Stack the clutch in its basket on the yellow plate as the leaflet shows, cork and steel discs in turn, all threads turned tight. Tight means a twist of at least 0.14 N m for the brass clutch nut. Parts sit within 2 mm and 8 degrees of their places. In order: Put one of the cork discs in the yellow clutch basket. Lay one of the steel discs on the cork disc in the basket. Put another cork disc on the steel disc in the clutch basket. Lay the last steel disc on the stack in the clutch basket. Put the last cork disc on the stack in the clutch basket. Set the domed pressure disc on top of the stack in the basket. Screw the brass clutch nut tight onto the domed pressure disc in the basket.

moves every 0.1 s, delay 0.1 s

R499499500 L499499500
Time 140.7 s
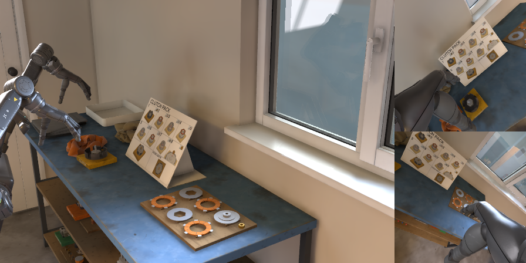C520 R382644635500600500591500542096t515488623i521606624m504606625r487607622l472604602e336640564 L371638739500600500409500458096t515512623i521394624m504394625r487393622l472396602e304640770

R498497500 L498496500
R496491499500500499500e496492499 L496491499e506498500
R495484499e493483497 L495483498500500499500e508493500
R495477498e490474496 L495477498e506486499
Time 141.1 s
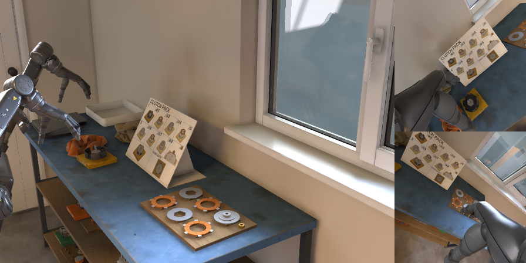C520 R381642635500600500591500542096t515488623i521606624m504606625r487607622l472604602e335639564 L371636738500600500409500458096t515512623i521394624m504394625r487393622l472396602e305639770

R496474499e491470497 L495473499501500499500e504482497
R497470500501500499500e491468499 L497470500e504479494
R499471500e492468499 L499471500e502478493
R500474500e493469499 L500475500e499478495
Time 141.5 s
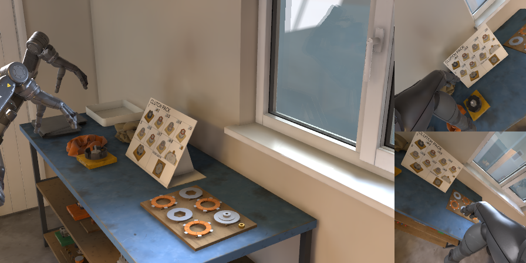C520 R380631634501600501591498542096t515488623i521606624m504606625r487607622l472604602e331627563 L369625738501600501409501458096t515512623i521394624m504394625r487393622l472396602e307632768

R499477500e493470498 L499477501e498479497
R499477501500500500500e494470498 L499477501e498479497
R499476500e494470499 L499476500e498479496
R499475500e494470499 L499476500e498479495
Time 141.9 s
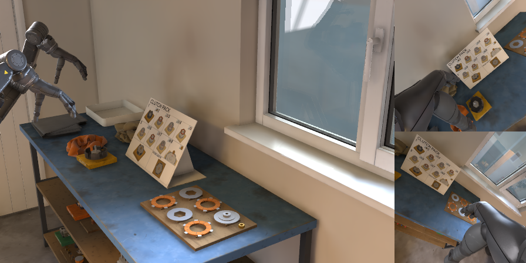C520 R380622634501600501591499542096t515488623i521606624m504606625r487607622l472604602e328615562 L369616738501600501409501458096t515512623i521394624m504394625r487393622l472396602e306624766

R499476500e495472499 L499477500e499480496
R500477501e496472500 L500478501e499480496
R500478501e496472500 L500478501e498480496
R500478501500500500500e496472500 L500478502e498480496
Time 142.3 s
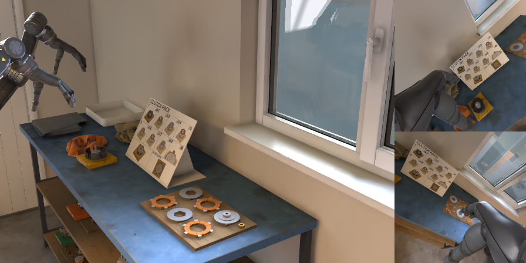C520 R380612634501600501591499542096t515488623i521606624m504606625r487607622l472604602e326604562 L369607738501600501409501458096t515512623i521394624m504394625r487393622l472396602e306615764

R500478501e496473500 L500478501e499481496
R500478501e497473501 L501479501e500481496
R501478502500500500500e498474500 L501479501e500481496
R501479502e499474501 L501479501499500500500e499480496
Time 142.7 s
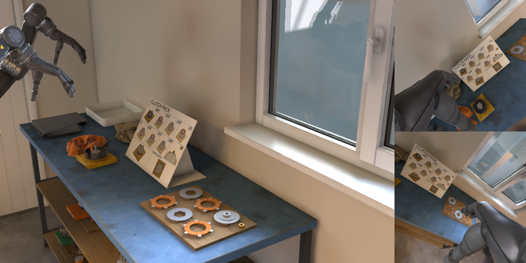C520 R380604634501600501591499542096t515488623i521606624m504606625r487607622l472604602e325593562 L370598738501600501409501458096t515512623i521394624m504394625r487393622l472396602e306607763

R501481501e499475500 L501482501e499482497
R501485501499500500500e499477498 L501486502e499485500
R501491501e501485499 L501492502500500501500e500491500
R501497502500500501500 L501497502
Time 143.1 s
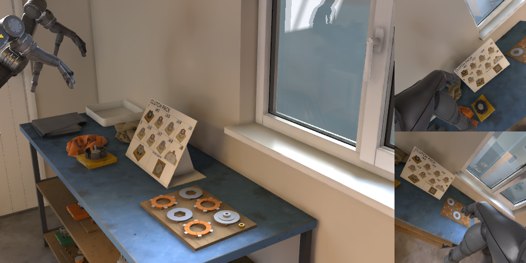C520 R381597635500600500591500542096t515488623i521606624m504606625r487607622l472604602e324583562 L371592738501600500409501458096t515512623i521394624m504394625r487393622l472396602e305600762

R500500501
hold
hold
L498498500
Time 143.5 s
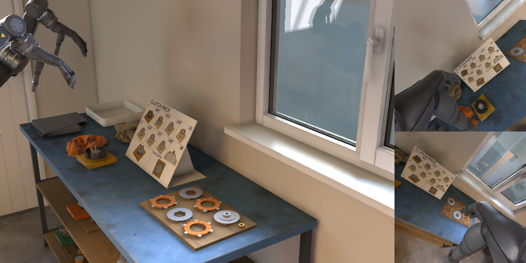C520 R382597635499600500591501542096t515488623i521606624m504606625r487607622l472604602e325582562 L371592739499600500409499458096t515512623i521394624m504394625r487393622l472396602e305599761

hold
B501497499
B504491497
B507484495
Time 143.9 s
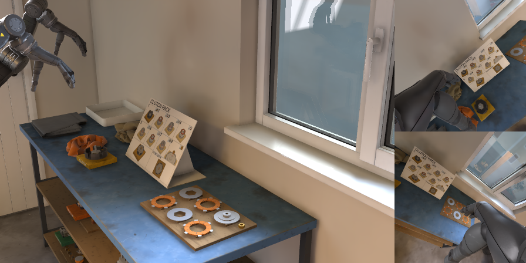C520 R381597635500600500591500542096t515488623i521606624m504606625r487607622l472604602e325582562 L371592738500600500409500458096t515512623i521394624m504394625r487393622l472396602e306599761

B510476493
B513469492
B516463490
B518457488
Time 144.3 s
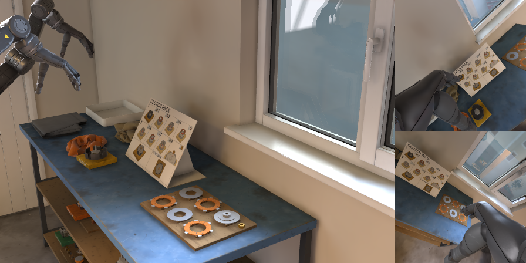C520 R389597624500600500592500540096t515488623i521606624m504606625r487607622l472604602e330582554 L381592728500600500409500460096t515512623i521394624m504394625r487393622l472396602e315599754

B520451486
B521447484
B523442483
B525439482
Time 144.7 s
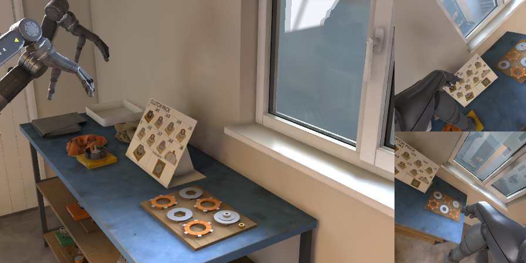C520 R405597604499600500593500536096t515488623i521606624m504606625r487607622l472604602e342582537 L401592709500600500407500464096t515512623i521394624m504394625r487393622l472396602e334599738

B527435482
B527433481
B528431480
B528431480
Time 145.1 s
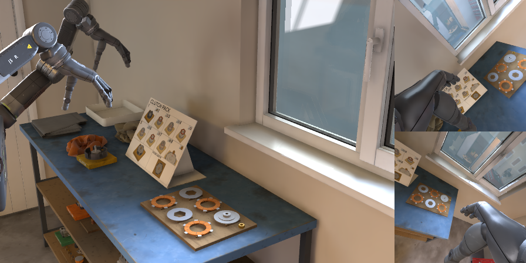C520 R423597577499600500595500531096t515488623i521606624m504606625r487607622l472604602e356582514 L425592681500600500405500469096t515512623i521394624m504394625r487393622l472396602e359599715

B528431480
B527433481
B526435481
B525438482
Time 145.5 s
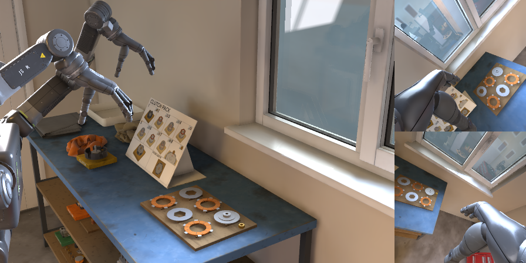C520 R441597547499600501597501526096t515488623i521606624m504606625r487607622l472604602e370582488 L449592651499600500403499474096t515512623i521394624m504394625r487393622l472396602e385599688

B524441483
B523445484
B521449485
B519455487
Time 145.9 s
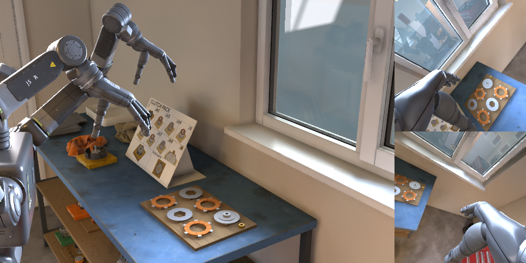C520 R454597521499600501598501521096t515488623i521606624m504606625r487607622l472604602e381582465 L467592624500600500402500479096t515512623i521394624m504394625r487393622l472396602e406599664

B517460489
B514466491
B511473492
B508480494
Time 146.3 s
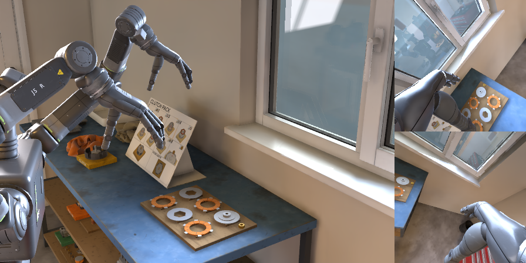C520 R463597504499600501598501518096t515488623i521606624m504606625r487607622l472604602e388581449 L479592607499600500402499482096t515512623i521394624m504394625r487393622l472396602e420599647

B505488496
hold
hold
hold
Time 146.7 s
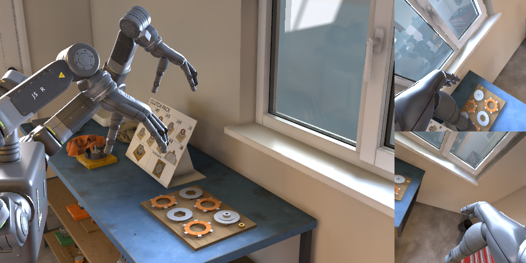C520 R464597499499600501599501517096t515488623i521606624m504606625r487607622l472604602e390581444 L482592601499600500401499483096t515512623i521394624m504394625r487393622l472396602e424599641

hold
hold
hold
hold
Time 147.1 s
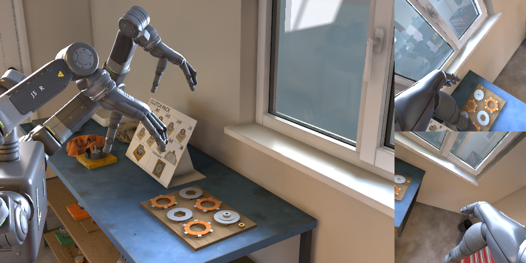C520 R464597499499600500599500517096t515488623i521606624m504606625r487607622l472604602e390582444 L481592602500600500401500483096t515512623i521394624m504394625r487393622l472396602e424599641

hold
hold
L501508505e497503508
L503518508e494506516
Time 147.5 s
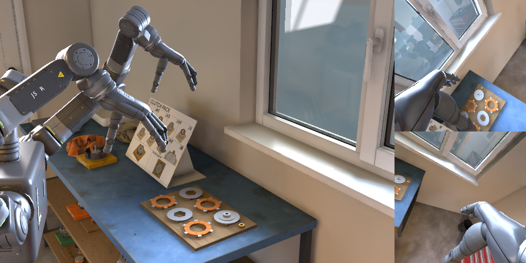C520 R464597499499600500599500517096t515488623i521606624m504606625r487607622l472604602e390582444 L481592602500600500401500483096t515512623i521394624m504394625r487393622l472396602e424599641

L505529513e490510525
L507536516e488512528
L509545520e487518532
L510552523500500499500e490526532
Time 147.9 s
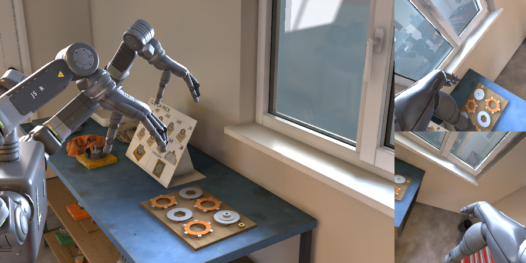C520 R464597499499600501599500517096t515488623i521606624m504606625r487607622l472604602e390582444 L484604607500600500401500483096t515512623i521394624m504394625r487393622l472396602e421603650

L511555524
L511556523
L511554522
L511554522
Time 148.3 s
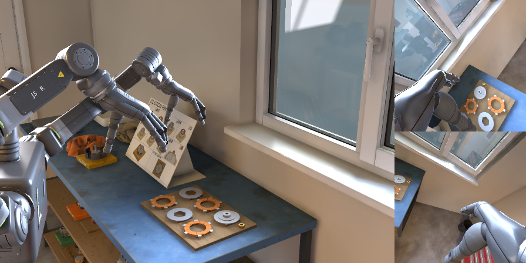C520 R464597499499600500599500517096t515488623i521606624m504606625r487607622l472604602e390582444 L489626616501600500401501483096t515512623i521394624m504394625r487393622l472396602e418614661

L511554523500499499500
L510554523
L510554523
L510555522
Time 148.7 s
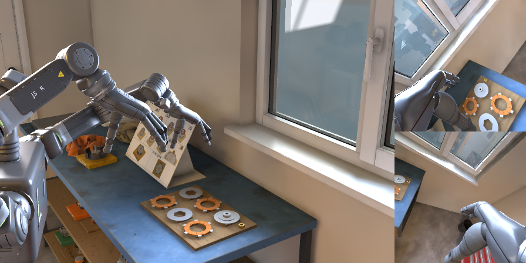C520 R464597499499600500599500517096t515488623i521606624m504606625r487607622l472604602e390582444 L493648624501600500402501482096t515512623i521394624m504394625r487393622l472396602e415627669

L511554522
L511553522
L511553522500499499500e490521508
L510554522
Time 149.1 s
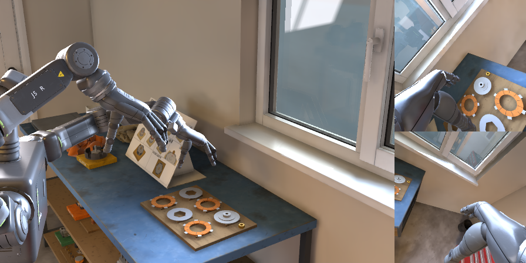C520 R464597499499600500599500517096t515488623i521606624m504606625r487607622l472604602e390582444 L498670633501600500402501482096t515512623i521394624m504394625r487393622l472396602e411639674

L510554522
L510555522500500499500
L510552522
L510549521
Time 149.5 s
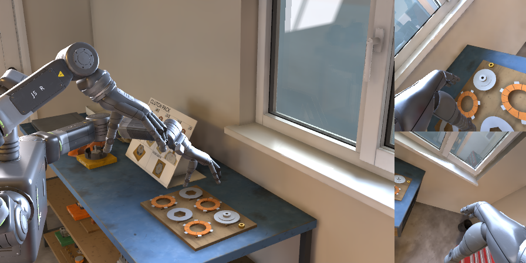C520 R464597499499600500599500517096t515488623i521606624m504606625r487607622l472604602e390582444 L502691642502600500402502482096t515512623i521394624m504394625r487393622l472396602e408648676

L509540519
L508531516
L506522513e501506499
L505514509
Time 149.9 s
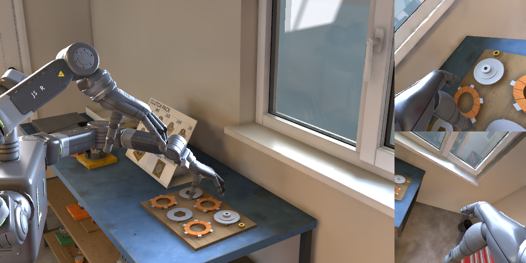C520 R464597499499600500599500517096t515488623i521606624m504606625r487607622l472604602e390582444 L506707649502600500402502482096t515512623i521394624m504394625r487393622l472396602e408655676

L503505505
L501501502
hold
hold
hold
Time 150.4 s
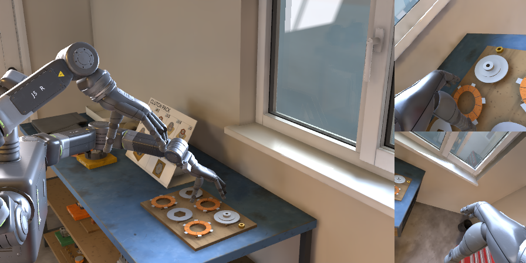C520 R464597499499600500599500517096t515488623i521606624m504606625r487607622l472604602e390582444 L507710651503600500402503482096t515512623i521394624m504394625r487393622l472396602e408655675

hold
L499498499
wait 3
Lt500504499i501492497m500491499r499490497l498495497
Li502494497m500490498r498486495l497496497
Li501494497m500491498r498486494l497496497
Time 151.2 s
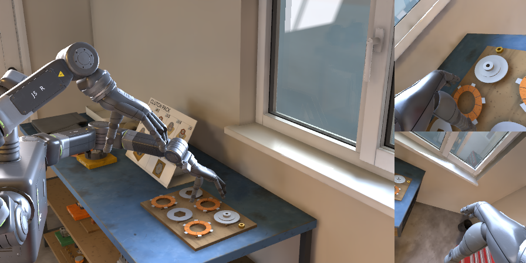C520 R464597499499600500599500517096t515488623i521606624m504606625r487607622l472604602e390582444 L507710651503600500402503482096t515513623i521393624m504391625r487391621l471394602e408655675

Li501494497m500495499r498488493l497494496
Li501494497r499491495l497493494
Li501494497
Li500494497
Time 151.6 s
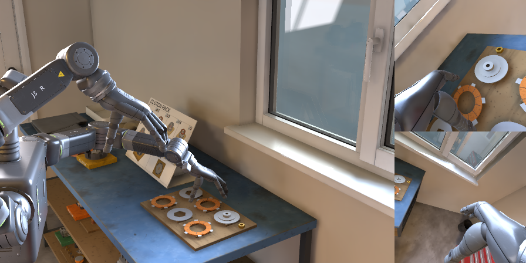C520 R464597499499600500599500517096t515488623i521606624m504606625r487607622l472604602e390582444 L507710651503600500402503482096t515516622i523389622m504382623r485373613l467387596e408655675

Li500494497l500499500
Li500494497l501500501
Li501494497l501500500
Li501494497
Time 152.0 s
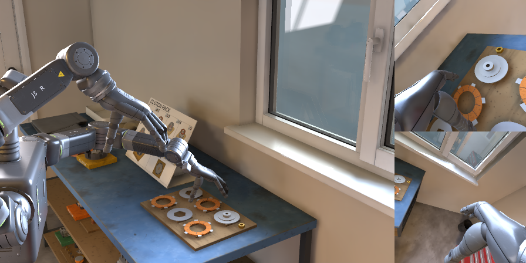C520 R464597499499600500599500517096t515488623i521606624m504606625r487607622l472604602e390582444 L507710651503600500402503482096t515516622i523385620m504381623r485371612l466384594e408655675

Li500495497l499499499
Li500495496l499497497
L499501500i500495497
L499504500i501495497
L498508500i501495497l499497497
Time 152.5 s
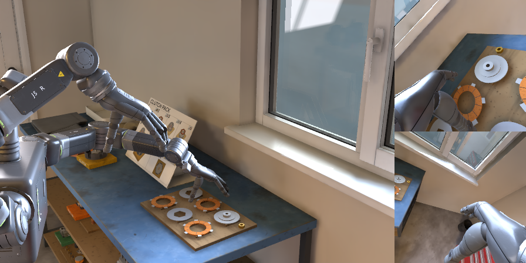C520 R464597499499600500599500517096t515488623i521606624m504606625r487607622l472604602e390582444 L507710651503600500402503482096t515516622i523378617m504381623r485371612l467386595e408655675

L498510500i500496497
L499511500i500497498
L500509500i500497498
L500507499
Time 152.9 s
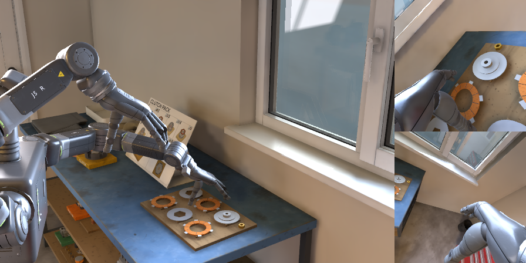C520 R464597499499600500599500517096t515488623i521606624m504606625r487607622l472604602e390582444 L507714651503600500402503481096t515516622i524374614m504381623r485371612l467386595e408657675

L499505500i500499499
hold
hold
hold
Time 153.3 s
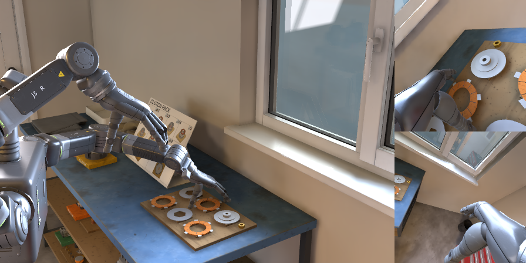C520 R464597499499600500599500517096t515488623i521606624m504606625r487607622l472604602e390582444 L507716651503600500402503482096t515516622i524372612m504381623r485371612l467386595e408658675

Lm500508501
Lt500490503m500511503
Lt498489502m500510502
Lm500508501
Lt497498499m500508500
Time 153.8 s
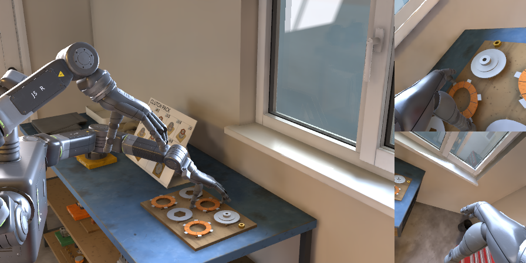C520 R464597499499600500599500517096t515488623i521606624m504606625r487607622l472604602e390582444 L507716651503600500402503482096t515510623i524372612m504390625r485371612l467385595e408658675

Lt501499500m500508501
Lt501497500
Lt502495501m500505501
Lt502495502m500504501
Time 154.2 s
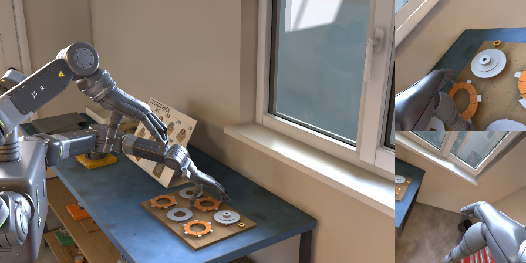C520 R464597499499600500599500517096t515488623i521606624m504606625r487607622l472604602e390582444 L507716651503600500402503482096t514512621i524372612m504393625r485371612l467385595e408658675

Lt500495502
hold
hold
L500492499
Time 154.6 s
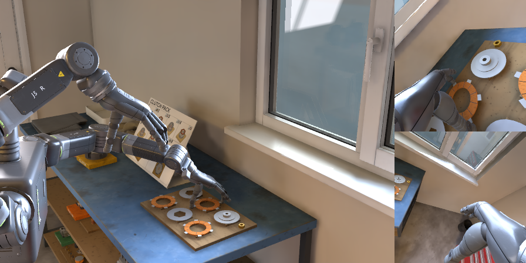C520 R464597499499600500599500517096t515488623i521606624m504606625r487607622l472604602e390582444 L507716651503600500402503482096t516511622i524372612m504392625r485371612l467385595e408658675

L500484499
L499473500
L494467502
L480467508500497500500
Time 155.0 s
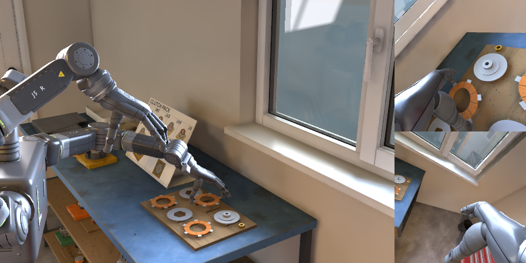C520 R464597499499600500599501517096t515488623i521606624m504606625r487607622l472604602e390582444 L506709651503600500402503482096t515511622i524372612m503392625r485371612l467385594e408656675

L464474514500494500500e467485518
L451484520500492500500
L445492522500491500500
L441497523500491501500
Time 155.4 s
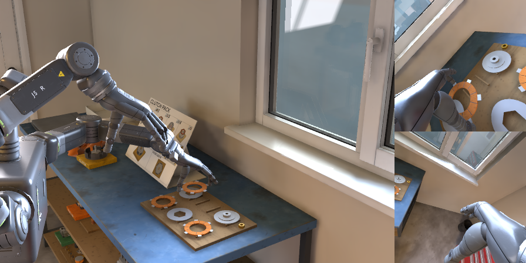C520 R464597499499600500599500517096t515488623i521606624m504606625r487607622l472604602e390582444 L492700657503600501404503474096t515511622i524372612m503392625r485371612l467385594e397651682

L442497523500491500500
L442497523500491501500
L443497523500491501500
L444497522499491501500
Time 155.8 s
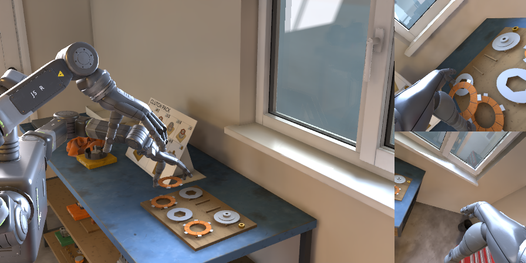C520 R464597500499600500599500517096t515488623i521606624m504606625r487607622l472604602e390582444 L469700667503600501408504462096t515511622i524372612m503392625r485371612l467385594e374649687

L444498522499491501500
L444498522500491501500
L444497523500491501500e440488488
L443497523500491500500
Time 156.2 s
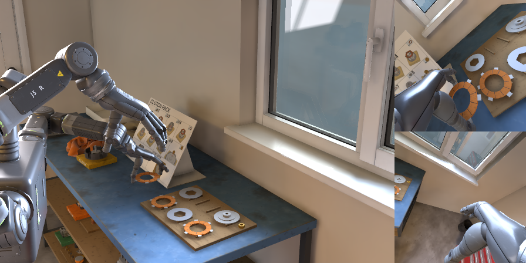C520 R464597500500600500599500517096t515488623i521606624m504606625r487607622l472604602e390582444 L447699677503600501413503450096t515511622i524372612m503392625r485371612l467385594e351644687

L444497523500491500500
L447497528500491501500
L452497535499490501500
L461497544499490501500e468493480
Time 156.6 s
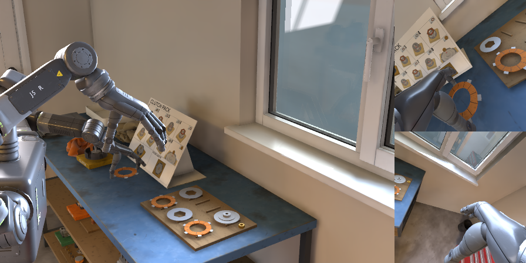C520 R463597499500600500599500517096t515488623i521606624m504606625r487607622l472604602e390582444 L425698687503600502420503440096t515511622i524372612m503392625r485371612l467384594e328639679

L469497549500491501500e477496485
L473497554500491501500e486497490
L473498555500491500500e492497493
L474497555501491500500e493498495
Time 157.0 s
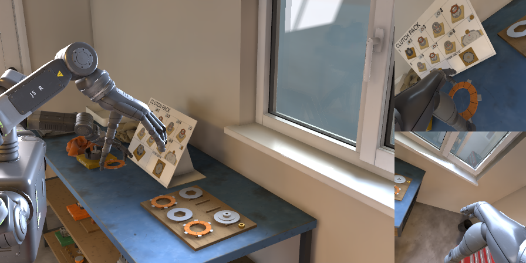C520 R464597500500600500599500517096t515488623i521606624m504606625r487607622l472604602e390582444 L412697707502600501429502430096t515511622i524372612m503392625r485371612l467384594e318636673

L473496554501490500500e497500498
L474496553500490500500
L474496553500491500500
L475497554501491501500
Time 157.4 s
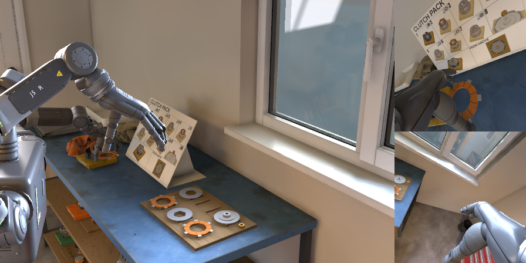C520 R463597500500600500599500517096t515488623i521606624m504606625r487607622l472604602e390582444 L401696730502600501438502421096t515511622i524372612m503392625r485371612l467384594e317636672

L474497554501491501500
L474496554501491500500e512508509
L474496553501492500500
L475497551501494500500
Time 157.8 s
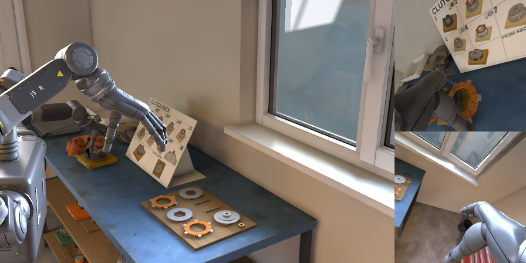C520 R464597500500600500599500517096t515488623i521606624m504606625r487607622l472604602e390582444 L391695751502600501448502415096t515511622i524372612m503392625r485371612l467384594e321637675

L477500547
L484508534
L490516522
L496518509
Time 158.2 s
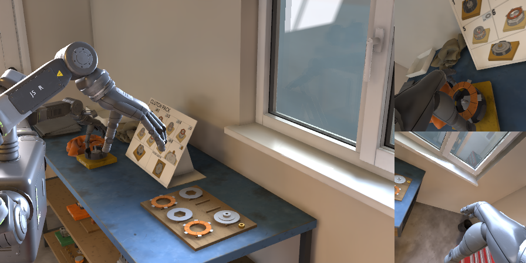C520 R464597500500600500599500517096t515488623i521606624m504606625r487607622l472604602e390582444 L382697768502600501451502413096t515511622i524372612m503392625r485371612l467384594e329641680

L500513502
L501506499
hold
hold
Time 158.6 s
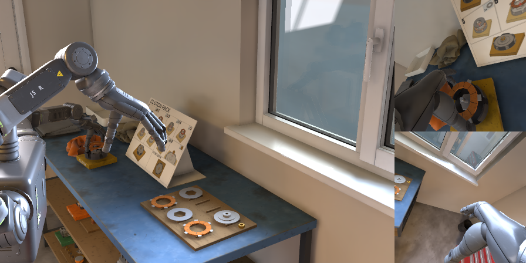C520 R464597499500600500599500517096t515488623i521606624m504606625r487607622l472604602e390582444 L381702770502600502451503413096t515511622i524372612m503392625r485371612l467384594e331642681

hold
hold
L502499499
L503499498
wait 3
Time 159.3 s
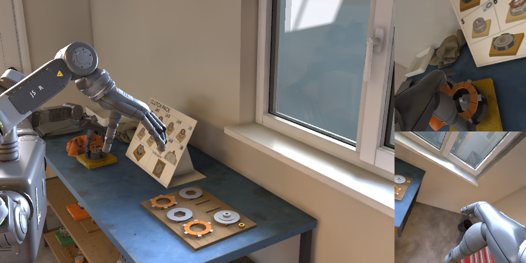C520 R464597500500600500599500517096t515488623i521606624m504606625r487607622l472604602e390582444 L382702770502600502451503413096t515511622i524372612m503392625r485371612l467384594e332642681

L501502499501501501500
L501505499502501502500
L501508499
L501508499
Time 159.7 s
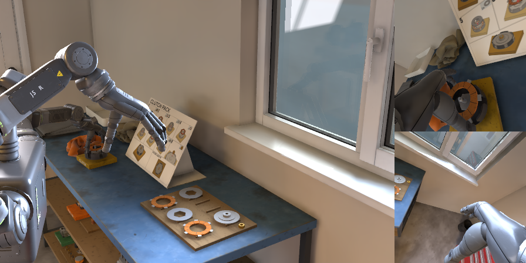C520 R464597500500600500599500517096t515488623i521606624m504606625r487607622l472604602e390582444 L382704770500600504451503413096t515511622i524372612m503392625r485371612l467384594e332642681

L502508499
L502508499
L501509499
L501509499
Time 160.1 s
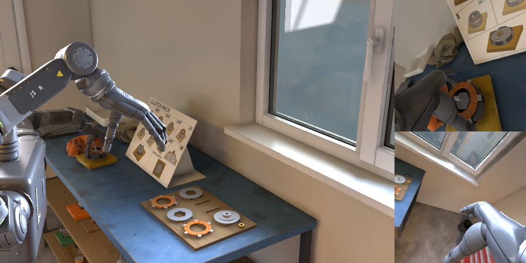C520 R464597500500600500599500517096t515488623i521606624m504606625r487607622l472604602e390582444 L382708770500600504451503413096t515511622i524372612m503392625r485371612l467384594e332643681

L501508499
L501506499
L501504499
L501503499
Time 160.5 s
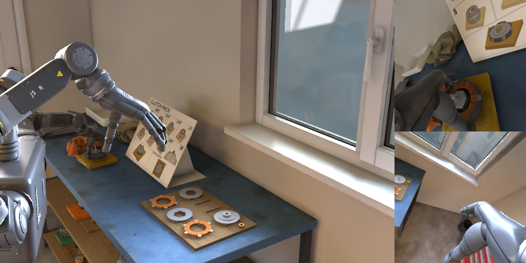C520 R464597500500600500599500517096t515488623i521606624m504606625r487607622l472604602e390582444 L382711770500600504451503413096t515511622i524372612m503392625r485371612l467384594e333643681

hold
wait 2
Lt503508498m500489497
Lt503507499m500487497
Lt504506499m500487496
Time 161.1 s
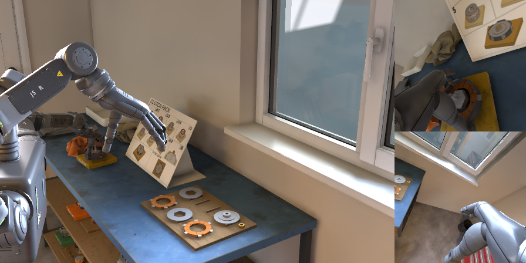C520 R464597500500600500599500517096t515488623i521606624m504606625r487607622l472604602e390582444 L382712770500600504451503413096t516512622i524372612m503390625r485371612l467384594e333643682

Lm500495499l499500500
Lt498500500m500501501
hold
Lt497500500m501503501
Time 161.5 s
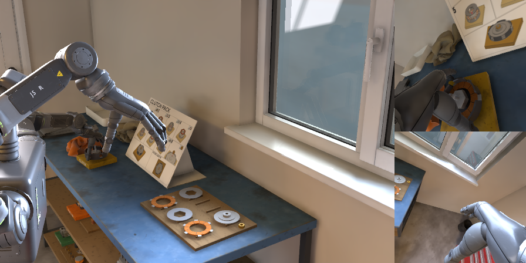C520 R464597500500600500599500517096t515488623i521606624m504606625r487607622l472604602e390582444 L382712770500600504451503413096t518518621i524372612m503380623r485371612l466384594e333643682

hold
Ll501500500
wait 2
L501490499l500499499
L501479499
L502467498
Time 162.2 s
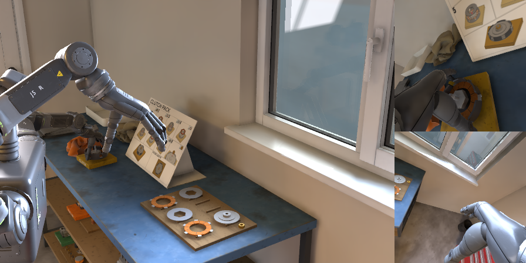C520 R464597500500600500599500517096t515488623i521606624m504606625r487607622l472604602e390582444 L382711770500600504450503413096t516518621i524372612m504382623r485371612l467385594e333643681

L505461494500501500500
L514465480500503500500
L524474465500505500500e482494491
L532488455500508500500
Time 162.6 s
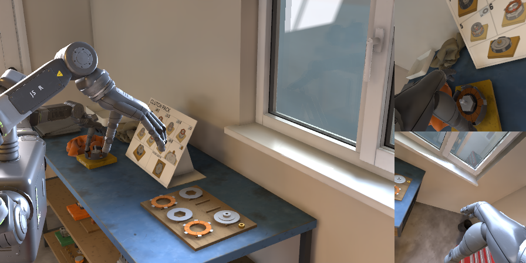C520 R464597500500600500599500517096t515488623i521606624m504606625r487607622l472604602e390582444 L384698767500600504449504414096t516518621i524372612m504382623r485371612l467385594e329640679

L535497451499509500500
L535503450499510500500
L536503449499510500500
L535503450499511500500
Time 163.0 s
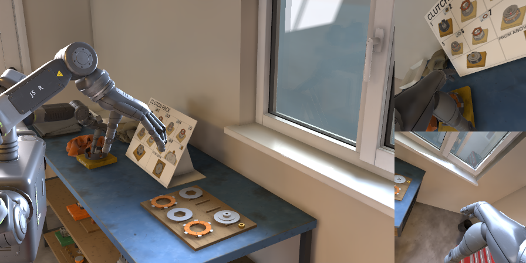C520 R464597499500600500599500517096t515488623i521606624m504606625r487607622l472604602e390582444 L396696748501600504440503420096t516518621i524372612m504382623r485371612l467385594e323638676

L535503450499511500500
L535503450499510500500e502502501
L536503449499510500500e505503503
L536503449499510500500e508504505
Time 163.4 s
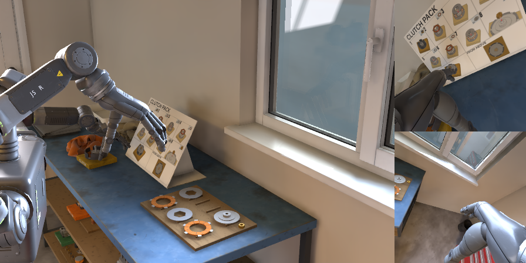C520 R464597500500600500599500517096t515488623i521606624m504606625r487607622l472604602e390582444 L409697729501600503429503430096t516518621i524372612m504382623r485371612l467385594e323637676

L535503450499510500500
L535503451499510500500
L535503450499510500500
L535503450499511501500
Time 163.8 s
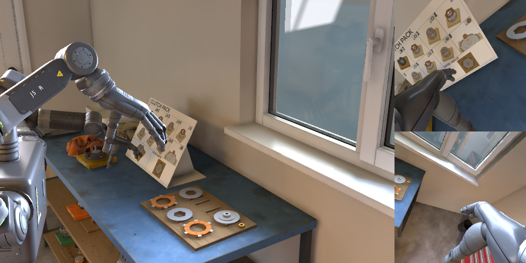C520 R464597500500600500599500517096t515488623i521606624m504606625r487607622l472604602e390582444 L423699709501600502420503440096t516518621i524372612m504382623r485371612l467385594e327638678

L535503450499511501500
L535503451499510500500
L536503452500510500500
L541503458500510500500
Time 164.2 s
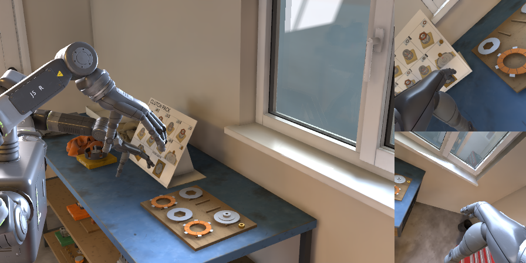C520 R464597500500600500599500517096t515488623i521606624m504606625r487607622l472604602e390582444 L436700689501600501412502452096t516518621i524372612m504382623r485371612l467385594e337640683

L548503468500510500500
L555503484499510500500
L558503499499510500500
L560502508499510500500e553510504
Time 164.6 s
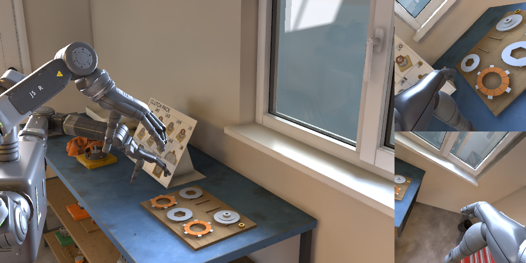C520 R464597499500600500599500517096t515488623i521606624m504606625r487607622l472604602e390582444 L454702676501600501407501464096t516518621i524372612m504382623r485371612l467385594e355645687

L560502510500510500500e552507500
L557501510500508499500e552508496
L553504508500506499500e549510493
L543509503e541510492
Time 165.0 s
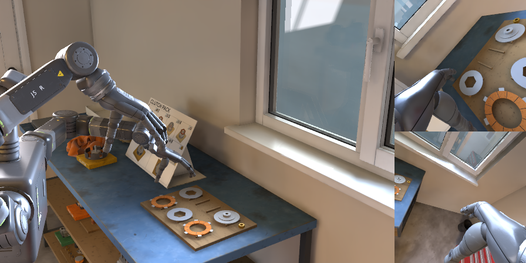C520 R464597500500600500599500517096t515488623i521606624m504606625r487607622l472604602e390582444 L477703679500600500403500477096t516518621i524372612m504382623r485371612l467385594e376649687

L532513498e531507493
L520514495501500499500
L511511495
L504506497
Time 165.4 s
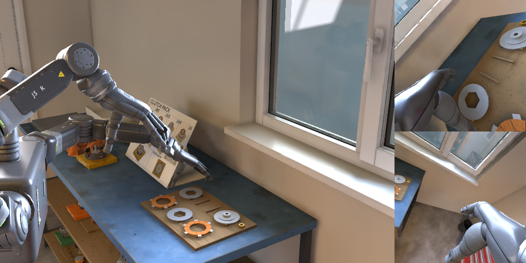C520 R464597499499600500599501517096t515488623i521606624m504606625r487607622l472604602e390582444 L491708679500600499402500480096t516518621i524372612m504382623r485371612l467385594e389652684

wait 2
L500499499
hold
Li499502501m500501500
Lt499499501i497507505m499518502r500509504l499500500
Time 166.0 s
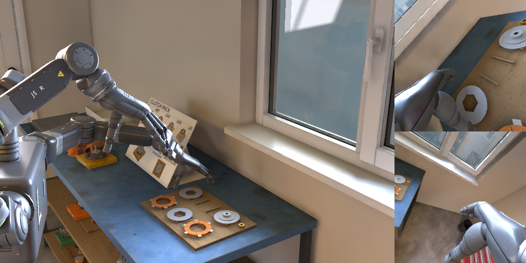C520 R464597500500600500599500517096t515488623i521606624m504606625r487607622l472604602e390582444 L492709678501600500402501480096t516518621i524372612m504382623r485371612l467385594e390653684

Lt499497501i494514508m500552492r501542509l502521511
Lt499495502i493519510m501565468r504580486l508555507
Li495516507m502551452r505573456l512572478
Lt500497501m502522462r504541448l509550455
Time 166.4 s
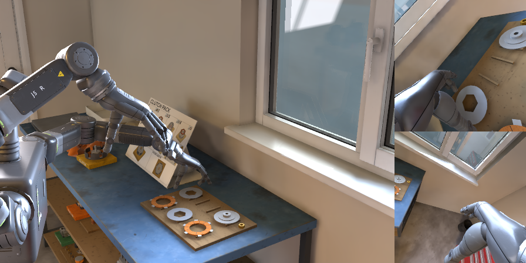C520 R464597500499600500599500517096t515488623i521606624m504606625r487607622l472604602e390582444 L492709678501600500402501480090t515515622i518385620m504434613r487419619l470411606e390653684

Li499503501l503519461
Lm500501494
Lm500500498r500499497l500500496
Lr500499498l501500498
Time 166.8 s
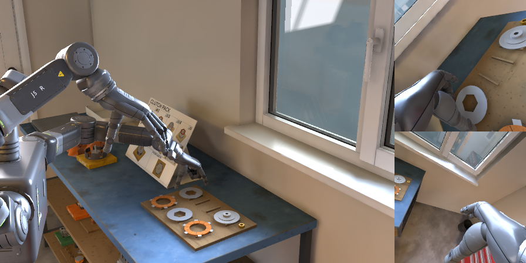C520 R464597500499600500599500517096t515488623i521606624m504606625r487607622l472604602e390582444 L492709678501600500402501480072t515512623i515394623m506456575r490460568l478461562e390653684

hold
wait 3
L499503499t500496501i500504501
L498507498
L498511497t500497501
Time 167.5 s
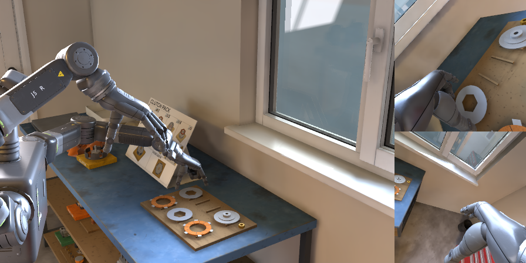C520 R464597500500600500599500517096t515488623i521606624m504606625r487607622l472604602e390582444 L492710678501600500402501480069t515510623i515396624m506456574r490459566l479461560e390653684

L498511497
L499510498
L500508499
L500506499500500501500
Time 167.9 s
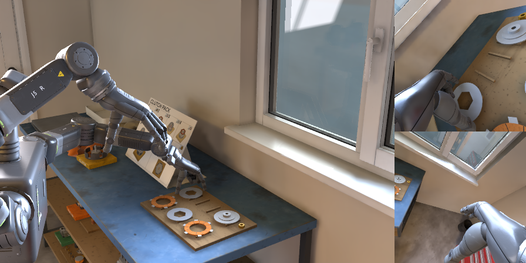C520 R464597500500600500599500517096t515488623i521606624m504606625r487607622l472604602e390582444 L491715677501600500402501480066t515509624i515398624m506456574r490459566l479461560e390654684

L500504499
hold
hold
hold
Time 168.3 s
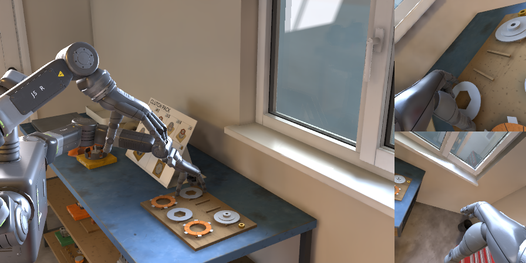C520 R464597500500600500599500517096t515488623i521606624m504606625r487607622l472604602e390582444 L491716677500600500402500480066t515508624i515398624m506456574r490459566l479461560e391655683

hold
hold
L499499500
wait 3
Lt500496500i500506501
Lt500494500i500508501
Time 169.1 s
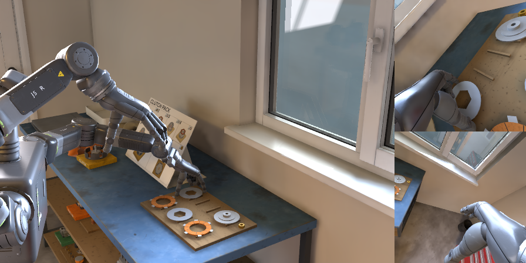C520 R464597500499600500599500517096t515488623i521606624m504606625r487607622l472604602e390582444 L491716677500600500402500480066t515508624i515398625m506456574r490459566l479461560e391655684

hold
Lt500498501i500503501
Lt500493502i500507502m500500498r500500498l500499498
Lt500492502i500508502m500500497r500500497l500500497
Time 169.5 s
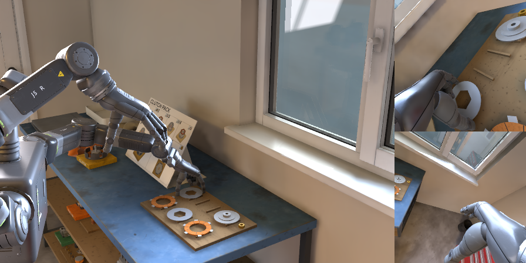C520 R464597500499600500599500517096t515488623i521606624m504606625r487607622l472604602e390582444 L491717677500600500402500480061t515506624i515403625m506456574r490459566l479461560e391655684

Lm500500497
Li500507501m500500497r499500497l500500497
Lm500500497r499500497
Lm500500497l501499498
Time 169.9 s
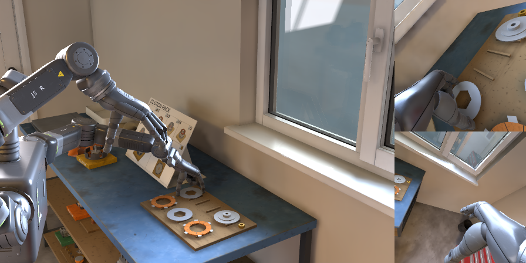C520 R464597500500600500599500517096t515488623i521606624m504606625r487607622l472604602e390582444 L491716677500600500402500480060t515505625i515404626m506456570r490460562l479461556e391655684

Lt500492501m500500497r500499497l501499498
hold
L500496499m500500497r500499498l500499498
L500489499
L499479500
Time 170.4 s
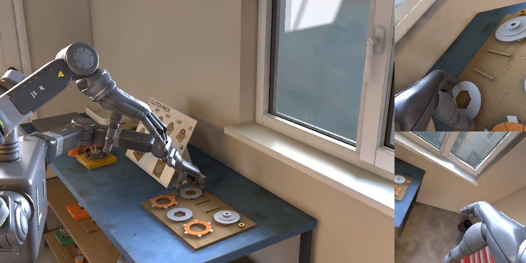C520 R464597500499600500599500517096t515488623i521606624m504606625r487607622l472604602e390582444 L491716677500600500402500480059t515505625i515403626m506456566r490459559l479460553e390655684

L498470500
L489467498500498500500
L474469495500495500500
L457478493500492500500
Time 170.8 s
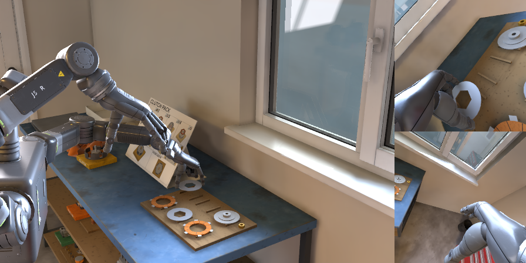C520 R464597500499600500599500517096t515488623i521606624m504606625r487607622l472604602e390582444 L490706677501600500402501479059t515504625i515403626m506456565r490459558l479459552e388652685

L447487492500490500500
L442494491500489500500
L441497490500489501500
L441498493500489501500
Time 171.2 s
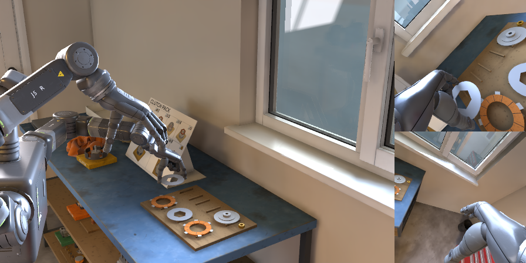C520 R464597500499600500599500517096t515488623i521606624m504606625r487607622l472604602e390582444 L471701675501600500406501467059t515504625i515403626m506456565r490459558l479459552e371648688

L443498499499490501500
L447498512499489501500
L455497528499489501500
L461497541500489501500e457492489
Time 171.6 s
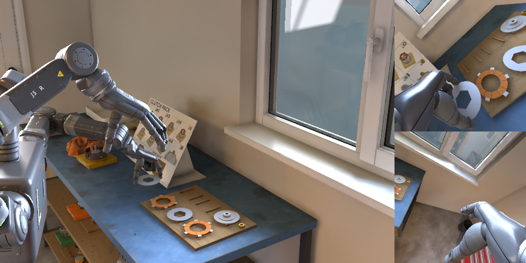C520 R464597499499600500599500517096t515488623i521606624m504606625r487607622l472604602e390582444 L448700675501600500411501454059t515504625i515403626m506456565r490459558l479459552e351644687

L465497547500490500500
L467497548500490500500
L467498547500490501500
L468496547500489501500
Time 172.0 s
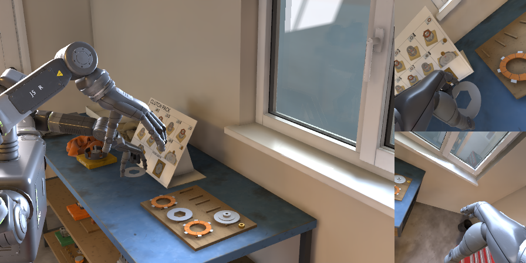C520 R463597500500600500599500517096t515488623i521606624m504606625r487607622l472604602e390581444 L434699693501600500419501441059t515504625i515403626m506456565r490459558l479459552e335640682

L467496548500489500500
L467496548500489500500
L467496548500489500500e487499492
L468496548501489501500e488501493
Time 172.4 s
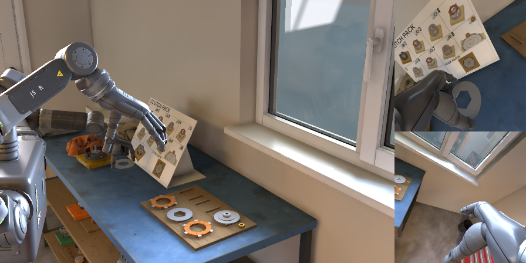C520 R464597500500600500599500517096t515488623i521606624m504606625r487607622l472604602e390581444 L420698712501600499429500430059t515504625i515403626m506456565r490459558l479459552e326638678

L468496548501490501500
L468496547501490500500
L468496547500489500500
L468497547500489500500
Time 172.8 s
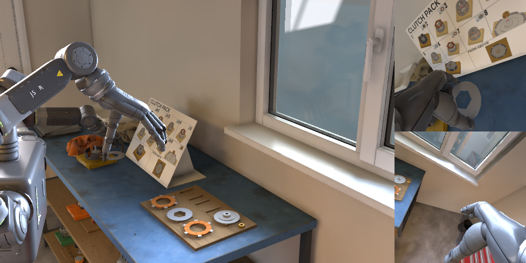C520 R464597500500600500599500517096t515488623i521606624m504606625r487607622l472604602e390582444 L407697731501600500439500420059t515504625i515403626m506456565r490459558l479459552e323638676

L468496548500489500500
L468496547501489500500e506505504
L468496547501489501500e509506505
L469497545501492501500e513507508
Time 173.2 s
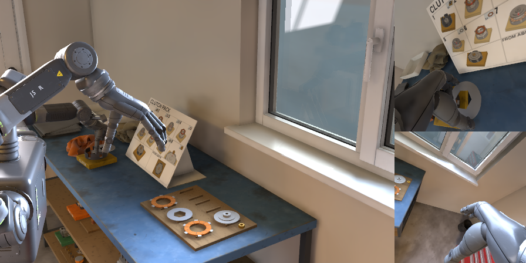C520 R464597500500600500599500517096t515488623i521606624m504606625r487607622l472604602e390582444 L394696751501600499452500412059t515504625i515403626m506456565r490459558l479459552e325638677

L471499543500496500500
L476505534501498500500
L485514522
L494518510
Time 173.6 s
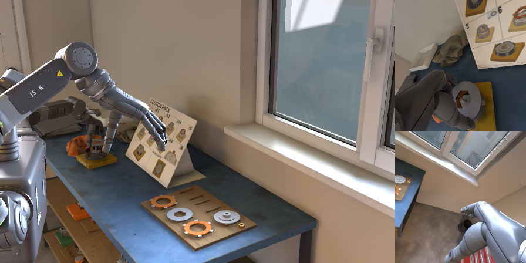C520 R464597500500600500599500517096t515488623i521606624m504606625r487607622l472604602e390582444 L382696768501600499459500409059t515504625i515403626m506456565r490459558l479459552e331641680

L499516503
L500510500
hold
hold
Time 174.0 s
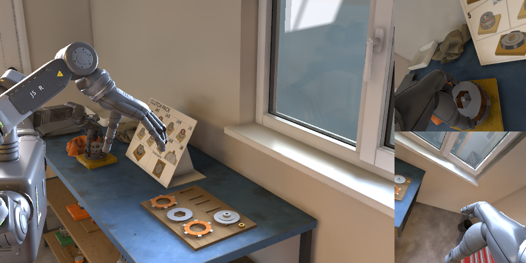C520 R464597500500600500599500517096t515488623i521606624m504606625r487607622l472604602e390582444 L381703771501600500459500409059t515504625i515403626m506456565r490459558l479459552e333642681

hold
hold
hold
L503499499
hold
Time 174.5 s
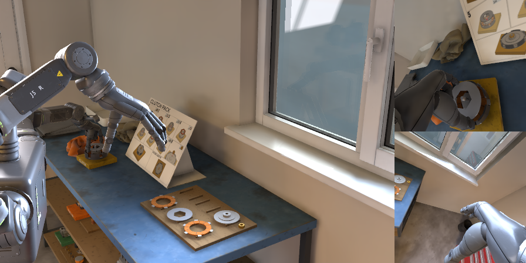C520 R464597500500600500599500517096t515488623i521606624m504606625r487607622l472604602e390582444 L381703771501600500459501409059t515504625i515403626m506456565r490459558l479459552e333642681

hold
L501498499
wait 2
L501502499499500499500
L500505499499500498500
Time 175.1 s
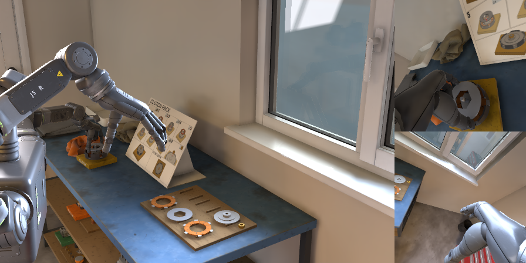C520 R464597500500600500599500517096t515488623i521606624m504606625r487607622l472604602e390582444 L381703771501600500459500409059t515504625i515403626m506456565r490459558l479459552e333642681

L500508499499500498500
L501509499
L501509499
L502507499
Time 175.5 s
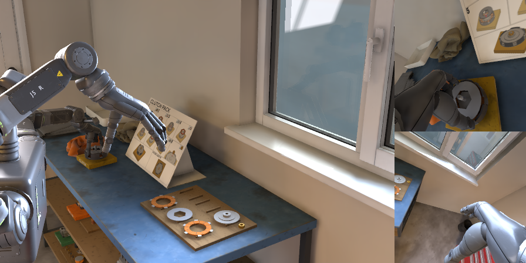C520 R464597500500600500599500517096t515488623i521606624m504606625r487607622l472604602e390582444 L381707771503600499459500409059t515504625i515403626m506456565r490459558l479459552e334643682

L501506499
L501504499
hold
hold
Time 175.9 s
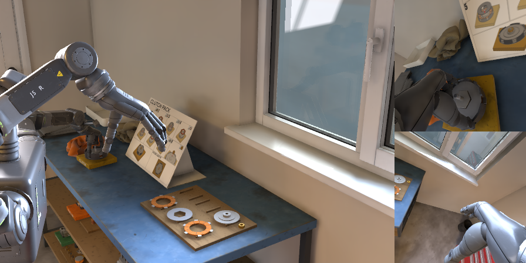C520 R464597500500600500599500517096t515488623i521606624m504606625r487607622l472604602e390582444 L381710771503600499459500409059t515504625i515403626m506456565r490459558l479459552e334644682

hold
Lt500496501i500503501
L501498499t500501500i500501500
L501497499i500499500
Lt500502500i500499500
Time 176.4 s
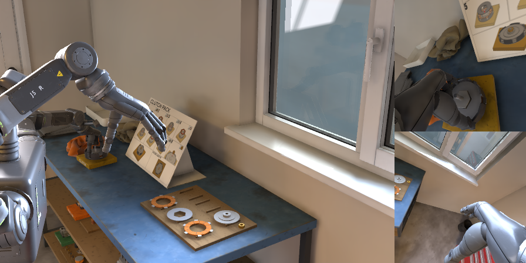C520 R464597500500600500599500517096t515488623i521606624m504606625r487607622l472604602e390582444 L381710771503600499459500409061t515505625i515402626m506456565r490459558l479459552e334644682

L501495499t500502500i500498500
L501494499t500503500i500497500
L501490499t500506498i500494498m500500504r500500502l500501502
L501485499t500506498m500500506r500502503
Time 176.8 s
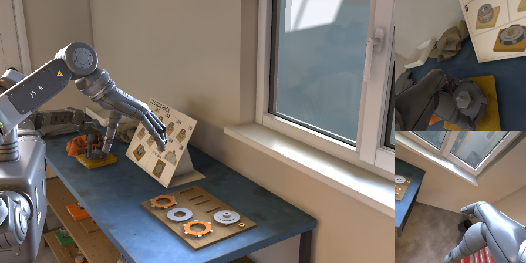C520 R464597500500600500599500517096t515488623i521606624m504606625r487607622l472604602e390582444 L381708771503600499459500409065t515508624i515399625m506456565r490459558l479459553e334643682

L501477500t500504499m500500506r500503504l500501505
L501471500t500501500m500500505r500502503
L501473499r500500502l501501504
L501479499m500500502r500500502l500500502
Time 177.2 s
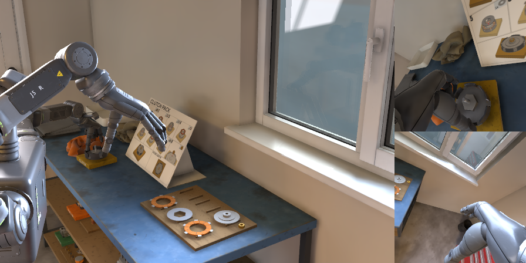C520 R464597500500600500599500517096t515488623i521606624m504606625r487607622l472604602e390582444 L381699771503600499459500409070t515513623i515399625m506457573r490461563l478461557e333642681

L501489499r500500502l500500502
Lm500500501
L501499499r500499501
Lr500499501
hold
Lt500503499i507494499m500503503r500501505l501501504
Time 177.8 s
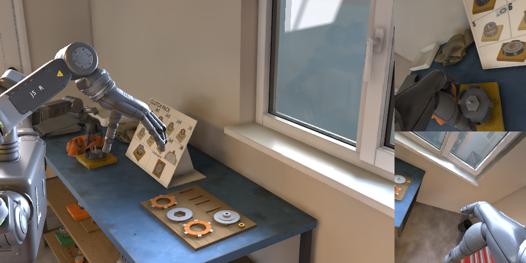C520 R464597500500600500599500517096t515488623i521606624m504606625r487607622l472604602e390582444 L381696771503600499459500409069t515512623i515399625m506457574r490460565l478461560e332641681

Lm499498508r499499507l501499506
Li506494498m499497508r498499507l499499506
Li502494498m499497508r498498508l498499507
Li501494498m500496508r499497508l499498507
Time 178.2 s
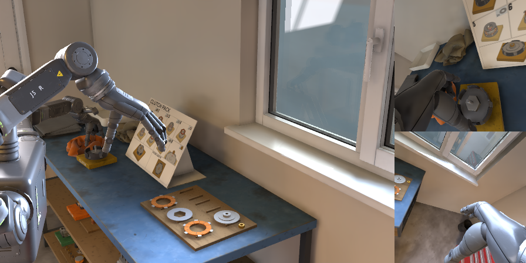C520 R464597500500600500599500517096t515488623i521606624m504606625r487607622l472604602e390582444 L381696771503600499459500409074t515515622i522395625m505455582r489460573l478460566e332641681

Li500494498m500495508r500497508l499497507
Li500494497m500495508r500496508l499497507
Li500494497m500494508r500496508l499496506
Li501491496m500493507r500495507l500495506
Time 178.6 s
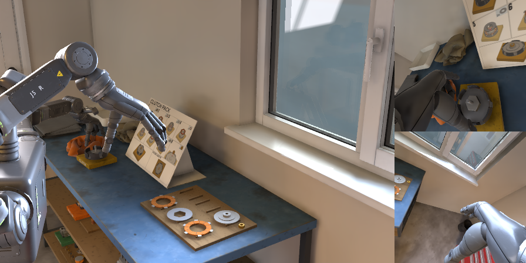C520 R464597500500600500599500517096t515488623i521606624m504606625r487607622l472604602e390582444 L381696771503600499459500409081t515515622i522388621m505450593r488456584l476458576e332641681

Li501490494m500493507r500494507l500495506
Li501492495m500492507r500494507l500495506
Lm500492506r500493507l500494505
Li500494497m500491506r500493507l500494505
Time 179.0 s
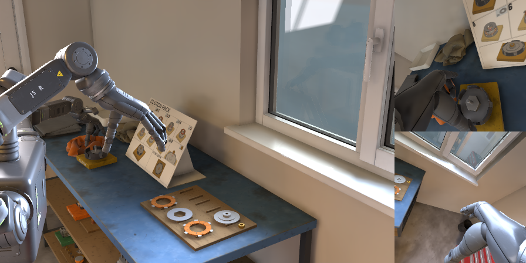C520 R464597500500600500599500517096t515488623i521606624m504606625r487607622l472604602e390582444 L381696771503600499459500409090t515515622i523380617m505440602r488449593l476451584e332641681

L502499498i500494496m500491506r500492506l500493505
L507499492i500495496m499490505r500491506l500493505
L513499483m499490505r500491505l499492504
L521500474i500498499m500489504r500490505l499492504
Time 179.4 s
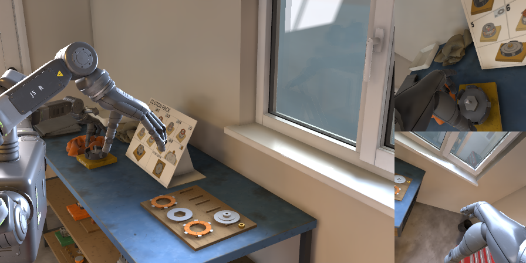C520 R464597500500600500599500517096t515488623i521606624m504606625r487607622l472604602e390582444 L382696769503600499459500409096t515515622i523374613m505428610r488438602l476442590e332641681

L526501466m500489503r499490504l499492503e487495493
L532502459500503500500m500488503r499490504l499491503e488498494
L536502454500505500500m500490502r499489503l499491502
L539502451500507500500m500493502r500489502l499491502
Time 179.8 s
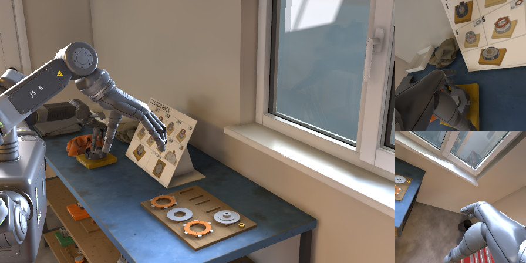C520 R464597500500600500599500517096t515488623i521606624m504606625r487607622l472604602e390582444 L392697755503600499457501410096t515515622i523372612m505414615r487425608l475431594e327639678

L538503451500507500500m500495502r500489502l499492502
L539502451500507500500m500496502r500490501
L539502452500507500500m500496502r500492502l500496502
L539502451500508500500m500496502r500494502l500496502
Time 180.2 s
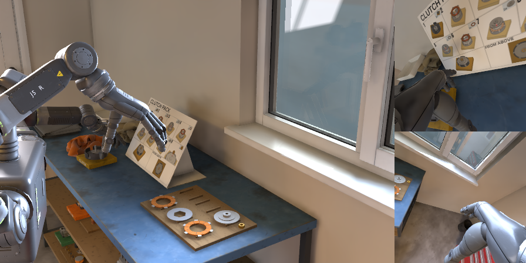C520 R464597500500600500599500517096t515488623i521606624m504606625r487607622l472604602e390582444 L407698736503600500449501414096t515515622i523372612m505407617r487411610l473422597e325637677

L538503452500508500500m500496502r500496502l500496501e511505506
L538503451500507500500m500496502r499496502l499496501e512508507
L538502451500507500500m500496502r499496502l499496501
L538502451500507500500m500496502r500496501
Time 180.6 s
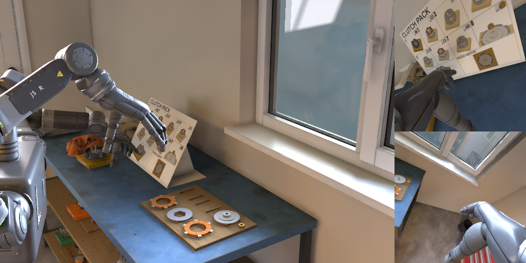C520 R464597500500600500599500517096t515488623i521606624m504606625r487607622l472604602e390582444 L422699717503600500441502419096t515515622i523372612m504401620r487405613l473417599e329639679

L539503450500507501500m500496502r500495501l500497501
L539503451500507501500m500496501r500495501l500497501
L539502452500507500500m500495501r500496501l500497501
L538503452501508500500m500495501r500496501l500497501
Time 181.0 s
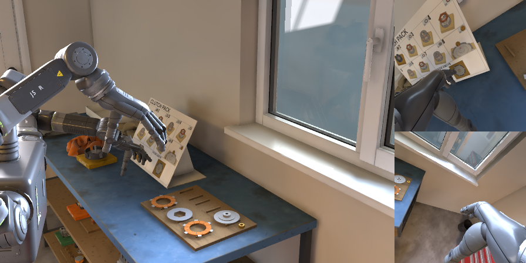C520 R464597500500600500599500517096t515488623i521606624m504606625r487607622l472604602e390582444 L436701697502600500433502425096t515515622i523372612m504396622r487399614l472412600e339641684

L538503451501507500500m500496501r500496501l500497501
L538503450500507500500m500496501r500496501l499496500
L538502452500507500500m500496500r500496500l499496500
L537503454500507500500m500495500r500496500l499496500
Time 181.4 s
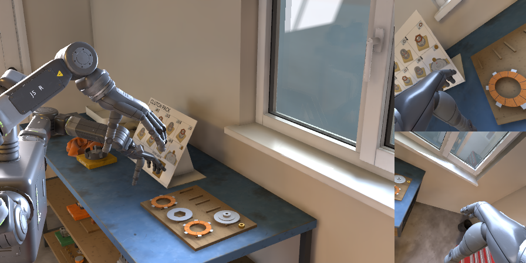C520 R464597500500600500599500517096t515488623i521606624m504606625r487607622l472604602e390582444 L451702678503600501426503432096t515515622i523372612m504389623r487394616l472408601e355645687

L534505456500506500500m500495500r500496500l500497500
L528510464m500496500r499496500l500497500e542509498
L521514472m500496500r499496500l500497500
L514514482r500496500l499497500
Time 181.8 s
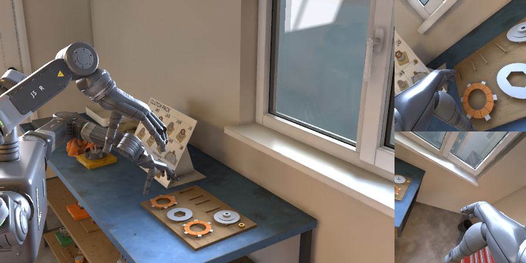C520 R464597499500600500599500517096t515488623i521606624m504606625r487607622l472604602e390582444 L463705662502600501422502437096t515515622i523372612m504384623r486388616l471403601e373650688

L508512489r500496500l499497500
L504507495r500496500l499496499
Lr500496499l499496499
Lr500495499l499496499
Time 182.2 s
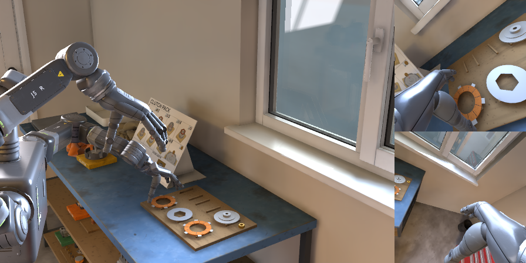C520 R464597499500600500599500517096t515488623i521606624m504606625r487607622l472604602e390582444 L466709658502600501422503437096t515515622i523372612m504381623r486383615l470399600e380652686

Lr500495499
Lr499496499l500497499
L500499500r499495498l500497499
Lr499495498l499497499
L499499501r500496498l499497499
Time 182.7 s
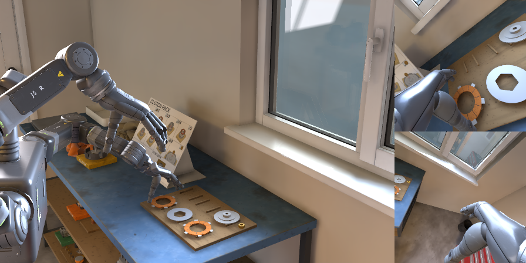C520 R464597499500600500599500517096t515488623i521606624m504606625r487607622l472604602e390582444 L466709658503600501422503437096t515515622i523372612m504381623r485376614l469394599e380652686

Lr500498499l499497498
Ll499497498
Ll499497498
Ll500498499
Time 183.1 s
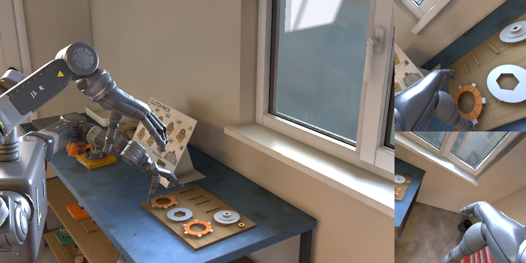C520 R464597499500600500599500517096t515488623i521606624m504606625r487607622l472604602e390582444 L466709658503600501422503437096t515515622i523372612m504381623r485372612l467389596e380652687

Ll500498499
L500502500
L500506499501501500500l499498499
L500509499l499498499
L500511499
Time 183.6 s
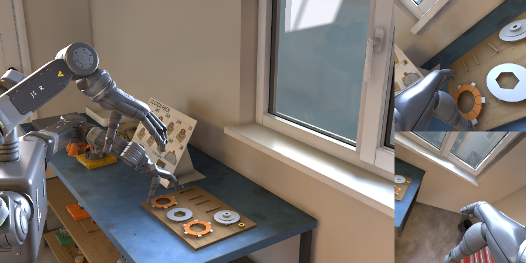C520 R464597499500600500599500517096t515488623i521606624m504606625r487607622l472604602e390582444 L466711658503600502422503438096t515515622i523372612m504381623r485372612l467385595e380652686

L500512499500500501500
L500511499
L500507499
L500505500
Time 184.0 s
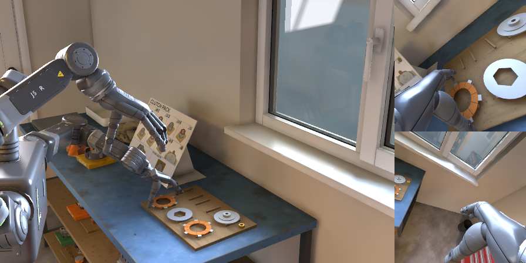C520 R464597499500600500599500517096t515488623i521606624m504606625r487607622l472604602e390582444 L466715658502600502422502438096t515515622i523372612m504381623r485372612l466385594e381654686

hold
hold
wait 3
Lt499493502m500511503
Lt498489502
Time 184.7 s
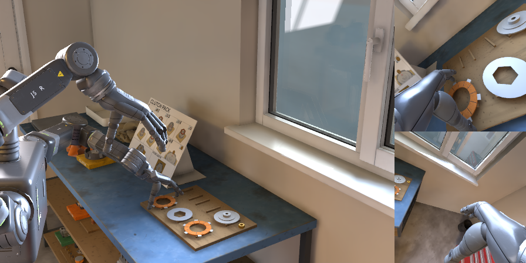C520 R464597499500600500599500517096t515488623i521606624m504606625r487607622l472604602e390582444 L465716658502600502422502438096t515515622i523372612m504381623r485372612l466385594e381654686

Lm500510502
Lt498498500m500507501
Lt501500500m499509501
Lm499508501
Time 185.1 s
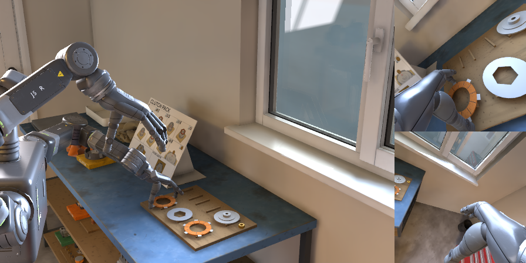C520 R464597499500600500599500517096t515488623i521606624m504606625r487607622l472604602e390582444 L465716658502600502422502438096t513509623i523372612m504390625r485372612l466385594e381654686

Lt505497501m500505501
Lt505496501m501503500
hold
hold
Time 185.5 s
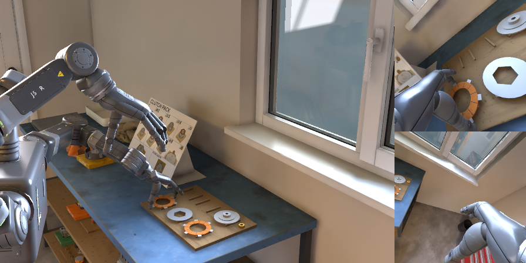C520 R464597499500600500599500517096t515488623i521606624m504606625r487607622l472604602e390582444 L465716658502600502422502438096t518512622i523372612m504393626r485372612l466385594e381654686

L500493499
L500485499
L500475500
L497469504
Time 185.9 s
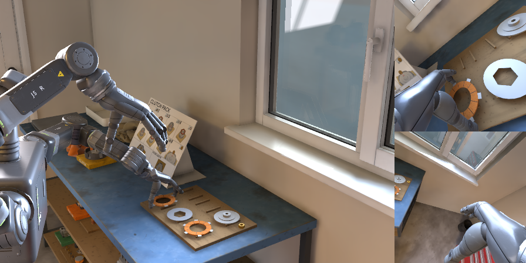C520 R464597499500600500599500517096t515488623i521606624m504606625r487607622l472604602e390582444 L466714658502600502422503438096t520511622i523372612m504392625r485372612l466385594e380653686

L489468515500498500500
L478473528500496500500
L470483539500495500500
L466491544500495500500
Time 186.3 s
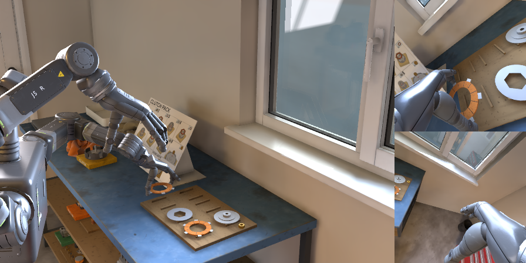C520 R464597499499600500599500517096t515488623i521606624m504606625r487607622l472604602e390582444 L461703663502600502423503436096t520511622i523372612m504392625r485372612l466385594e373649688

L464496547500495500500
L464496547500495500500
L464496547500495500500
L465496546500495500500
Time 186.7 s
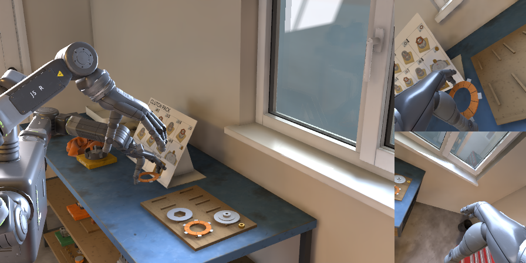C520 R464597500500600500599500517096t515488623i521606624m504606625r487607622l472604602e390582444 L447700682502600502428503431096t520511622i523372612m504392625r485372612l466385594e353644687

L464497547500495500500e460492488
L464496546500495500500e466495488
L465496545500495500500
L465496546501494500500
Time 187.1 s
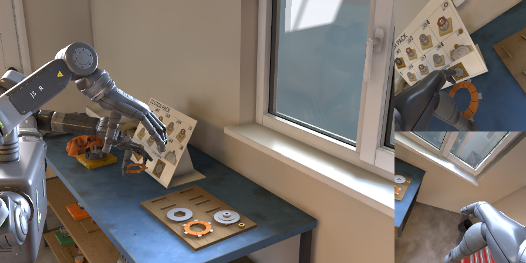C520 R464597500500600500599500517096t515488623i521606624m504606625r487607622l472604602e390582444 L433699701502600502432502426096t520511622i523372612m504392625r485372612l466385594e337641683

L465498546501495501500
L465496547500495501500
L465496546500495500500
L464496547500494500500e487499492
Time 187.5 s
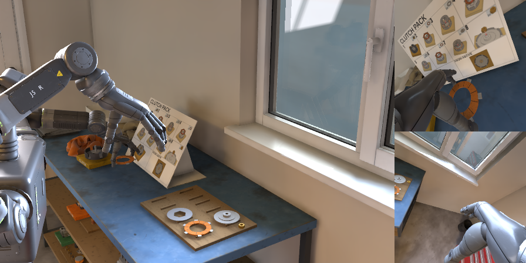C520 R463597500500600500599500517096t515488623i521606624m504606625r487607622l472604602e390581443 L419698719501600502438502422096t520511622i523372612m504392625r485372612l466385594e328638679

L464496547501495500500e490503494
L466495546501495500500
L465495546500495500500
L464497547500495500500
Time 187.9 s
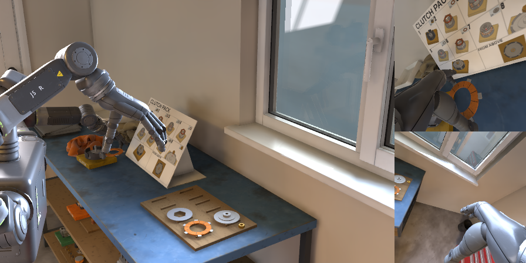C520 R464597500500600500599500517096t515488623i521606624m504606625r487607622l472604602e390582444 L405697739502600502443503418096t520511622i523372612m504392625r485372612l466385594e324638677

L465497546500495500500
L466496546501495500500
L468497543501496501500
L470501540
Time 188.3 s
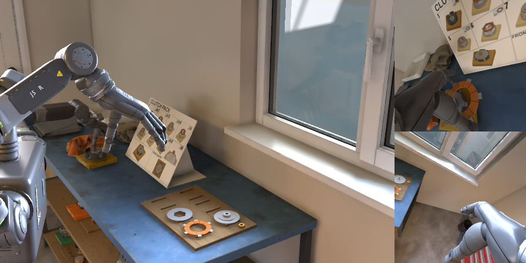C520 R464597500500600500599500517096t515488623i521606624m504606625r487607622l472604602e390582444 L391696757502600501449502414096t520511622i523372612m504392625r485372612l466385594e326639678

L479511528
L489518515501499500500
L496519505
L499514501
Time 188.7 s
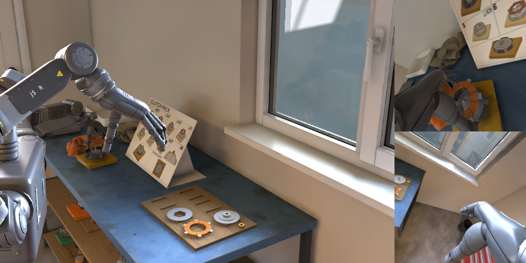C520 R464597500500600500599500517096t515488623i521606624m504606625r487607622l472604602e390582444 L382700770501600502451502413096t520511622i523372612m504392625r485372612l466385594e331642681

hold
L502501499
hold
hold
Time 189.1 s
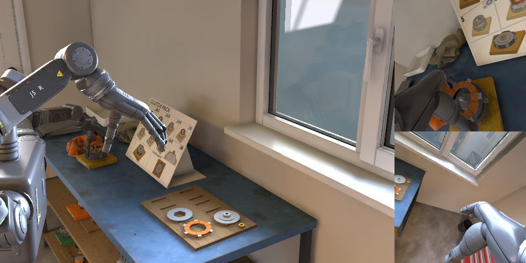C520 R464597500500600500599500517096t515488623i521606624m504606625r487607622l472604602e390582444 L381704770501600502451503413096t520511622i523372612m504392625r485372612l466385594e332642681

L501499499
hold
L502499498
hold
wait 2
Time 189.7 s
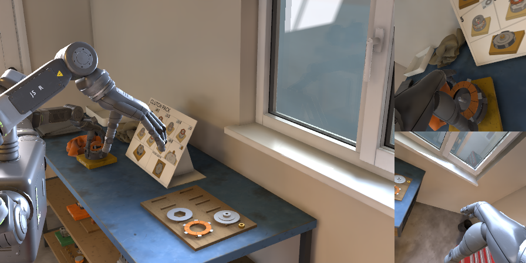C520 R464597500500600500599500517096t515488623i521606624m504606625r487607622l472604602e390582444 L382704770501600502451503413096t520511622i523372612m504392625r485372612l466385594e332642681

L501500499500502501500
L501502499501503502500
L501503499502504503500
L501503498502504503500
L501504498
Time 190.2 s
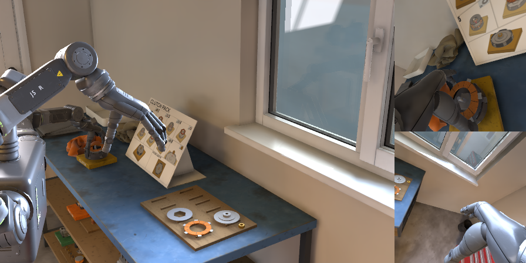C520 R464597500500600500599500517096t515488623i521606624m504606625r487607622l472604602e390582444 L382705770499600503448503414096t520511622i523372612m504392625r485372612l466385594e332642681

L501506499
L501507499
L501508499
L501507499
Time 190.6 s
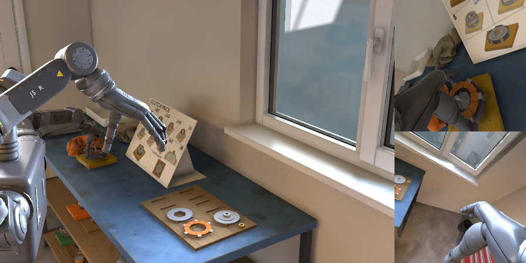C520 R464597500500600500599500517096t515488623i521606624m504606625r487607622l472604602e390582444 L382708770498600504446503416096t520511622i523372612m504392625r485372612l466385594e333643681

L501506500
L501504499
L501502499
hold
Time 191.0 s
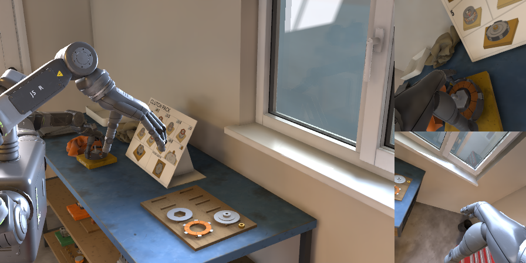C520 R464597500500600500599500517096t515488623i521606624m504606625r487607622l472604602e390582444 L381711770498600504447503416096t520511622i523372612m504392625r485372612l466385594e333643681

hold
hold
Lt503507499m500489497
Lt504506499m500487496
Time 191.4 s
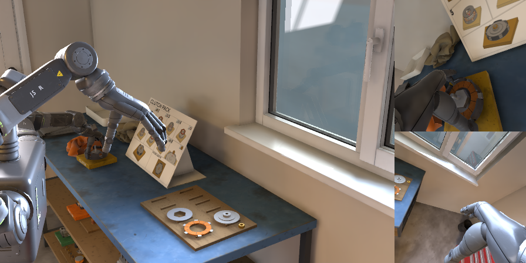C520 R464597500500600500599500517096t515488623i521606624m504606625r487607622l472604602e390582444 L381711770498600504447503416096t520511622i523372612m504392625r485372612l466385594e333643681

Lt505506498m500487496
Lt497502499m500495499
Lt493500500m500501501
Lt492499500m500503502
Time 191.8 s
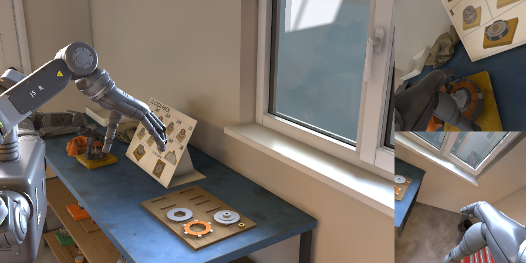C520 R464597500500600500599500517096t515488623i521606624m504606625r487607622l472604602e390582444 L381711770498600504446503416096t524518621i523372612m504378621r485372612l466385594e333643681

hold
Lt498500500
hold
hold
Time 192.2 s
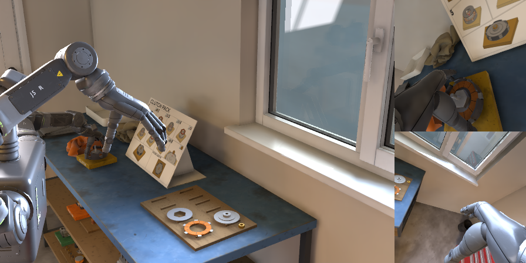C520 R464597500500600500599500517096t515488623i521606624m504606625r487607622l472604602e390582444 L381711770498600504446503416096t516517621i523372612m504381623r485372612l466385594e333643681

L501490499
L501480499
L502468497e492498496
L505463493
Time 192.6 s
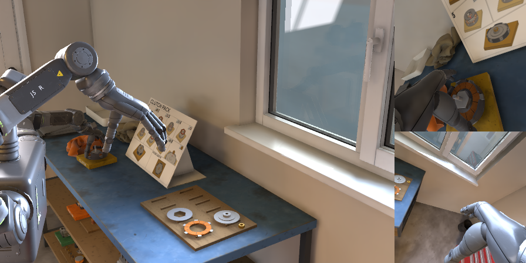C520 R464597500500600500599500517096t515488623i521606624m504606625r487607622l472604602e390582444 L382708770498600504446503416096t516517621i523372612m504381623r485372612l466385594e332643681

L516468480500501500500
L527478467500503501500
L535490457499504500500
L536498454499505500500
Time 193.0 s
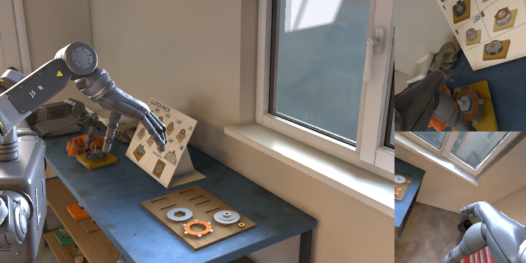C520 R463597500500600500599500517096t515488623i521606624m504606625r487607622l472604602e390582444 L387696763498600505445503416096t516517621i523372612m504381623r485372612l466385594e328640679

L536502453499506500500
L536502454499506500500e495500497
L536502454499506500500
L537502454499506499500
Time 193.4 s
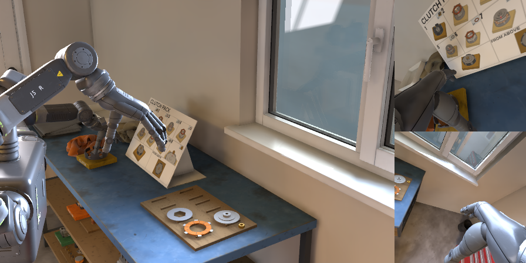C520 R464597500500600500599500517096t515488623i521606624m504606625r487607622l472604602e390582444 L400696745498600504439502421096t516517621i523372612m504381623r485372612l466385594e324638677

L536503454499506500500
L537502454499506500500
L537502453499506500500
L537502453499505500500
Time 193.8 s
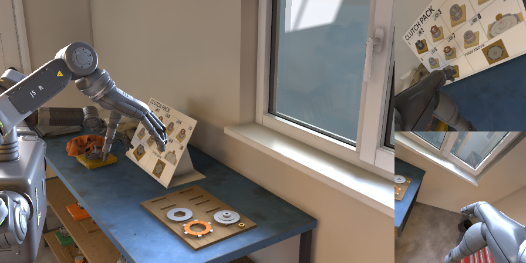C520 R464597500500600500599500517096t515488623i521606624m504606625r487607622l472604602e390582444 L414697726499600504433502426096t516517621i523372612m504381623r485372612l466385594e326637678

L536503454499505500500
L536502454499506499500e521509510
L536502454499506499500
L537502454499506500500
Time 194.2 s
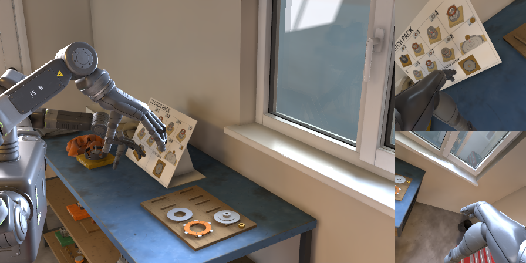C520 R464597500500600500599500517096t515488623i521606624m504606625r487607622l472604602e390582444 L428699708499600503428501431096t516517621i523372612m504381623r485372612l466385594e333639681

L536503453499506500500
L537503453500506500500
L537502453500506500500
L536502454499505500500
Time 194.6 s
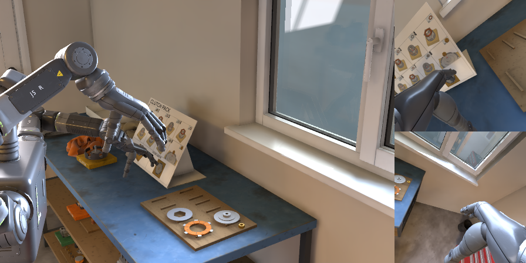C520 R464597500500600500599500517096t515488623i521606624m504606625r487607622l472604602e390582444 L442700689500600502422502437096t516517621i523372612m504381623r485372612l466385594e345642685

L536502454499505500500
L536503454499506500500
L536503454500506500500
L536502454500506500500
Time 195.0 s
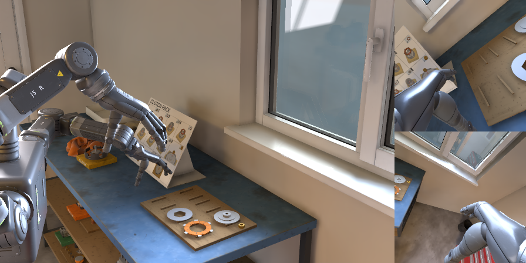C520 R464597500500600500599500517096t515488623i521606624m504606625r487607622l472604602e390582444 L456701671500600501418501443096t516517621i523372612m504381623r485372612l466385594e362647688

L536502454499506499500e552510494
L536502454499506499500e552507491
L534503456
L532505458500503500500
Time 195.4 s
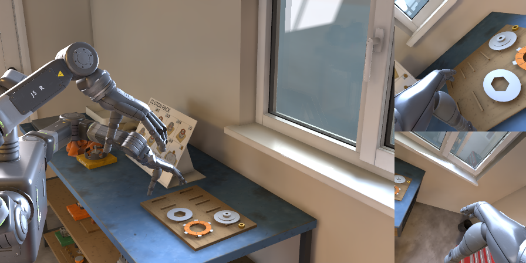C520 R464597499500600500599500517096t515488623i521606624m504606625r487607622l472604602e390582444 L469702653501600500414501449096t516517621i523372612m504381623r485372612l466385594e382651686

L526510466
L520514474
L512514484
L507511490
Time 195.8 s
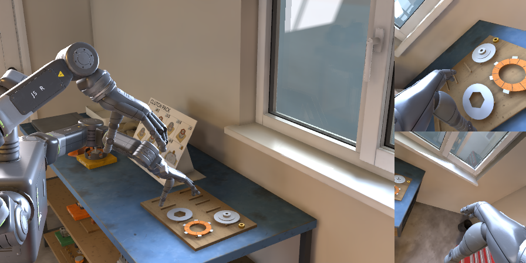C520 R464597499500600500599500517096t515488623i521606624m504606625r487607622l472604602e390582444 L480706639501600500412501452096t516517621i523372612m504381623r485372612l466385594e399655680

L503506495
hold
hold
hold
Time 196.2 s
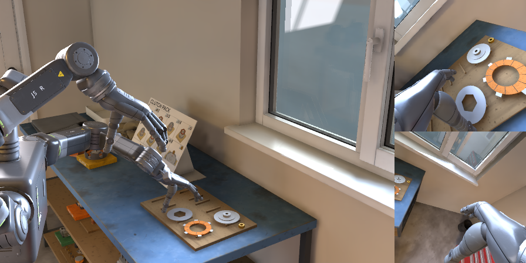C520 R464597499500600500599500517096t515488623i521606624m504606625r487607622l472604602e390582444 L482709636501600500412501452096t516517621i523372612m504381623r485372612l466385594e402657678

hold
hold
L499499501
hold
hold
L499500500
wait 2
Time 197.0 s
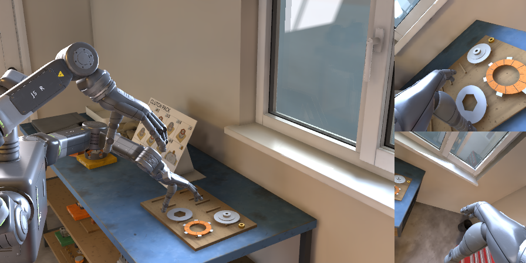C520 R464597499499600500599500517096t515488623i521606624m504606625r487607622l472604602e390582444 L482709636501600500412501452096t516517621i523372612m504381623r485372612l466385594e402657679

Lt500495502i492522511m500551493r502550508l506538512
Lm502575460r504584482l511570495
Lm502561450r505576450l511568462
Ll507534456
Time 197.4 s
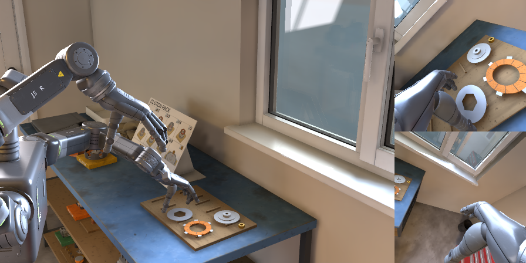C520 R464597499499600500599500517096t515488623i521606624m504606625r487607622l472604602e390582444 L482709636501600500412501452087t515514622i517389621m504434614r487424618l471427606e401657679

Ll502507475
Lm500500496
Lr500500498l500500498
Ll500500498
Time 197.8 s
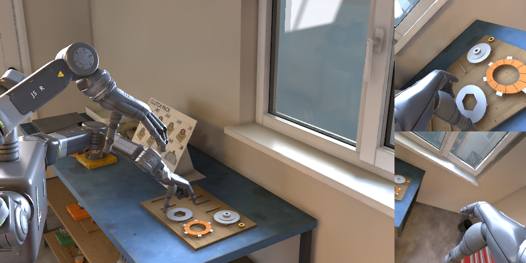C520 R464597499499600500599500517096t515488623i521606624m504606625r487607622l472604602e390582444 L482709636501600500412501452072t516512623i516394623m506456575r490460568l479461563e401657679

hold
Ll500500498
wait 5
L500503499t500497501i500504502
L500507498
L500512498500501500500
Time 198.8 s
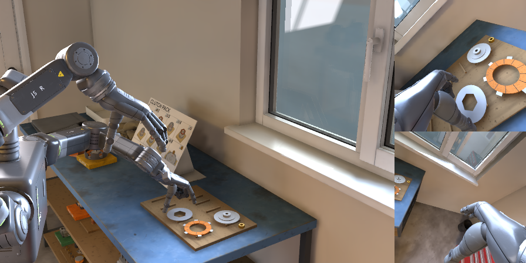C520 R464597499499600500599500517096t515488623i521606624m504606625r487607622l472604602e390582444 L482709636501600500412501452071t515512623i516395624m506456574r490460567l478461560e401657679

L501512498
L500511499
L500509499e502500499
L500506500
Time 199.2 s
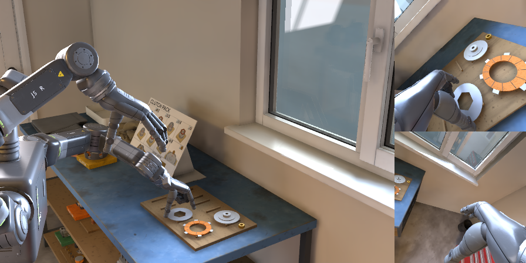C520 R464597499499600500599500517096t515488623i521606624m504606625r487607622l472604602e390582444 L482714636501600500412501453067t516509624i516398625m506456574r490460567l478461560e402659678

L500504500
hold
hold
hold
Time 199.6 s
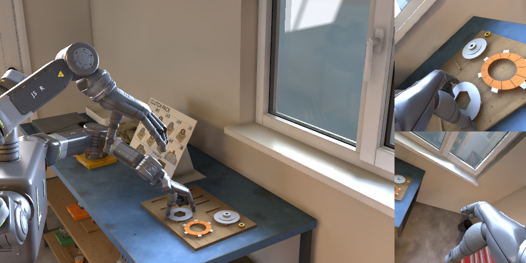C520 R464597499499600500599500517096t515488623i521606624m504606625r487607622l472604602e390582444 L482716636501600500412501453067t516509624i516398625m506456574r490460567l478461560e402659678

Lt499497500i499503500
Lt499495500i499506500
Lt500495500i500506500
Lt500494500i500504500
Lt500495501i500504501r500499499
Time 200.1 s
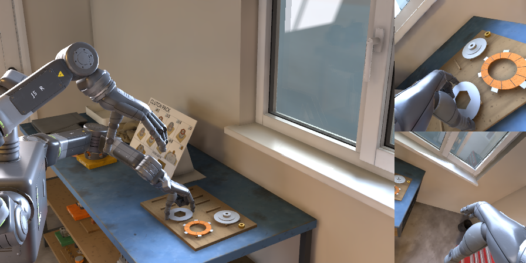C520 R464597499499600500599500517096t515488623i521606624m504606625r487607622l472604602e390582444 L482716636501600500412501453061t515506624i515403625m506456574r490460567l478461560e402659678

Lt500492502i500508502m501500497r500500497l501500497
hold
Lt500491501i500510501m500500497r500500497
Lm500500497r500500497l501500497
Lm500500497r500500497
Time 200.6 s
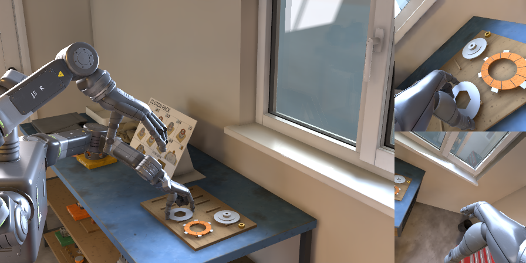C520 R464597499499600500599500517096t515488623i521606624m504606625r487607622l472604602e390582444 L482716636501600500412501453059t515504625i515403625m506456571r490460564l479461557e402659678

Lm500500497r500500497l500500498
hold
L500496500m500500497r500499498l500499498
L500489500
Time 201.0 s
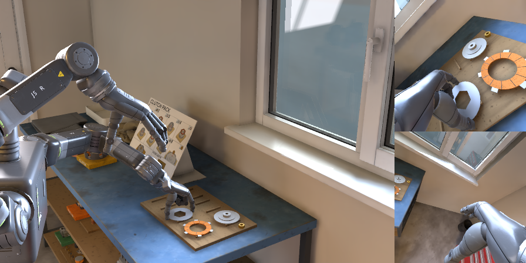C520 R464597499499600500599500517096t515488623i521606624m504606625r487607622l472604602e390582444 L482716636501600500412501453059t515505624i515404625m506456567r490460560l479461554e402659678

L500479500
L499470501m500500499r499499499l500499499
L493466509500499500500
L482469524500496500500
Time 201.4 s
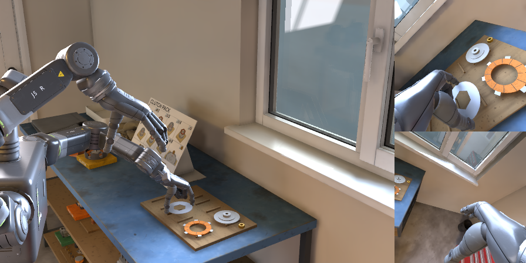C520 R464597499499600500599500517096t515488623i521606624m504606625r487607622l472604602e390582444 L482708636501600500412501452059t515505624i515404625m506456565r490459558l479460552e402656679

L471478537500494500500i501509501r500499499
L465488544500493500500
L463494548500493500500
L463497549500493501500
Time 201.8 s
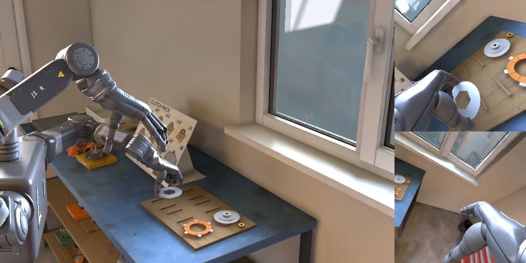C520 R464597499499600500599500517096t515488623i521606624m504606625r487607622l472604602e390582444 L471700651501600500416501446059t515505624i515404625m506456565r490458558l479459552e388652684

L463497548500493501500
L463497548500492500500
L463497547500492500500
L463497547500493500500
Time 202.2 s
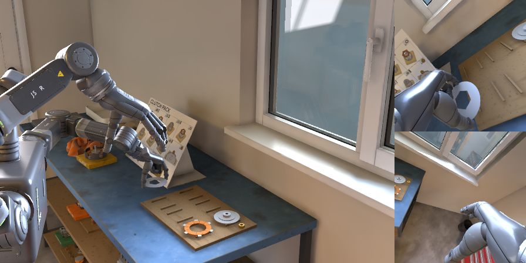C520 R464597500499600500599500517096t515488623i521606624m504606625r487607622l472604602e390582444 L456700670501600500422501437059t515505624i515404625m506456565r490458557l479459552e367648688

L463496548500493501500
L464496548500493500500
L463496549500492500500e458493490
L463497548500492500500e461493488
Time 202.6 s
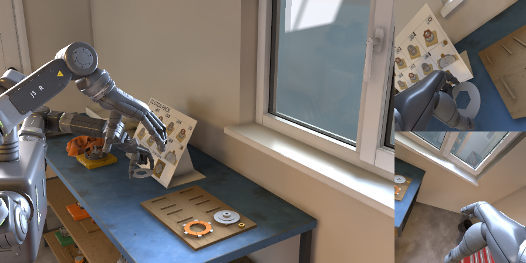C520 R464597500500600500599500517096t515488623i521606624m504606625r487607622l472604602e390582444 L441699690501600500429501430059t515505624i515404625m506456565r490458557l479459552e348642686

L465497547500493500500e467493488
L464498547501493501500e471492488
L464495548501493500500e476496489
L464496547500492500500
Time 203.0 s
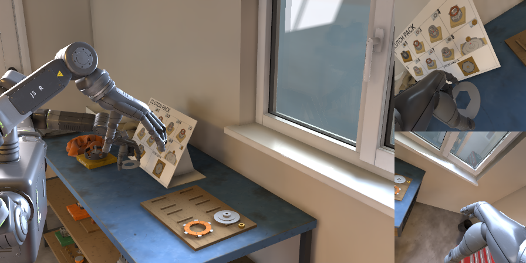C520 R464597500500600500599500517096t515488623i521606624m504606625r487607622l472604602e390582444 L427698709501600500436501423059t515505624i515404625m506456565r490458557l479459552e334640682

L464497547500492500500
L464497547500493500500
L464496548501493500500
L465496547501493500500
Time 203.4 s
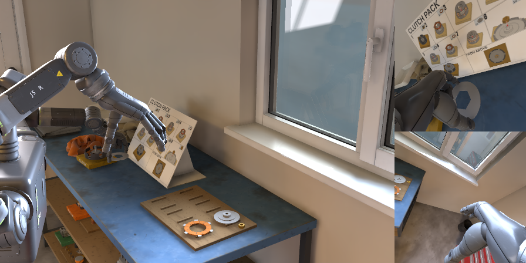C520 R463597500500600500599500517096t515488623i521606624m504606625r487607622l472604602e390582444 L412697729501600500444501417059t515505624i515404625m506456565r490458557l479459552e327638678

L465497547500492501500e497502498
L464496548500492501500e500504500
L464496548500493500500
L464495548501493500500
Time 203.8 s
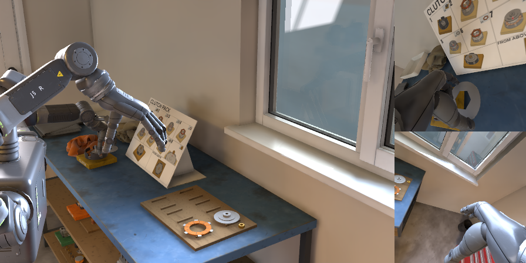C520 R464597500500600500599500517096t515488623i521606624m504606625r487607622l472604602e390582444 L398696748501600500453500412059t515505624i515404625m506456565r490458557l479459552e325638677

L466497545501494500500
L467499543
L474505535
L483514523
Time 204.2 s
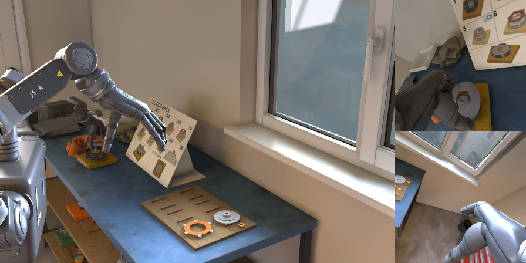C520 R464597500500600500599500517096t515488623i521606624m504606625r487607622l472604602e390582444 L384696766501600500459500409059t515505624i515404625m506456565r490458557l479459552e329640679

L492519511t501490501i499508501
L497516504
L500510500
hold
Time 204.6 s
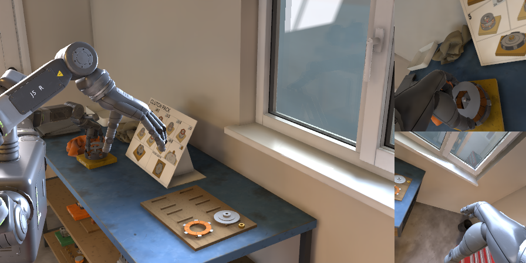C520 R464597500500600500599500517096t515488623i521606624m504606625r487607622l472604602e390582444 L381703771501600500459501409059t516504624i514404625m506456565r490458557l479459552e333642681

hold
hold
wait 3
L502498498
hold
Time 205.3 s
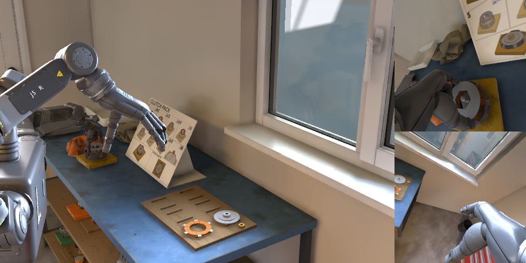C520 R464597500500600500599500517096t515488623i521606624m504606625r487607622l472604602e390582444 L381703771501600501459501409059t516504624i514404625m506456565r490458557l479459552e333642681

hold
Lt499491502i501509502
hold
L502499499
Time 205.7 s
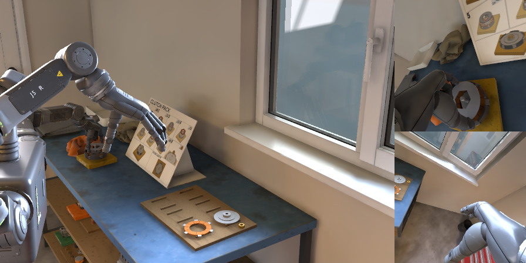C520 R464597500500600500599500517096t515488623i521606624m504606625r487607622l472604602e390582444 L381703771501600501459501409059t515504624i514403625m506456565r490458557l479459552e333642681

L502502499500500501500
L503505499501501503500
L502507499
L502507499
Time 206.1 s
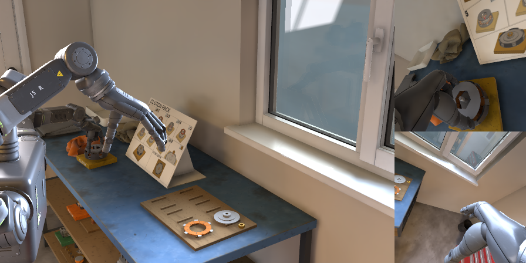C520 R464597500500600500599500517096t515488623i521606624m504606625r487607622l472604602e390582444 L381705771499600501458501409059t515504625i515403625m506456565r490458557l479459552e333642681

L501506499
L502504499
L501503499
L501502499
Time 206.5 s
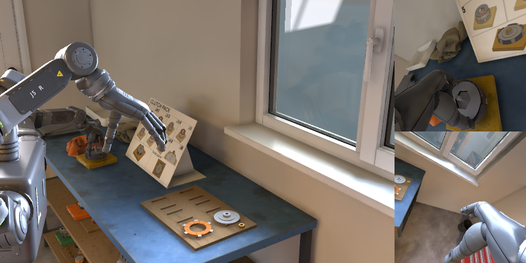C520 R464597500500600500599500517096t515488623i521606624m504606625r487607622l472604602e390582444 L381708771499600501458501409059t515504625i515403625m506456565r490458557l479459552e334642682

hold
L502500499
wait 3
Lt500495501i500505501
L501498499t500501500i500501500
L501497499i500499500
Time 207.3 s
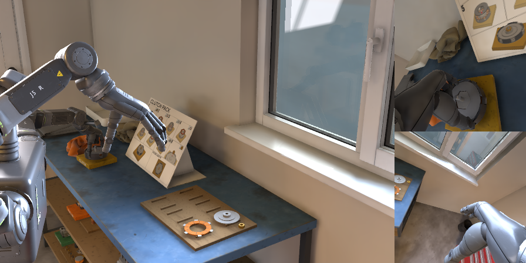C520 R464597500500600500599500517096t515488623i521606624m504606625r487607622l472604602e390582444 L381708771499600501458501409060t515505625i514403625m506456565r490458557l479459552e334642682

L501496499t500501500i500498500
L501495499t500502500i500497500
L501494499t500503500i500497500
L501491499t500506498i501494498m500501504r500501502l500501502
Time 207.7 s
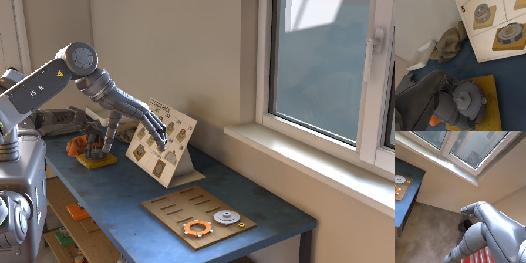C520 R464597500500600500599500517096t515488623i521606624m504606625r487607622l472604602e390582444 L381708771499600501458501409063t515506625i514401625m506456565r490458557l479459552e334642682

L501487499m500500506r500501504l500501504
L501479500m500500506l500501503
L501474500t500501500m500500505
L500476499r500500502l500500502
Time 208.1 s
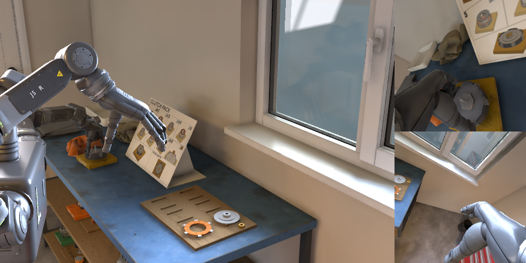C520 R464597500500600500599500517096t515488623i521606624m504606625r487607622l472604602e390582444 L381703771499600501458501409069t515512623i515399625m506456570r490459561l478460555e333642681

L500482499m500500502
L501490499r500500502
Lm500500501r500500502l501500502
Lr500500502
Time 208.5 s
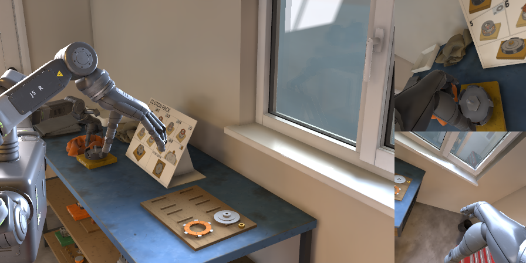C520 R464597499500600500599500517096t515488623i521606624m504606625r487607622l472604602e390582444 L381696771499600501458501409069t515512623i515399625m506457574r490459563l478460557e332641681

Lr500500502
Ll500500501
Lt501504499i507494499m499502503r500502504l501501504
Lm499498508r499499507l500499506
Li505494498m499497508r498499507l499500506
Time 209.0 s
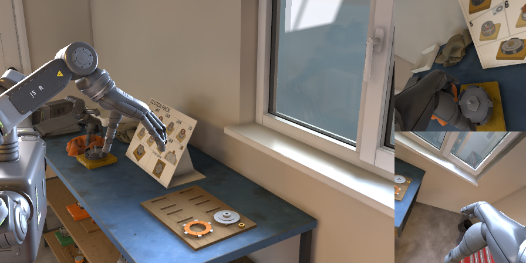C520 R464597500500600500599500517096t515488623i521606624m504606625r487607622l472604602e390582444 L381696771499600501458501409070t515513623i517398625m506457575r490460566l479461560e333641681

Li502494498m500497508r498498508l499499506
Li501494498m500496508r499497508l499498506
Li501494498m500495508r500497508l499498507
Li501494497m500495508r500496508l499497507
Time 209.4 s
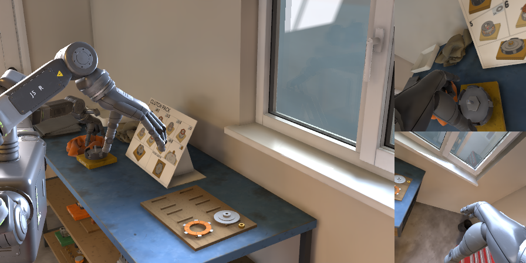C520 R464597500500600500599500517096t515488623i521606624m504606625r487607622l472604602e390582444 L381696771499600501458501409078t516516622i522392623m505454586r488458577l478460568e332641681

Li501494497m500494508r500496507l499497506
Li501491495m499494507r500495507l500496506
Li501489494m500493507r500495507l500495506
Li501489493m500492507r500494507l500495506
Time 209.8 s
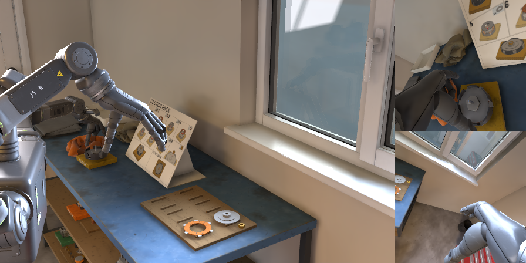C520 R464597500500600500599500517096t515488623i521606624m504606625r487607622l472604602e390582444 L381696771499600501458501409086t516516622i523384619m505446597r488453587l476456577e332641681

Li500492495m500492506r500493507l500494506
Lm500491506r500493507l500494505
L502499498i500496497m500491506r500492506l500493505
L507499492i500499499m500490505r500492506l499493505
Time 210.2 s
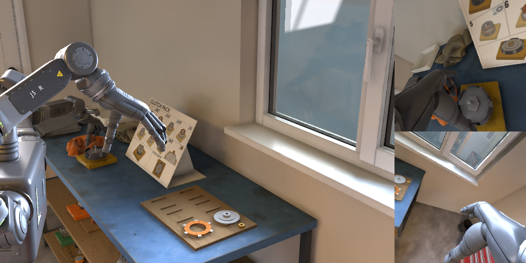C520 R464597500500600500599500517096t515488623i521606624m504606625r487607622l472604602e390582444 L381696771499600501458501409096t516516622i524373613m505436605r488445596l476449585e332641681

L512499483m500490505r500491505l499493504e491500496
L519499474i500498498m500489504r500491505l499492504
L524500467m500489503r499490504l499492504
L531501460500503500500m500488503r499490504l499491503
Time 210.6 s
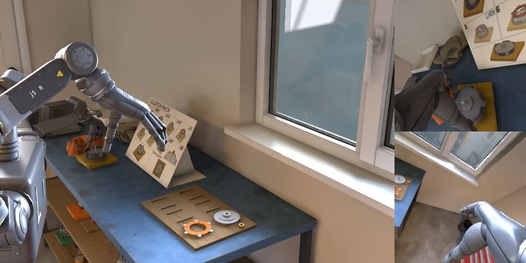C520 R464597500500600500599500517096t515488623i521606624m504606625r487607622l472604602e390582444 L385696765499600502458501409096t516516622i523375614m505423612r488434603l475440591e329640680

L534501455500506500500m500490502r499489503l499491503
L536501452499511500500m500493502r500489503l499491502
L536501451499515500500m500495502r500489502l499492502
L536501451499517499500m500496502r500490502l499494502e496502498
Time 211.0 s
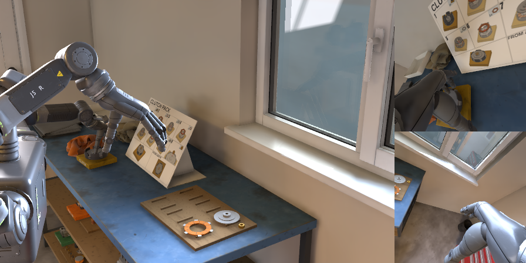C520 R464597499500600500599500517096t515488623i521606624m504606625r487607622l472604602e390582444 L397697748499600502451501413096t516516622i523375614m505410615r487420608l474428595e325637677

L536501451499517499500m500496502r500493502l500495502e498503499
L536501452499517500500m500496502r500495502l500496502e501503501
L537502451500518500500m500496502r500495502l500496501e505502503
L537501452500518499500m500496502r500495502l500496501
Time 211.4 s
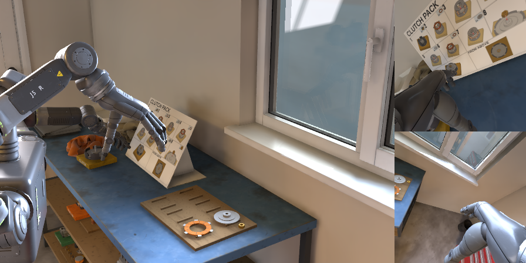C520 R463597500500600500599500517096t515488623i521606624m504606625r487607622l472604602e390582444 L411698729500600501432501426096t516516622i523375614m505405618r487410611l473421598e325638677

L537502451499517499500m500496502r500496502l500496501
L536501452499517500500m499496502r499496501
L536501451499517500500m499496502r499496501l499497501
L536501452500517500500m500496501r500496501l499497501
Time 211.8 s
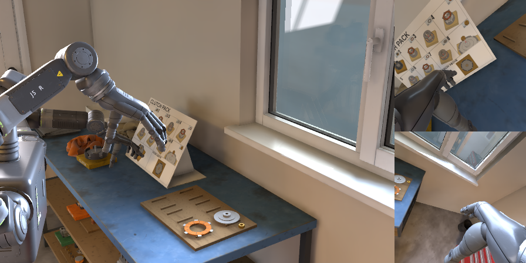C520 R464597500500600500599500517096t515488623i521606624m504606625r487607622l472604602e390582444 L425698710501600501417501445096t516516622i523375614m505399621r487404613l473416599e329638679

L536502451500517500500m500496501r500496501l499497501
L536502451500517499500m500495501r500496501l500497501
L536502451499517499500m500496501r500496501l500497501
L537501452499517499500m500496501r500496501l500497501
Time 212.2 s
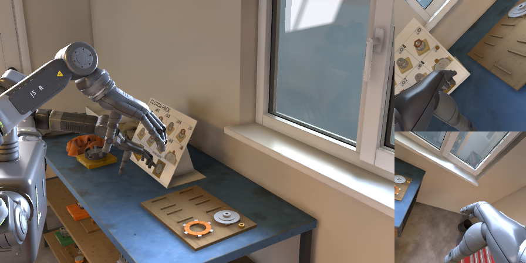C520 R464597500500600500599500517096t515488623i521606624m504606625r487607622l472604602e390582444 L439699690501600501406501465096t516516622i523375614m504393622r487398615l472412600e338640683

L537501451500518500500m500496501r500496501l499496500
L536502451500518500500m500495500r500496500l499496500
L536501451500517500500m500495500r500495500l499496500
L536501452500516500500m500495500r500495500l500497500
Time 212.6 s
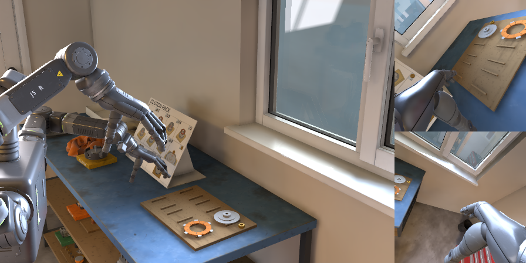C520 R464597500500600500599500517096t515488623i521606624m504606625r487607622l472604602e390582444 L453700671502600501401502489096t516516622i523375614m504387624r486393616l471407601e352644687

L536501452500517499500m500496500r499496500l500497500e546509503
L536502452499517499500r499496500l500497500
L536501452499517499500r500496500l499497500
L535502451500517500500r500496500l499497500
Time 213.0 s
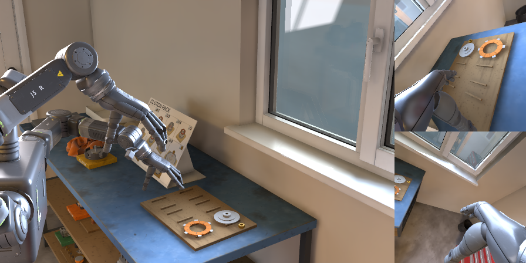C520 R464597500500600500599500517096t515488623i521606624m504606625r487607622l472604602e390582444 L466701652502600500401502512096t516516622i523375614m504382623r486387616l471403601e370648688

L536501451500517499500r500496499l499496499
L535501452500517499500r500495499l500496499
L535501453500516499500r500495499l500496499e549504484
L533502454500513499500r500496499l499497499
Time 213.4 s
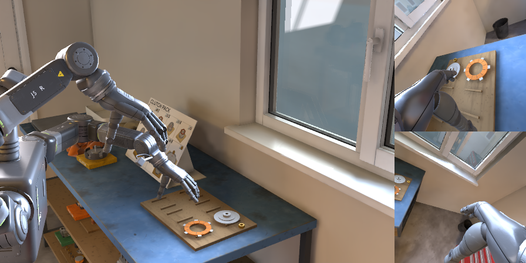C520 R464597499500600500599500517096t515488623i521606624m504606625r487607622l472604602e390582444 L480702633502600499406503535096t516516622i523374614m504382623r486381615l470398600e390652684

L532504457500509499500r499495498l499497499
L526509464r499495498l499497499
L519513473
L511514483r500497499l499497499
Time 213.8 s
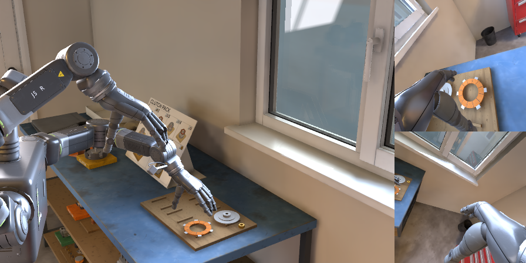C520 R464597499499600500599500517096t515488623i521606624m504606625r487607622l472604602e390582444 L493704615502600499412503548096t516516622i523374614m504382623r485374613l469393599e408654675

L507512490l499497499
L503506496l499497498
Ll499496498
hold
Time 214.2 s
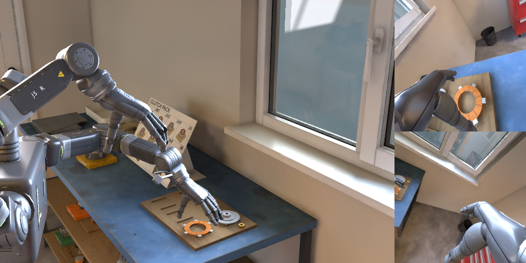C520 R464597499499600500599500517096t515488623i521606624m504606625r487607622l472604602e390582444 L496709610503600499412503547096t516516622i523374614m504382623r485371612l468390597e413657672

Ll499497498
Ll500498498
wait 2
L498500501l499497497
hold
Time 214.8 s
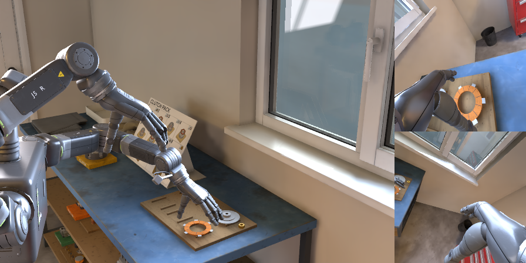C520 R464597499499600500599500517096t515488623i521606624m504606625r487607622l472604602e390582444 L496709610503600499412503547096t516516622i523374614m504382623r485371612l467387596e413657672

hold
hold
L500503500i501496497
L500508501
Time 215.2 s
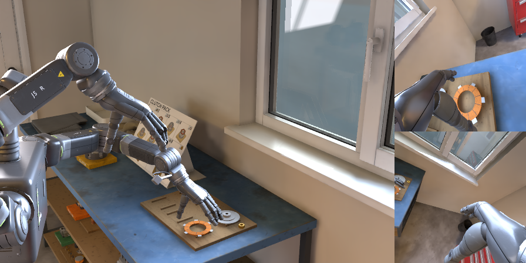C520 R464597499499600500599500517096t515488623i521606624m504606625r487607622l472604602e390582444 L496709611503600499412503547096t516516622i523374614m504382623r485371612l467386595e412657672

L500512501500501501500
L501513500
L501511499i500498499
L500509500
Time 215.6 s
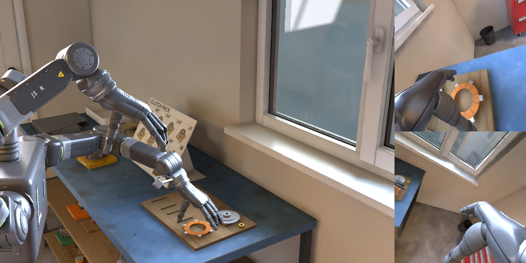C520 R464597499499600500599500517096t515488623i521606624m504606625r487607622l472604602e390582444 L496714611502600499412502548096t516516622i524372612m504382623r485371612l467386595e413659672

L499506500i499500500
L499504500
Li500501501
L500500500
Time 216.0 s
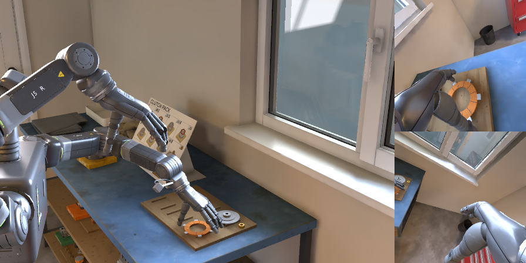C520 R464597499499600500599500517096t515488623i521606624m504606625r487607622l472604602e390582444 L496716611502600499412502548096t516516622i523372612m504382623r485371612l467386595e413660671

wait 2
Lt499492503m500511503
Lt498489502
Lt498489502m500509502
Lt498492500m500507500
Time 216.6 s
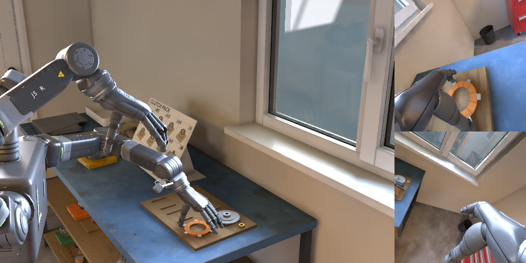C520 R464597499499600500599500517096t515488623i521606624m504606625r487607622l472604602e390582444 L496716611502600499412503548096t515510623i524372612m504389626r485371612l467386595e413660671

Lt501494500m500508501
Lt503495500
hold
hold
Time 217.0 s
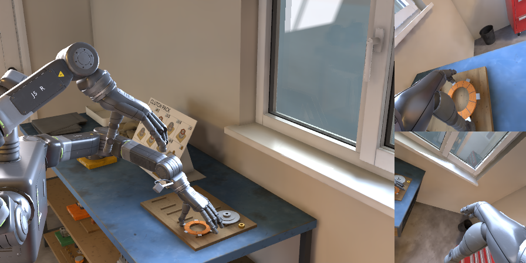C520 R464597499499600500599500517096t515488623i521606624m504606625r487607622l472604602e390582444 L496716611502600499412503548096t515508622i524372612m504390625r485371612l467386595e413660671

hold
L500493500
L499485500
L499474501
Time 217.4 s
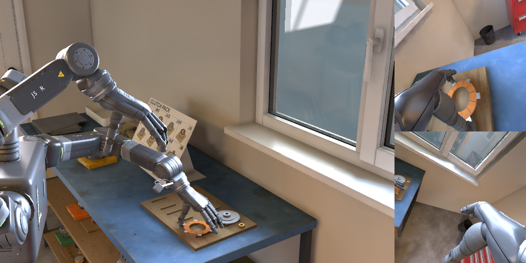C520 R464597499499600500599500517096t515488623i521606624m504606625r487607622l472604602e390582444 L496716611502600499412502548096t517509622i524372612m504391625r485371612l467385595e413660671

L496469504500499500500e497484505
L489468515500496500500
L479472528500492500500
L470483539500488500500
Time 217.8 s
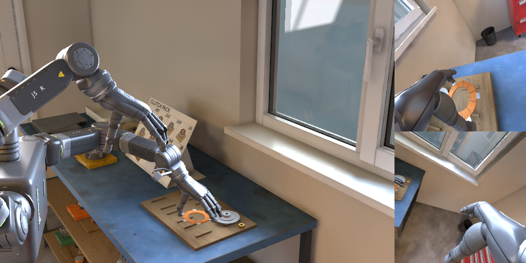C520 R464597499499600500599501517096t515488623i521606624m504606625r487607622l472604602e390582444 L495705613503600499411503546096t517509622i524372612m504391625r485371612l467385595e411655674

L466491545500486500500
L464497547499486501500
L465498548500486501500
L466498546500486500500
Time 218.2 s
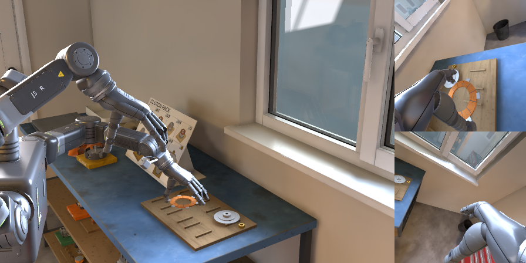C520 R464597499499600500599500517096t515488623i521606624m504606625r487607622l472604602e390582444 L482700630503600499405503530096t517509622i524372612m504391625r485371612l467385595e393652683

L466497546500485500500
L465497547500485501500
L465498546500486501500
L465497547500486501500
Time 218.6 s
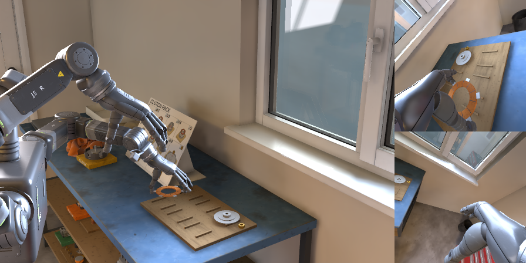C520 R464597499499600500599500517096t515488623i521606624m504606625r487607622l472604602e390582444 L469700649503600499401503510096t517509622i524372612m504391625r485371612l467385594e373649688

L465497547500485500500
L466497547500485500500
L466498546500486500500
L466497546500486501500e460493492
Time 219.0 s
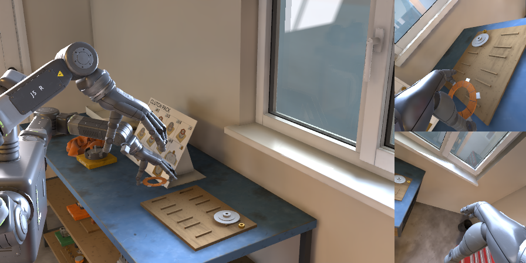C520 R464597500500600500599500517096t515488623i521606624m504606625r487607622l472604602e390582444 L455699668503600499401503490096t517509622i524372612m504391625r485371612l467385594e354644687

L466498547500485501500
L466497547500485500500
L466498547501485501500
L466497546501486501500
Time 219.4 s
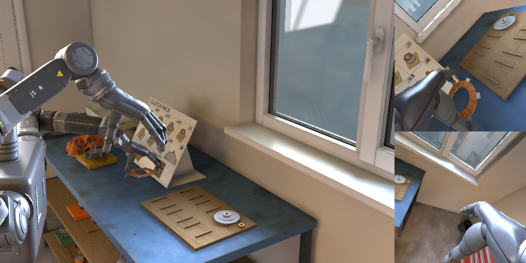C520 R464597500500600500599500517096t515488623i521606624m504606625r487607622l472604602e390582444 L441698687503600500405503470096t517509622i524372612m504391625r485371612l467385594e339641684

L467497546500486501500
L466497547500485500500
L466497546500485500500e481498490
L467497545501486500500
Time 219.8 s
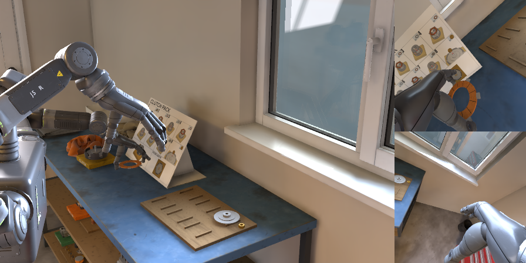C520 R464597500500600500599500517096t515488623i521606624m504606625r487607622l472604602e390582444 L428697706503600500412503452096t517509622i524372612m504391625r485371612l467384594e329638679

L467497547500486500500
L467497546500486501500
L467497546500485501500
L466497547501485501500e495502497
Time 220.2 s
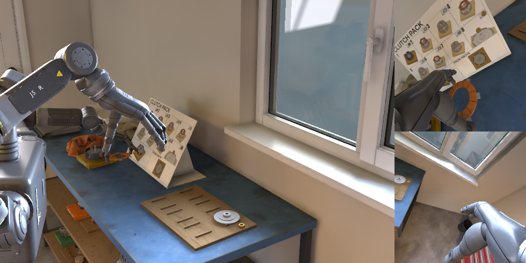C520 R463597500500600500599500517096t515488623i521606624m504606625r487607622l472604602e390582444 L414697724503600500423502436096t517509622i524372612m504391625r485371612l467384594e324638676

L467497546501485500500
L466497546501485500500
L466497546500486500500
L466497547501487501500
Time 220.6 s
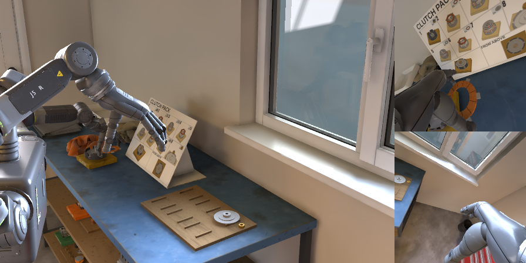C520 R464597500500600500599500517096t515488623i521606624m504606625r487607622l472604602e390582444 L401696743502600501438502421096t517509622i524372612m504391625r485371612l467384594e323638676

L467497546501489501500
L468499544501493500500
L472502539
L480511528
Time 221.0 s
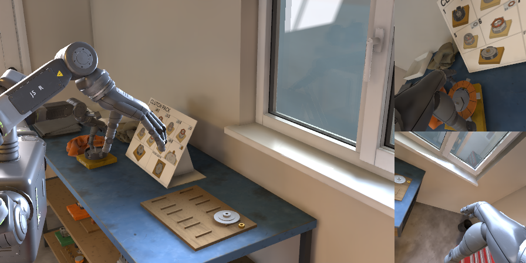C520 R464597500500600500599500517096t515488623i521606624m504606625r487607622l472604602e390582444 L387696762502600501450502413096t517509622i524372612m504391625r485371612l467384594e327639678

L490518515
L497519505
L500513500
L501506499
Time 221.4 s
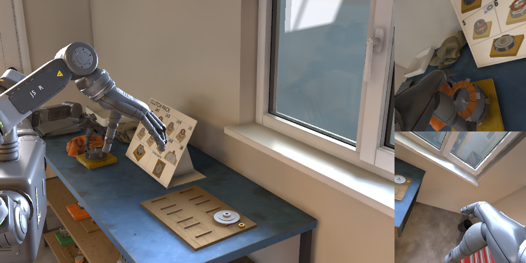C520 R464597500500600500599500517096t515488623i521606624m504606625r487607622l472604602e390582444 L381702770502600502450503413096t517509622i524372612m504391625r485371612l467384594e332642681

hold
hold
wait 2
L502499498
L503499497
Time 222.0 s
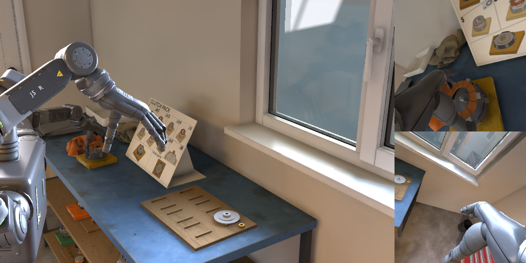C520 R464597500500600500599500517096t515488623i521606624m504606625r487607622l472604602e390582444 L381704770502600502451503413096t517509622i524372612m504391625r485371612l467384594e332643681

L503498498
hold
hold
L501499499
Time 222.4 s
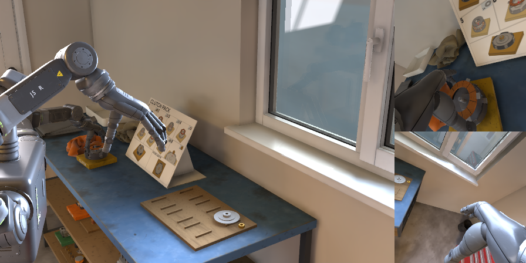C520 R464597500500600500599500517096t515488623i521606624m504606625r487607622l472604602e390582444 L382704770502600502451503413096t517509622i524372612m504391625r485371612l467384594e332642681

hold
L501499499500500501500
L501500498502500502500
L502502497503501504500
L501503497504502505500
L501504497504502504500
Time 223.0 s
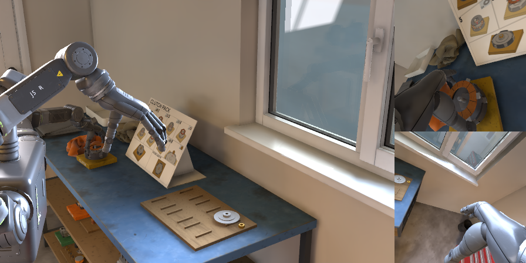C520 R464597500500600500599500517096t515488623i521606624m504606625r487607622l472604602e390582444 L382704770500600504450503413096t517509622i524372612m504391625r485371612l467384594e331642681

L501507498
L501508499501500501500
L501509499
L501507499
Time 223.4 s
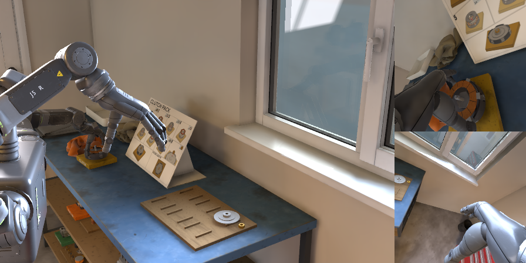C520 R464597500500600500599500517096t515488623i521606624m504606625r487607622l472604602e390582444 L382707769496600508449505414096t517509622i524372612m504391625r485371612l467384594e331641681

L501505499
L501503499
hold
hold
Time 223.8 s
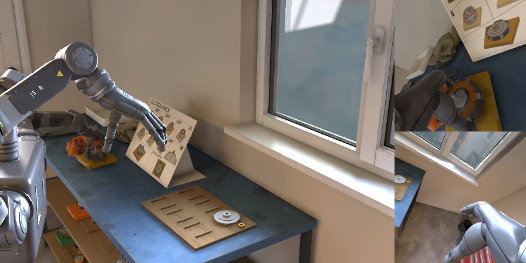C520 R464597500500600500599500517096t515488623i521606624m504606625r487607622l472604602e390582444 L382710769496600508449504414096t517509622i524372612m504391625r485371612l467384594e332642681

hold
Lt502507500m500491498
Lt503503501m500487496
Lt505502500m500487496
Lt504500500m500494498
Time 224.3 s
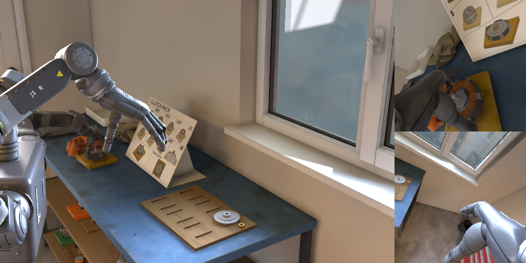C520 R464597500500600500599500517096t515488623i521606624m504606625r487607622l472604602e390582444 L382710769496600508449504414096t519513622i524372612m504383624r485371612l467384594e332642681

Lt499500500m500501501
Lm500504502
Lt497499500
hold
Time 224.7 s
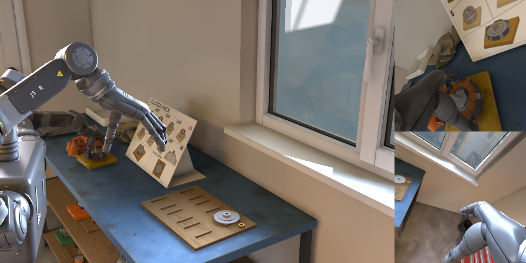C520 R464597500500600500599500517096t515488623i521606624m504606625r487607622l472604602e390582444 L382710769496600508449504414096t520513622i524372612m504380623r485371612l467384594e332642681

hold
L501489499
L501479499
L503467496e491498495
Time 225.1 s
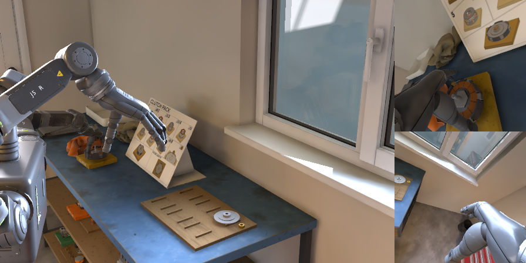C520 R464597500500600500599500517096t515488623i521606624m504606625r487607622l472604602e390582444 L382708769496600508449505414096t519512622i524372612m504381624r485371612l467384594e332641681

L508463491
L518469477500501500500
L529481462499503500500
L536493453499505500500
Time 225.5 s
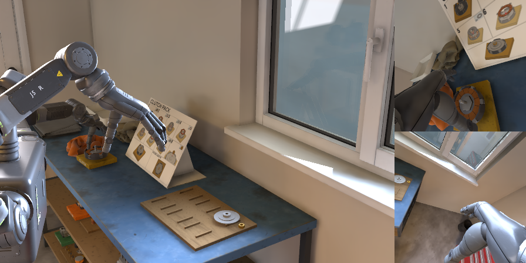C520 R463597500500600500599500517096t515488623i521606624m504606625r487607622l472604602e390582444 L386696763496600508448505415096t519512622i524372612m504381624r485371612l467384594e328639679

L538499452499508500500
L540502451499509500500e495499497
L538502451498509500500
L539502450498510500500
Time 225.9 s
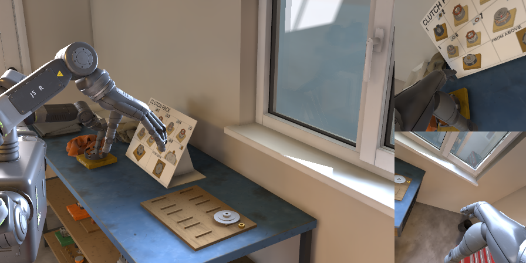C520 R464597500500600500599500517096t515488623i521606624m504606625r487607622l472604602e390582444 L400695744497600507440504420096t519512622i524372612m504381624r485371612l467384594e324637676

L538501450498510500500
L538501451499510500500
L538502450499510500500
L538502451499509500500e514506508
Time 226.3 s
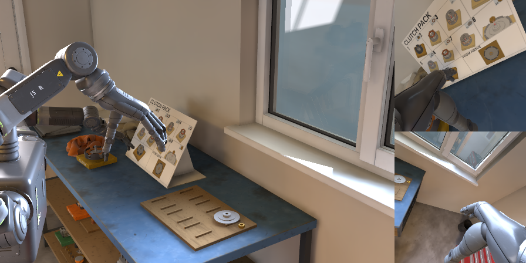C520 R464597500500600500599500517096t515488623i521606624m504606625r487607622l472604602e390582444 L415696725498600506429503429096t519512622i524372612m504381624r485371612l467384594e325636677

L538502451498509500500e515508509
L539501451499510500500
L538502452499510500500
L539502452499509500500
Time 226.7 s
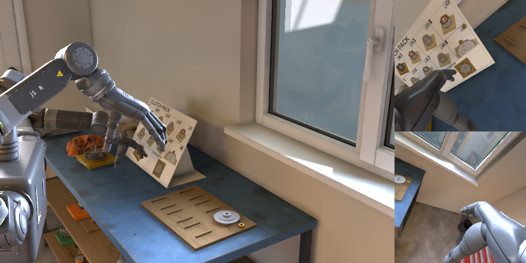C520 R464597500500600500599500517096t515488623i521606624m504606625r487607622l472604602e390582444 L429697705498600505421502439096t519512622i524372612m504381624r485371612l467384594e331639680

L541502453499509500500
L544501456499509500500
L548502459499510500500
L549502463499510500500
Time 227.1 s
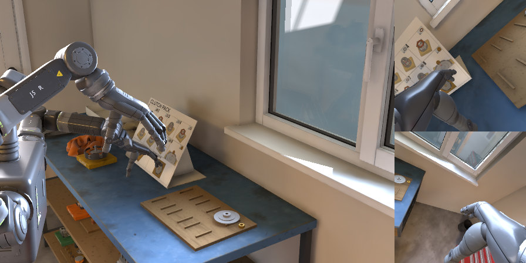C520 R463597500500600500599500517096t515488623i521606624m504606625r487607622l472604602e390582444 L445698687499600504414501449096t519512622i524372612m504381624r485371612l467384594e345642685

L551502464499510500500
L551502464499509500500
L551502464499509499500
L551502464499509499500e554510496
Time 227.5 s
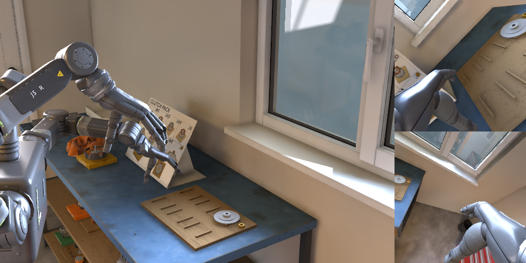C520 R464597500500600500599500517096t515488623i521606624m504606625r487607622l472604602e390582444 L465699673499600503408500461096t519512622i524372612m504381624r485371612l467384594e365647688

L550501465499509499500e552506493
L550501465499510500500
L550501464499510500500
L550501464499509499500
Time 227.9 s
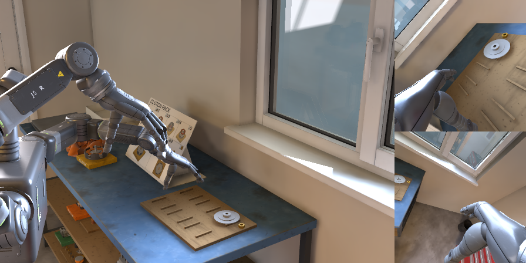C520 R464597499500600500599500517096t515488623i521606624m504606625r487607622l472604602e390582444 L485700659499600501404500474096t519512622i524372612m504381624r485371612l467384594e386651685

L550501465500509499500
L550502465500509499500
L549502465499509499500
L547502466499507499500
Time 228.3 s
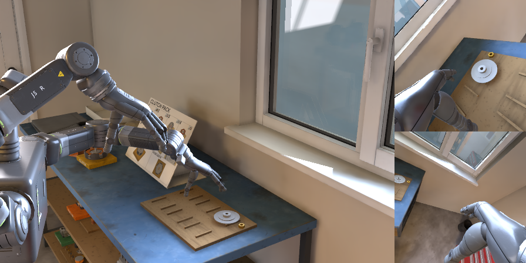C520 R464597499500600500599500517096t515488623i521606624m504606625r487607622l472604602e390582444 L504701644500600500401500486096t519512622i524372612m504381624r485371612l467384594e407654676

L544504468e541501468
L535508474500502499500
L526513480
L516514487
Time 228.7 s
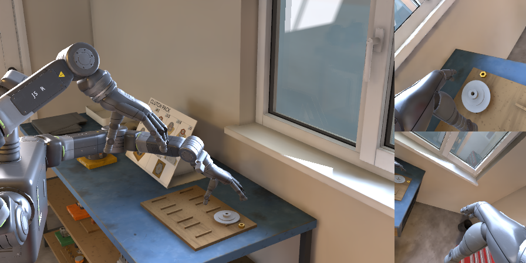C520 R464597499499600500599501517096t515488623i521606624m504606625r487607622l472604602e390582444 L521704632500600499400500492096t519512622i524372612m504381624r485371612l467384594e423655664

L509512492
L503506497
hold
hold
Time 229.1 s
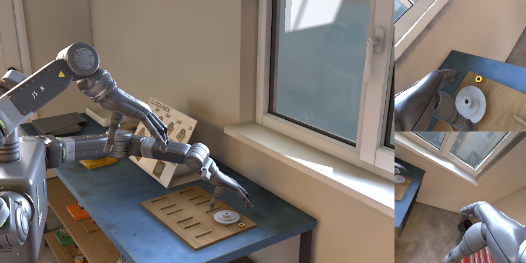C520 R464597499499600500599500517096t515488623i521606624m504606625r487607622l472604602e390582444 L524708629500600499400500492096t519512622i524372612m504381624r485371612l467384594e427657659

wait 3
L498499501
L497499501
hold
hold
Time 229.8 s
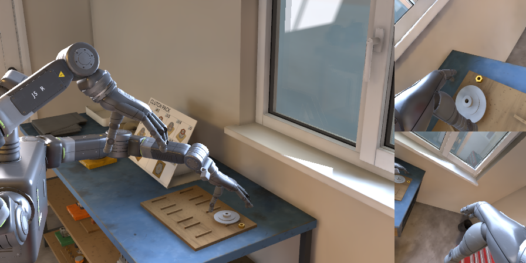C520 R464597499499600500599501517096t515488623i521606624m504606625r487607622l472604602e390582444 L524708629500600499400500492096t519512622i524372612m504381624r485371612l467384594e427658659

hold
Lt497500501i492519510m500538499r501536510l504526512
Lm502572471r503578492l510563504
Li493516508m503565453r505581454l512572472
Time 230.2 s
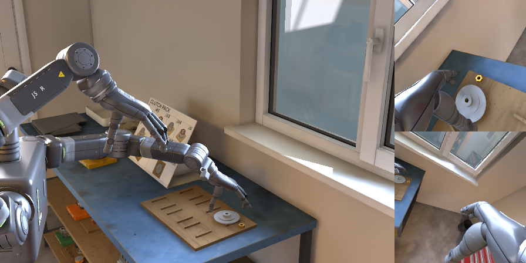C520 R464597499499600500599501517096t515488623i521606624m504606625r487607622l472604602e390582444 L524708629500600499400500492096t517512623i519382618m503406625r485394620l469400604e427658659

Lt499500500i498508503l507546455
Ll503514467
Lm500502493
Lm500500495r500500495l500499495
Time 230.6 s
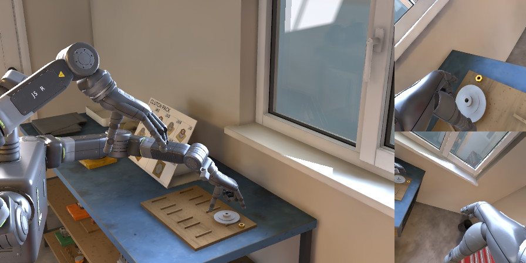C520 R464597499499600500599501517096t515488623i521606624m504606625r487607622l472604602e390582444 L524708629500600499400500492071t516512623i515394623m506456579r490461571l479462564e427658659

Lr500499496
Lr500499497
hold
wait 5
L499503500t500498501i500502501
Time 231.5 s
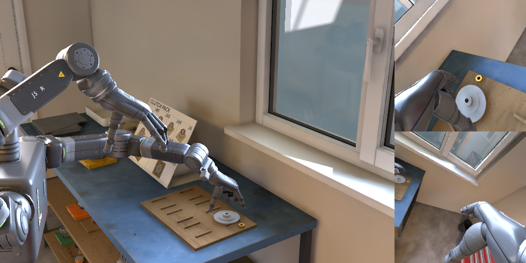C520 R464597499499600500599501517096t515488623i521606624m504606625r487607622l472604602e390582444 L524708629500600499400500492071t515512623i515395624m506456574r490460567l479461560e427658659

L499508500
L500512499501499500500
L500512499
L500511499
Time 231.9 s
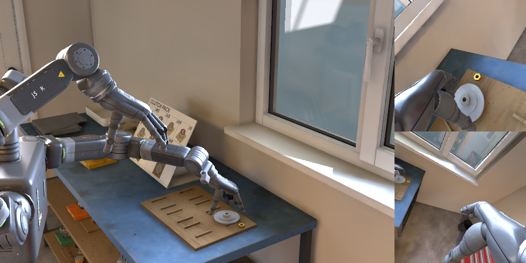C520 R464597499499600500599500517096t515488623i521606624m504606625r487607622l472604602e390582444 L524712629500600500400500491069t515510624i515396624m506456574r490460567l479461560e427659659

L499509501
L499506501
L499504501
hold
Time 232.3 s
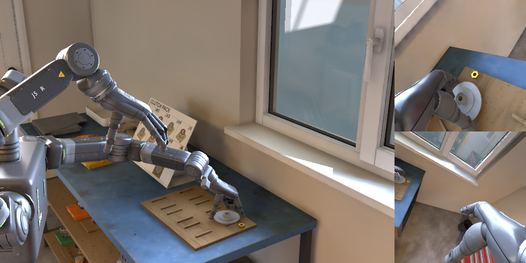C520 R464597499499600500599501517096t515488623i521606624m504606625r487607622l472604602e390582444 L524716629500600500400500491068t515510624i515397624m506456574r490460567l479461560e427661658

hold
hold
Lt500496501i500503501
Lt500494501i500505501
hold
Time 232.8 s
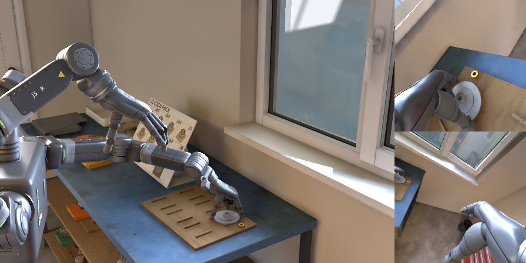C520 R464597499499600500599501517096t515488623i521606624m504606625r487607622l472604602e390582444 L524716629500600500400500491066t515508624i515398625m506456574r490460567l479461560e427661658

Lt500501500i500504500
Lt500500501i500501500
Lt500495501i500506501m500500499r500500498l500500499
Lt500490502i500509502m500500497r500500497l501500497
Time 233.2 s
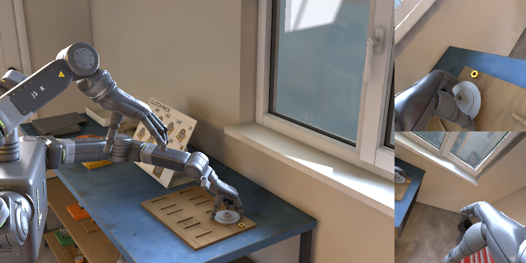C520 R464597499499600500599501517096t515488623i521606624m504606625r487607622l472604602e390582444 L524716629500600500400500491063t515507625i515402625m506456574r490460567l479461560e427661658

Lt500489502i500511502r500500497
Lt500489502i500512502m500500497r500500497l501499497
Lm500500497r500500497
Lm500500497r500500497l500500498
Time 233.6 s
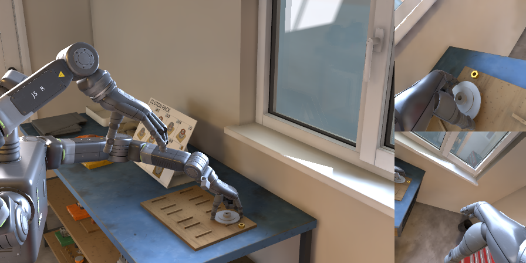C520 R464597499499600500599500517096t515488623i521606624m504606625r487607622l472604602e390582444 L524716629500600500400500491060t515505625i515404626m506456571r490460563l479460556e427661658

L499499500m500500497r500500497l500500498
hold
Lt500489502m500500497r500499497l500499498
L499496500
L499489500m500500497l500499498
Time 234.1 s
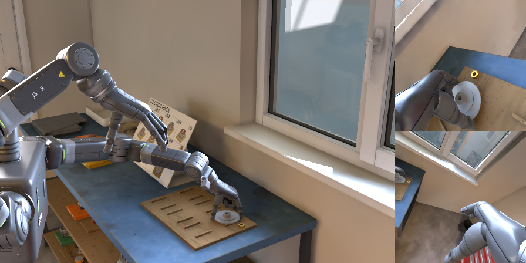C520 R464597499499600500599501517096t515488623i521606624m504606625r487607622l472604602e390582444 L524716629500600500400500491060t515505625i515404626m506456567r490460559l479460553e427661658

L499479500r499499498
L498469501
L490466507500499500500m500499499r500499499e493483511
L476469516500496500500e482483522
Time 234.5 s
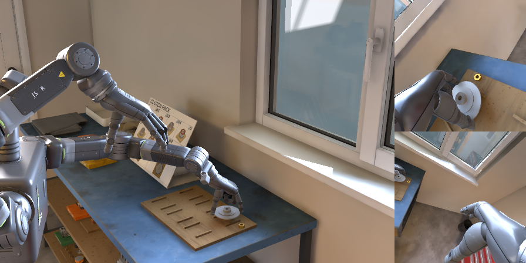C520 R464597499499600500599501517096t515488623i521606624m504606625r487607622l472604602e390582444 L524710629500600500400500491060t515505625i515404626m506456564r490459557l478459552e427659659

L463478526500493501500m500499499r500498499
L455489532500491501500
L452494535500491500500
L450498535499490500500
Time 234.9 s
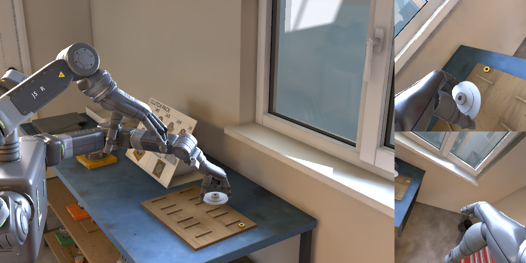C520 R464597499499600500599501517096t515488623i521606624m504606625r487607622l472604602e390582444 L512700638500600501401500483061t515505625i515404626m506455563r490457556l478459551e417654670

L450497535499490500500
L450497534500490501500
L451498534500490501500
L451498535500490501500
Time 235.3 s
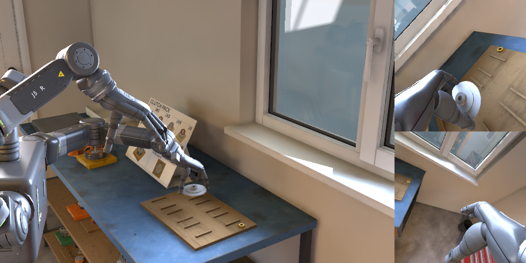C520 R464597499499600500599501517096t515488623i521606624m504606625r487607622l472604602e390582444 L492700652501600500405501470061t515505625i515404626m506455563r490457556l478459551e398653681

L451497536500490501500
L451497535500490501500
L452497534500490500500
L452498533500490500500
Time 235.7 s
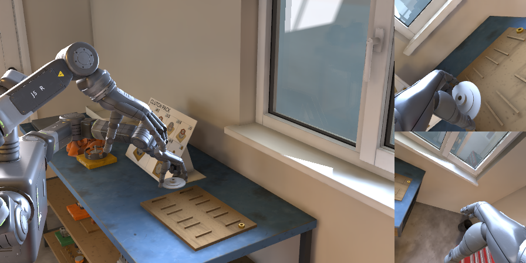C520 R464597500499600500599500517096t515488623i521606624m504606625r487607622l472604602e390582444 L473699666500600500410501457061t515505625i515404626m506455563r490457556l478459551e378650687

L451497534500490501500
L452497534500490501500
L453497535500490500500
L454497537500490500500
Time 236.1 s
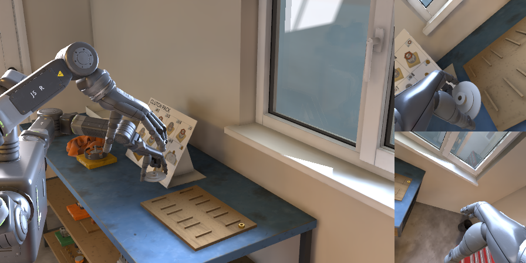C520 R464597500499600500599500517096t515488623i521606624m504606625r487607622l472604602e390582444 L454698680500600500417501445061t515505625i515404626m506455563r490457556l478459551e357645688

L456497540500490501500e456490489
L460497542500491501500e463494488
L463497545499490500500
L464498546500490500500
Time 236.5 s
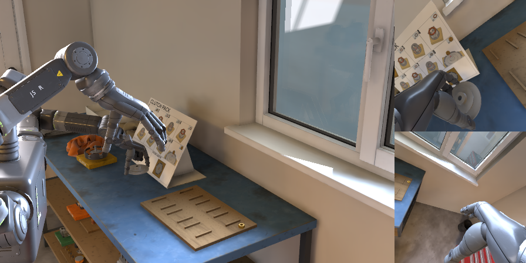C520 R464597500500600500599500517096t515488623i521606624m504606625r487607622l472604602e390582444 L436697696501600500425501434061t515505625i515404626m506455563r490457556l478459551e339641684

L465497547500490500500
L465497547500490501500
L465497547500490500500e485497492
L465497547501490500500e487499493
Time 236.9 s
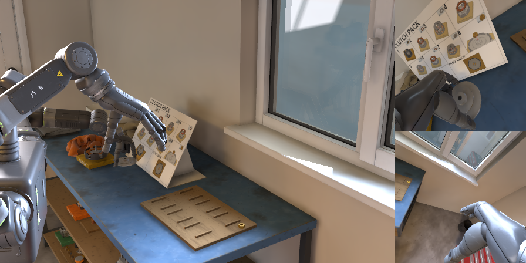C520 R463597500500600500599500517096t515488623i521606624m504606625r487607622l472604602e390582444 L422697715500600500435500424061t515505625i515404626m506455563r490457556l478459551e330638679

L465497546501490500500e489500494
L465497546501490501500
L465496546500490500500
L465497546500490500500
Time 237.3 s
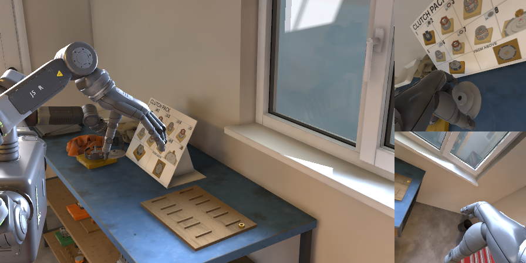C520 R463597500500600500599500517096t515488623i521606624m504606625r487607622l472604602e390582444 L408696734500600500446500416061t515505625i515404626m506455563r490457556l478459551e325637677

L464497547500490500500
L466497546501491501500
L466497545501494501500
L468497542501497500500e510510507
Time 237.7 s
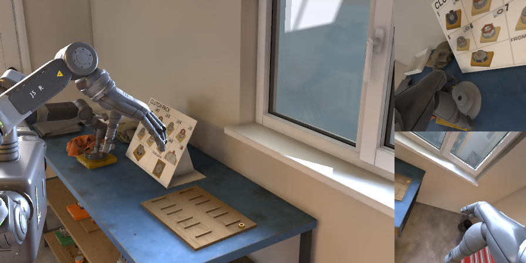C520 R464597500500600500599500517096t515488623i521606624m504606625r487607622l472604602e390582444 L394695753501600499457500410061t515505625i515404626m506455563r490457556l478459551e326637678

L472499537
L479502529
L486507519
L494509508
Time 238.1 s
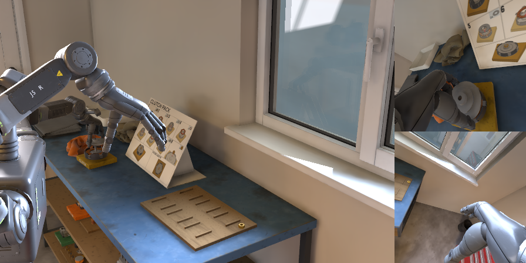C520 R463597500500600500599500517096t515488623i521606624m504606625r487607622l472604602e390582444 L382696769501600500460500409061t515505625i515404626m506455563r490457556l478459551e331641680

L500508501
hold
hold
hold
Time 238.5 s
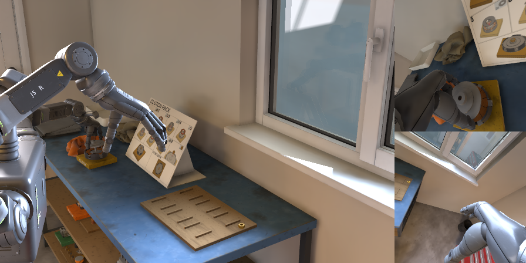C520 R464597500500600500599500517096t515488623i521606624m504606625r487607622l472604602e390582443 L380699771501600500460500409061t515505625i515404626m506455563r490457556l478459551e332642681

hold
hold
L503498498
hold
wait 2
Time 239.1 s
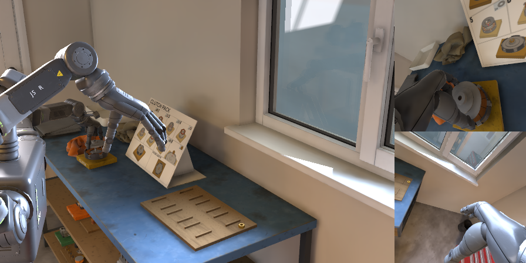C520 R464597500500600500599500517096t515488623i521606624m504606625r487607622l472604602e390582444 L381699771501600500460501409061t515505625i515404626m506455563r490457556l478459551e332641681

L501500499
L502502500500500501500
L502503500
L502503499
L501504499
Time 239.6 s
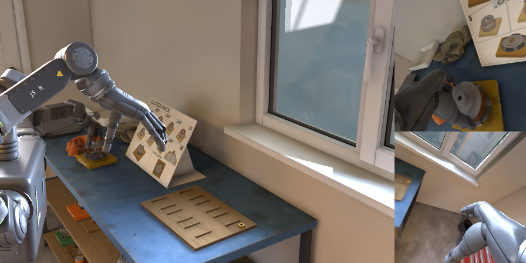C520 R464597500500600500599500517096t515488623i521606624m504606625r487607622l472604602e390582444 L381701771500600500460500409061t515505625i515404626m506455563r490457556l478459551e333642681

L501505499
L501507499
L501509499
L501508499
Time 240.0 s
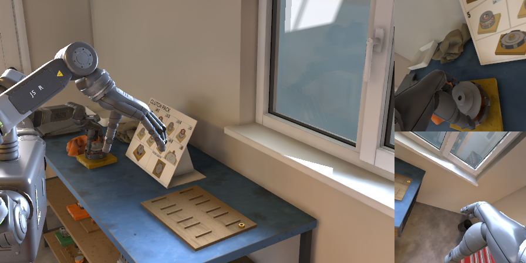C520 R464597500500600500599500517096t515488623i521606624m504606625r487607622l472604602e390582444 L381704771500600500460500409061t515505625i515404626m506455563r490457556l478459551e333642681

L501507499
L502504499
L502503499t499488502
hold
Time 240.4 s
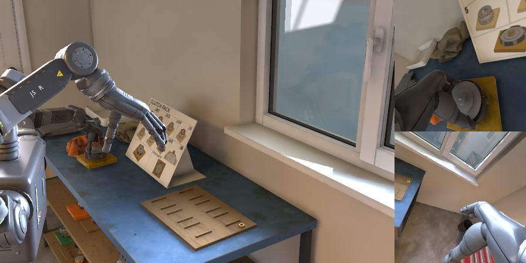C520 R464597500500600500599500517096t515488623i521606624m504606625r487607622l472604602e390582444 L381707771500600500460500409061t515505625i515404626m506455563r490457556l478459551e334642682

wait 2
Lt500494501i500505501
L501497499t501500500i500501500
Lt500501500i500499500
L501497499t500501500i500499500
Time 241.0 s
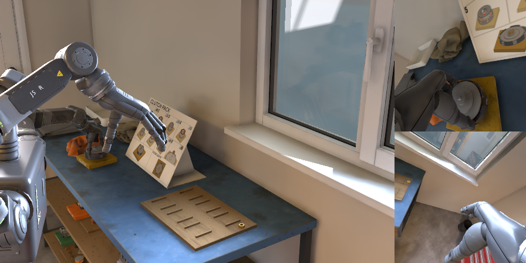C520 R464597500500600500599500517096t515488623i521606624m504606625r487607622l472604602e390582444 L381707771500600500460500409062t515506625i515403626m506455563r490457556l478459551e334642682

L501496499t500502500i500498500
L501495499t500504499i500494499m500501504r500502504l500501502
Lt500505498i500494498m500501506l500502505
Lt500504499m500500506r500502507
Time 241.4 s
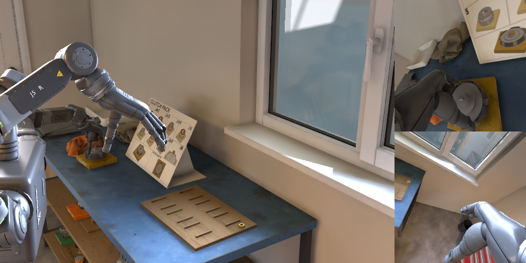C520 R464597500500600500599500517096t515488623i521606624m504606625r487607622l472604602e390582444 L381706771500600500460500409067t515509624i515398625m506456565r490458558l478459553e334642682

Li500496499m500500506
Lm500500505r500500504l501500502
Lm500501504r500500502
L501498499r500500502l500500502
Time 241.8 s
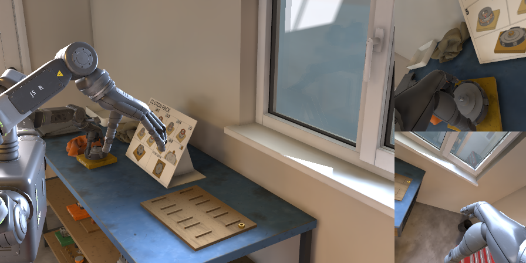C520 R464597500500600500599500517096t515488623i521606624m504606625r487607622l472604602e390582444 L381706771500600500460500409071t515512623i515395624m506456572r490459564l479461557e334642682

L501493499t500490501i500505501r500500502l500500502
L501484499t500485502i500511502m500500501
L504476494t500486501i500515501
L508472485t500489500i500513500
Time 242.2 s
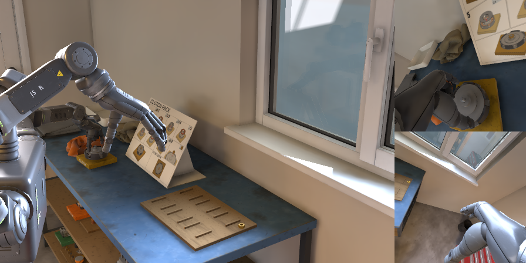C520 R464597500500600500599500517096t515488623i521606624m504606625r487607622l472604602e390582444 L381702771500600500460500409055t515501625i515403625m506457574r490459566l478461559e333642681

L515477472t500490500i500511500
L523487459500501500500t500489500i500512500
L528496450499502500500t500489500i500513500e480494488
L530500446499504500500t500490500i500512500
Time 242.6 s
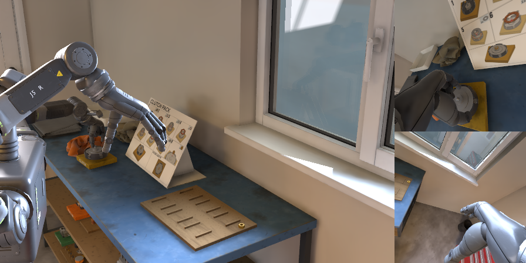C520 R463597499500600500599500517096t515488623i521606624m504606625r487607622l472604602e390582444 L387695758500600501459501409034t515487625i515420625m506457574r490459566l478461559e327638678

L530501446499506500500t500492500i500505500
L530502446499507500500t500498500i500504500
L530502447500507500500t500497500i500503500
L531502445500507500500t500497499i500504499
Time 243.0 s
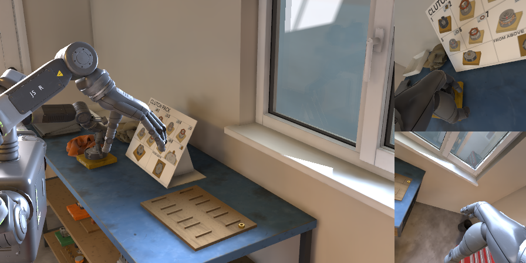C520 R464597500500600500599500517096t515488623i521606624m504606625r487607622l472604602e390582444 L399695737500600500452500412022t515479625i515428625m506457574r490459566l478461559e321636674

L530502446499506500500t501489498i501511498m500500497r500500498l501500499e498501499
L530502447499506500500t500498500i500502500m500500499r500501500l501500500e503503502
L530502447499507500500t500494499i500505499m500500499r500500499l500500499e505504504
L530501446499507500500t499504501i499495501m500500502r500500501l500500501e511504507
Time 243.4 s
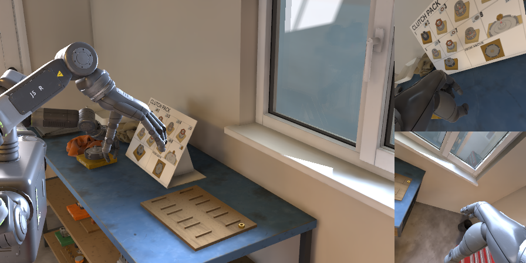C520 R464597500500600500599500517096t515488623i521606624m504606625r487607622l472604602e390582444 L410697716500600501445501417012t515473624i516435625m506457573r490460565l479461559e321635674

L530501446500507500500
L530501446500507500500
L530502447500506500500t500502500i500498500
L530502447499506500500
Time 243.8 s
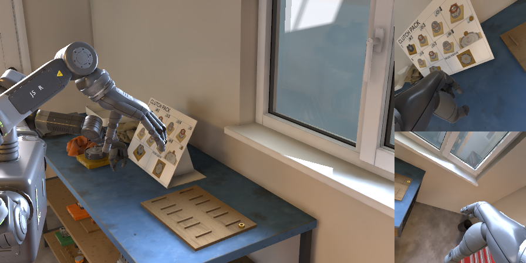C520 R464597500500600500599500517096t515488623i521606624m504606625r487607622l472604602e390582444 L421697695500600501437501422017t515476625i515431625m507457574r490460566l479461560e326637677

L532502447499507501500
L535502449499507501500
L540502455500507500500
L546502461500506500500
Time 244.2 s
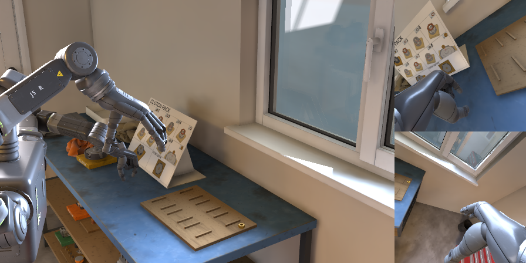C520 R464597499500600500599500517096t515488623i521606624m504606625r487607622l472604602e390582444 L433698674500600500431500428018t515476624i515430625m507457574r490460566l479461560e340640684

L552502467500506500500
L554502470500506500500
L555502471500507500500e564513500
L555501471500507500500e562511495
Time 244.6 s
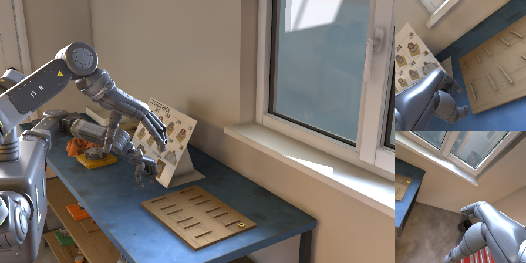C520 R464597500500600500599500517096t515488623i521606624m504606625r487607622l472604602e390582444 L453699661500600500425500434018t515477624i515430625m507457574r490460566l479461560e365647688

L555501471500507500500
L554502471500506499500
L553502471500506499500
L553501471500507499500
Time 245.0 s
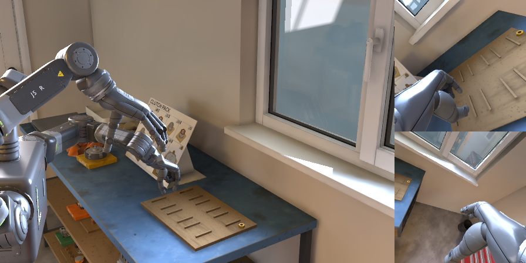C520 R464597499500600500599500517096t515488623i521606624m504606625r487607622l472604602e390582444 L474700649500600500419500441018t515477624i515430625m507457574r490460566l479461560e389652684

L554501471500507499500e550504477
L553501472500506499500
L554501472500506499500
L552502472500506499500
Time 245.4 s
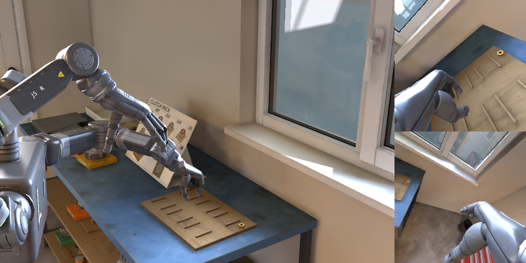C520 R464597499499600500599500517096t515488623i521606624m504606625r487607622l472604602e390582444 L496701637500600499414499449018t515477624i515430625m507457574r490460566l479461560e409654675

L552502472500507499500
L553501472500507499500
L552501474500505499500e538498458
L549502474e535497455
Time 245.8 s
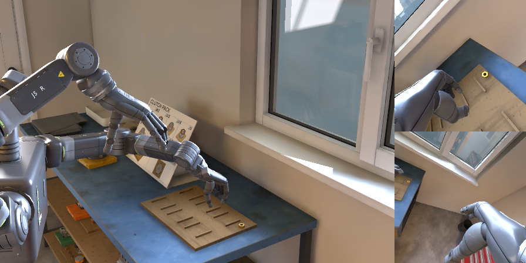C520 R464597499500600500599500517096t515488623i521606624m504606625r487607622l472604602e390582444 L517702626499600499410499457018t515477624i515430625m507457574r490460566l479461560e426656661

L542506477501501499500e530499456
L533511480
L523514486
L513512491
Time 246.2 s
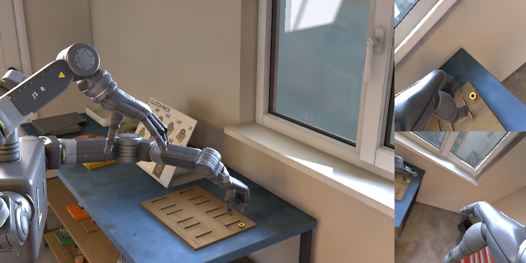C520 R464597499499600500599501517096t515488623i521606624m504606625r487607622l472604602e390582444 L532706616499600500409499458018t515477624i515430625m507457574r490460566l479461560e438656643

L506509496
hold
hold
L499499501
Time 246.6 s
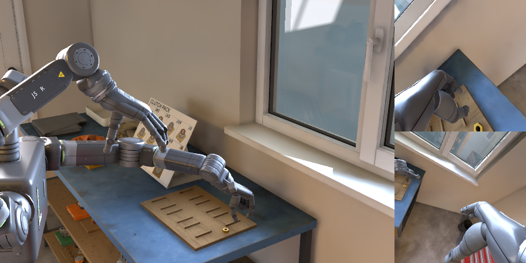C520 R464597499499600500599500517096t515488623i521606624m504606625r487607622l472604602e390582444 L535709614500600500409500458018t515477624i515430625m507457574r490460566l479461560e440657637

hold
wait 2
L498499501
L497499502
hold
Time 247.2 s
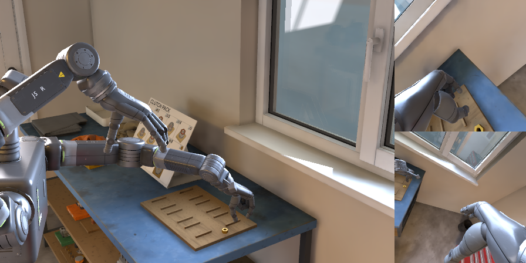C520 R464597499499600500599501517096t515488623i521606624m504606625r487607622l472604602e390582444 L535709614500600500409500458018t515477624i515430625m507457574r490460566l479461560e440657637

hold
hold
L493498498
L487498495
L480499492
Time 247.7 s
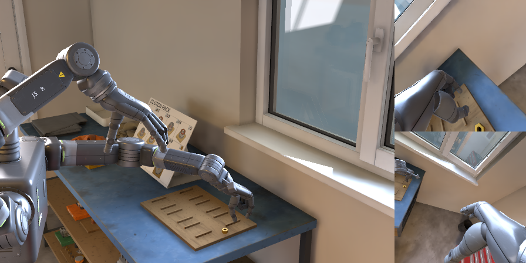C520 R464597499499600500599501517096t515488623i521606624m504606625r487607622l472604602e390582444 L534709614500600500409500458018t515477624i515430625m507457574r490460566l479461560e440658638

L476499490500499500500
L475499490
L477499491499499500500
L482499493e495498509
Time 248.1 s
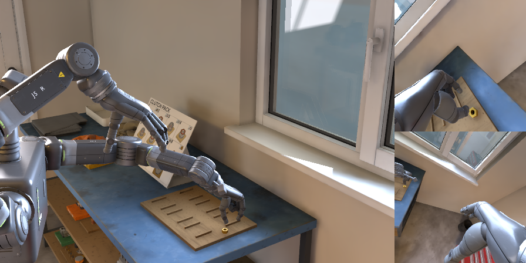C520 R464597499499600500599501517096t515488623i521606624m504606625r487607622l472604602e390582444 L526709611500600500410500457018t515477624i515430625m507457574r490460566l479461560e437659644

L488499495
L494498497
L497500499
hold
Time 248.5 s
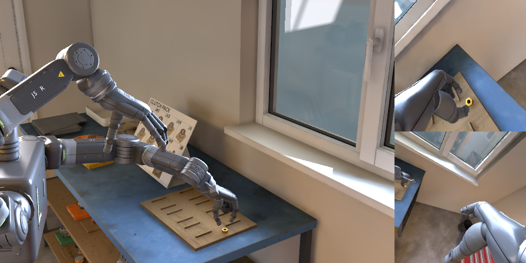C520 R464597499499600500599500517096t515488623i521606624m504606625r487607622l472604602e390582444 L521709608500600500410500457018t515477624i515430625m507457574r490460566l479461560e435658647

hold
L499503500
L499508500501500500500
L499512500
L500512500
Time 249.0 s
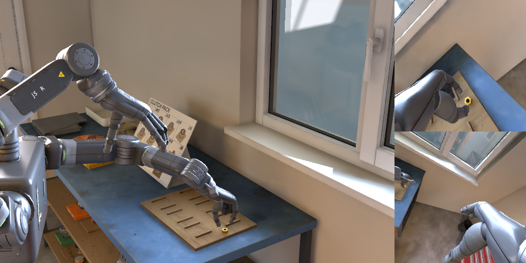C520 R464597499499600500599501517096t515488623i521606624m504606625r487607622l472604602e390582444 L520710608500600500410500457018t515477624i515430625m507457574r490460566l479461560e435659647

L500511500500499500500
L499509500
L499506500
L499504501
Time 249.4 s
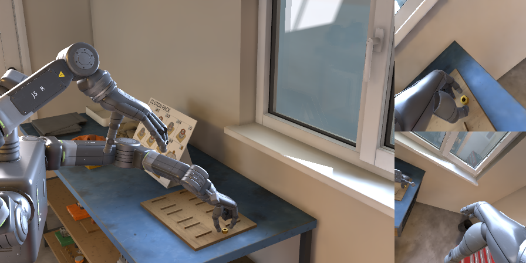C520 R464597499499600500599501517096t515488623i521606624m504606625r487607622l472604602e390582444 L521715608500600500410500456018t515477624i515430625m507457574r490460566l479461560e435662646

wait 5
L499500501
hold
hold
Lt500494500i500504500
Lt500488500i500510500
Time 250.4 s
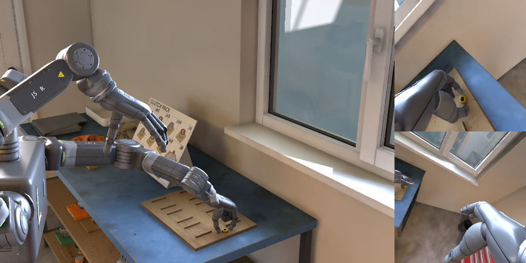C520 R464597499499600500599500517096t515488623i521606624m504606625r487607622l472604602e390582444 L521716608500600500410500456018t515477624i515430625m507457574r490460566l479461560e435662646

Li500511500
Lt500495499i500503499m500500499
Lt501492498i501506498m500500497r500500498l500500498
Lt501488496i502510496r500500497
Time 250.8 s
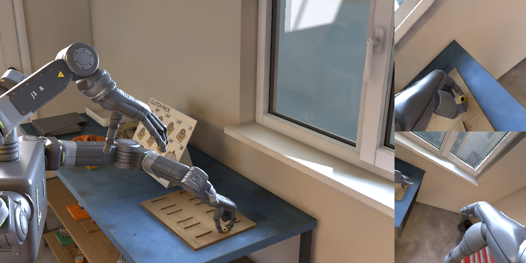C520 R464597499499600500599500517096t515488623i521606624m504606625r487607622l472604602e390582444 L520716608500600500410500456007t515469625i515438626m507457574r490460566l479461560e435662646

Lm500500497l501500497
Lm500500497r500500497
Lm500500497r500500497l501499498
Lm500500497r500500497l500500498
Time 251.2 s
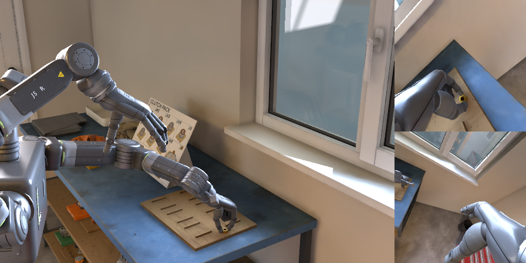C520 R464597499499600500599500517096t515488623i521606624m504606625r487607622l472604602e390582444 L520716608500600500410500456005t515468624i516438625m507456570r490460563l479461557e435662646

Lm500500497r500500497l500500498
L500499501
L500494501m500500497r500499497l500499498
L500487501
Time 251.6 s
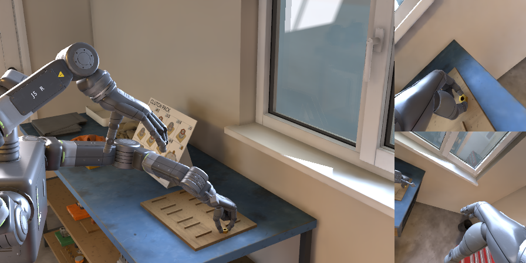C520 R464597499499600500599500517096t515488623i521606624m504606625r487607622l472604602e390582444 L520716608500600500410500456005t515467624i516438625m507456567r490460559l479460554e435662646

L499476500500497499500m500500497l500499498
L497469502500494500500m500499498r499499498
L489465511500489500500e499482508
L480467522500486500500
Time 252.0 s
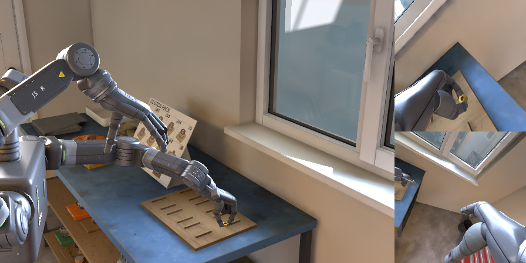C520 R464597499499600500599501517096t515488623i521606624m504606625r487607622l472604602e390582444 L520709609500600500412500453005t515467624i516438625m507456564r490459557l479459552e436659646

L471475532500483500500
L465484538500482500500
L463488541500482501500
L462490542500483501500e475495530
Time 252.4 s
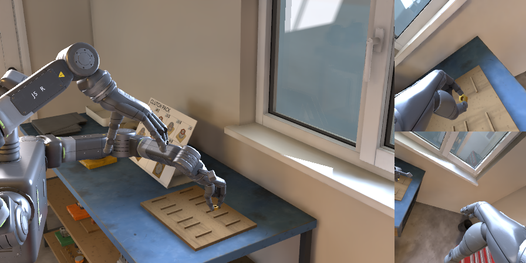C520 R464597499499600501599501517096t515488623i521606624m504606625r487607622l472604602e390582444 L511699619501600500424501435005t515467624i516438625m507455563r490458556l478459552e431655655

L462490541499483501500e474494528
L462490541500482501500e472496527
L463489541500482501500e473496524
L463490541500482501500e472496523
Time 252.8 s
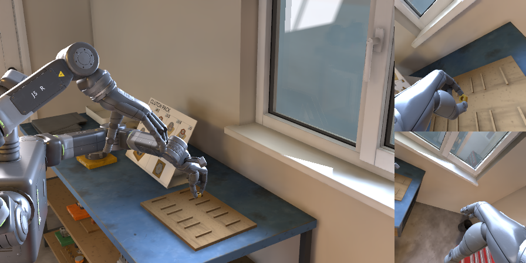C520 R464597499499600500599500517096t515488623i521606624m504606625r487607622l472604602e390582444 L497695636500600500441500419005t515467624i516438625m507455563r490458556l478459552e421653666

L465491539500483500500e472496521
L468491536500485500500
L472493530500491501500
L478493524500496501500
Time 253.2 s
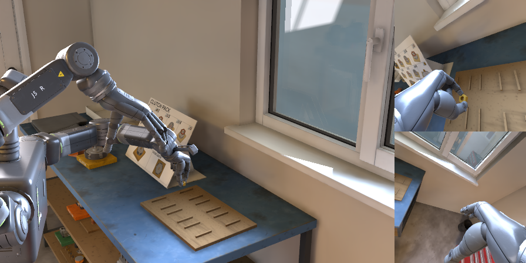C520 R464597499499600500599500517096t515488623i521606624m504606625r487607622l472604602e390582444 L483692651501600500461500408005t515467624i516438625m507455563r490458556l478459552e410652675

L484496517
L490497511t502490497r500498499l500499499
L495498505
hold
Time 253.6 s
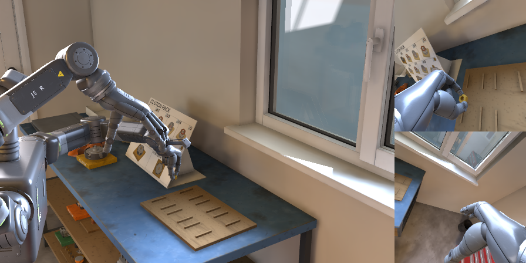C520 R464597499499600500599500517096t515488623i521606624m504606625r487607622l472604602e390582444 L476690659500600500465500406005t515467624i516438625m507455563r490458556l478459551e402651679

hold
hold
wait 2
L501499499
hold
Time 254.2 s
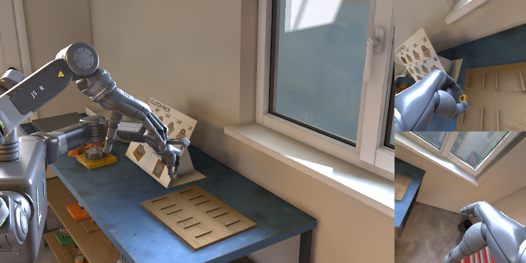C520 R464597499499600500599500517096t515488623i521606624m504606625r487607622l472604602e390582444 L476690659500600500465500406005t516467624i516438625m507455563r490457555l478458551e402651679

hold
hold
hold
B497505500
B491513500
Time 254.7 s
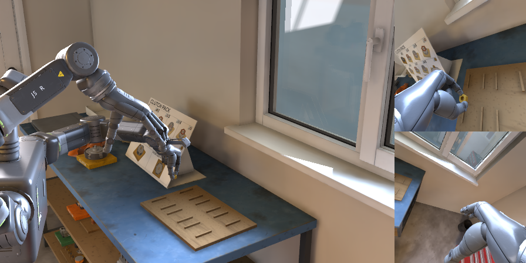C520 R464597499499600500599500517096t515488623i521606624m504606625r487607622l472604602e390582444 L476690659500600500465500407005t516467624i516438625m507455563r490457555l478458551e402651679

B484524499
B478533499
B472541499
B467547500
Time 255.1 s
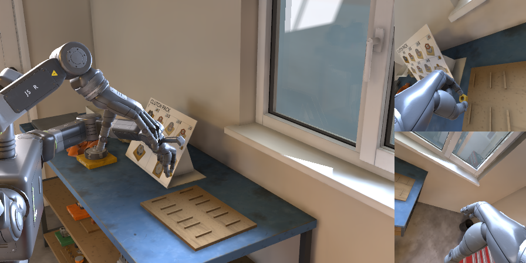C520 R457597506499600501599501517096t515488623i521606624m504606625r487607622l472604602e383582451 L470689666499600500464500407005t516467624i516438625m507455563r490457555l478458551e395651687

B464552499
B463555499
B462557499
B462557499
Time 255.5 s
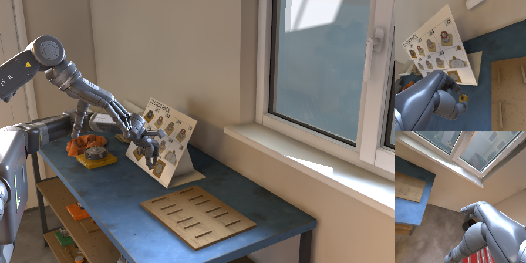C520 R439597525499600500599500516096t515488623i521606624m504606625r487607622l472604602e365582469 L452689684500600500464500407005t516467624i516438625m507455563r490457555l478458551e378651705

B464554499
B467549499
B471543499
B476536499
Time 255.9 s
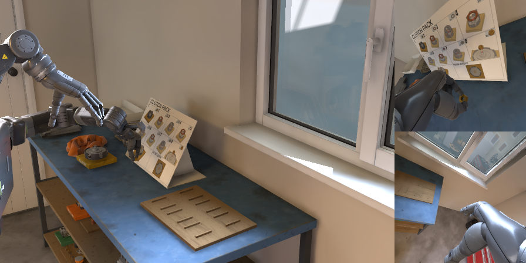C520 R419597545500600500599500516096t515488623i521606624m504606625r487607622l472604602e346582489 L433690705500600500464500407005t516467624i516438625m507455563r490457555l478458551e359651725

B481528500
B487518500
B495507500
hold
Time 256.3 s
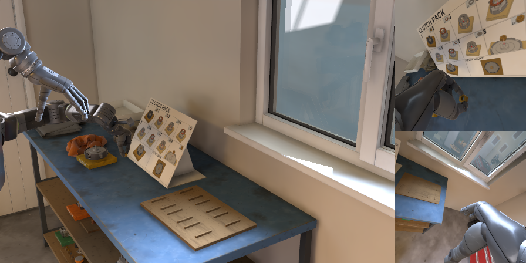C520 R409597556500600500599500516096t515488623i521606624m504606625r487607622l472604602e336582500 L423689715500600500464500407005t516467624i516438625m507455563r490457555l478458551e349651735

hold
hold
hold
hold
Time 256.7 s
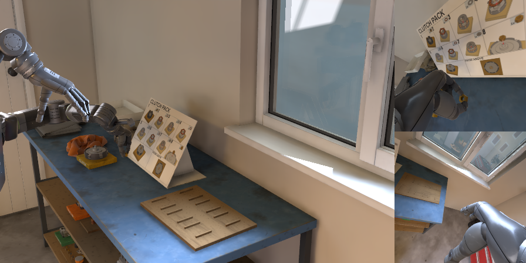C520 R410598554499600501599501516096t515488623i521606624m504606625r487607622l472604602e335582500 L424689714500600500464500407005t516467624i516438625m507455563r490457555l478458551e349651735

hold
hold
hold
L496499504
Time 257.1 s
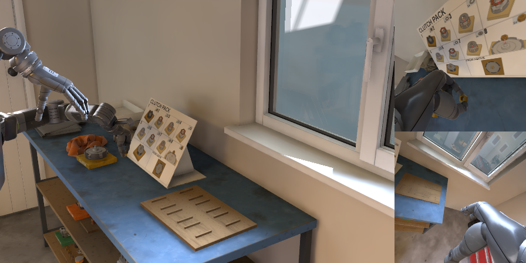C520 R409597555500600500599500516096t515488623i521606624m504606625r487607622l472604602e335582500 L423690715500600500464500407005t516467624i516438625m507455563r490457555l478458551e349651736

L491500511500499500500
L485500519500496500500
L481501525500492500500
L475501533500488500500
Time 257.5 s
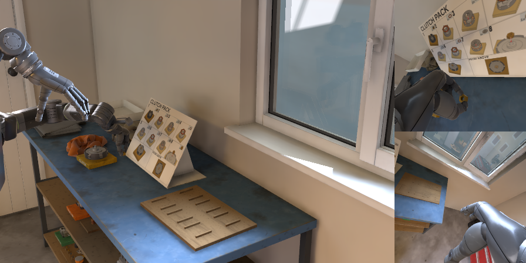C520 R410597555499600500599500516096t515488623i521606624m504606625r487607622l472604602e335582500 L420690719500600500466500406005t516467624i516438625m507455563r490457555l478458551e345651737

L470502539500484500500
L466501543500482500500
L465502544500481500500
L465501545500481500500
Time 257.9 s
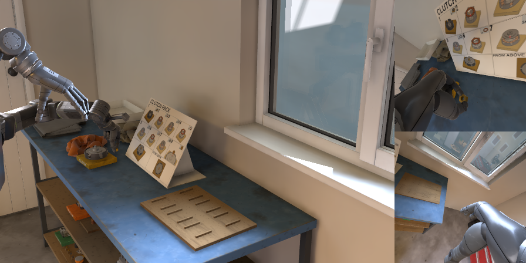C520 R410597555499600500599500516096t515488623i521606624m504606625r487607622l472604602e335582500 L409691734500600500485500401005t516467624i516438625m507455563r490457555l478458551e334650742

L465502545500480501500
L465502545501481501500
L466502544501481501500
L468501543501482500500
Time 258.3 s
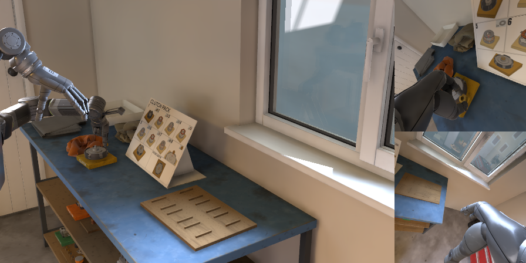C520 R409597555500600500599500516096t515488623i521606624m504606625r487607622l472604602e335582500 L395692752500600499511499401005t516467624i516438625m507455563r490457555l478458551e322649744

L470502539500483500500
L476505532500489500500
L482508523
L490510512501499500500
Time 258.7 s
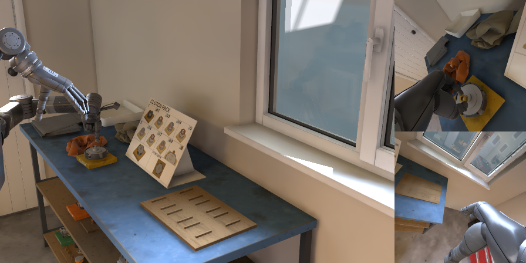C520 R409597555500600500599500516096t515488623i521606624m504606625r487607622l472604602e335582500 L384693768500600499533499405005t516467624i516438625m507455563r490457555l478458551e313647745

L496510504
L501506499
hold
hold
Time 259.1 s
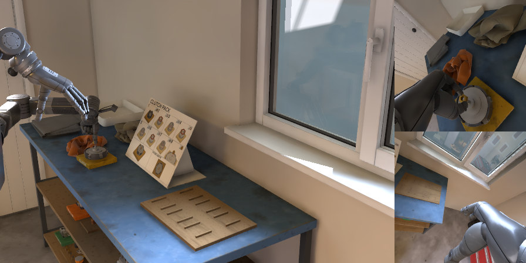C520 R409597555500600500599500516096t515488623i521606624m504606625r487607622l472604602e335582500 L381697771500600500534500406005t516467624i516438625m507455563r490457555l478458551e311647745

hold
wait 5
L501499498
L501500497499499501500
L501501497
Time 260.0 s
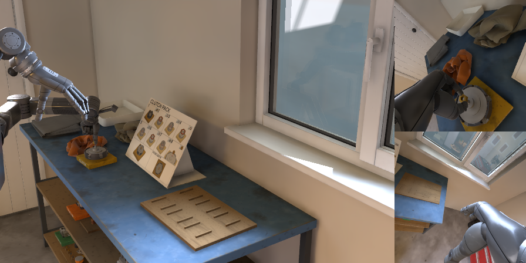C520 R409597555500600500599500516096t515488623i521606624m504606625r487607622l472604602e335582500 L381697771500600500533500406005t516467624i516438625m507455563r490457555l478458551e311647745

L501501498
L501502498499500500500
L501503498
L500505499
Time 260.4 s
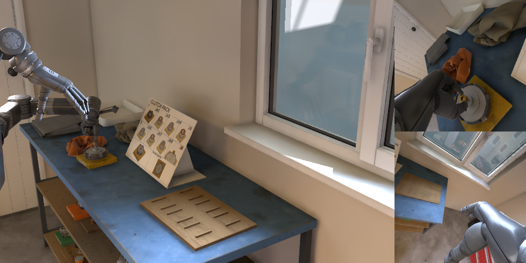C520 R409597555500600500599500516096t515488623i521606624m504606625r487607622l472604602e335582500 L381698770499600498534499406005t516467624i516438625m507455563r490457555l478458551e312647745

L500506500
L500505500
L501504499500502500500
L501502499500510500500
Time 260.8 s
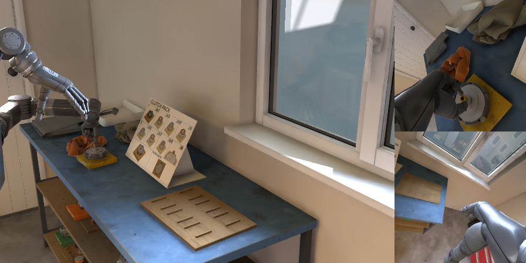C520 R409597555500600500599500516096t515488623i521606624m504606625r487607622l472604602e335582500 L381701770499600498534499406005t516467624i516438625m507455563r490457555l478458551e311648745

L501500499500520500500
L501498499500534499500
L501498499500545499500
L501498499499552499500e457486494
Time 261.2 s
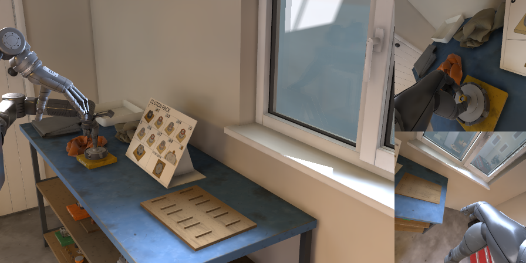C520 R409597555500600500599500516096t515488623i521606624m504606625r487607622l472604602e335582500 L381701770499600498502498400005t516467624i516438625m507455563r490457555l478458551e305646744

L501498499499554499500t500490497
L501498498499549498500
L501498498500542498500
L502498499500527499500
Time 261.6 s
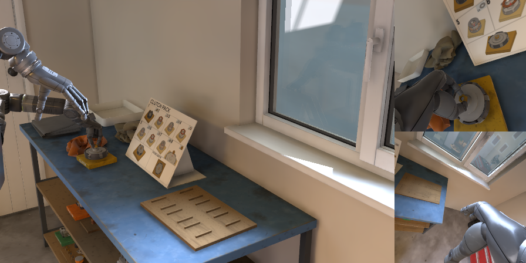C520 R409597556500600500599500516096t515488623i521606624m504606625r487607622l472604602e335582500 L381701770498600498437498422005t515467624i516438625m507455563r490457555l478458551e290641742

hold
hold
hold
hold
L501499499503500496500t500495499i500505499
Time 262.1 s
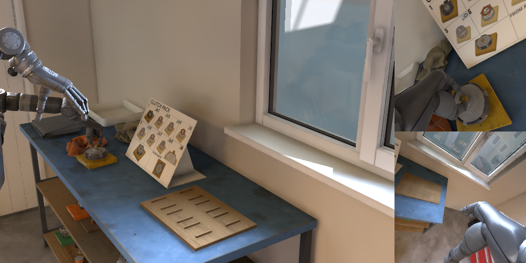C520 R409597555500600500599500516096t515488623i521606624m504606625r487607622l472604602e335582500 L381701770499600498426498433005t515467624i516438625m507455563r490457555l478458551e287639741

L500500499506500494500t500499500i500500501
L500499499505500495500t500501500i500499500
L499499500i500498500
L491500501t500502499i500498499
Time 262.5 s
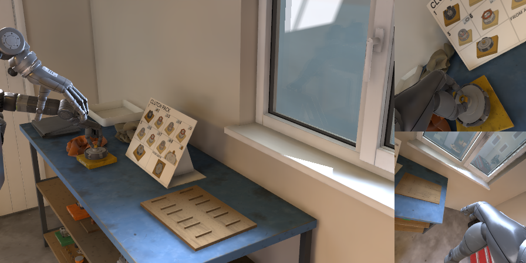C520 R409597555500600500599500516096t515488623i521606624m504606625r487607622l472604602e335582500 L381701770505600504426506433007t515469624i515437625m507455563r490457555l478458551e284638740

L485501499t500502500i500497500
L495500490t500503500i500498500
L512499482t500502500
L525499490500500500500i501504499
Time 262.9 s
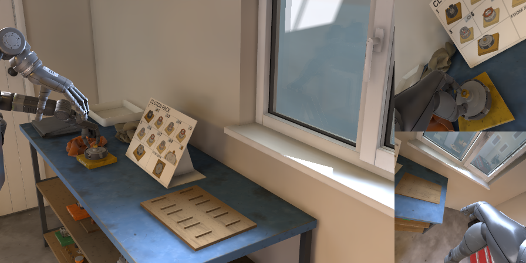C520 R409597556500600500599500516096t515488623i521606624m504606625r487607622l472604602e335582500 L377701770505600504426506433013t515471624i515429626m507455563r490457555l478458551e281637738

L526498507i502508498
L508498522t500502500i501503499m500500502r500501501l500501501
L489499524m500501506r500503503e494501498
L475500510t498500500i499499501r500503503l501503503
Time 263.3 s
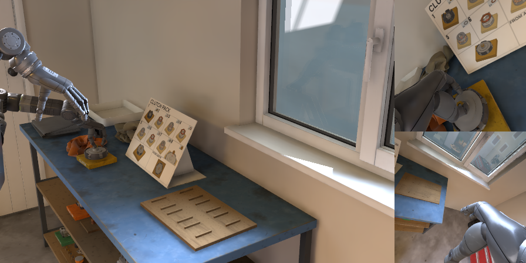C520 R410597555500600500599500516096t515488623i521606624m504606625r487607622l472604602e335582500 L385701771505600504426506433014t517474624i516434624m507455564r490457556l478458551e288639741

L475501494t492497500r500502503
L493501478t495496500m500500502l501501502
L513500475t499499500i500499500m500500502r500500502l500499504
L527498489t501500500r500499504
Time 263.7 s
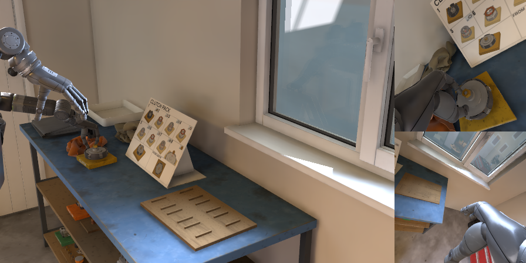C520 R409597556500600500599500516096t515488623i521606624m504606625r487607622l472604602e335582500 L377702771505600504426507433016t514475625i514431625m507456569r490460559l478461554e281638738

L528498505i501506499m499500502r500499504
L508498522m499500502l500500502
L488499524i500501500m500500502r500500502
L474499510m500500502
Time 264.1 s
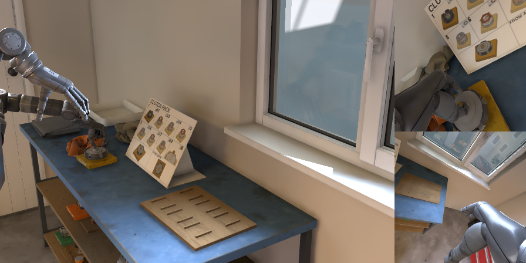C520 R410597555499600500599501516096t515488623i521606624m504606625r487607622l472604602e335582500 L385701771505600504426506433016t516475625i515431625m506457571r490459563l478460557e288640741

L474501493t492496499r500501501
L493501478t495495499r500500501l501501501
L513500475t499499499m500500501r500500501
L527499489
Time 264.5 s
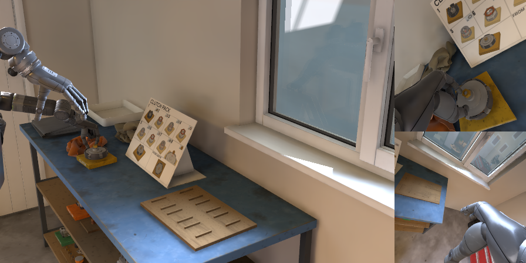C520 R409597556500600500599500516096t515488623i521606624m504606625r487607622l472604602e335582500 L377702771505600504426507433016t514475624i515430625m506457573r490460565l478460559e281637738

L527498506t501501500
L508498522
L487499523e491501497
L474500509t499499500
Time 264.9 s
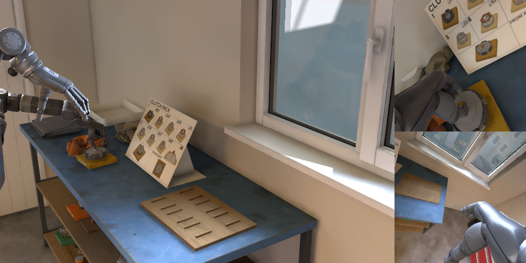C520 R410597555499600500599500516096t515488623i521606624m504606625r487607622l472604602e335582500 L385701771505600504426506433017t516476624i515431625m506457574r490460566l479461559e288639741

L475501493t493495500
L494501477
L514500476t499499500
L527499489
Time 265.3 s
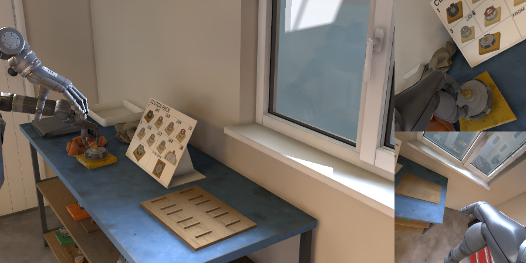C520 R409597556500600500599500516096t515488623i521606624m504606625r487607622l472604602e335582500 L377702771505600504426507433016t515475625i515430625m506457574r490460566l479461559e281638738

L527498506
L508497522
L488499524
L474500510t499499500
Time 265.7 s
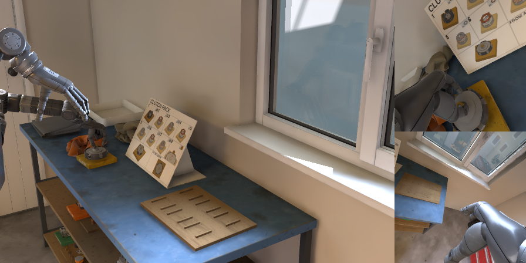C520 R410597555499600500599500516096t515488623i521606624m504606625r487607622l472604602e335582500 L385701771505600504426506433017t516476625i515431625m506457574r490460566l479461559e288640741

L474501493t493495499
L494501477
L514500476t500499500
L527499490
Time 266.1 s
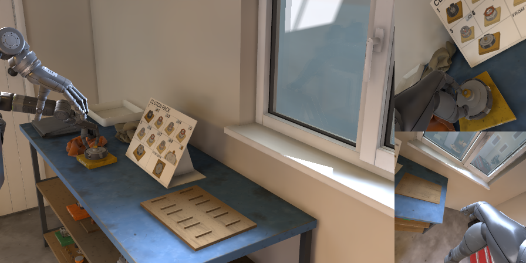C520 R409597556500600500599500516096t515488623i521606624m504606625r487607622l472604602e335582500 L377702770505600504426507433016t514475624i515430625m506457574r490460566l479461559e281637738

L527498506
L507498522
L489499523
L484499509
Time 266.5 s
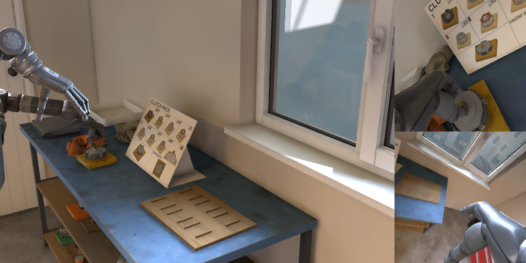C520 R410597555499600500599500516096t515488623i521606624m504606625r487607622l472604602e335582500 L385702771505600504426506433017t517476625i515431625m506457574r490460566l479461559e288640741

L490500493t492495499
L499501488t494494498
Lt499498499
L502499498t501500500
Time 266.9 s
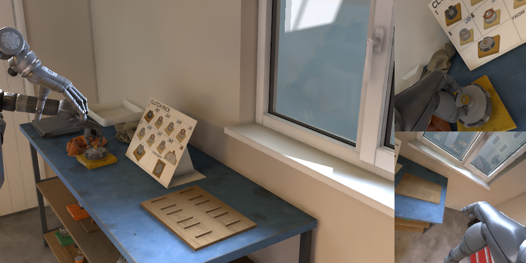C520 R409597555500600500599500516096t515488623i521606624m504606625r487607622l472604602e335582500 L381702771505600504426507433015t514475624i515431625m506457574r490460566l479461559e284638740

hold
hold
L491499499e490500496
L485500498e485499494
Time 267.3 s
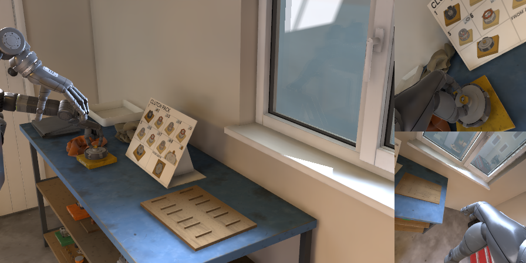C520 R409597555500600500599500516096t515488623i521606624m504606625r487607622l472604602e335582500 L381702771505600504426506433015t515475624i515431625m506457574r490460566l479461559e284638740

L495500489500498500500
L513499482500497500500i500501500
L526499491500497500500i501504500
L526499507500497500500i501508499
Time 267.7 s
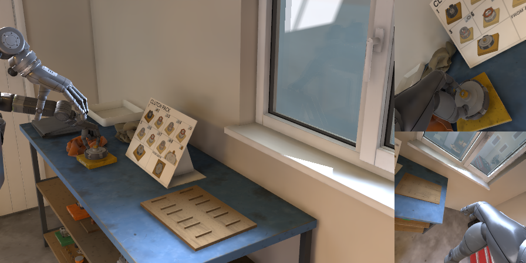C520 R409597556500600500599500516096t515488623i521606624m504606625r487607622l472604602e335582500 L379702768505600504428507431018t515475624i514425626m506457574r490460566l479461559e282638739

L508498522500496501500
L487499522500496500500i500501500
L475500507500496500500i500499500
L475501490501496500500t493496499
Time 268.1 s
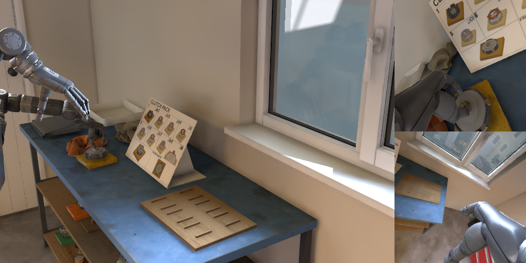C520 R410597555499600500599500516096t515488623i521606624m504606625r487607622l472604602e335582500 L384701773505600504431506428019t521479625i515432625m506457574r490460566l479461559e287640741

L495501477500497500500t496496499
L516500477500497500500t499499500
L528499492500497500500t501500500
L526499509500497501500i501506499
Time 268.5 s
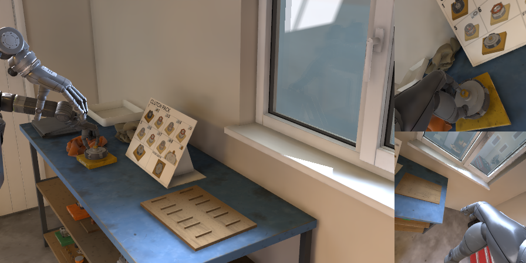C520 R409597556500600500599500516096t515488623i521606624m504606625r487607622l472604602e335582500 L379702768505600505435507424018t514475624i514426626m506457574r490460566l479461559e284639740

L505498523500496501500
L484498521500496500500i500501500
L473499504500496500500
L476501488501496500500t493496500e481497493
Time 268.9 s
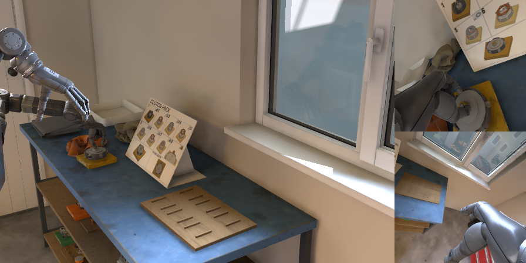C520 R410597555499600500599501516096t515488623i521606624m504606625r487607622l472604602e335582500 L383702773504600504438506422019t521478625i515431625m506457574r490460566l479461559e288640741

L499501476500496500500
L519500478500496500500t499499500
L529499495500497500500
L524499512500497500500t501500500i502506500
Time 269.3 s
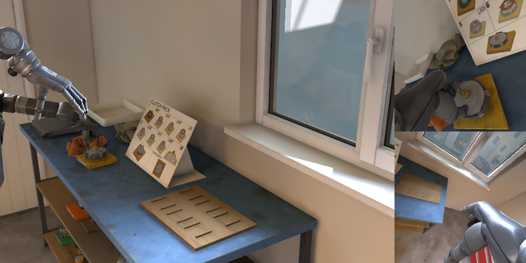C520 R409597556500600500599500516096t515488623i521606624m504606625r487607622l472604602e335581500 L379702768504600505444507418018t514475625i514426626m506457574r490460566l479461559e286640740

L502498523500496500500
L481499519500496500500i500501500
L473500502500496500500
L478501486501496501500t493497499
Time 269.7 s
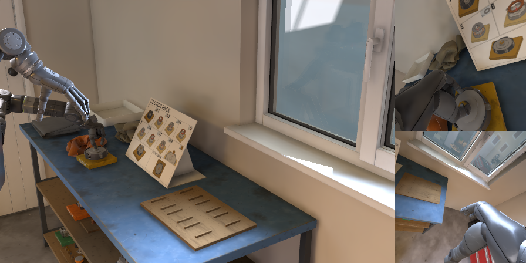C520 R410597555499600500599501516096t515488623i521606624m504606625r487607622l472604602e335581500 L383702773504600505447506415018t521478625i516432626m506457574r490460566l479461559e290641741

L501501476500497500500t496497499
L521500480500497500500t499499500
L529499497500497500500t501500500
L523498513500497501500
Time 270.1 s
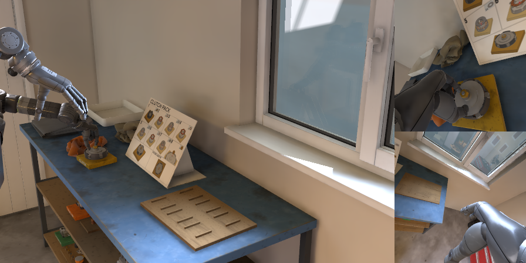C520 R409597556500600500599500516096t515488623i521606624m504606625r487607622l472604602e335581500 L379702768504600506452507413018t514475624i514426626m506457574r490460566l479461559e288640741

L499498523500496501500
L480498518500496500500
L473500499500496500500
L480501483501496500500t494496500
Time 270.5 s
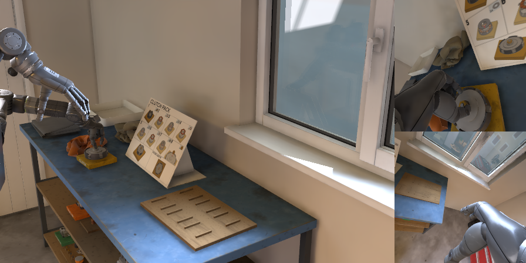C520 R410597555499600500599501516096t515488623i521606624m504606625r487607622l472604602e335581500 L383702773503600505456506411019t520478625i515431626m506457574r490460566l479461559e292641742

L503501476500496500500
L523500482500496500500t499499500
L529499501500497500500
L521498516500497500500i501506499
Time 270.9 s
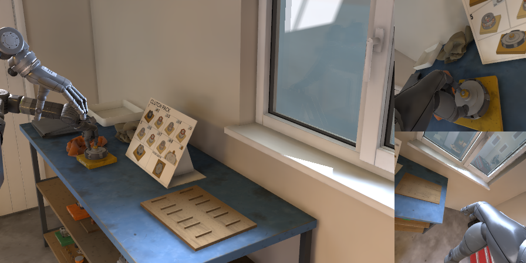C520 R409597556500600500599500516096t515488623i521606624m504606625r487607622l472604602e335581500 L380702768503600506462507408018t515475625i514426626m506457574r490460566l479461559e291641742

L497498522500496500500
L478498514500496500500i500501500
L473499496500497500500
L481501481500496501500e486500497
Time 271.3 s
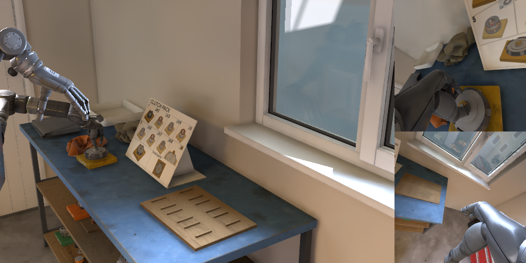C520 R410597555499600500599501516096t515488623i521606624m504606625r487607622l472604602e335581500 L382702773503600506466506406019t520478625i515432625m506457574r490460566l479461559e294642743

L506502477500497500500
L524500485500496500500
L520500499500497500500i500501500
L505499508500497501500i501505499
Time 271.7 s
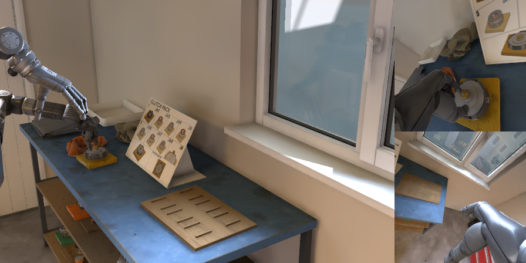C520 R409597556500600500599500516096t515488623i521606624m504606625r487607622l472604602e335581500 L380702768503600506471507404018t515475625i514427626m506457574r490460566l479461559e294642743

L495498510i501505499
L496498504500499500500i500501500
hold
hold
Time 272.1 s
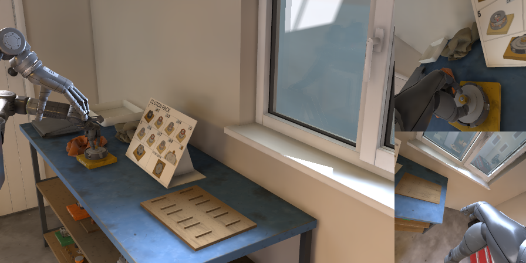C520 R409597555500600500599500516096t515488623i521606624m504606625r487607622l472604602e335581500 L381702770502600506474506404015t515475625i515432625m506457574r490460566l479461559e295643743

hold
hold
L492500495
L487500491
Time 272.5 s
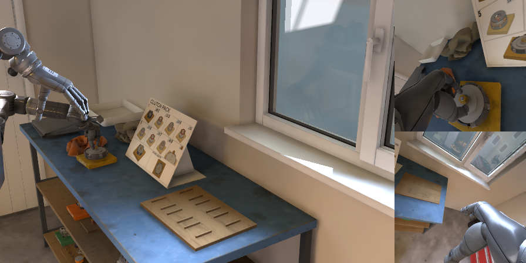C520 R409597555500600500599500516096t515488623i521606624m504606625r487607622l472604602e335581500 L381702770502600506474506404016t515475625i515431626m506457574r490460566l479461559e295643743

L501500489500497500500
L521499492500495500500
L526498506500494500500
L517498519500494500500i501506499
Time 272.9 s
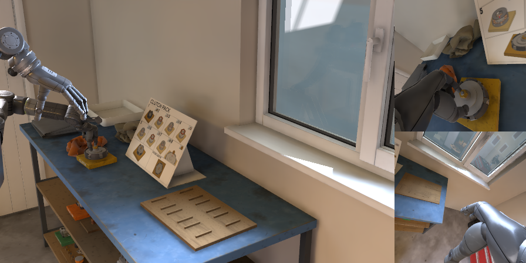C520 R409597556500600500599500516096t515488623i521606624m504606625r487607622l472604602e335581500 L380703768502600506478507403018t515475625i514427626m506457574r490460566l479461559e296643743

L493498521500493500500
L476498510500493500500i500501500
L476499491501493500500
L488501478501493500500
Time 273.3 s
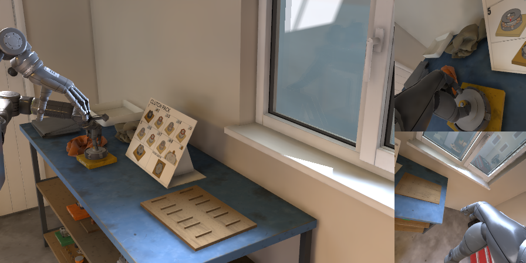C520 R410597555499600500599501516096t515488623i521606624m504606625r487607622l472604602e335581500 L381702773501600506486506401019t519478625i515432625m506457574r490460566l479461559e298643743

L511501478500493500500
L527500491500493501500
L526499510500493501500
L512498521500494501500i501505499
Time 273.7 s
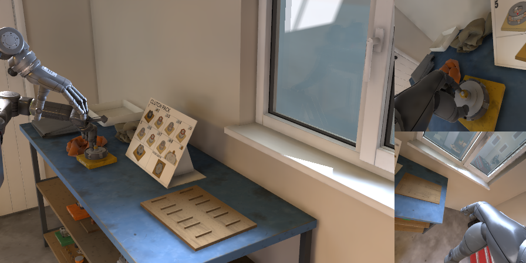C520 R409597556500600500599500516096t515488623i521606624m504606625r487607622l472604602e335581500 L381703768501600507496507400018t515475625i514427626m506457574r490460566l479461559e302644744

L488497519500493500500
L474497505500493500500
L477499486500493500500
L492501476500493500500i500499500
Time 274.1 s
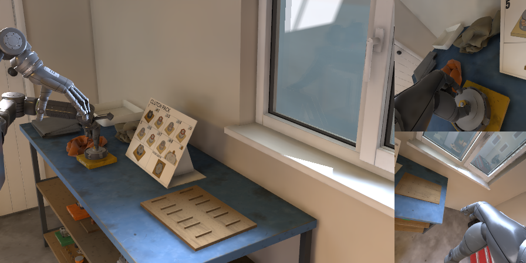C520 R410597555499600500599501516096t515488623i521606624m504606625r487607622l472604602e335581500 L381702773500600506505506400019t519478625i515432625m506457574r490460566l479461559e303645744

L515501481500493500500
L528500496500493501500
L523499514500493500500
L507498523500494500500i501505500
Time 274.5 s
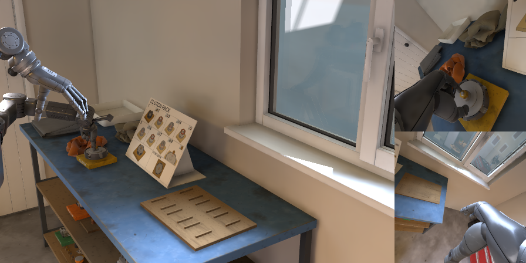C520 R409597555500600500599500516096t515488623i521606624m504606625r487607622l472604602e335581500 L382703768499600506515507401018t515475625i514427626m506457574r490460566l479461559e308646745

L484497517500493500500i500503500
L474497501500493500500i500501500
L485499490501493500500
L502500489501494501500
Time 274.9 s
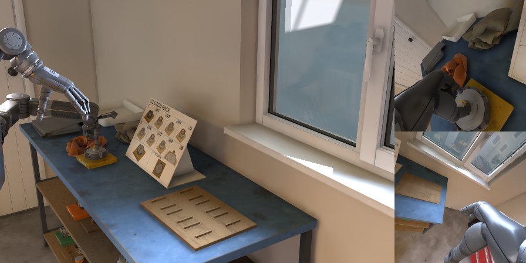C520 R410597555499600500599501516096t515488623i521606624m504606625r487607622l472604602e335581500 L380702773499600506524506403019t521478625i515431626m506457574r490460566l479461559e308646745

L511500492500496501500t497496499
Lt500499500
hold
hold
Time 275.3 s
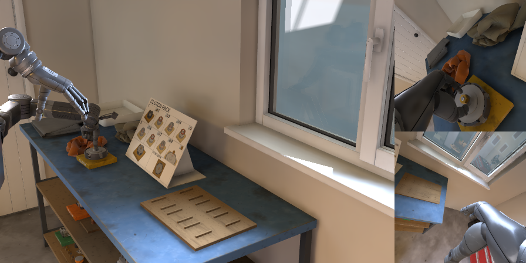C520 R409597555500600500599500516096t515488623i521606624m504606625r487607622l472604602e335581500 L381703770498600506530506405015t514475624i515431626m506457574r490460566l479461559e311647745

hold
L500499499500506499500
L501500499500512499500
L500500500501517500500
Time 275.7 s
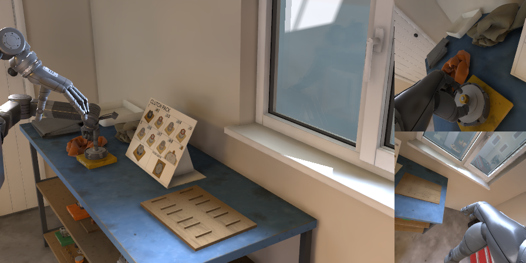C520 R409597555500600500599500516096t515488623i521606624m504606625r487607622l472604602e335581500 L381703770498600506528506404015t515475625i515431626m506457574r490460566l479461559e311647745

L500499499501518500500
L500499499500519500500
L500499499500518499500
L500500500500516499500
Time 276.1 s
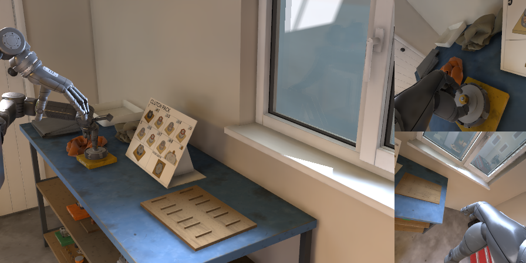C520 R409597555500600500599500516096t515488623i521606624m504606625r487607622l472604602e335581500 L381703771500600507504507400015t515475625i515431626m506457574r490460566l479461559e304645744

L500500500500512500500
L501499499500507500500
L501499499
L501499499
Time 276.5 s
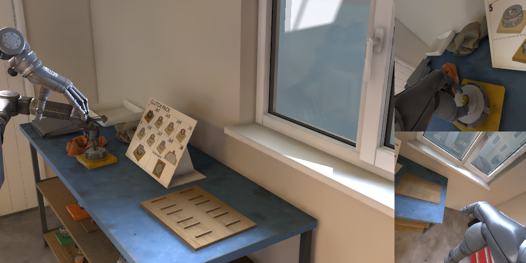C520 R409597555500600500599500516096t515488623i521606624m504606625r487607622l472604602e335581500 L381703771501600507487507401015t515475625i515431626m506457574r490460566l479461559e299643744

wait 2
Lt500494500i500506500
L501499500501500501500i500511500
Lt500494500i500506500
Lt500495500i501505500
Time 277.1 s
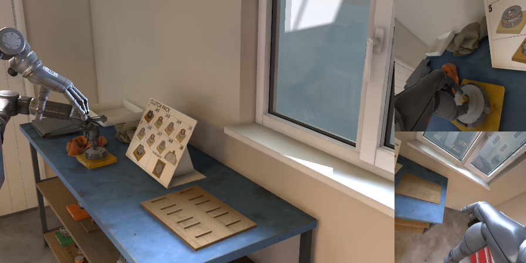C520 R409597555500600500599500516096t515488623i521606624m504606625r487607622l472604602e335581500 L381703771501600507487507401009t515471625i515436626m506457574r490460566l479461559e299643744

Lt501494498i501507498
Lt502484494i503517494m500500498r500500498l500499498
Lt502477491i504523490m500500497r500500497l501500497
Lt502479493i504521492m500500497l501500497
L501499499500501500500t502477491i503522490m500500497r500500497l501500498
L501499499500508500500t503476491i503523490m500500497r500500497l500500498
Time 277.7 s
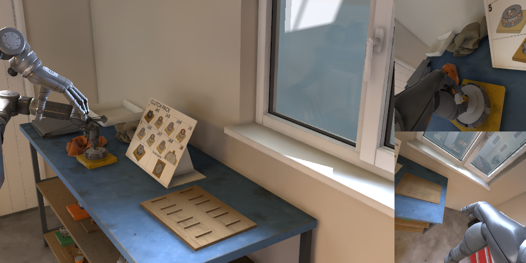C520 R409597555500600500599500516096t515488623i521606624m504606625r487607622l472604602e335581500 L381703771501600507487507401005t515469624i517440626m506457571r490460563l479461557e299643744

L501499499500515500500t502477491m500500497l500500498e485499498
L500499499500519500500i504522491m500500497r500500497l500500498
L501499499500521500500
L501499499500521500500t500479492m500500497r500499497l500499498
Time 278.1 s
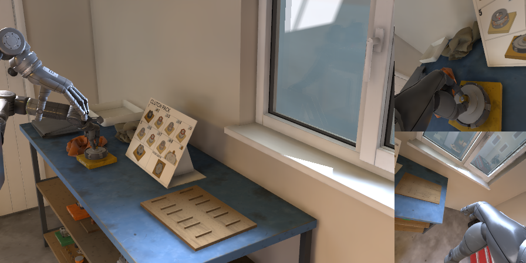C520 R409597555499600500599500516096t515488623i521606624m504606625r487607622l472604602e335582500 L381703771502600507471507405004t517468624i515440625m507457568r490460560l479461554e294643743

L501499499500521500500
L501499499500520499500
L501499499500520499500t498480493i504521491m500499498r499499499l500499499
L502499499500516500500
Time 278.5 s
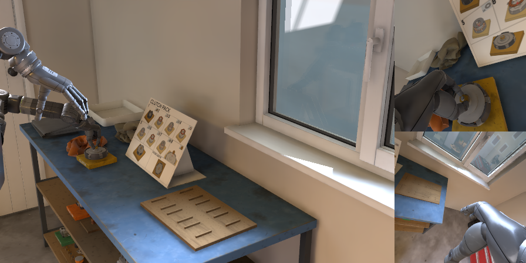C520 R409597556500600500599500516096t515488623i521606624m504606625r487607622l472604602e335582500 L381703771504600506446507416004t519468624i516440626m507457565r490459557l479460552e288640741

L502499499500511500500
L502499499500507500500t496480493m500499499r500499499l500499499
L501499499500507500500i504523491
L501499499500507500500
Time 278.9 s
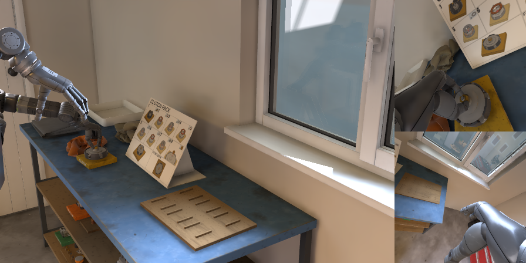C520 R409597555500600500599500516096t515488623i521606624m504606625r487607622l472604602e335582500 L381703771505600505432507427005t519468624i516440625m507455563r490458556l478459551e285639740

L502499498500507500500
L502499498500507500500
L502499498500507500500t499480493i496521491r500499500
L500499501500506500500t503481494i495517492
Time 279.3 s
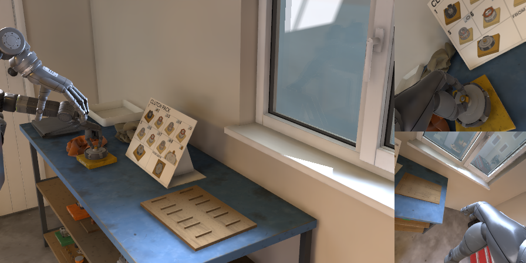C520 R409597555500600500599500516096t515488623i521606624m504606625r487607622l472604602e335582500 L381703771506600505425507434004t514468624i524443626m507455563r490458556l478458551e284638740

L499499503500506500500t506483494i497514493
L497499505501506500500t509483495i501512495
L496499505501507500500t510484495i502511496
L496499505500511501500t508483495
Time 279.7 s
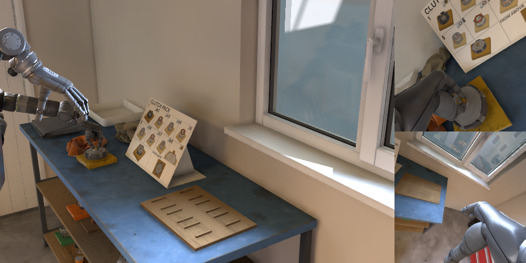C520 R410597555500600500599500516096t515488623i521606624m504606625r487607622l472604602e335582500 L382703769507600504419508442004t511469624i517444625m507455563r490457556l478458551e284638739

L497499504500515501500t506482495i501513495
L497499504501518500500
L497499504501519500500
L497499505500519500500t501486495
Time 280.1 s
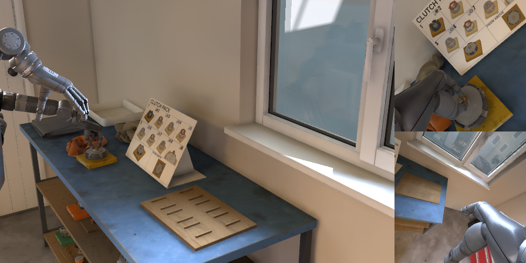C520 R409597555500600500599500516096t515488623i521606624m504606625r487607622l472604602e335582500 L382703770507600503409508459003t517467624i516442625m507455563r490457556l478458551e283637739

L498499505500520500500
L498500505501520500500t498488496i502513495
L499499504501520500500t496488496
L499499504500520500500t495487495i503514494
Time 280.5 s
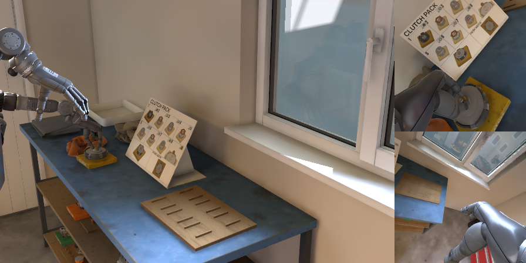C520 R409597555500600500599500516096t515488623i521606624m504606625r487607622l472604602e335582500 L381703770508600501401508485003t521466624i516441625m507455563r490457556l478458551e284639740

L499499504500520500500t494486495i503516494
L499499504500520500500t493485495i503517494
L500499503501520500500t491483494i503520492
L500499503501521500500i503521491
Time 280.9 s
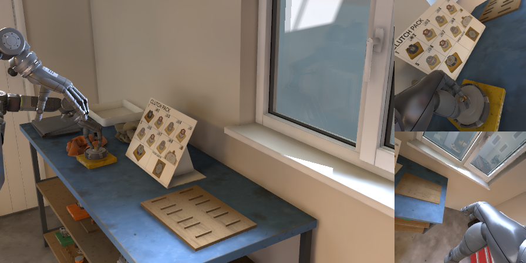C520 R409597555500600500599500516096t515488623i521606624m504606625r487607622l472604602e335582500 L381703770508600498401508512002t524466623i516441625m507455563r490457556l478458551e288642741

L500499503500520500500t487484494
L500499503500513500500t492485494i504518492
Lt491486495i503517493
hold
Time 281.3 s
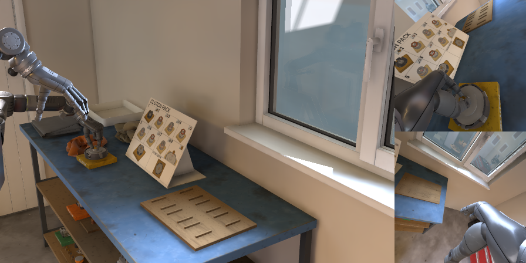C520 R409597555500600500599500516096t515488623i521606624m504606625r487607622l472604602e335582500 L381703770508600496407508536001t527464623i516441625m507455563r490457556l478458551e293643743

Lt490486495i503518493
hold
L500498502t495493498i502510497
Lt499500500i499500500
L499497502t499501500i499499500
L499497501t499502500i499499499
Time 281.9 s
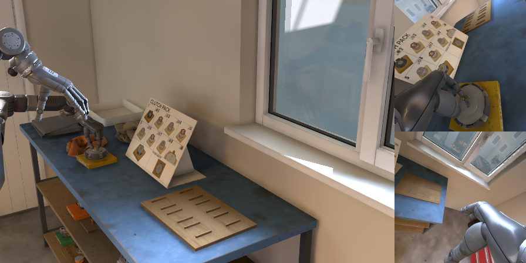C520 R409597555500600500599500516096t515488623i521606624m504606625r487607622l472604602e335582500 L381703771508600497407508536001t528464623i517440626m507455563r490457556l478458551e294643743

L500497500t499503500i499499499
Lt498503500i499499499
Lt493508501i499494500m500502503r500502503l500502503
Lt489509501i499493500m500501503r500503504l500501503
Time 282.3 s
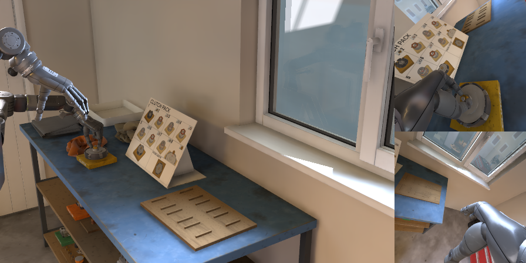C520 R409597556500600500599500516096t515488623i521606624m504606625r487607622l472604602e335582500 L381702771508600497407508536006t528467623i515437625m507455563r490457556l478458551e293643743

Lt491506501i500495500m500501508r500502506l501502506
Lt494502500i500499500m500499505l501500504
L501499499500494500500t497500500m500500503l500500503
L501499499500487500500m499500502r500500502l500500502
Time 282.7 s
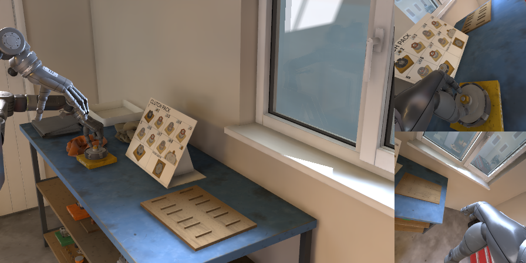C520 R409597555500600500599500516096t515488623i521606624m504606625r487607622l472604602e335582500 L381702771508600497407508536016t517475624i515431625m507456569r490460562l478460556e293643743

L500499499500482500500r500500502
L500499499500480501500t499500500m500500502r500500502e484498495
L500499499500479501500m500500502r500500502l501500501
L501499499500479500500m500500502
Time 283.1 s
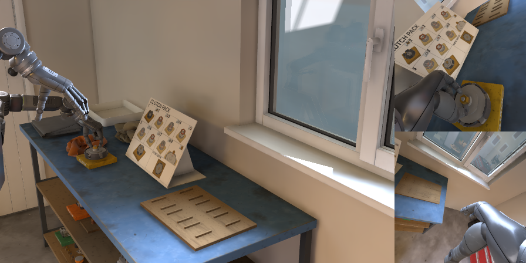C520 R409597555500600500599500516096t515488623i521606624m504606625r487607622l472604602e335582500 L381702771508600498402508516016t516475624i515431625m506456571r490460564l478460558e288642741

L501499499500479500500m500500502l500501501
L501499498500479500500m500500502l500501501
L501499498500479500500
L501499498500479500500
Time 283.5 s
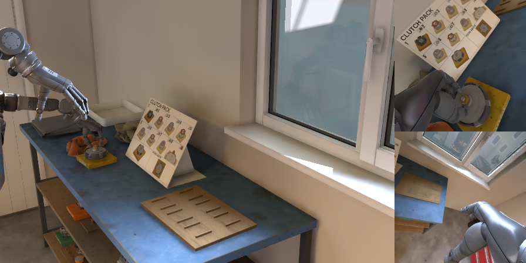C520 R409597555500600500599500516096t515488623i521606624m504606625r487607622l472604602e335582500 L381702771508600501401508487016t515475624i515431625m506457573r490460566l478461559e284640740

L501500499500479500500
L501500499500478500500
L502499499500478500500
L501499499500478501500
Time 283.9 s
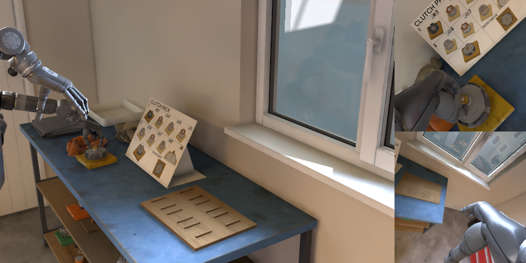C520 R409597555500600500599500516096t515488623i521606624m504606625r487607622l472604602e335582500 L381703771507600503409508460016t515475624i515431625m506457574r490460566l479461560e283637739

L501499499500479501500e503505502
L501500499500479500500
L502499499500479500500
L501500499499478500500
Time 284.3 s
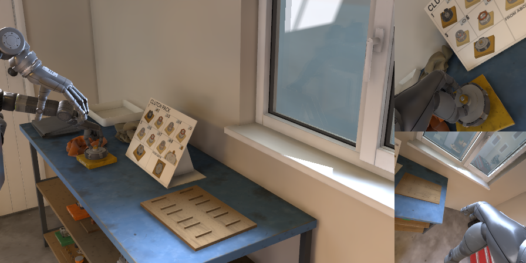C520 R409597555500600500599500516096t515488623i521606624m504606625r487607622l472604602e335582500 L381702771506600504424507435016t515475624i515431625m506457574r490460566l479461560e284638739

L502499499499478500500
L501499499500479501500
L501499499500479501500
L501499499500479501500
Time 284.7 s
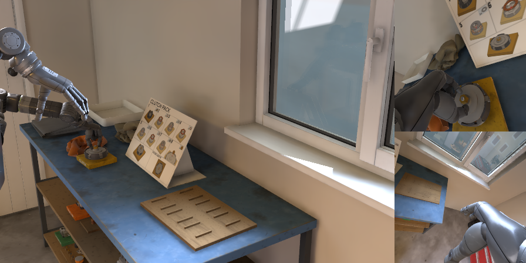C520 R409597555500600500599500516096t515488623i521606624m504606625r487607622l472604602e335582500 L381703771504600505447507416016t515475624i515431625m506457574r490460566l479461560e288639741

L502500499500479501500
L502500499500479501500
L501500499500479501500
L501499498500479501500
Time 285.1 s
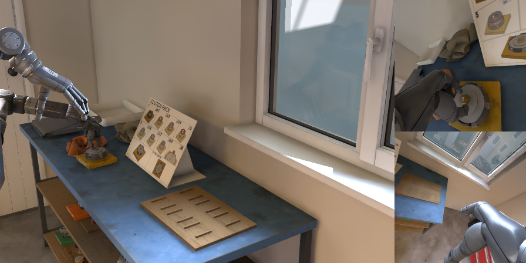C520 R409597555500600500599500516096t515488623i521606624m504606625r487607622l472604602e335582500 L381703771502600506473506404016t515475624i515431625m506457574r490460566l479461560e295642743

L501499498500479501500
L501499499500479500500
L501499499500479500500
L501499499500479501500
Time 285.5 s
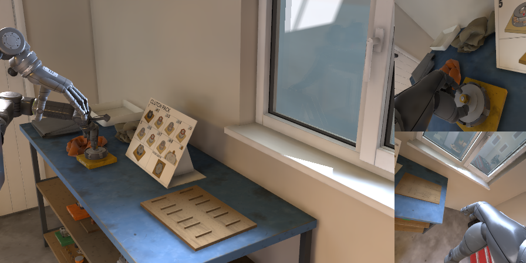C520 R409597555500600500599500516096t515488623i521606624m504606625r487607622l472604602e335582500 L381703770500600506502506400016t515475624i515431625m506457574r490460566l479461560e303645744

L501500499500482501500
L501500499500486501500
L501499499500492500500
hold
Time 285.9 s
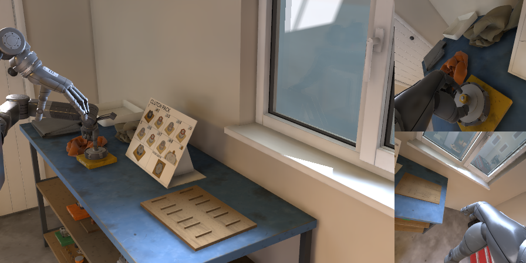C520 R409597555500600500599500516096t515488623i521606624m504606625r487607622l472604602e335582500 L381703770498600505527506404016t515475624i515431625m506457574r490460566l479461560e310647745

hold
hold
L501500500501500501500t500496500i500505500
Lt500490500i501510500
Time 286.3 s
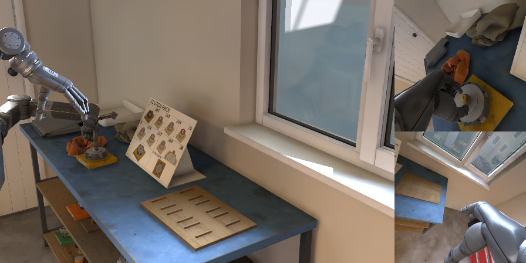C520 R409597555500600500599500516096t515488623i521606624m504606625r487607622l472604602e335582500 L381703770499600505529506405015t515475624i515431625m506457574r490460566l479461560e310648745

L501500500501500501500t500497500i500503500
L501499500t501488497i502511497m500500498r500500498l500499498
Lt502479492i503520492m500500497r500500497l501500497
Lt503474490i504525490m500500497l501500497
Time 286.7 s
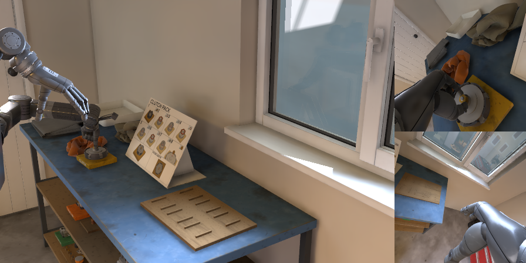C520 R409597555500600500599500516096t515488623i521606624m504606625r487607622l472604602e335582500 L381703771497600506529507405005t515468624i516439625m506457573r490460565l478461559e311648745

Lm500500497r500500497l501499497
L501499500501504500500t503474490i503524489m500500497r500500497l501500498
L502499500500512500500m500500497l500500498
L501499499500515500500m500500497r500500497l500500498
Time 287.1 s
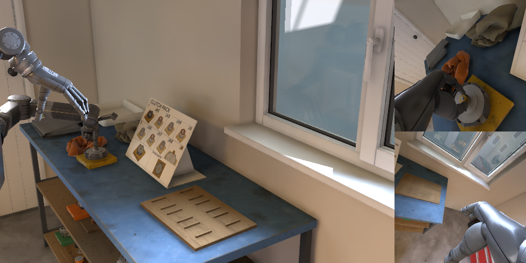C520 R409597555500600500599500516096t515488623i521606624m504606625r487607622l472604602e335582500 L381703771498600507526507404004t515468624i518440625m506457569r490460561l479460555e311648745

L499499499500513500500t505474490i505523490m500500497l500500498
L499499499500509500500
L499499499500507500500m500500497r500499498l500499498
L500499499500507500500
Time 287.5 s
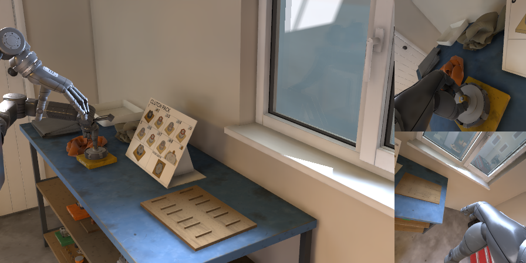C520 R409597555500600500599500516096t515488623i521606624m504606625r487607622l472604602e335582500 L381703771499600507510507401004t517467624i515440625m507456566r490460558l479460553e306646744

L500499499501507500500
L500499499501509500500t501474489m500499498r499499499l500499499
L500499499500514500500
L500499500500519500500
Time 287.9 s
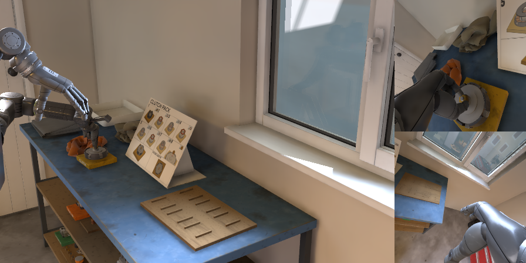C520 R409597555500600500599500516096t515488623i521606624m504606625r487607622l472604602e335582500 L381703771500600507499507400004t519467624i516439625m507456563r490459557l478459551e303645744

L500499500500521500500t498475490r500498499
L501499500500521499500
L501499500500520499500e481495496
L501499499500520500500t494475490i505525489
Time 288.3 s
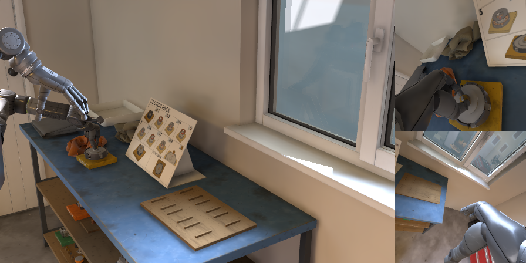C520 R409597555500600500599500516096t515488623i521606624m504606625r487607622l472604602e335582500 L381703771502600507472507404005t521467624i515439625m507455562r490457556l478458551e296642743

L501499499500521500500
L498498501501518500500
L497498502501512500500
L497498502501508500500
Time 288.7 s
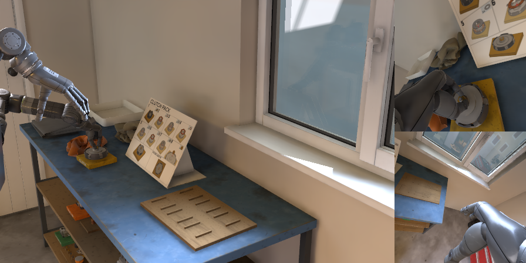C520 R410597555499600500599500516096t515488623i521606624m504606625r487607622l472604602e335582500 L382703770504600506448508415002t520465623i516440624m507455562r490457556l478458551e290640741

L498499502500506500500t494477490
L498499502500506500500
L497499502500506500500
L497499502500509501500
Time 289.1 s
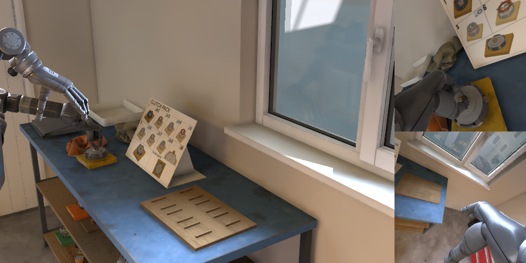C520 R410597555500600500599500516096t515488623i521606624m504606625r487607622l472604602e335582500 L382703770505600506440507420002t520465623i516440624m507455562r490457556l478458551e288639741

L497499502501514501500t492478490i505524489
L497499502501516500500
L497499503501513500500
L497499503500508500500t490478490i505525488
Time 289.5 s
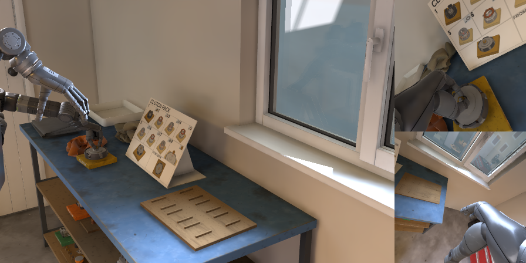C520 R410597555499600500599500516096t515488623i521606624m504606625r487607622l472604602e335582500 L382703770506600505427508432002t522465623i516440625m507455562r490457556l478458551e285638740

L500499500500500500500
Lt488478490
hold
Lt496475489i503514494
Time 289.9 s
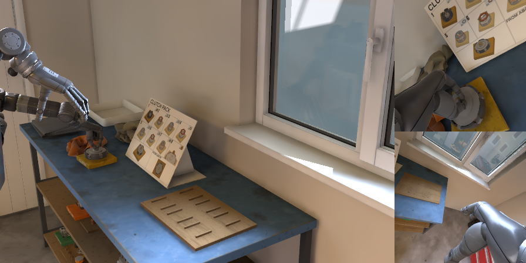C520 R410597555499600500599500516096t515488623i521606624m504606625r487607622l472604602e335582500 L383703768507600504425508434000t515463623i518453620m507455562r490457556l478458551e285638740

Lt504477490
hold
Lt503482493i501506497m500500501r500501501l500500501
L496499507t502495498i499494502m500500504r500502504
L496498507t500508501i497481505m500501510r500502508l501502505
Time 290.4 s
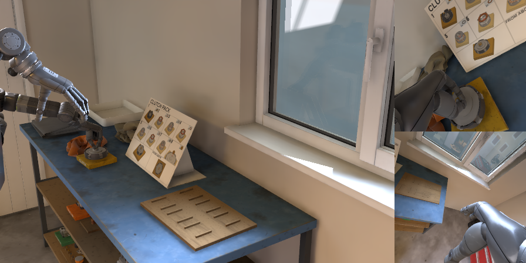C520 R410597555500600501599500516096t515488623i521606624m504606625r487607622l472604602e335582500 L383703768507600504425508435000t515463623i518454620m507456563r490457556l478458551e285638740

Lt500512502i497477506m500501507r500502508l501502507
L496498507i496476506m500500503
Li497483503m500500502r500500502l500501504
Li499495501r500500501l500500502
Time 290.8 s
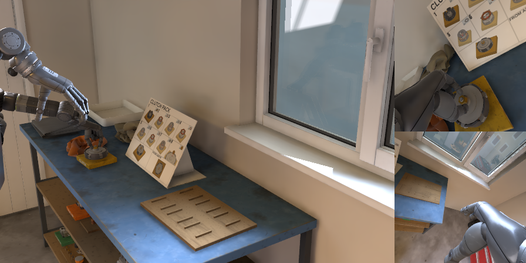C520 R409597556500600500599500516096t515488623i521606624m504606625r487607622l472604602e335582500 L381702770506600505426508434015t515474625i515431626m507456571r490460565l479461558e284637740

Li500502500r500500501
Lm499500502
hold
hold
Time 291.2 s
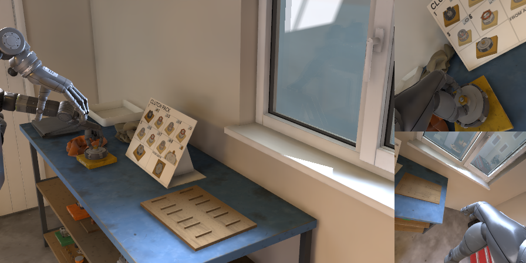C520 R409597555500600500599500516096t515488623i521606624m504606625r487607622l472604602e335582500 L381702770506600505426508434016t515475625i515430626m506457573r490460566l479461560e284637740

L502500500
hold
hold
hold
L501499499500494500500
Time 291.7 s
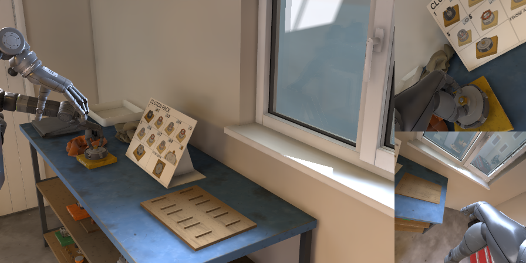C520 R409597555500600500599500516096t515488623i521606624m504606625r487607622l472604602e335582500 L382703770506600505426508434016t515475625i515430626m506457574r490460566l479461560e285637740

L501499499500488500500
L502499498500484500500
L501499499500482500500
L501499499500481500500
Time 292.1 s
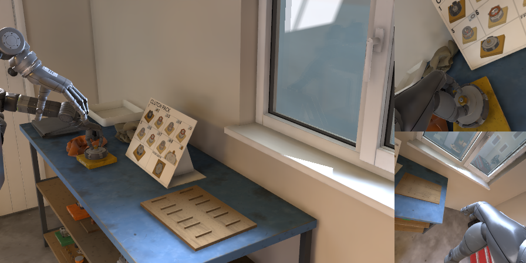C520 R409597555500600500599500516096t515488623i521606624m504606625r487607622l472604602e335582500 L382703770506600505435508425016t515475625i515430626m506457574r490460566l479461560e286638740

L501499499501481501500
L501499499501481501500
L501499499500481501500
L500499500500481500500
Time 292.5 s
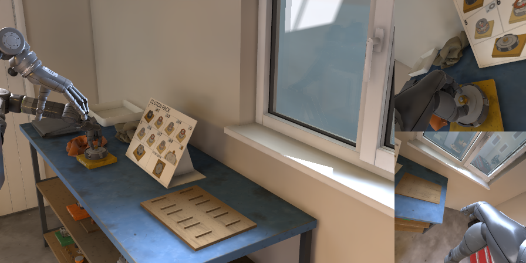C520 R409597555500600500599500516096t515488623i521606624m504606625r487607622l472604602e335582500 L382703770504600507457508410016t515475625i515430626m506457574r490460566l479461560e291640742

L501500499500481500500
L501500499500481501500
L501500499500481501500
L500499500500481501500
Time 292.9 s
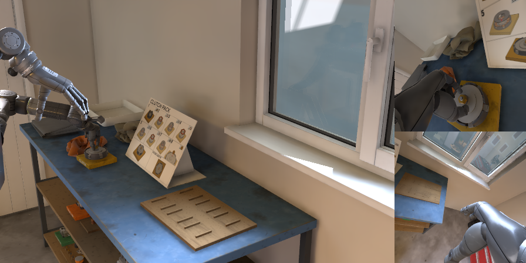C520 R409597555500600500599500516096t515488623i521606624m504606625r487607622l472604602e335582500 L381703770502600507482508402016t515475625i515430626m506457574r490460566l479461560e297643743

L501499499500481500500
L501499499500481500500
L501500499500482500500
L500499500500484501500
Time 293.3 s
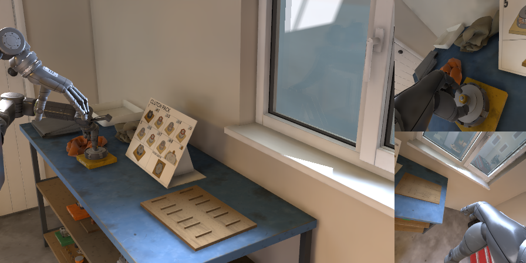C520 R409597555500600500599500516096t515488623i521606624m504606625r487607622l472604602e335582500 L381703770500600507508507401016t515475625i515430626m506457574r490460566l479461560e305646744

L501499499500488501500
L501499499500493501500
hold
hold
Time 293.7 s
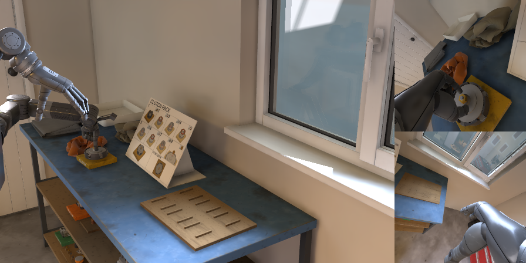C520 R409597555500600500599500516096t515488623i521606624m504606625r487607622l472604602e335582500 L381703770498600507525507403016t515475625i515430626m506457574r490460566l479461560e310648745

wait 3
L500499500
hold
hold
L500499499
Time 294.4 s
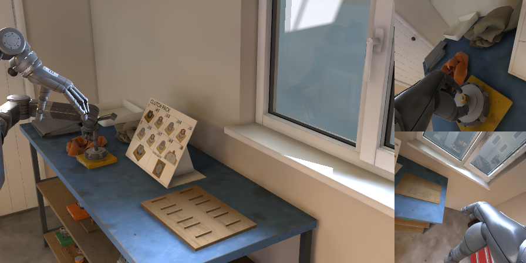C520 R409597555500600500599500516096t515488623i521606624m504606625r487607622l472604602e335582500 L381703770498600507525507403016t515475625i515430626m506457574r490460566l479461560e310648745

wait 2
Lt500494500i500508500
L500499500
L500499500500500499500t500494499i501508499
L501499500t500494499i501506499
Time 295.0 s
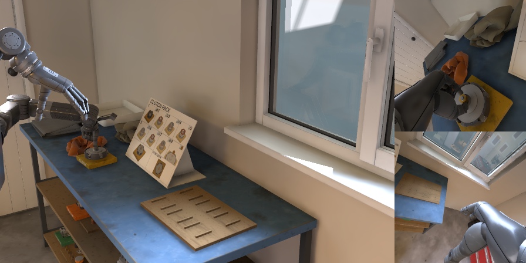C520 R409597555500600500599500516096t515488623i521606624m504606625r487607622l472604602e335582500 L381703770498600507525507403008t515470625i515437626m506457574r490460566l479461560e310648745

Lt501494498i501508498
Lt502484495i503517494m500500498r500500497l500500498
Lt503475490i505526489m500500497l501500497
L501499499500504500500t503474490i505527488r500500497
L501499499500511501500t503474490m500500497r500500497l501499497
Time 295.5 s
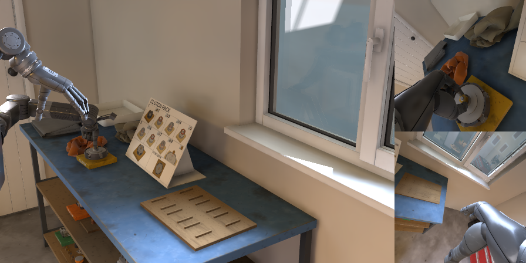C520 R409597555500600500599500516096t515488623i521606624m504606625r487607622l472604602e335582500 L381703771499600507525507403004t515468624i515440625m506457572r490460564l479461558e309647745

L500499499500518501500m500500497r500500497
L500499499500520500500t503475490i505525489m500500497r500500497l500500498
L501499499500521500500t501477491i505524490m500500497r500500497l500500498
L501499500500521500500t499478491i504523490m500500497l500500498
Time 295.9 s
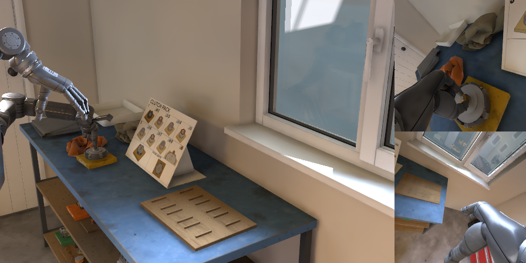C520 R409597555500600500599500516096t515488623i521606624m504606625r487607622l472604602e335582500 L381703771500600507506507400004t518467624i515440625m506456569r490460560l479460555e304645744

L502499500500518500500t497478492m500500497r500499497l500499498
L502499499500513499500t496479492m500500497l500499498
L501500499500497501500t497477492m500500497
Lt503478492i493516493m500499498r499499499l500499499
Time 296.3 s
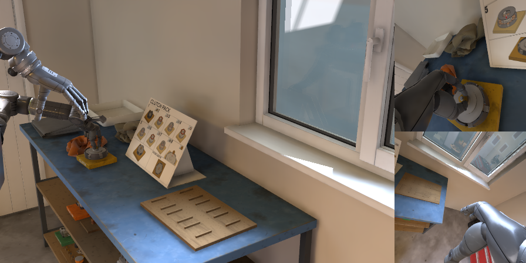C520 R409597555500600500599500516096t515488623i521606624m504606625r487607622l472604602e335582500 L381703770502600506481507402000t515466624i527446624m506456565r490459557l478459552e298643743

L497498504t504481493i496506498l500499499
Li496507497r500498499
Lt504482493i499507497
Lt504483494r500499500
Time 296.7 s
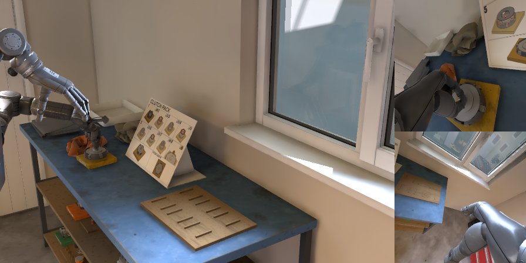C520 R410597555499600501599501516096t515488623i521606624m504606625r487607622l472604602e335582500 L383703769501600506486506401000t513460622i519457620m506455563r490458556l478458551e300644744

L491498507t504491497i499498501m500501503r500501502l501501502
L493498507t502505500i497485504m500500506r500501504l501501503
L494498507t502513501i496475505m500502508r500502508l501502507
Lt503514502i496471506m500501508
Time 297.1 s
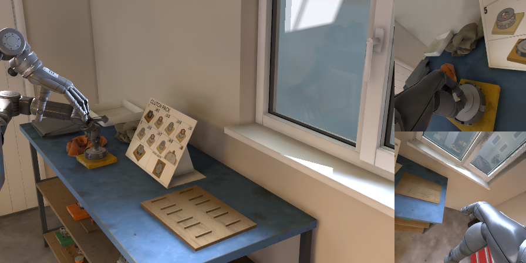C520 R410597555499600501599500516096t515488623i521606624m504606625r487607622l472604602e335582500 L383703769501600506486506401000t512462622i519457620m506456566r490458558l479459553e300644744

Li496468507r500500504
Lt500504501i495471505r500500502l500500502
Li497490501m500499501r500500502
Li500504500l500501501
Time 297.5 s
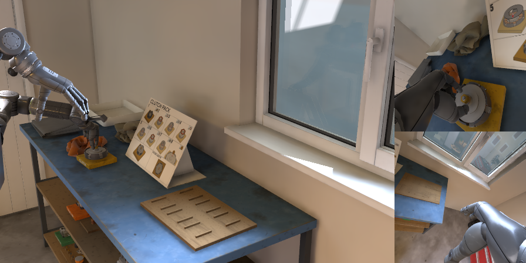C520 R409597556500600500599500516096t515488623i521606624m504606625r487607622l472604602e336582500 L380702771500600507488507401019t515475624i515425626m506457574r490459565l479460558e299643744

L501498499i501509500
hold
hold
L501498499
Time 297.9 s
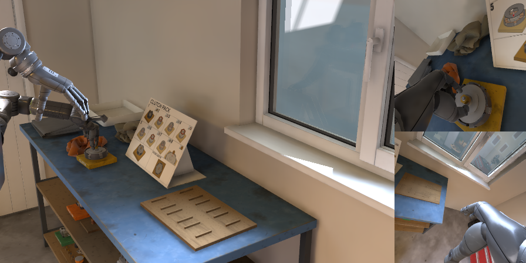C520 R409597555500600500599500516096t515488623i521606624m504606625r487607622l472604602e335582500 L380702771500600507488507401017t515475625i515430626m506456574r490459566l479461560e299643744

hold
hold
L501499499500499500500t500499500i500503500
L501500499500495499500t500494500i500507500
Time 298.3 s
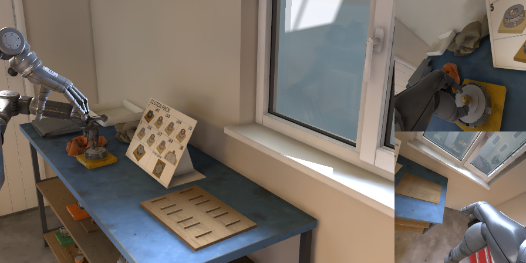C520 R409597555500600500599500516096t515488623i521606624m504606625r487607622l472604602e335582500 L380702771500600507488507401017t515475625i515431626m506456574r490459566l479461560e299643744

L502501499501490499500t500489500i500507500
L502501499501488500500t500494500i500508500
L503501498500490500500t500499499i500504499
L502500499500494500500t501494497i501508497m500500499r500500499
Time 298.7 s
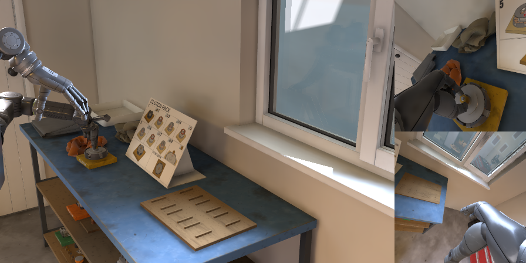C520 R409597555500600500599500516096t515488623i521606624m504606625r487607622l472604602e335582500 L381703771500600507501507400007t514469625i515438626m506456574r490459566l479461560e302645744

Lt502487496i502513495m500500497r500500497l501500498
Lt502481494i503519493l501500497
Lt503474490i505525489m500500497r500500497
Lt503473489i505526488m500500497r500500497l501500497
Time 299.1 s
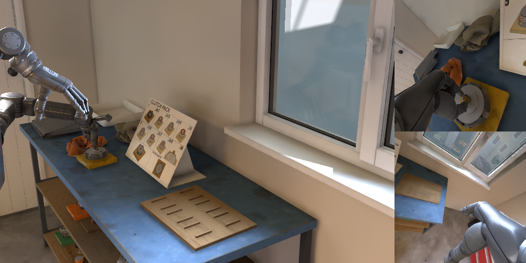C520 R409597556500600500599500516096t515488623i521606624m504606625r487607622l472604602e335582500 L381703771500600507505507400005t515468624i515440625m506456572r490460563l479461557e304645744

Li505527488m500500497r500500497
Lm500500497r500500497l500500498
L501499499m500500497r500500497l500500498
L501499499500501500500t503475491i504526489m500500497l500500498
L501499499500508500500t503476491i504525489m500500497r500499498l500499498
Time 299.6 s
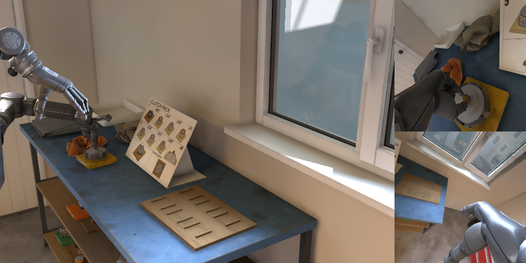C520 R409597555500600500599500516096t515488623i521606624m504606625r487607622l472604602e335582500 L381703771500600507505507400004t515467624i516439625m506456568r490460559l479461554e304645744

L501499499500515500500
L501499499500519500500t502479492i503523490m500500497r499499498l500499499
L501499499500521500500i504522491m500499498r499499499l500499499
L502499499500521500500t500480493m500499498
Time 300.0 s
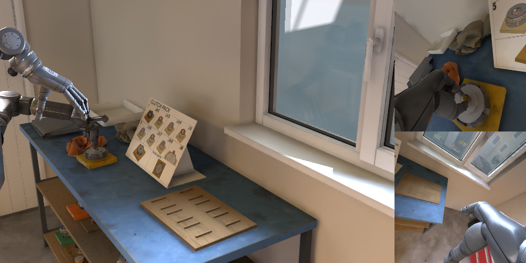C520 R409597555500600500599500516096t515488623i521606624m504606625r487607622l472604602e335582500 L381703771501600507488507401005t517467624i515439625m506456564r490459557l479460552e299643744

L502499499500521500500r500499499l500499499
L502499499500521500500
L503499499500520500500t496479492r500499499
L503499499500516500500
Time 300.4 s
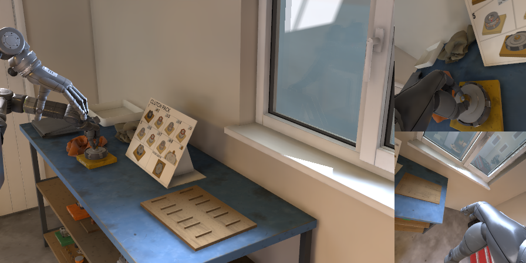C520 R409597556500600500599500516096t515488623i521606624m504606625r487607622l472604602e335582500 L380703771502600507462507408005t521467624i515439625m506455563r490458556l478459551e292640742

L503499498500511500500t493478492i505524490
L503499498500508499500
L501499499500500500500t492478491i505525489
hold
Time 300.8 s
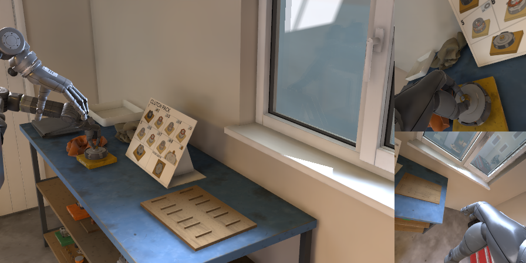C520 R409597555500600500599500516096t515488623i521606624m504606625r487607622l472604602e335582500 L380703771503600506447507416005t521467624i515439625m506455563r490457556l478459551e289638741

L502499499
Lt491478491
L502499499500500500500
Lt493481493i504522491
Lt496492498i502510497
L502498499t500501500i500499500
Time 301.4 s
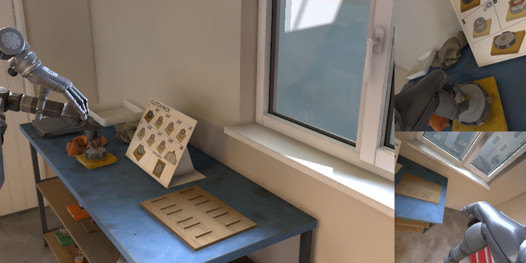C520 R409597555500600500599500516096t515488623i521606624m504606625r487607622l472604602e335582500 L380703771503600506449507414005t521467624i515439625m506455563r490457556l478459551e290638741

Lt500501500i500499500
L502497499t500502500i500499500
Lt500502500i500499500
Lt500504500i500496500m500500501
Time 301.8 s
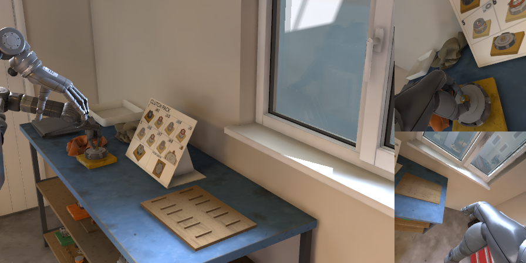C520 R409597555500600500599500516096t515488623i521606624m504606625r487607622l472604602e335582500 L381702771503600506449507414009t521470624i515436626m506455563r490457556l478459551e290638741

Lt497505500i500494499m500500502r500503503l501502503
Lt496504500i500496499m500502507r500502506l500502505
Lt495502500i500498500m500502508r500501505l500501504
Lm500501508r500500503l500500502
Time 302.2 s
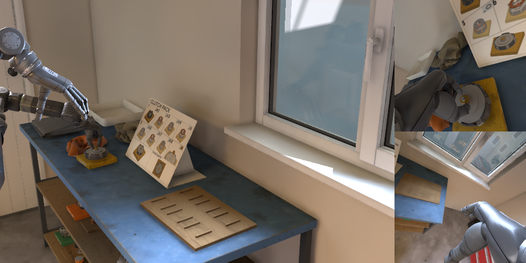C520 R409597555500600500599500516096t515488623i521606624m504606625r487607622l472604602e335582500 L381702771503600506449507414016t518475624i515431625m506456567r490460560l478461554e289638741

Lt498500500m500501504r500500502l501500502
L500500500t499500500m500500502r500500502
Lm500499502r500500502
L500500500r500500502l500500502
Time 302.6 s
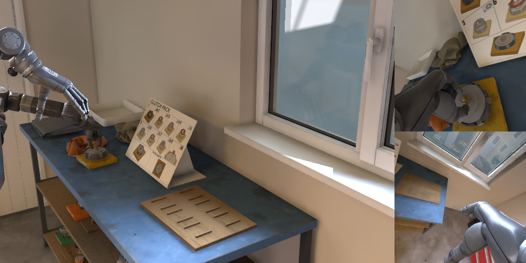C520 R409597555500600500599500516096t515488623i521606624m504606625r487607622l472604602e335582500 L381702771503600506449507414016t516475624i515431626m507457573r490460563l479461557e289638741

Lr500500502
Lr500500502l500500502
hold
Lt500505500i500496500
L501497499t500510500i500490500
L501494499t500511500i500490500
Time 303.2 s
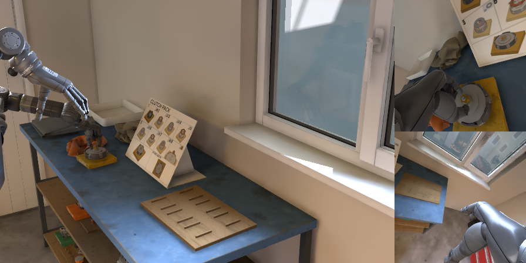C520 R409597555500600500599500516096t515488623i521606624m504606625r487607622l472604602e335582500 L380703771503600506449507414018t515476624i515430626m507456574r490460566l479461559e289638741

L501490499
L501485500
L501479500500502500500
L500471498499504501500
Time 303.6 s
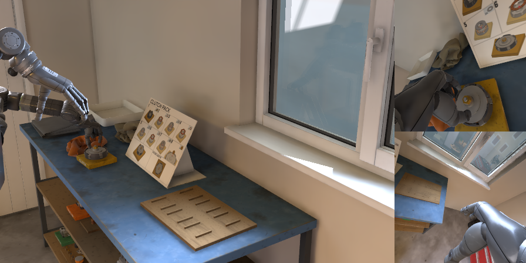C520 R409597555500600500599500516096t515488623i521606624m504606625r487607622l472604602e335582500 L380699771503600506449507414033t515486624i515420626m507456574r490460566l479461559e289637741

L498464494499506501500
L495460488498508501500
L489460480498509501500
L485463473498510502500
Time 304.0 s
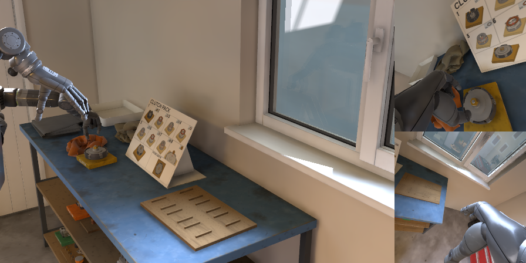C520 R409597555500600500599500516096t515488623i521606624m504606625r487607622l472604602e335582500 L379686769503600504443505418033t515487624i515420626m507456574r490460566l479461559e285635740

L483467470498509502500e478495490
L484472470498509502500e481498491
L487477474498507501500
L490482480498506501500
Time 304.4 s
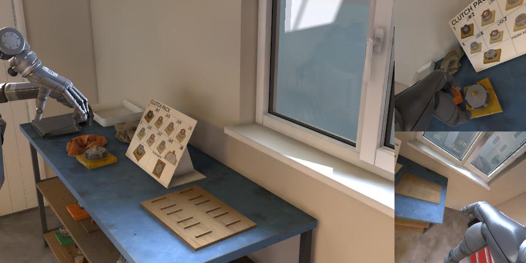C520 R409597555500600500599500516096t515488623i521606624m504606625r487607622l472604602e335582500 L372673759501600502433502426033t515487624i515420626m507456574r490460566l479461559e277633736

L494487486498504501500
L496491491499503501500
hold
hold
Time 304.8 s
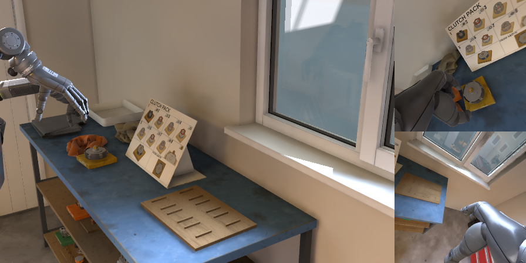C520 R409597555500600500599500516096t515488623i521606624m504606625r487607622l472604602e335581500 L369668753500600500428500430033t515487624i515420626m507456574r490460566l479461559e273633734

hold
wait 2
L502499499
hold
L502499499
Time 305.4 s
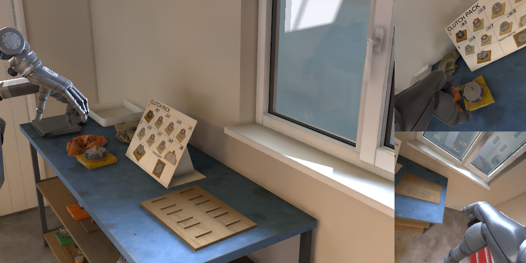C520 R409597555500600500599500516096t515488623i521606624m504606625r487607622l472604602e335581500 L369668752500600500428500431033t515487624i515420626m507456574r490460566l479461559e273633734

hold
hold
hold
hold
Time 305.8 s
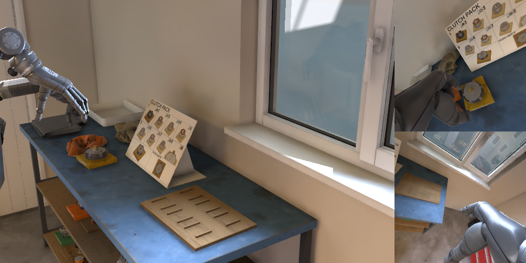C520 R409597555500600500599500516096t515488623i521606624m504606625r487607622l472604602e335581500 L369668752500600500428500431033t515487624i515420626m507456574r490460566l479461559e273633734

hold
hold
hold
hold
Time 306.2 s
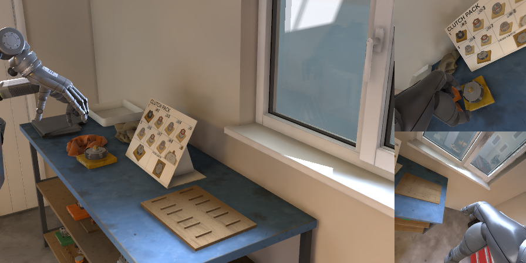C520 R409597555500600500599500516096t515488623i521606624m504606625r487607622l472604602e335581500 L369668752500600500428500431033t515487624i515420626m507456574r490460566l479461559e273633734

done
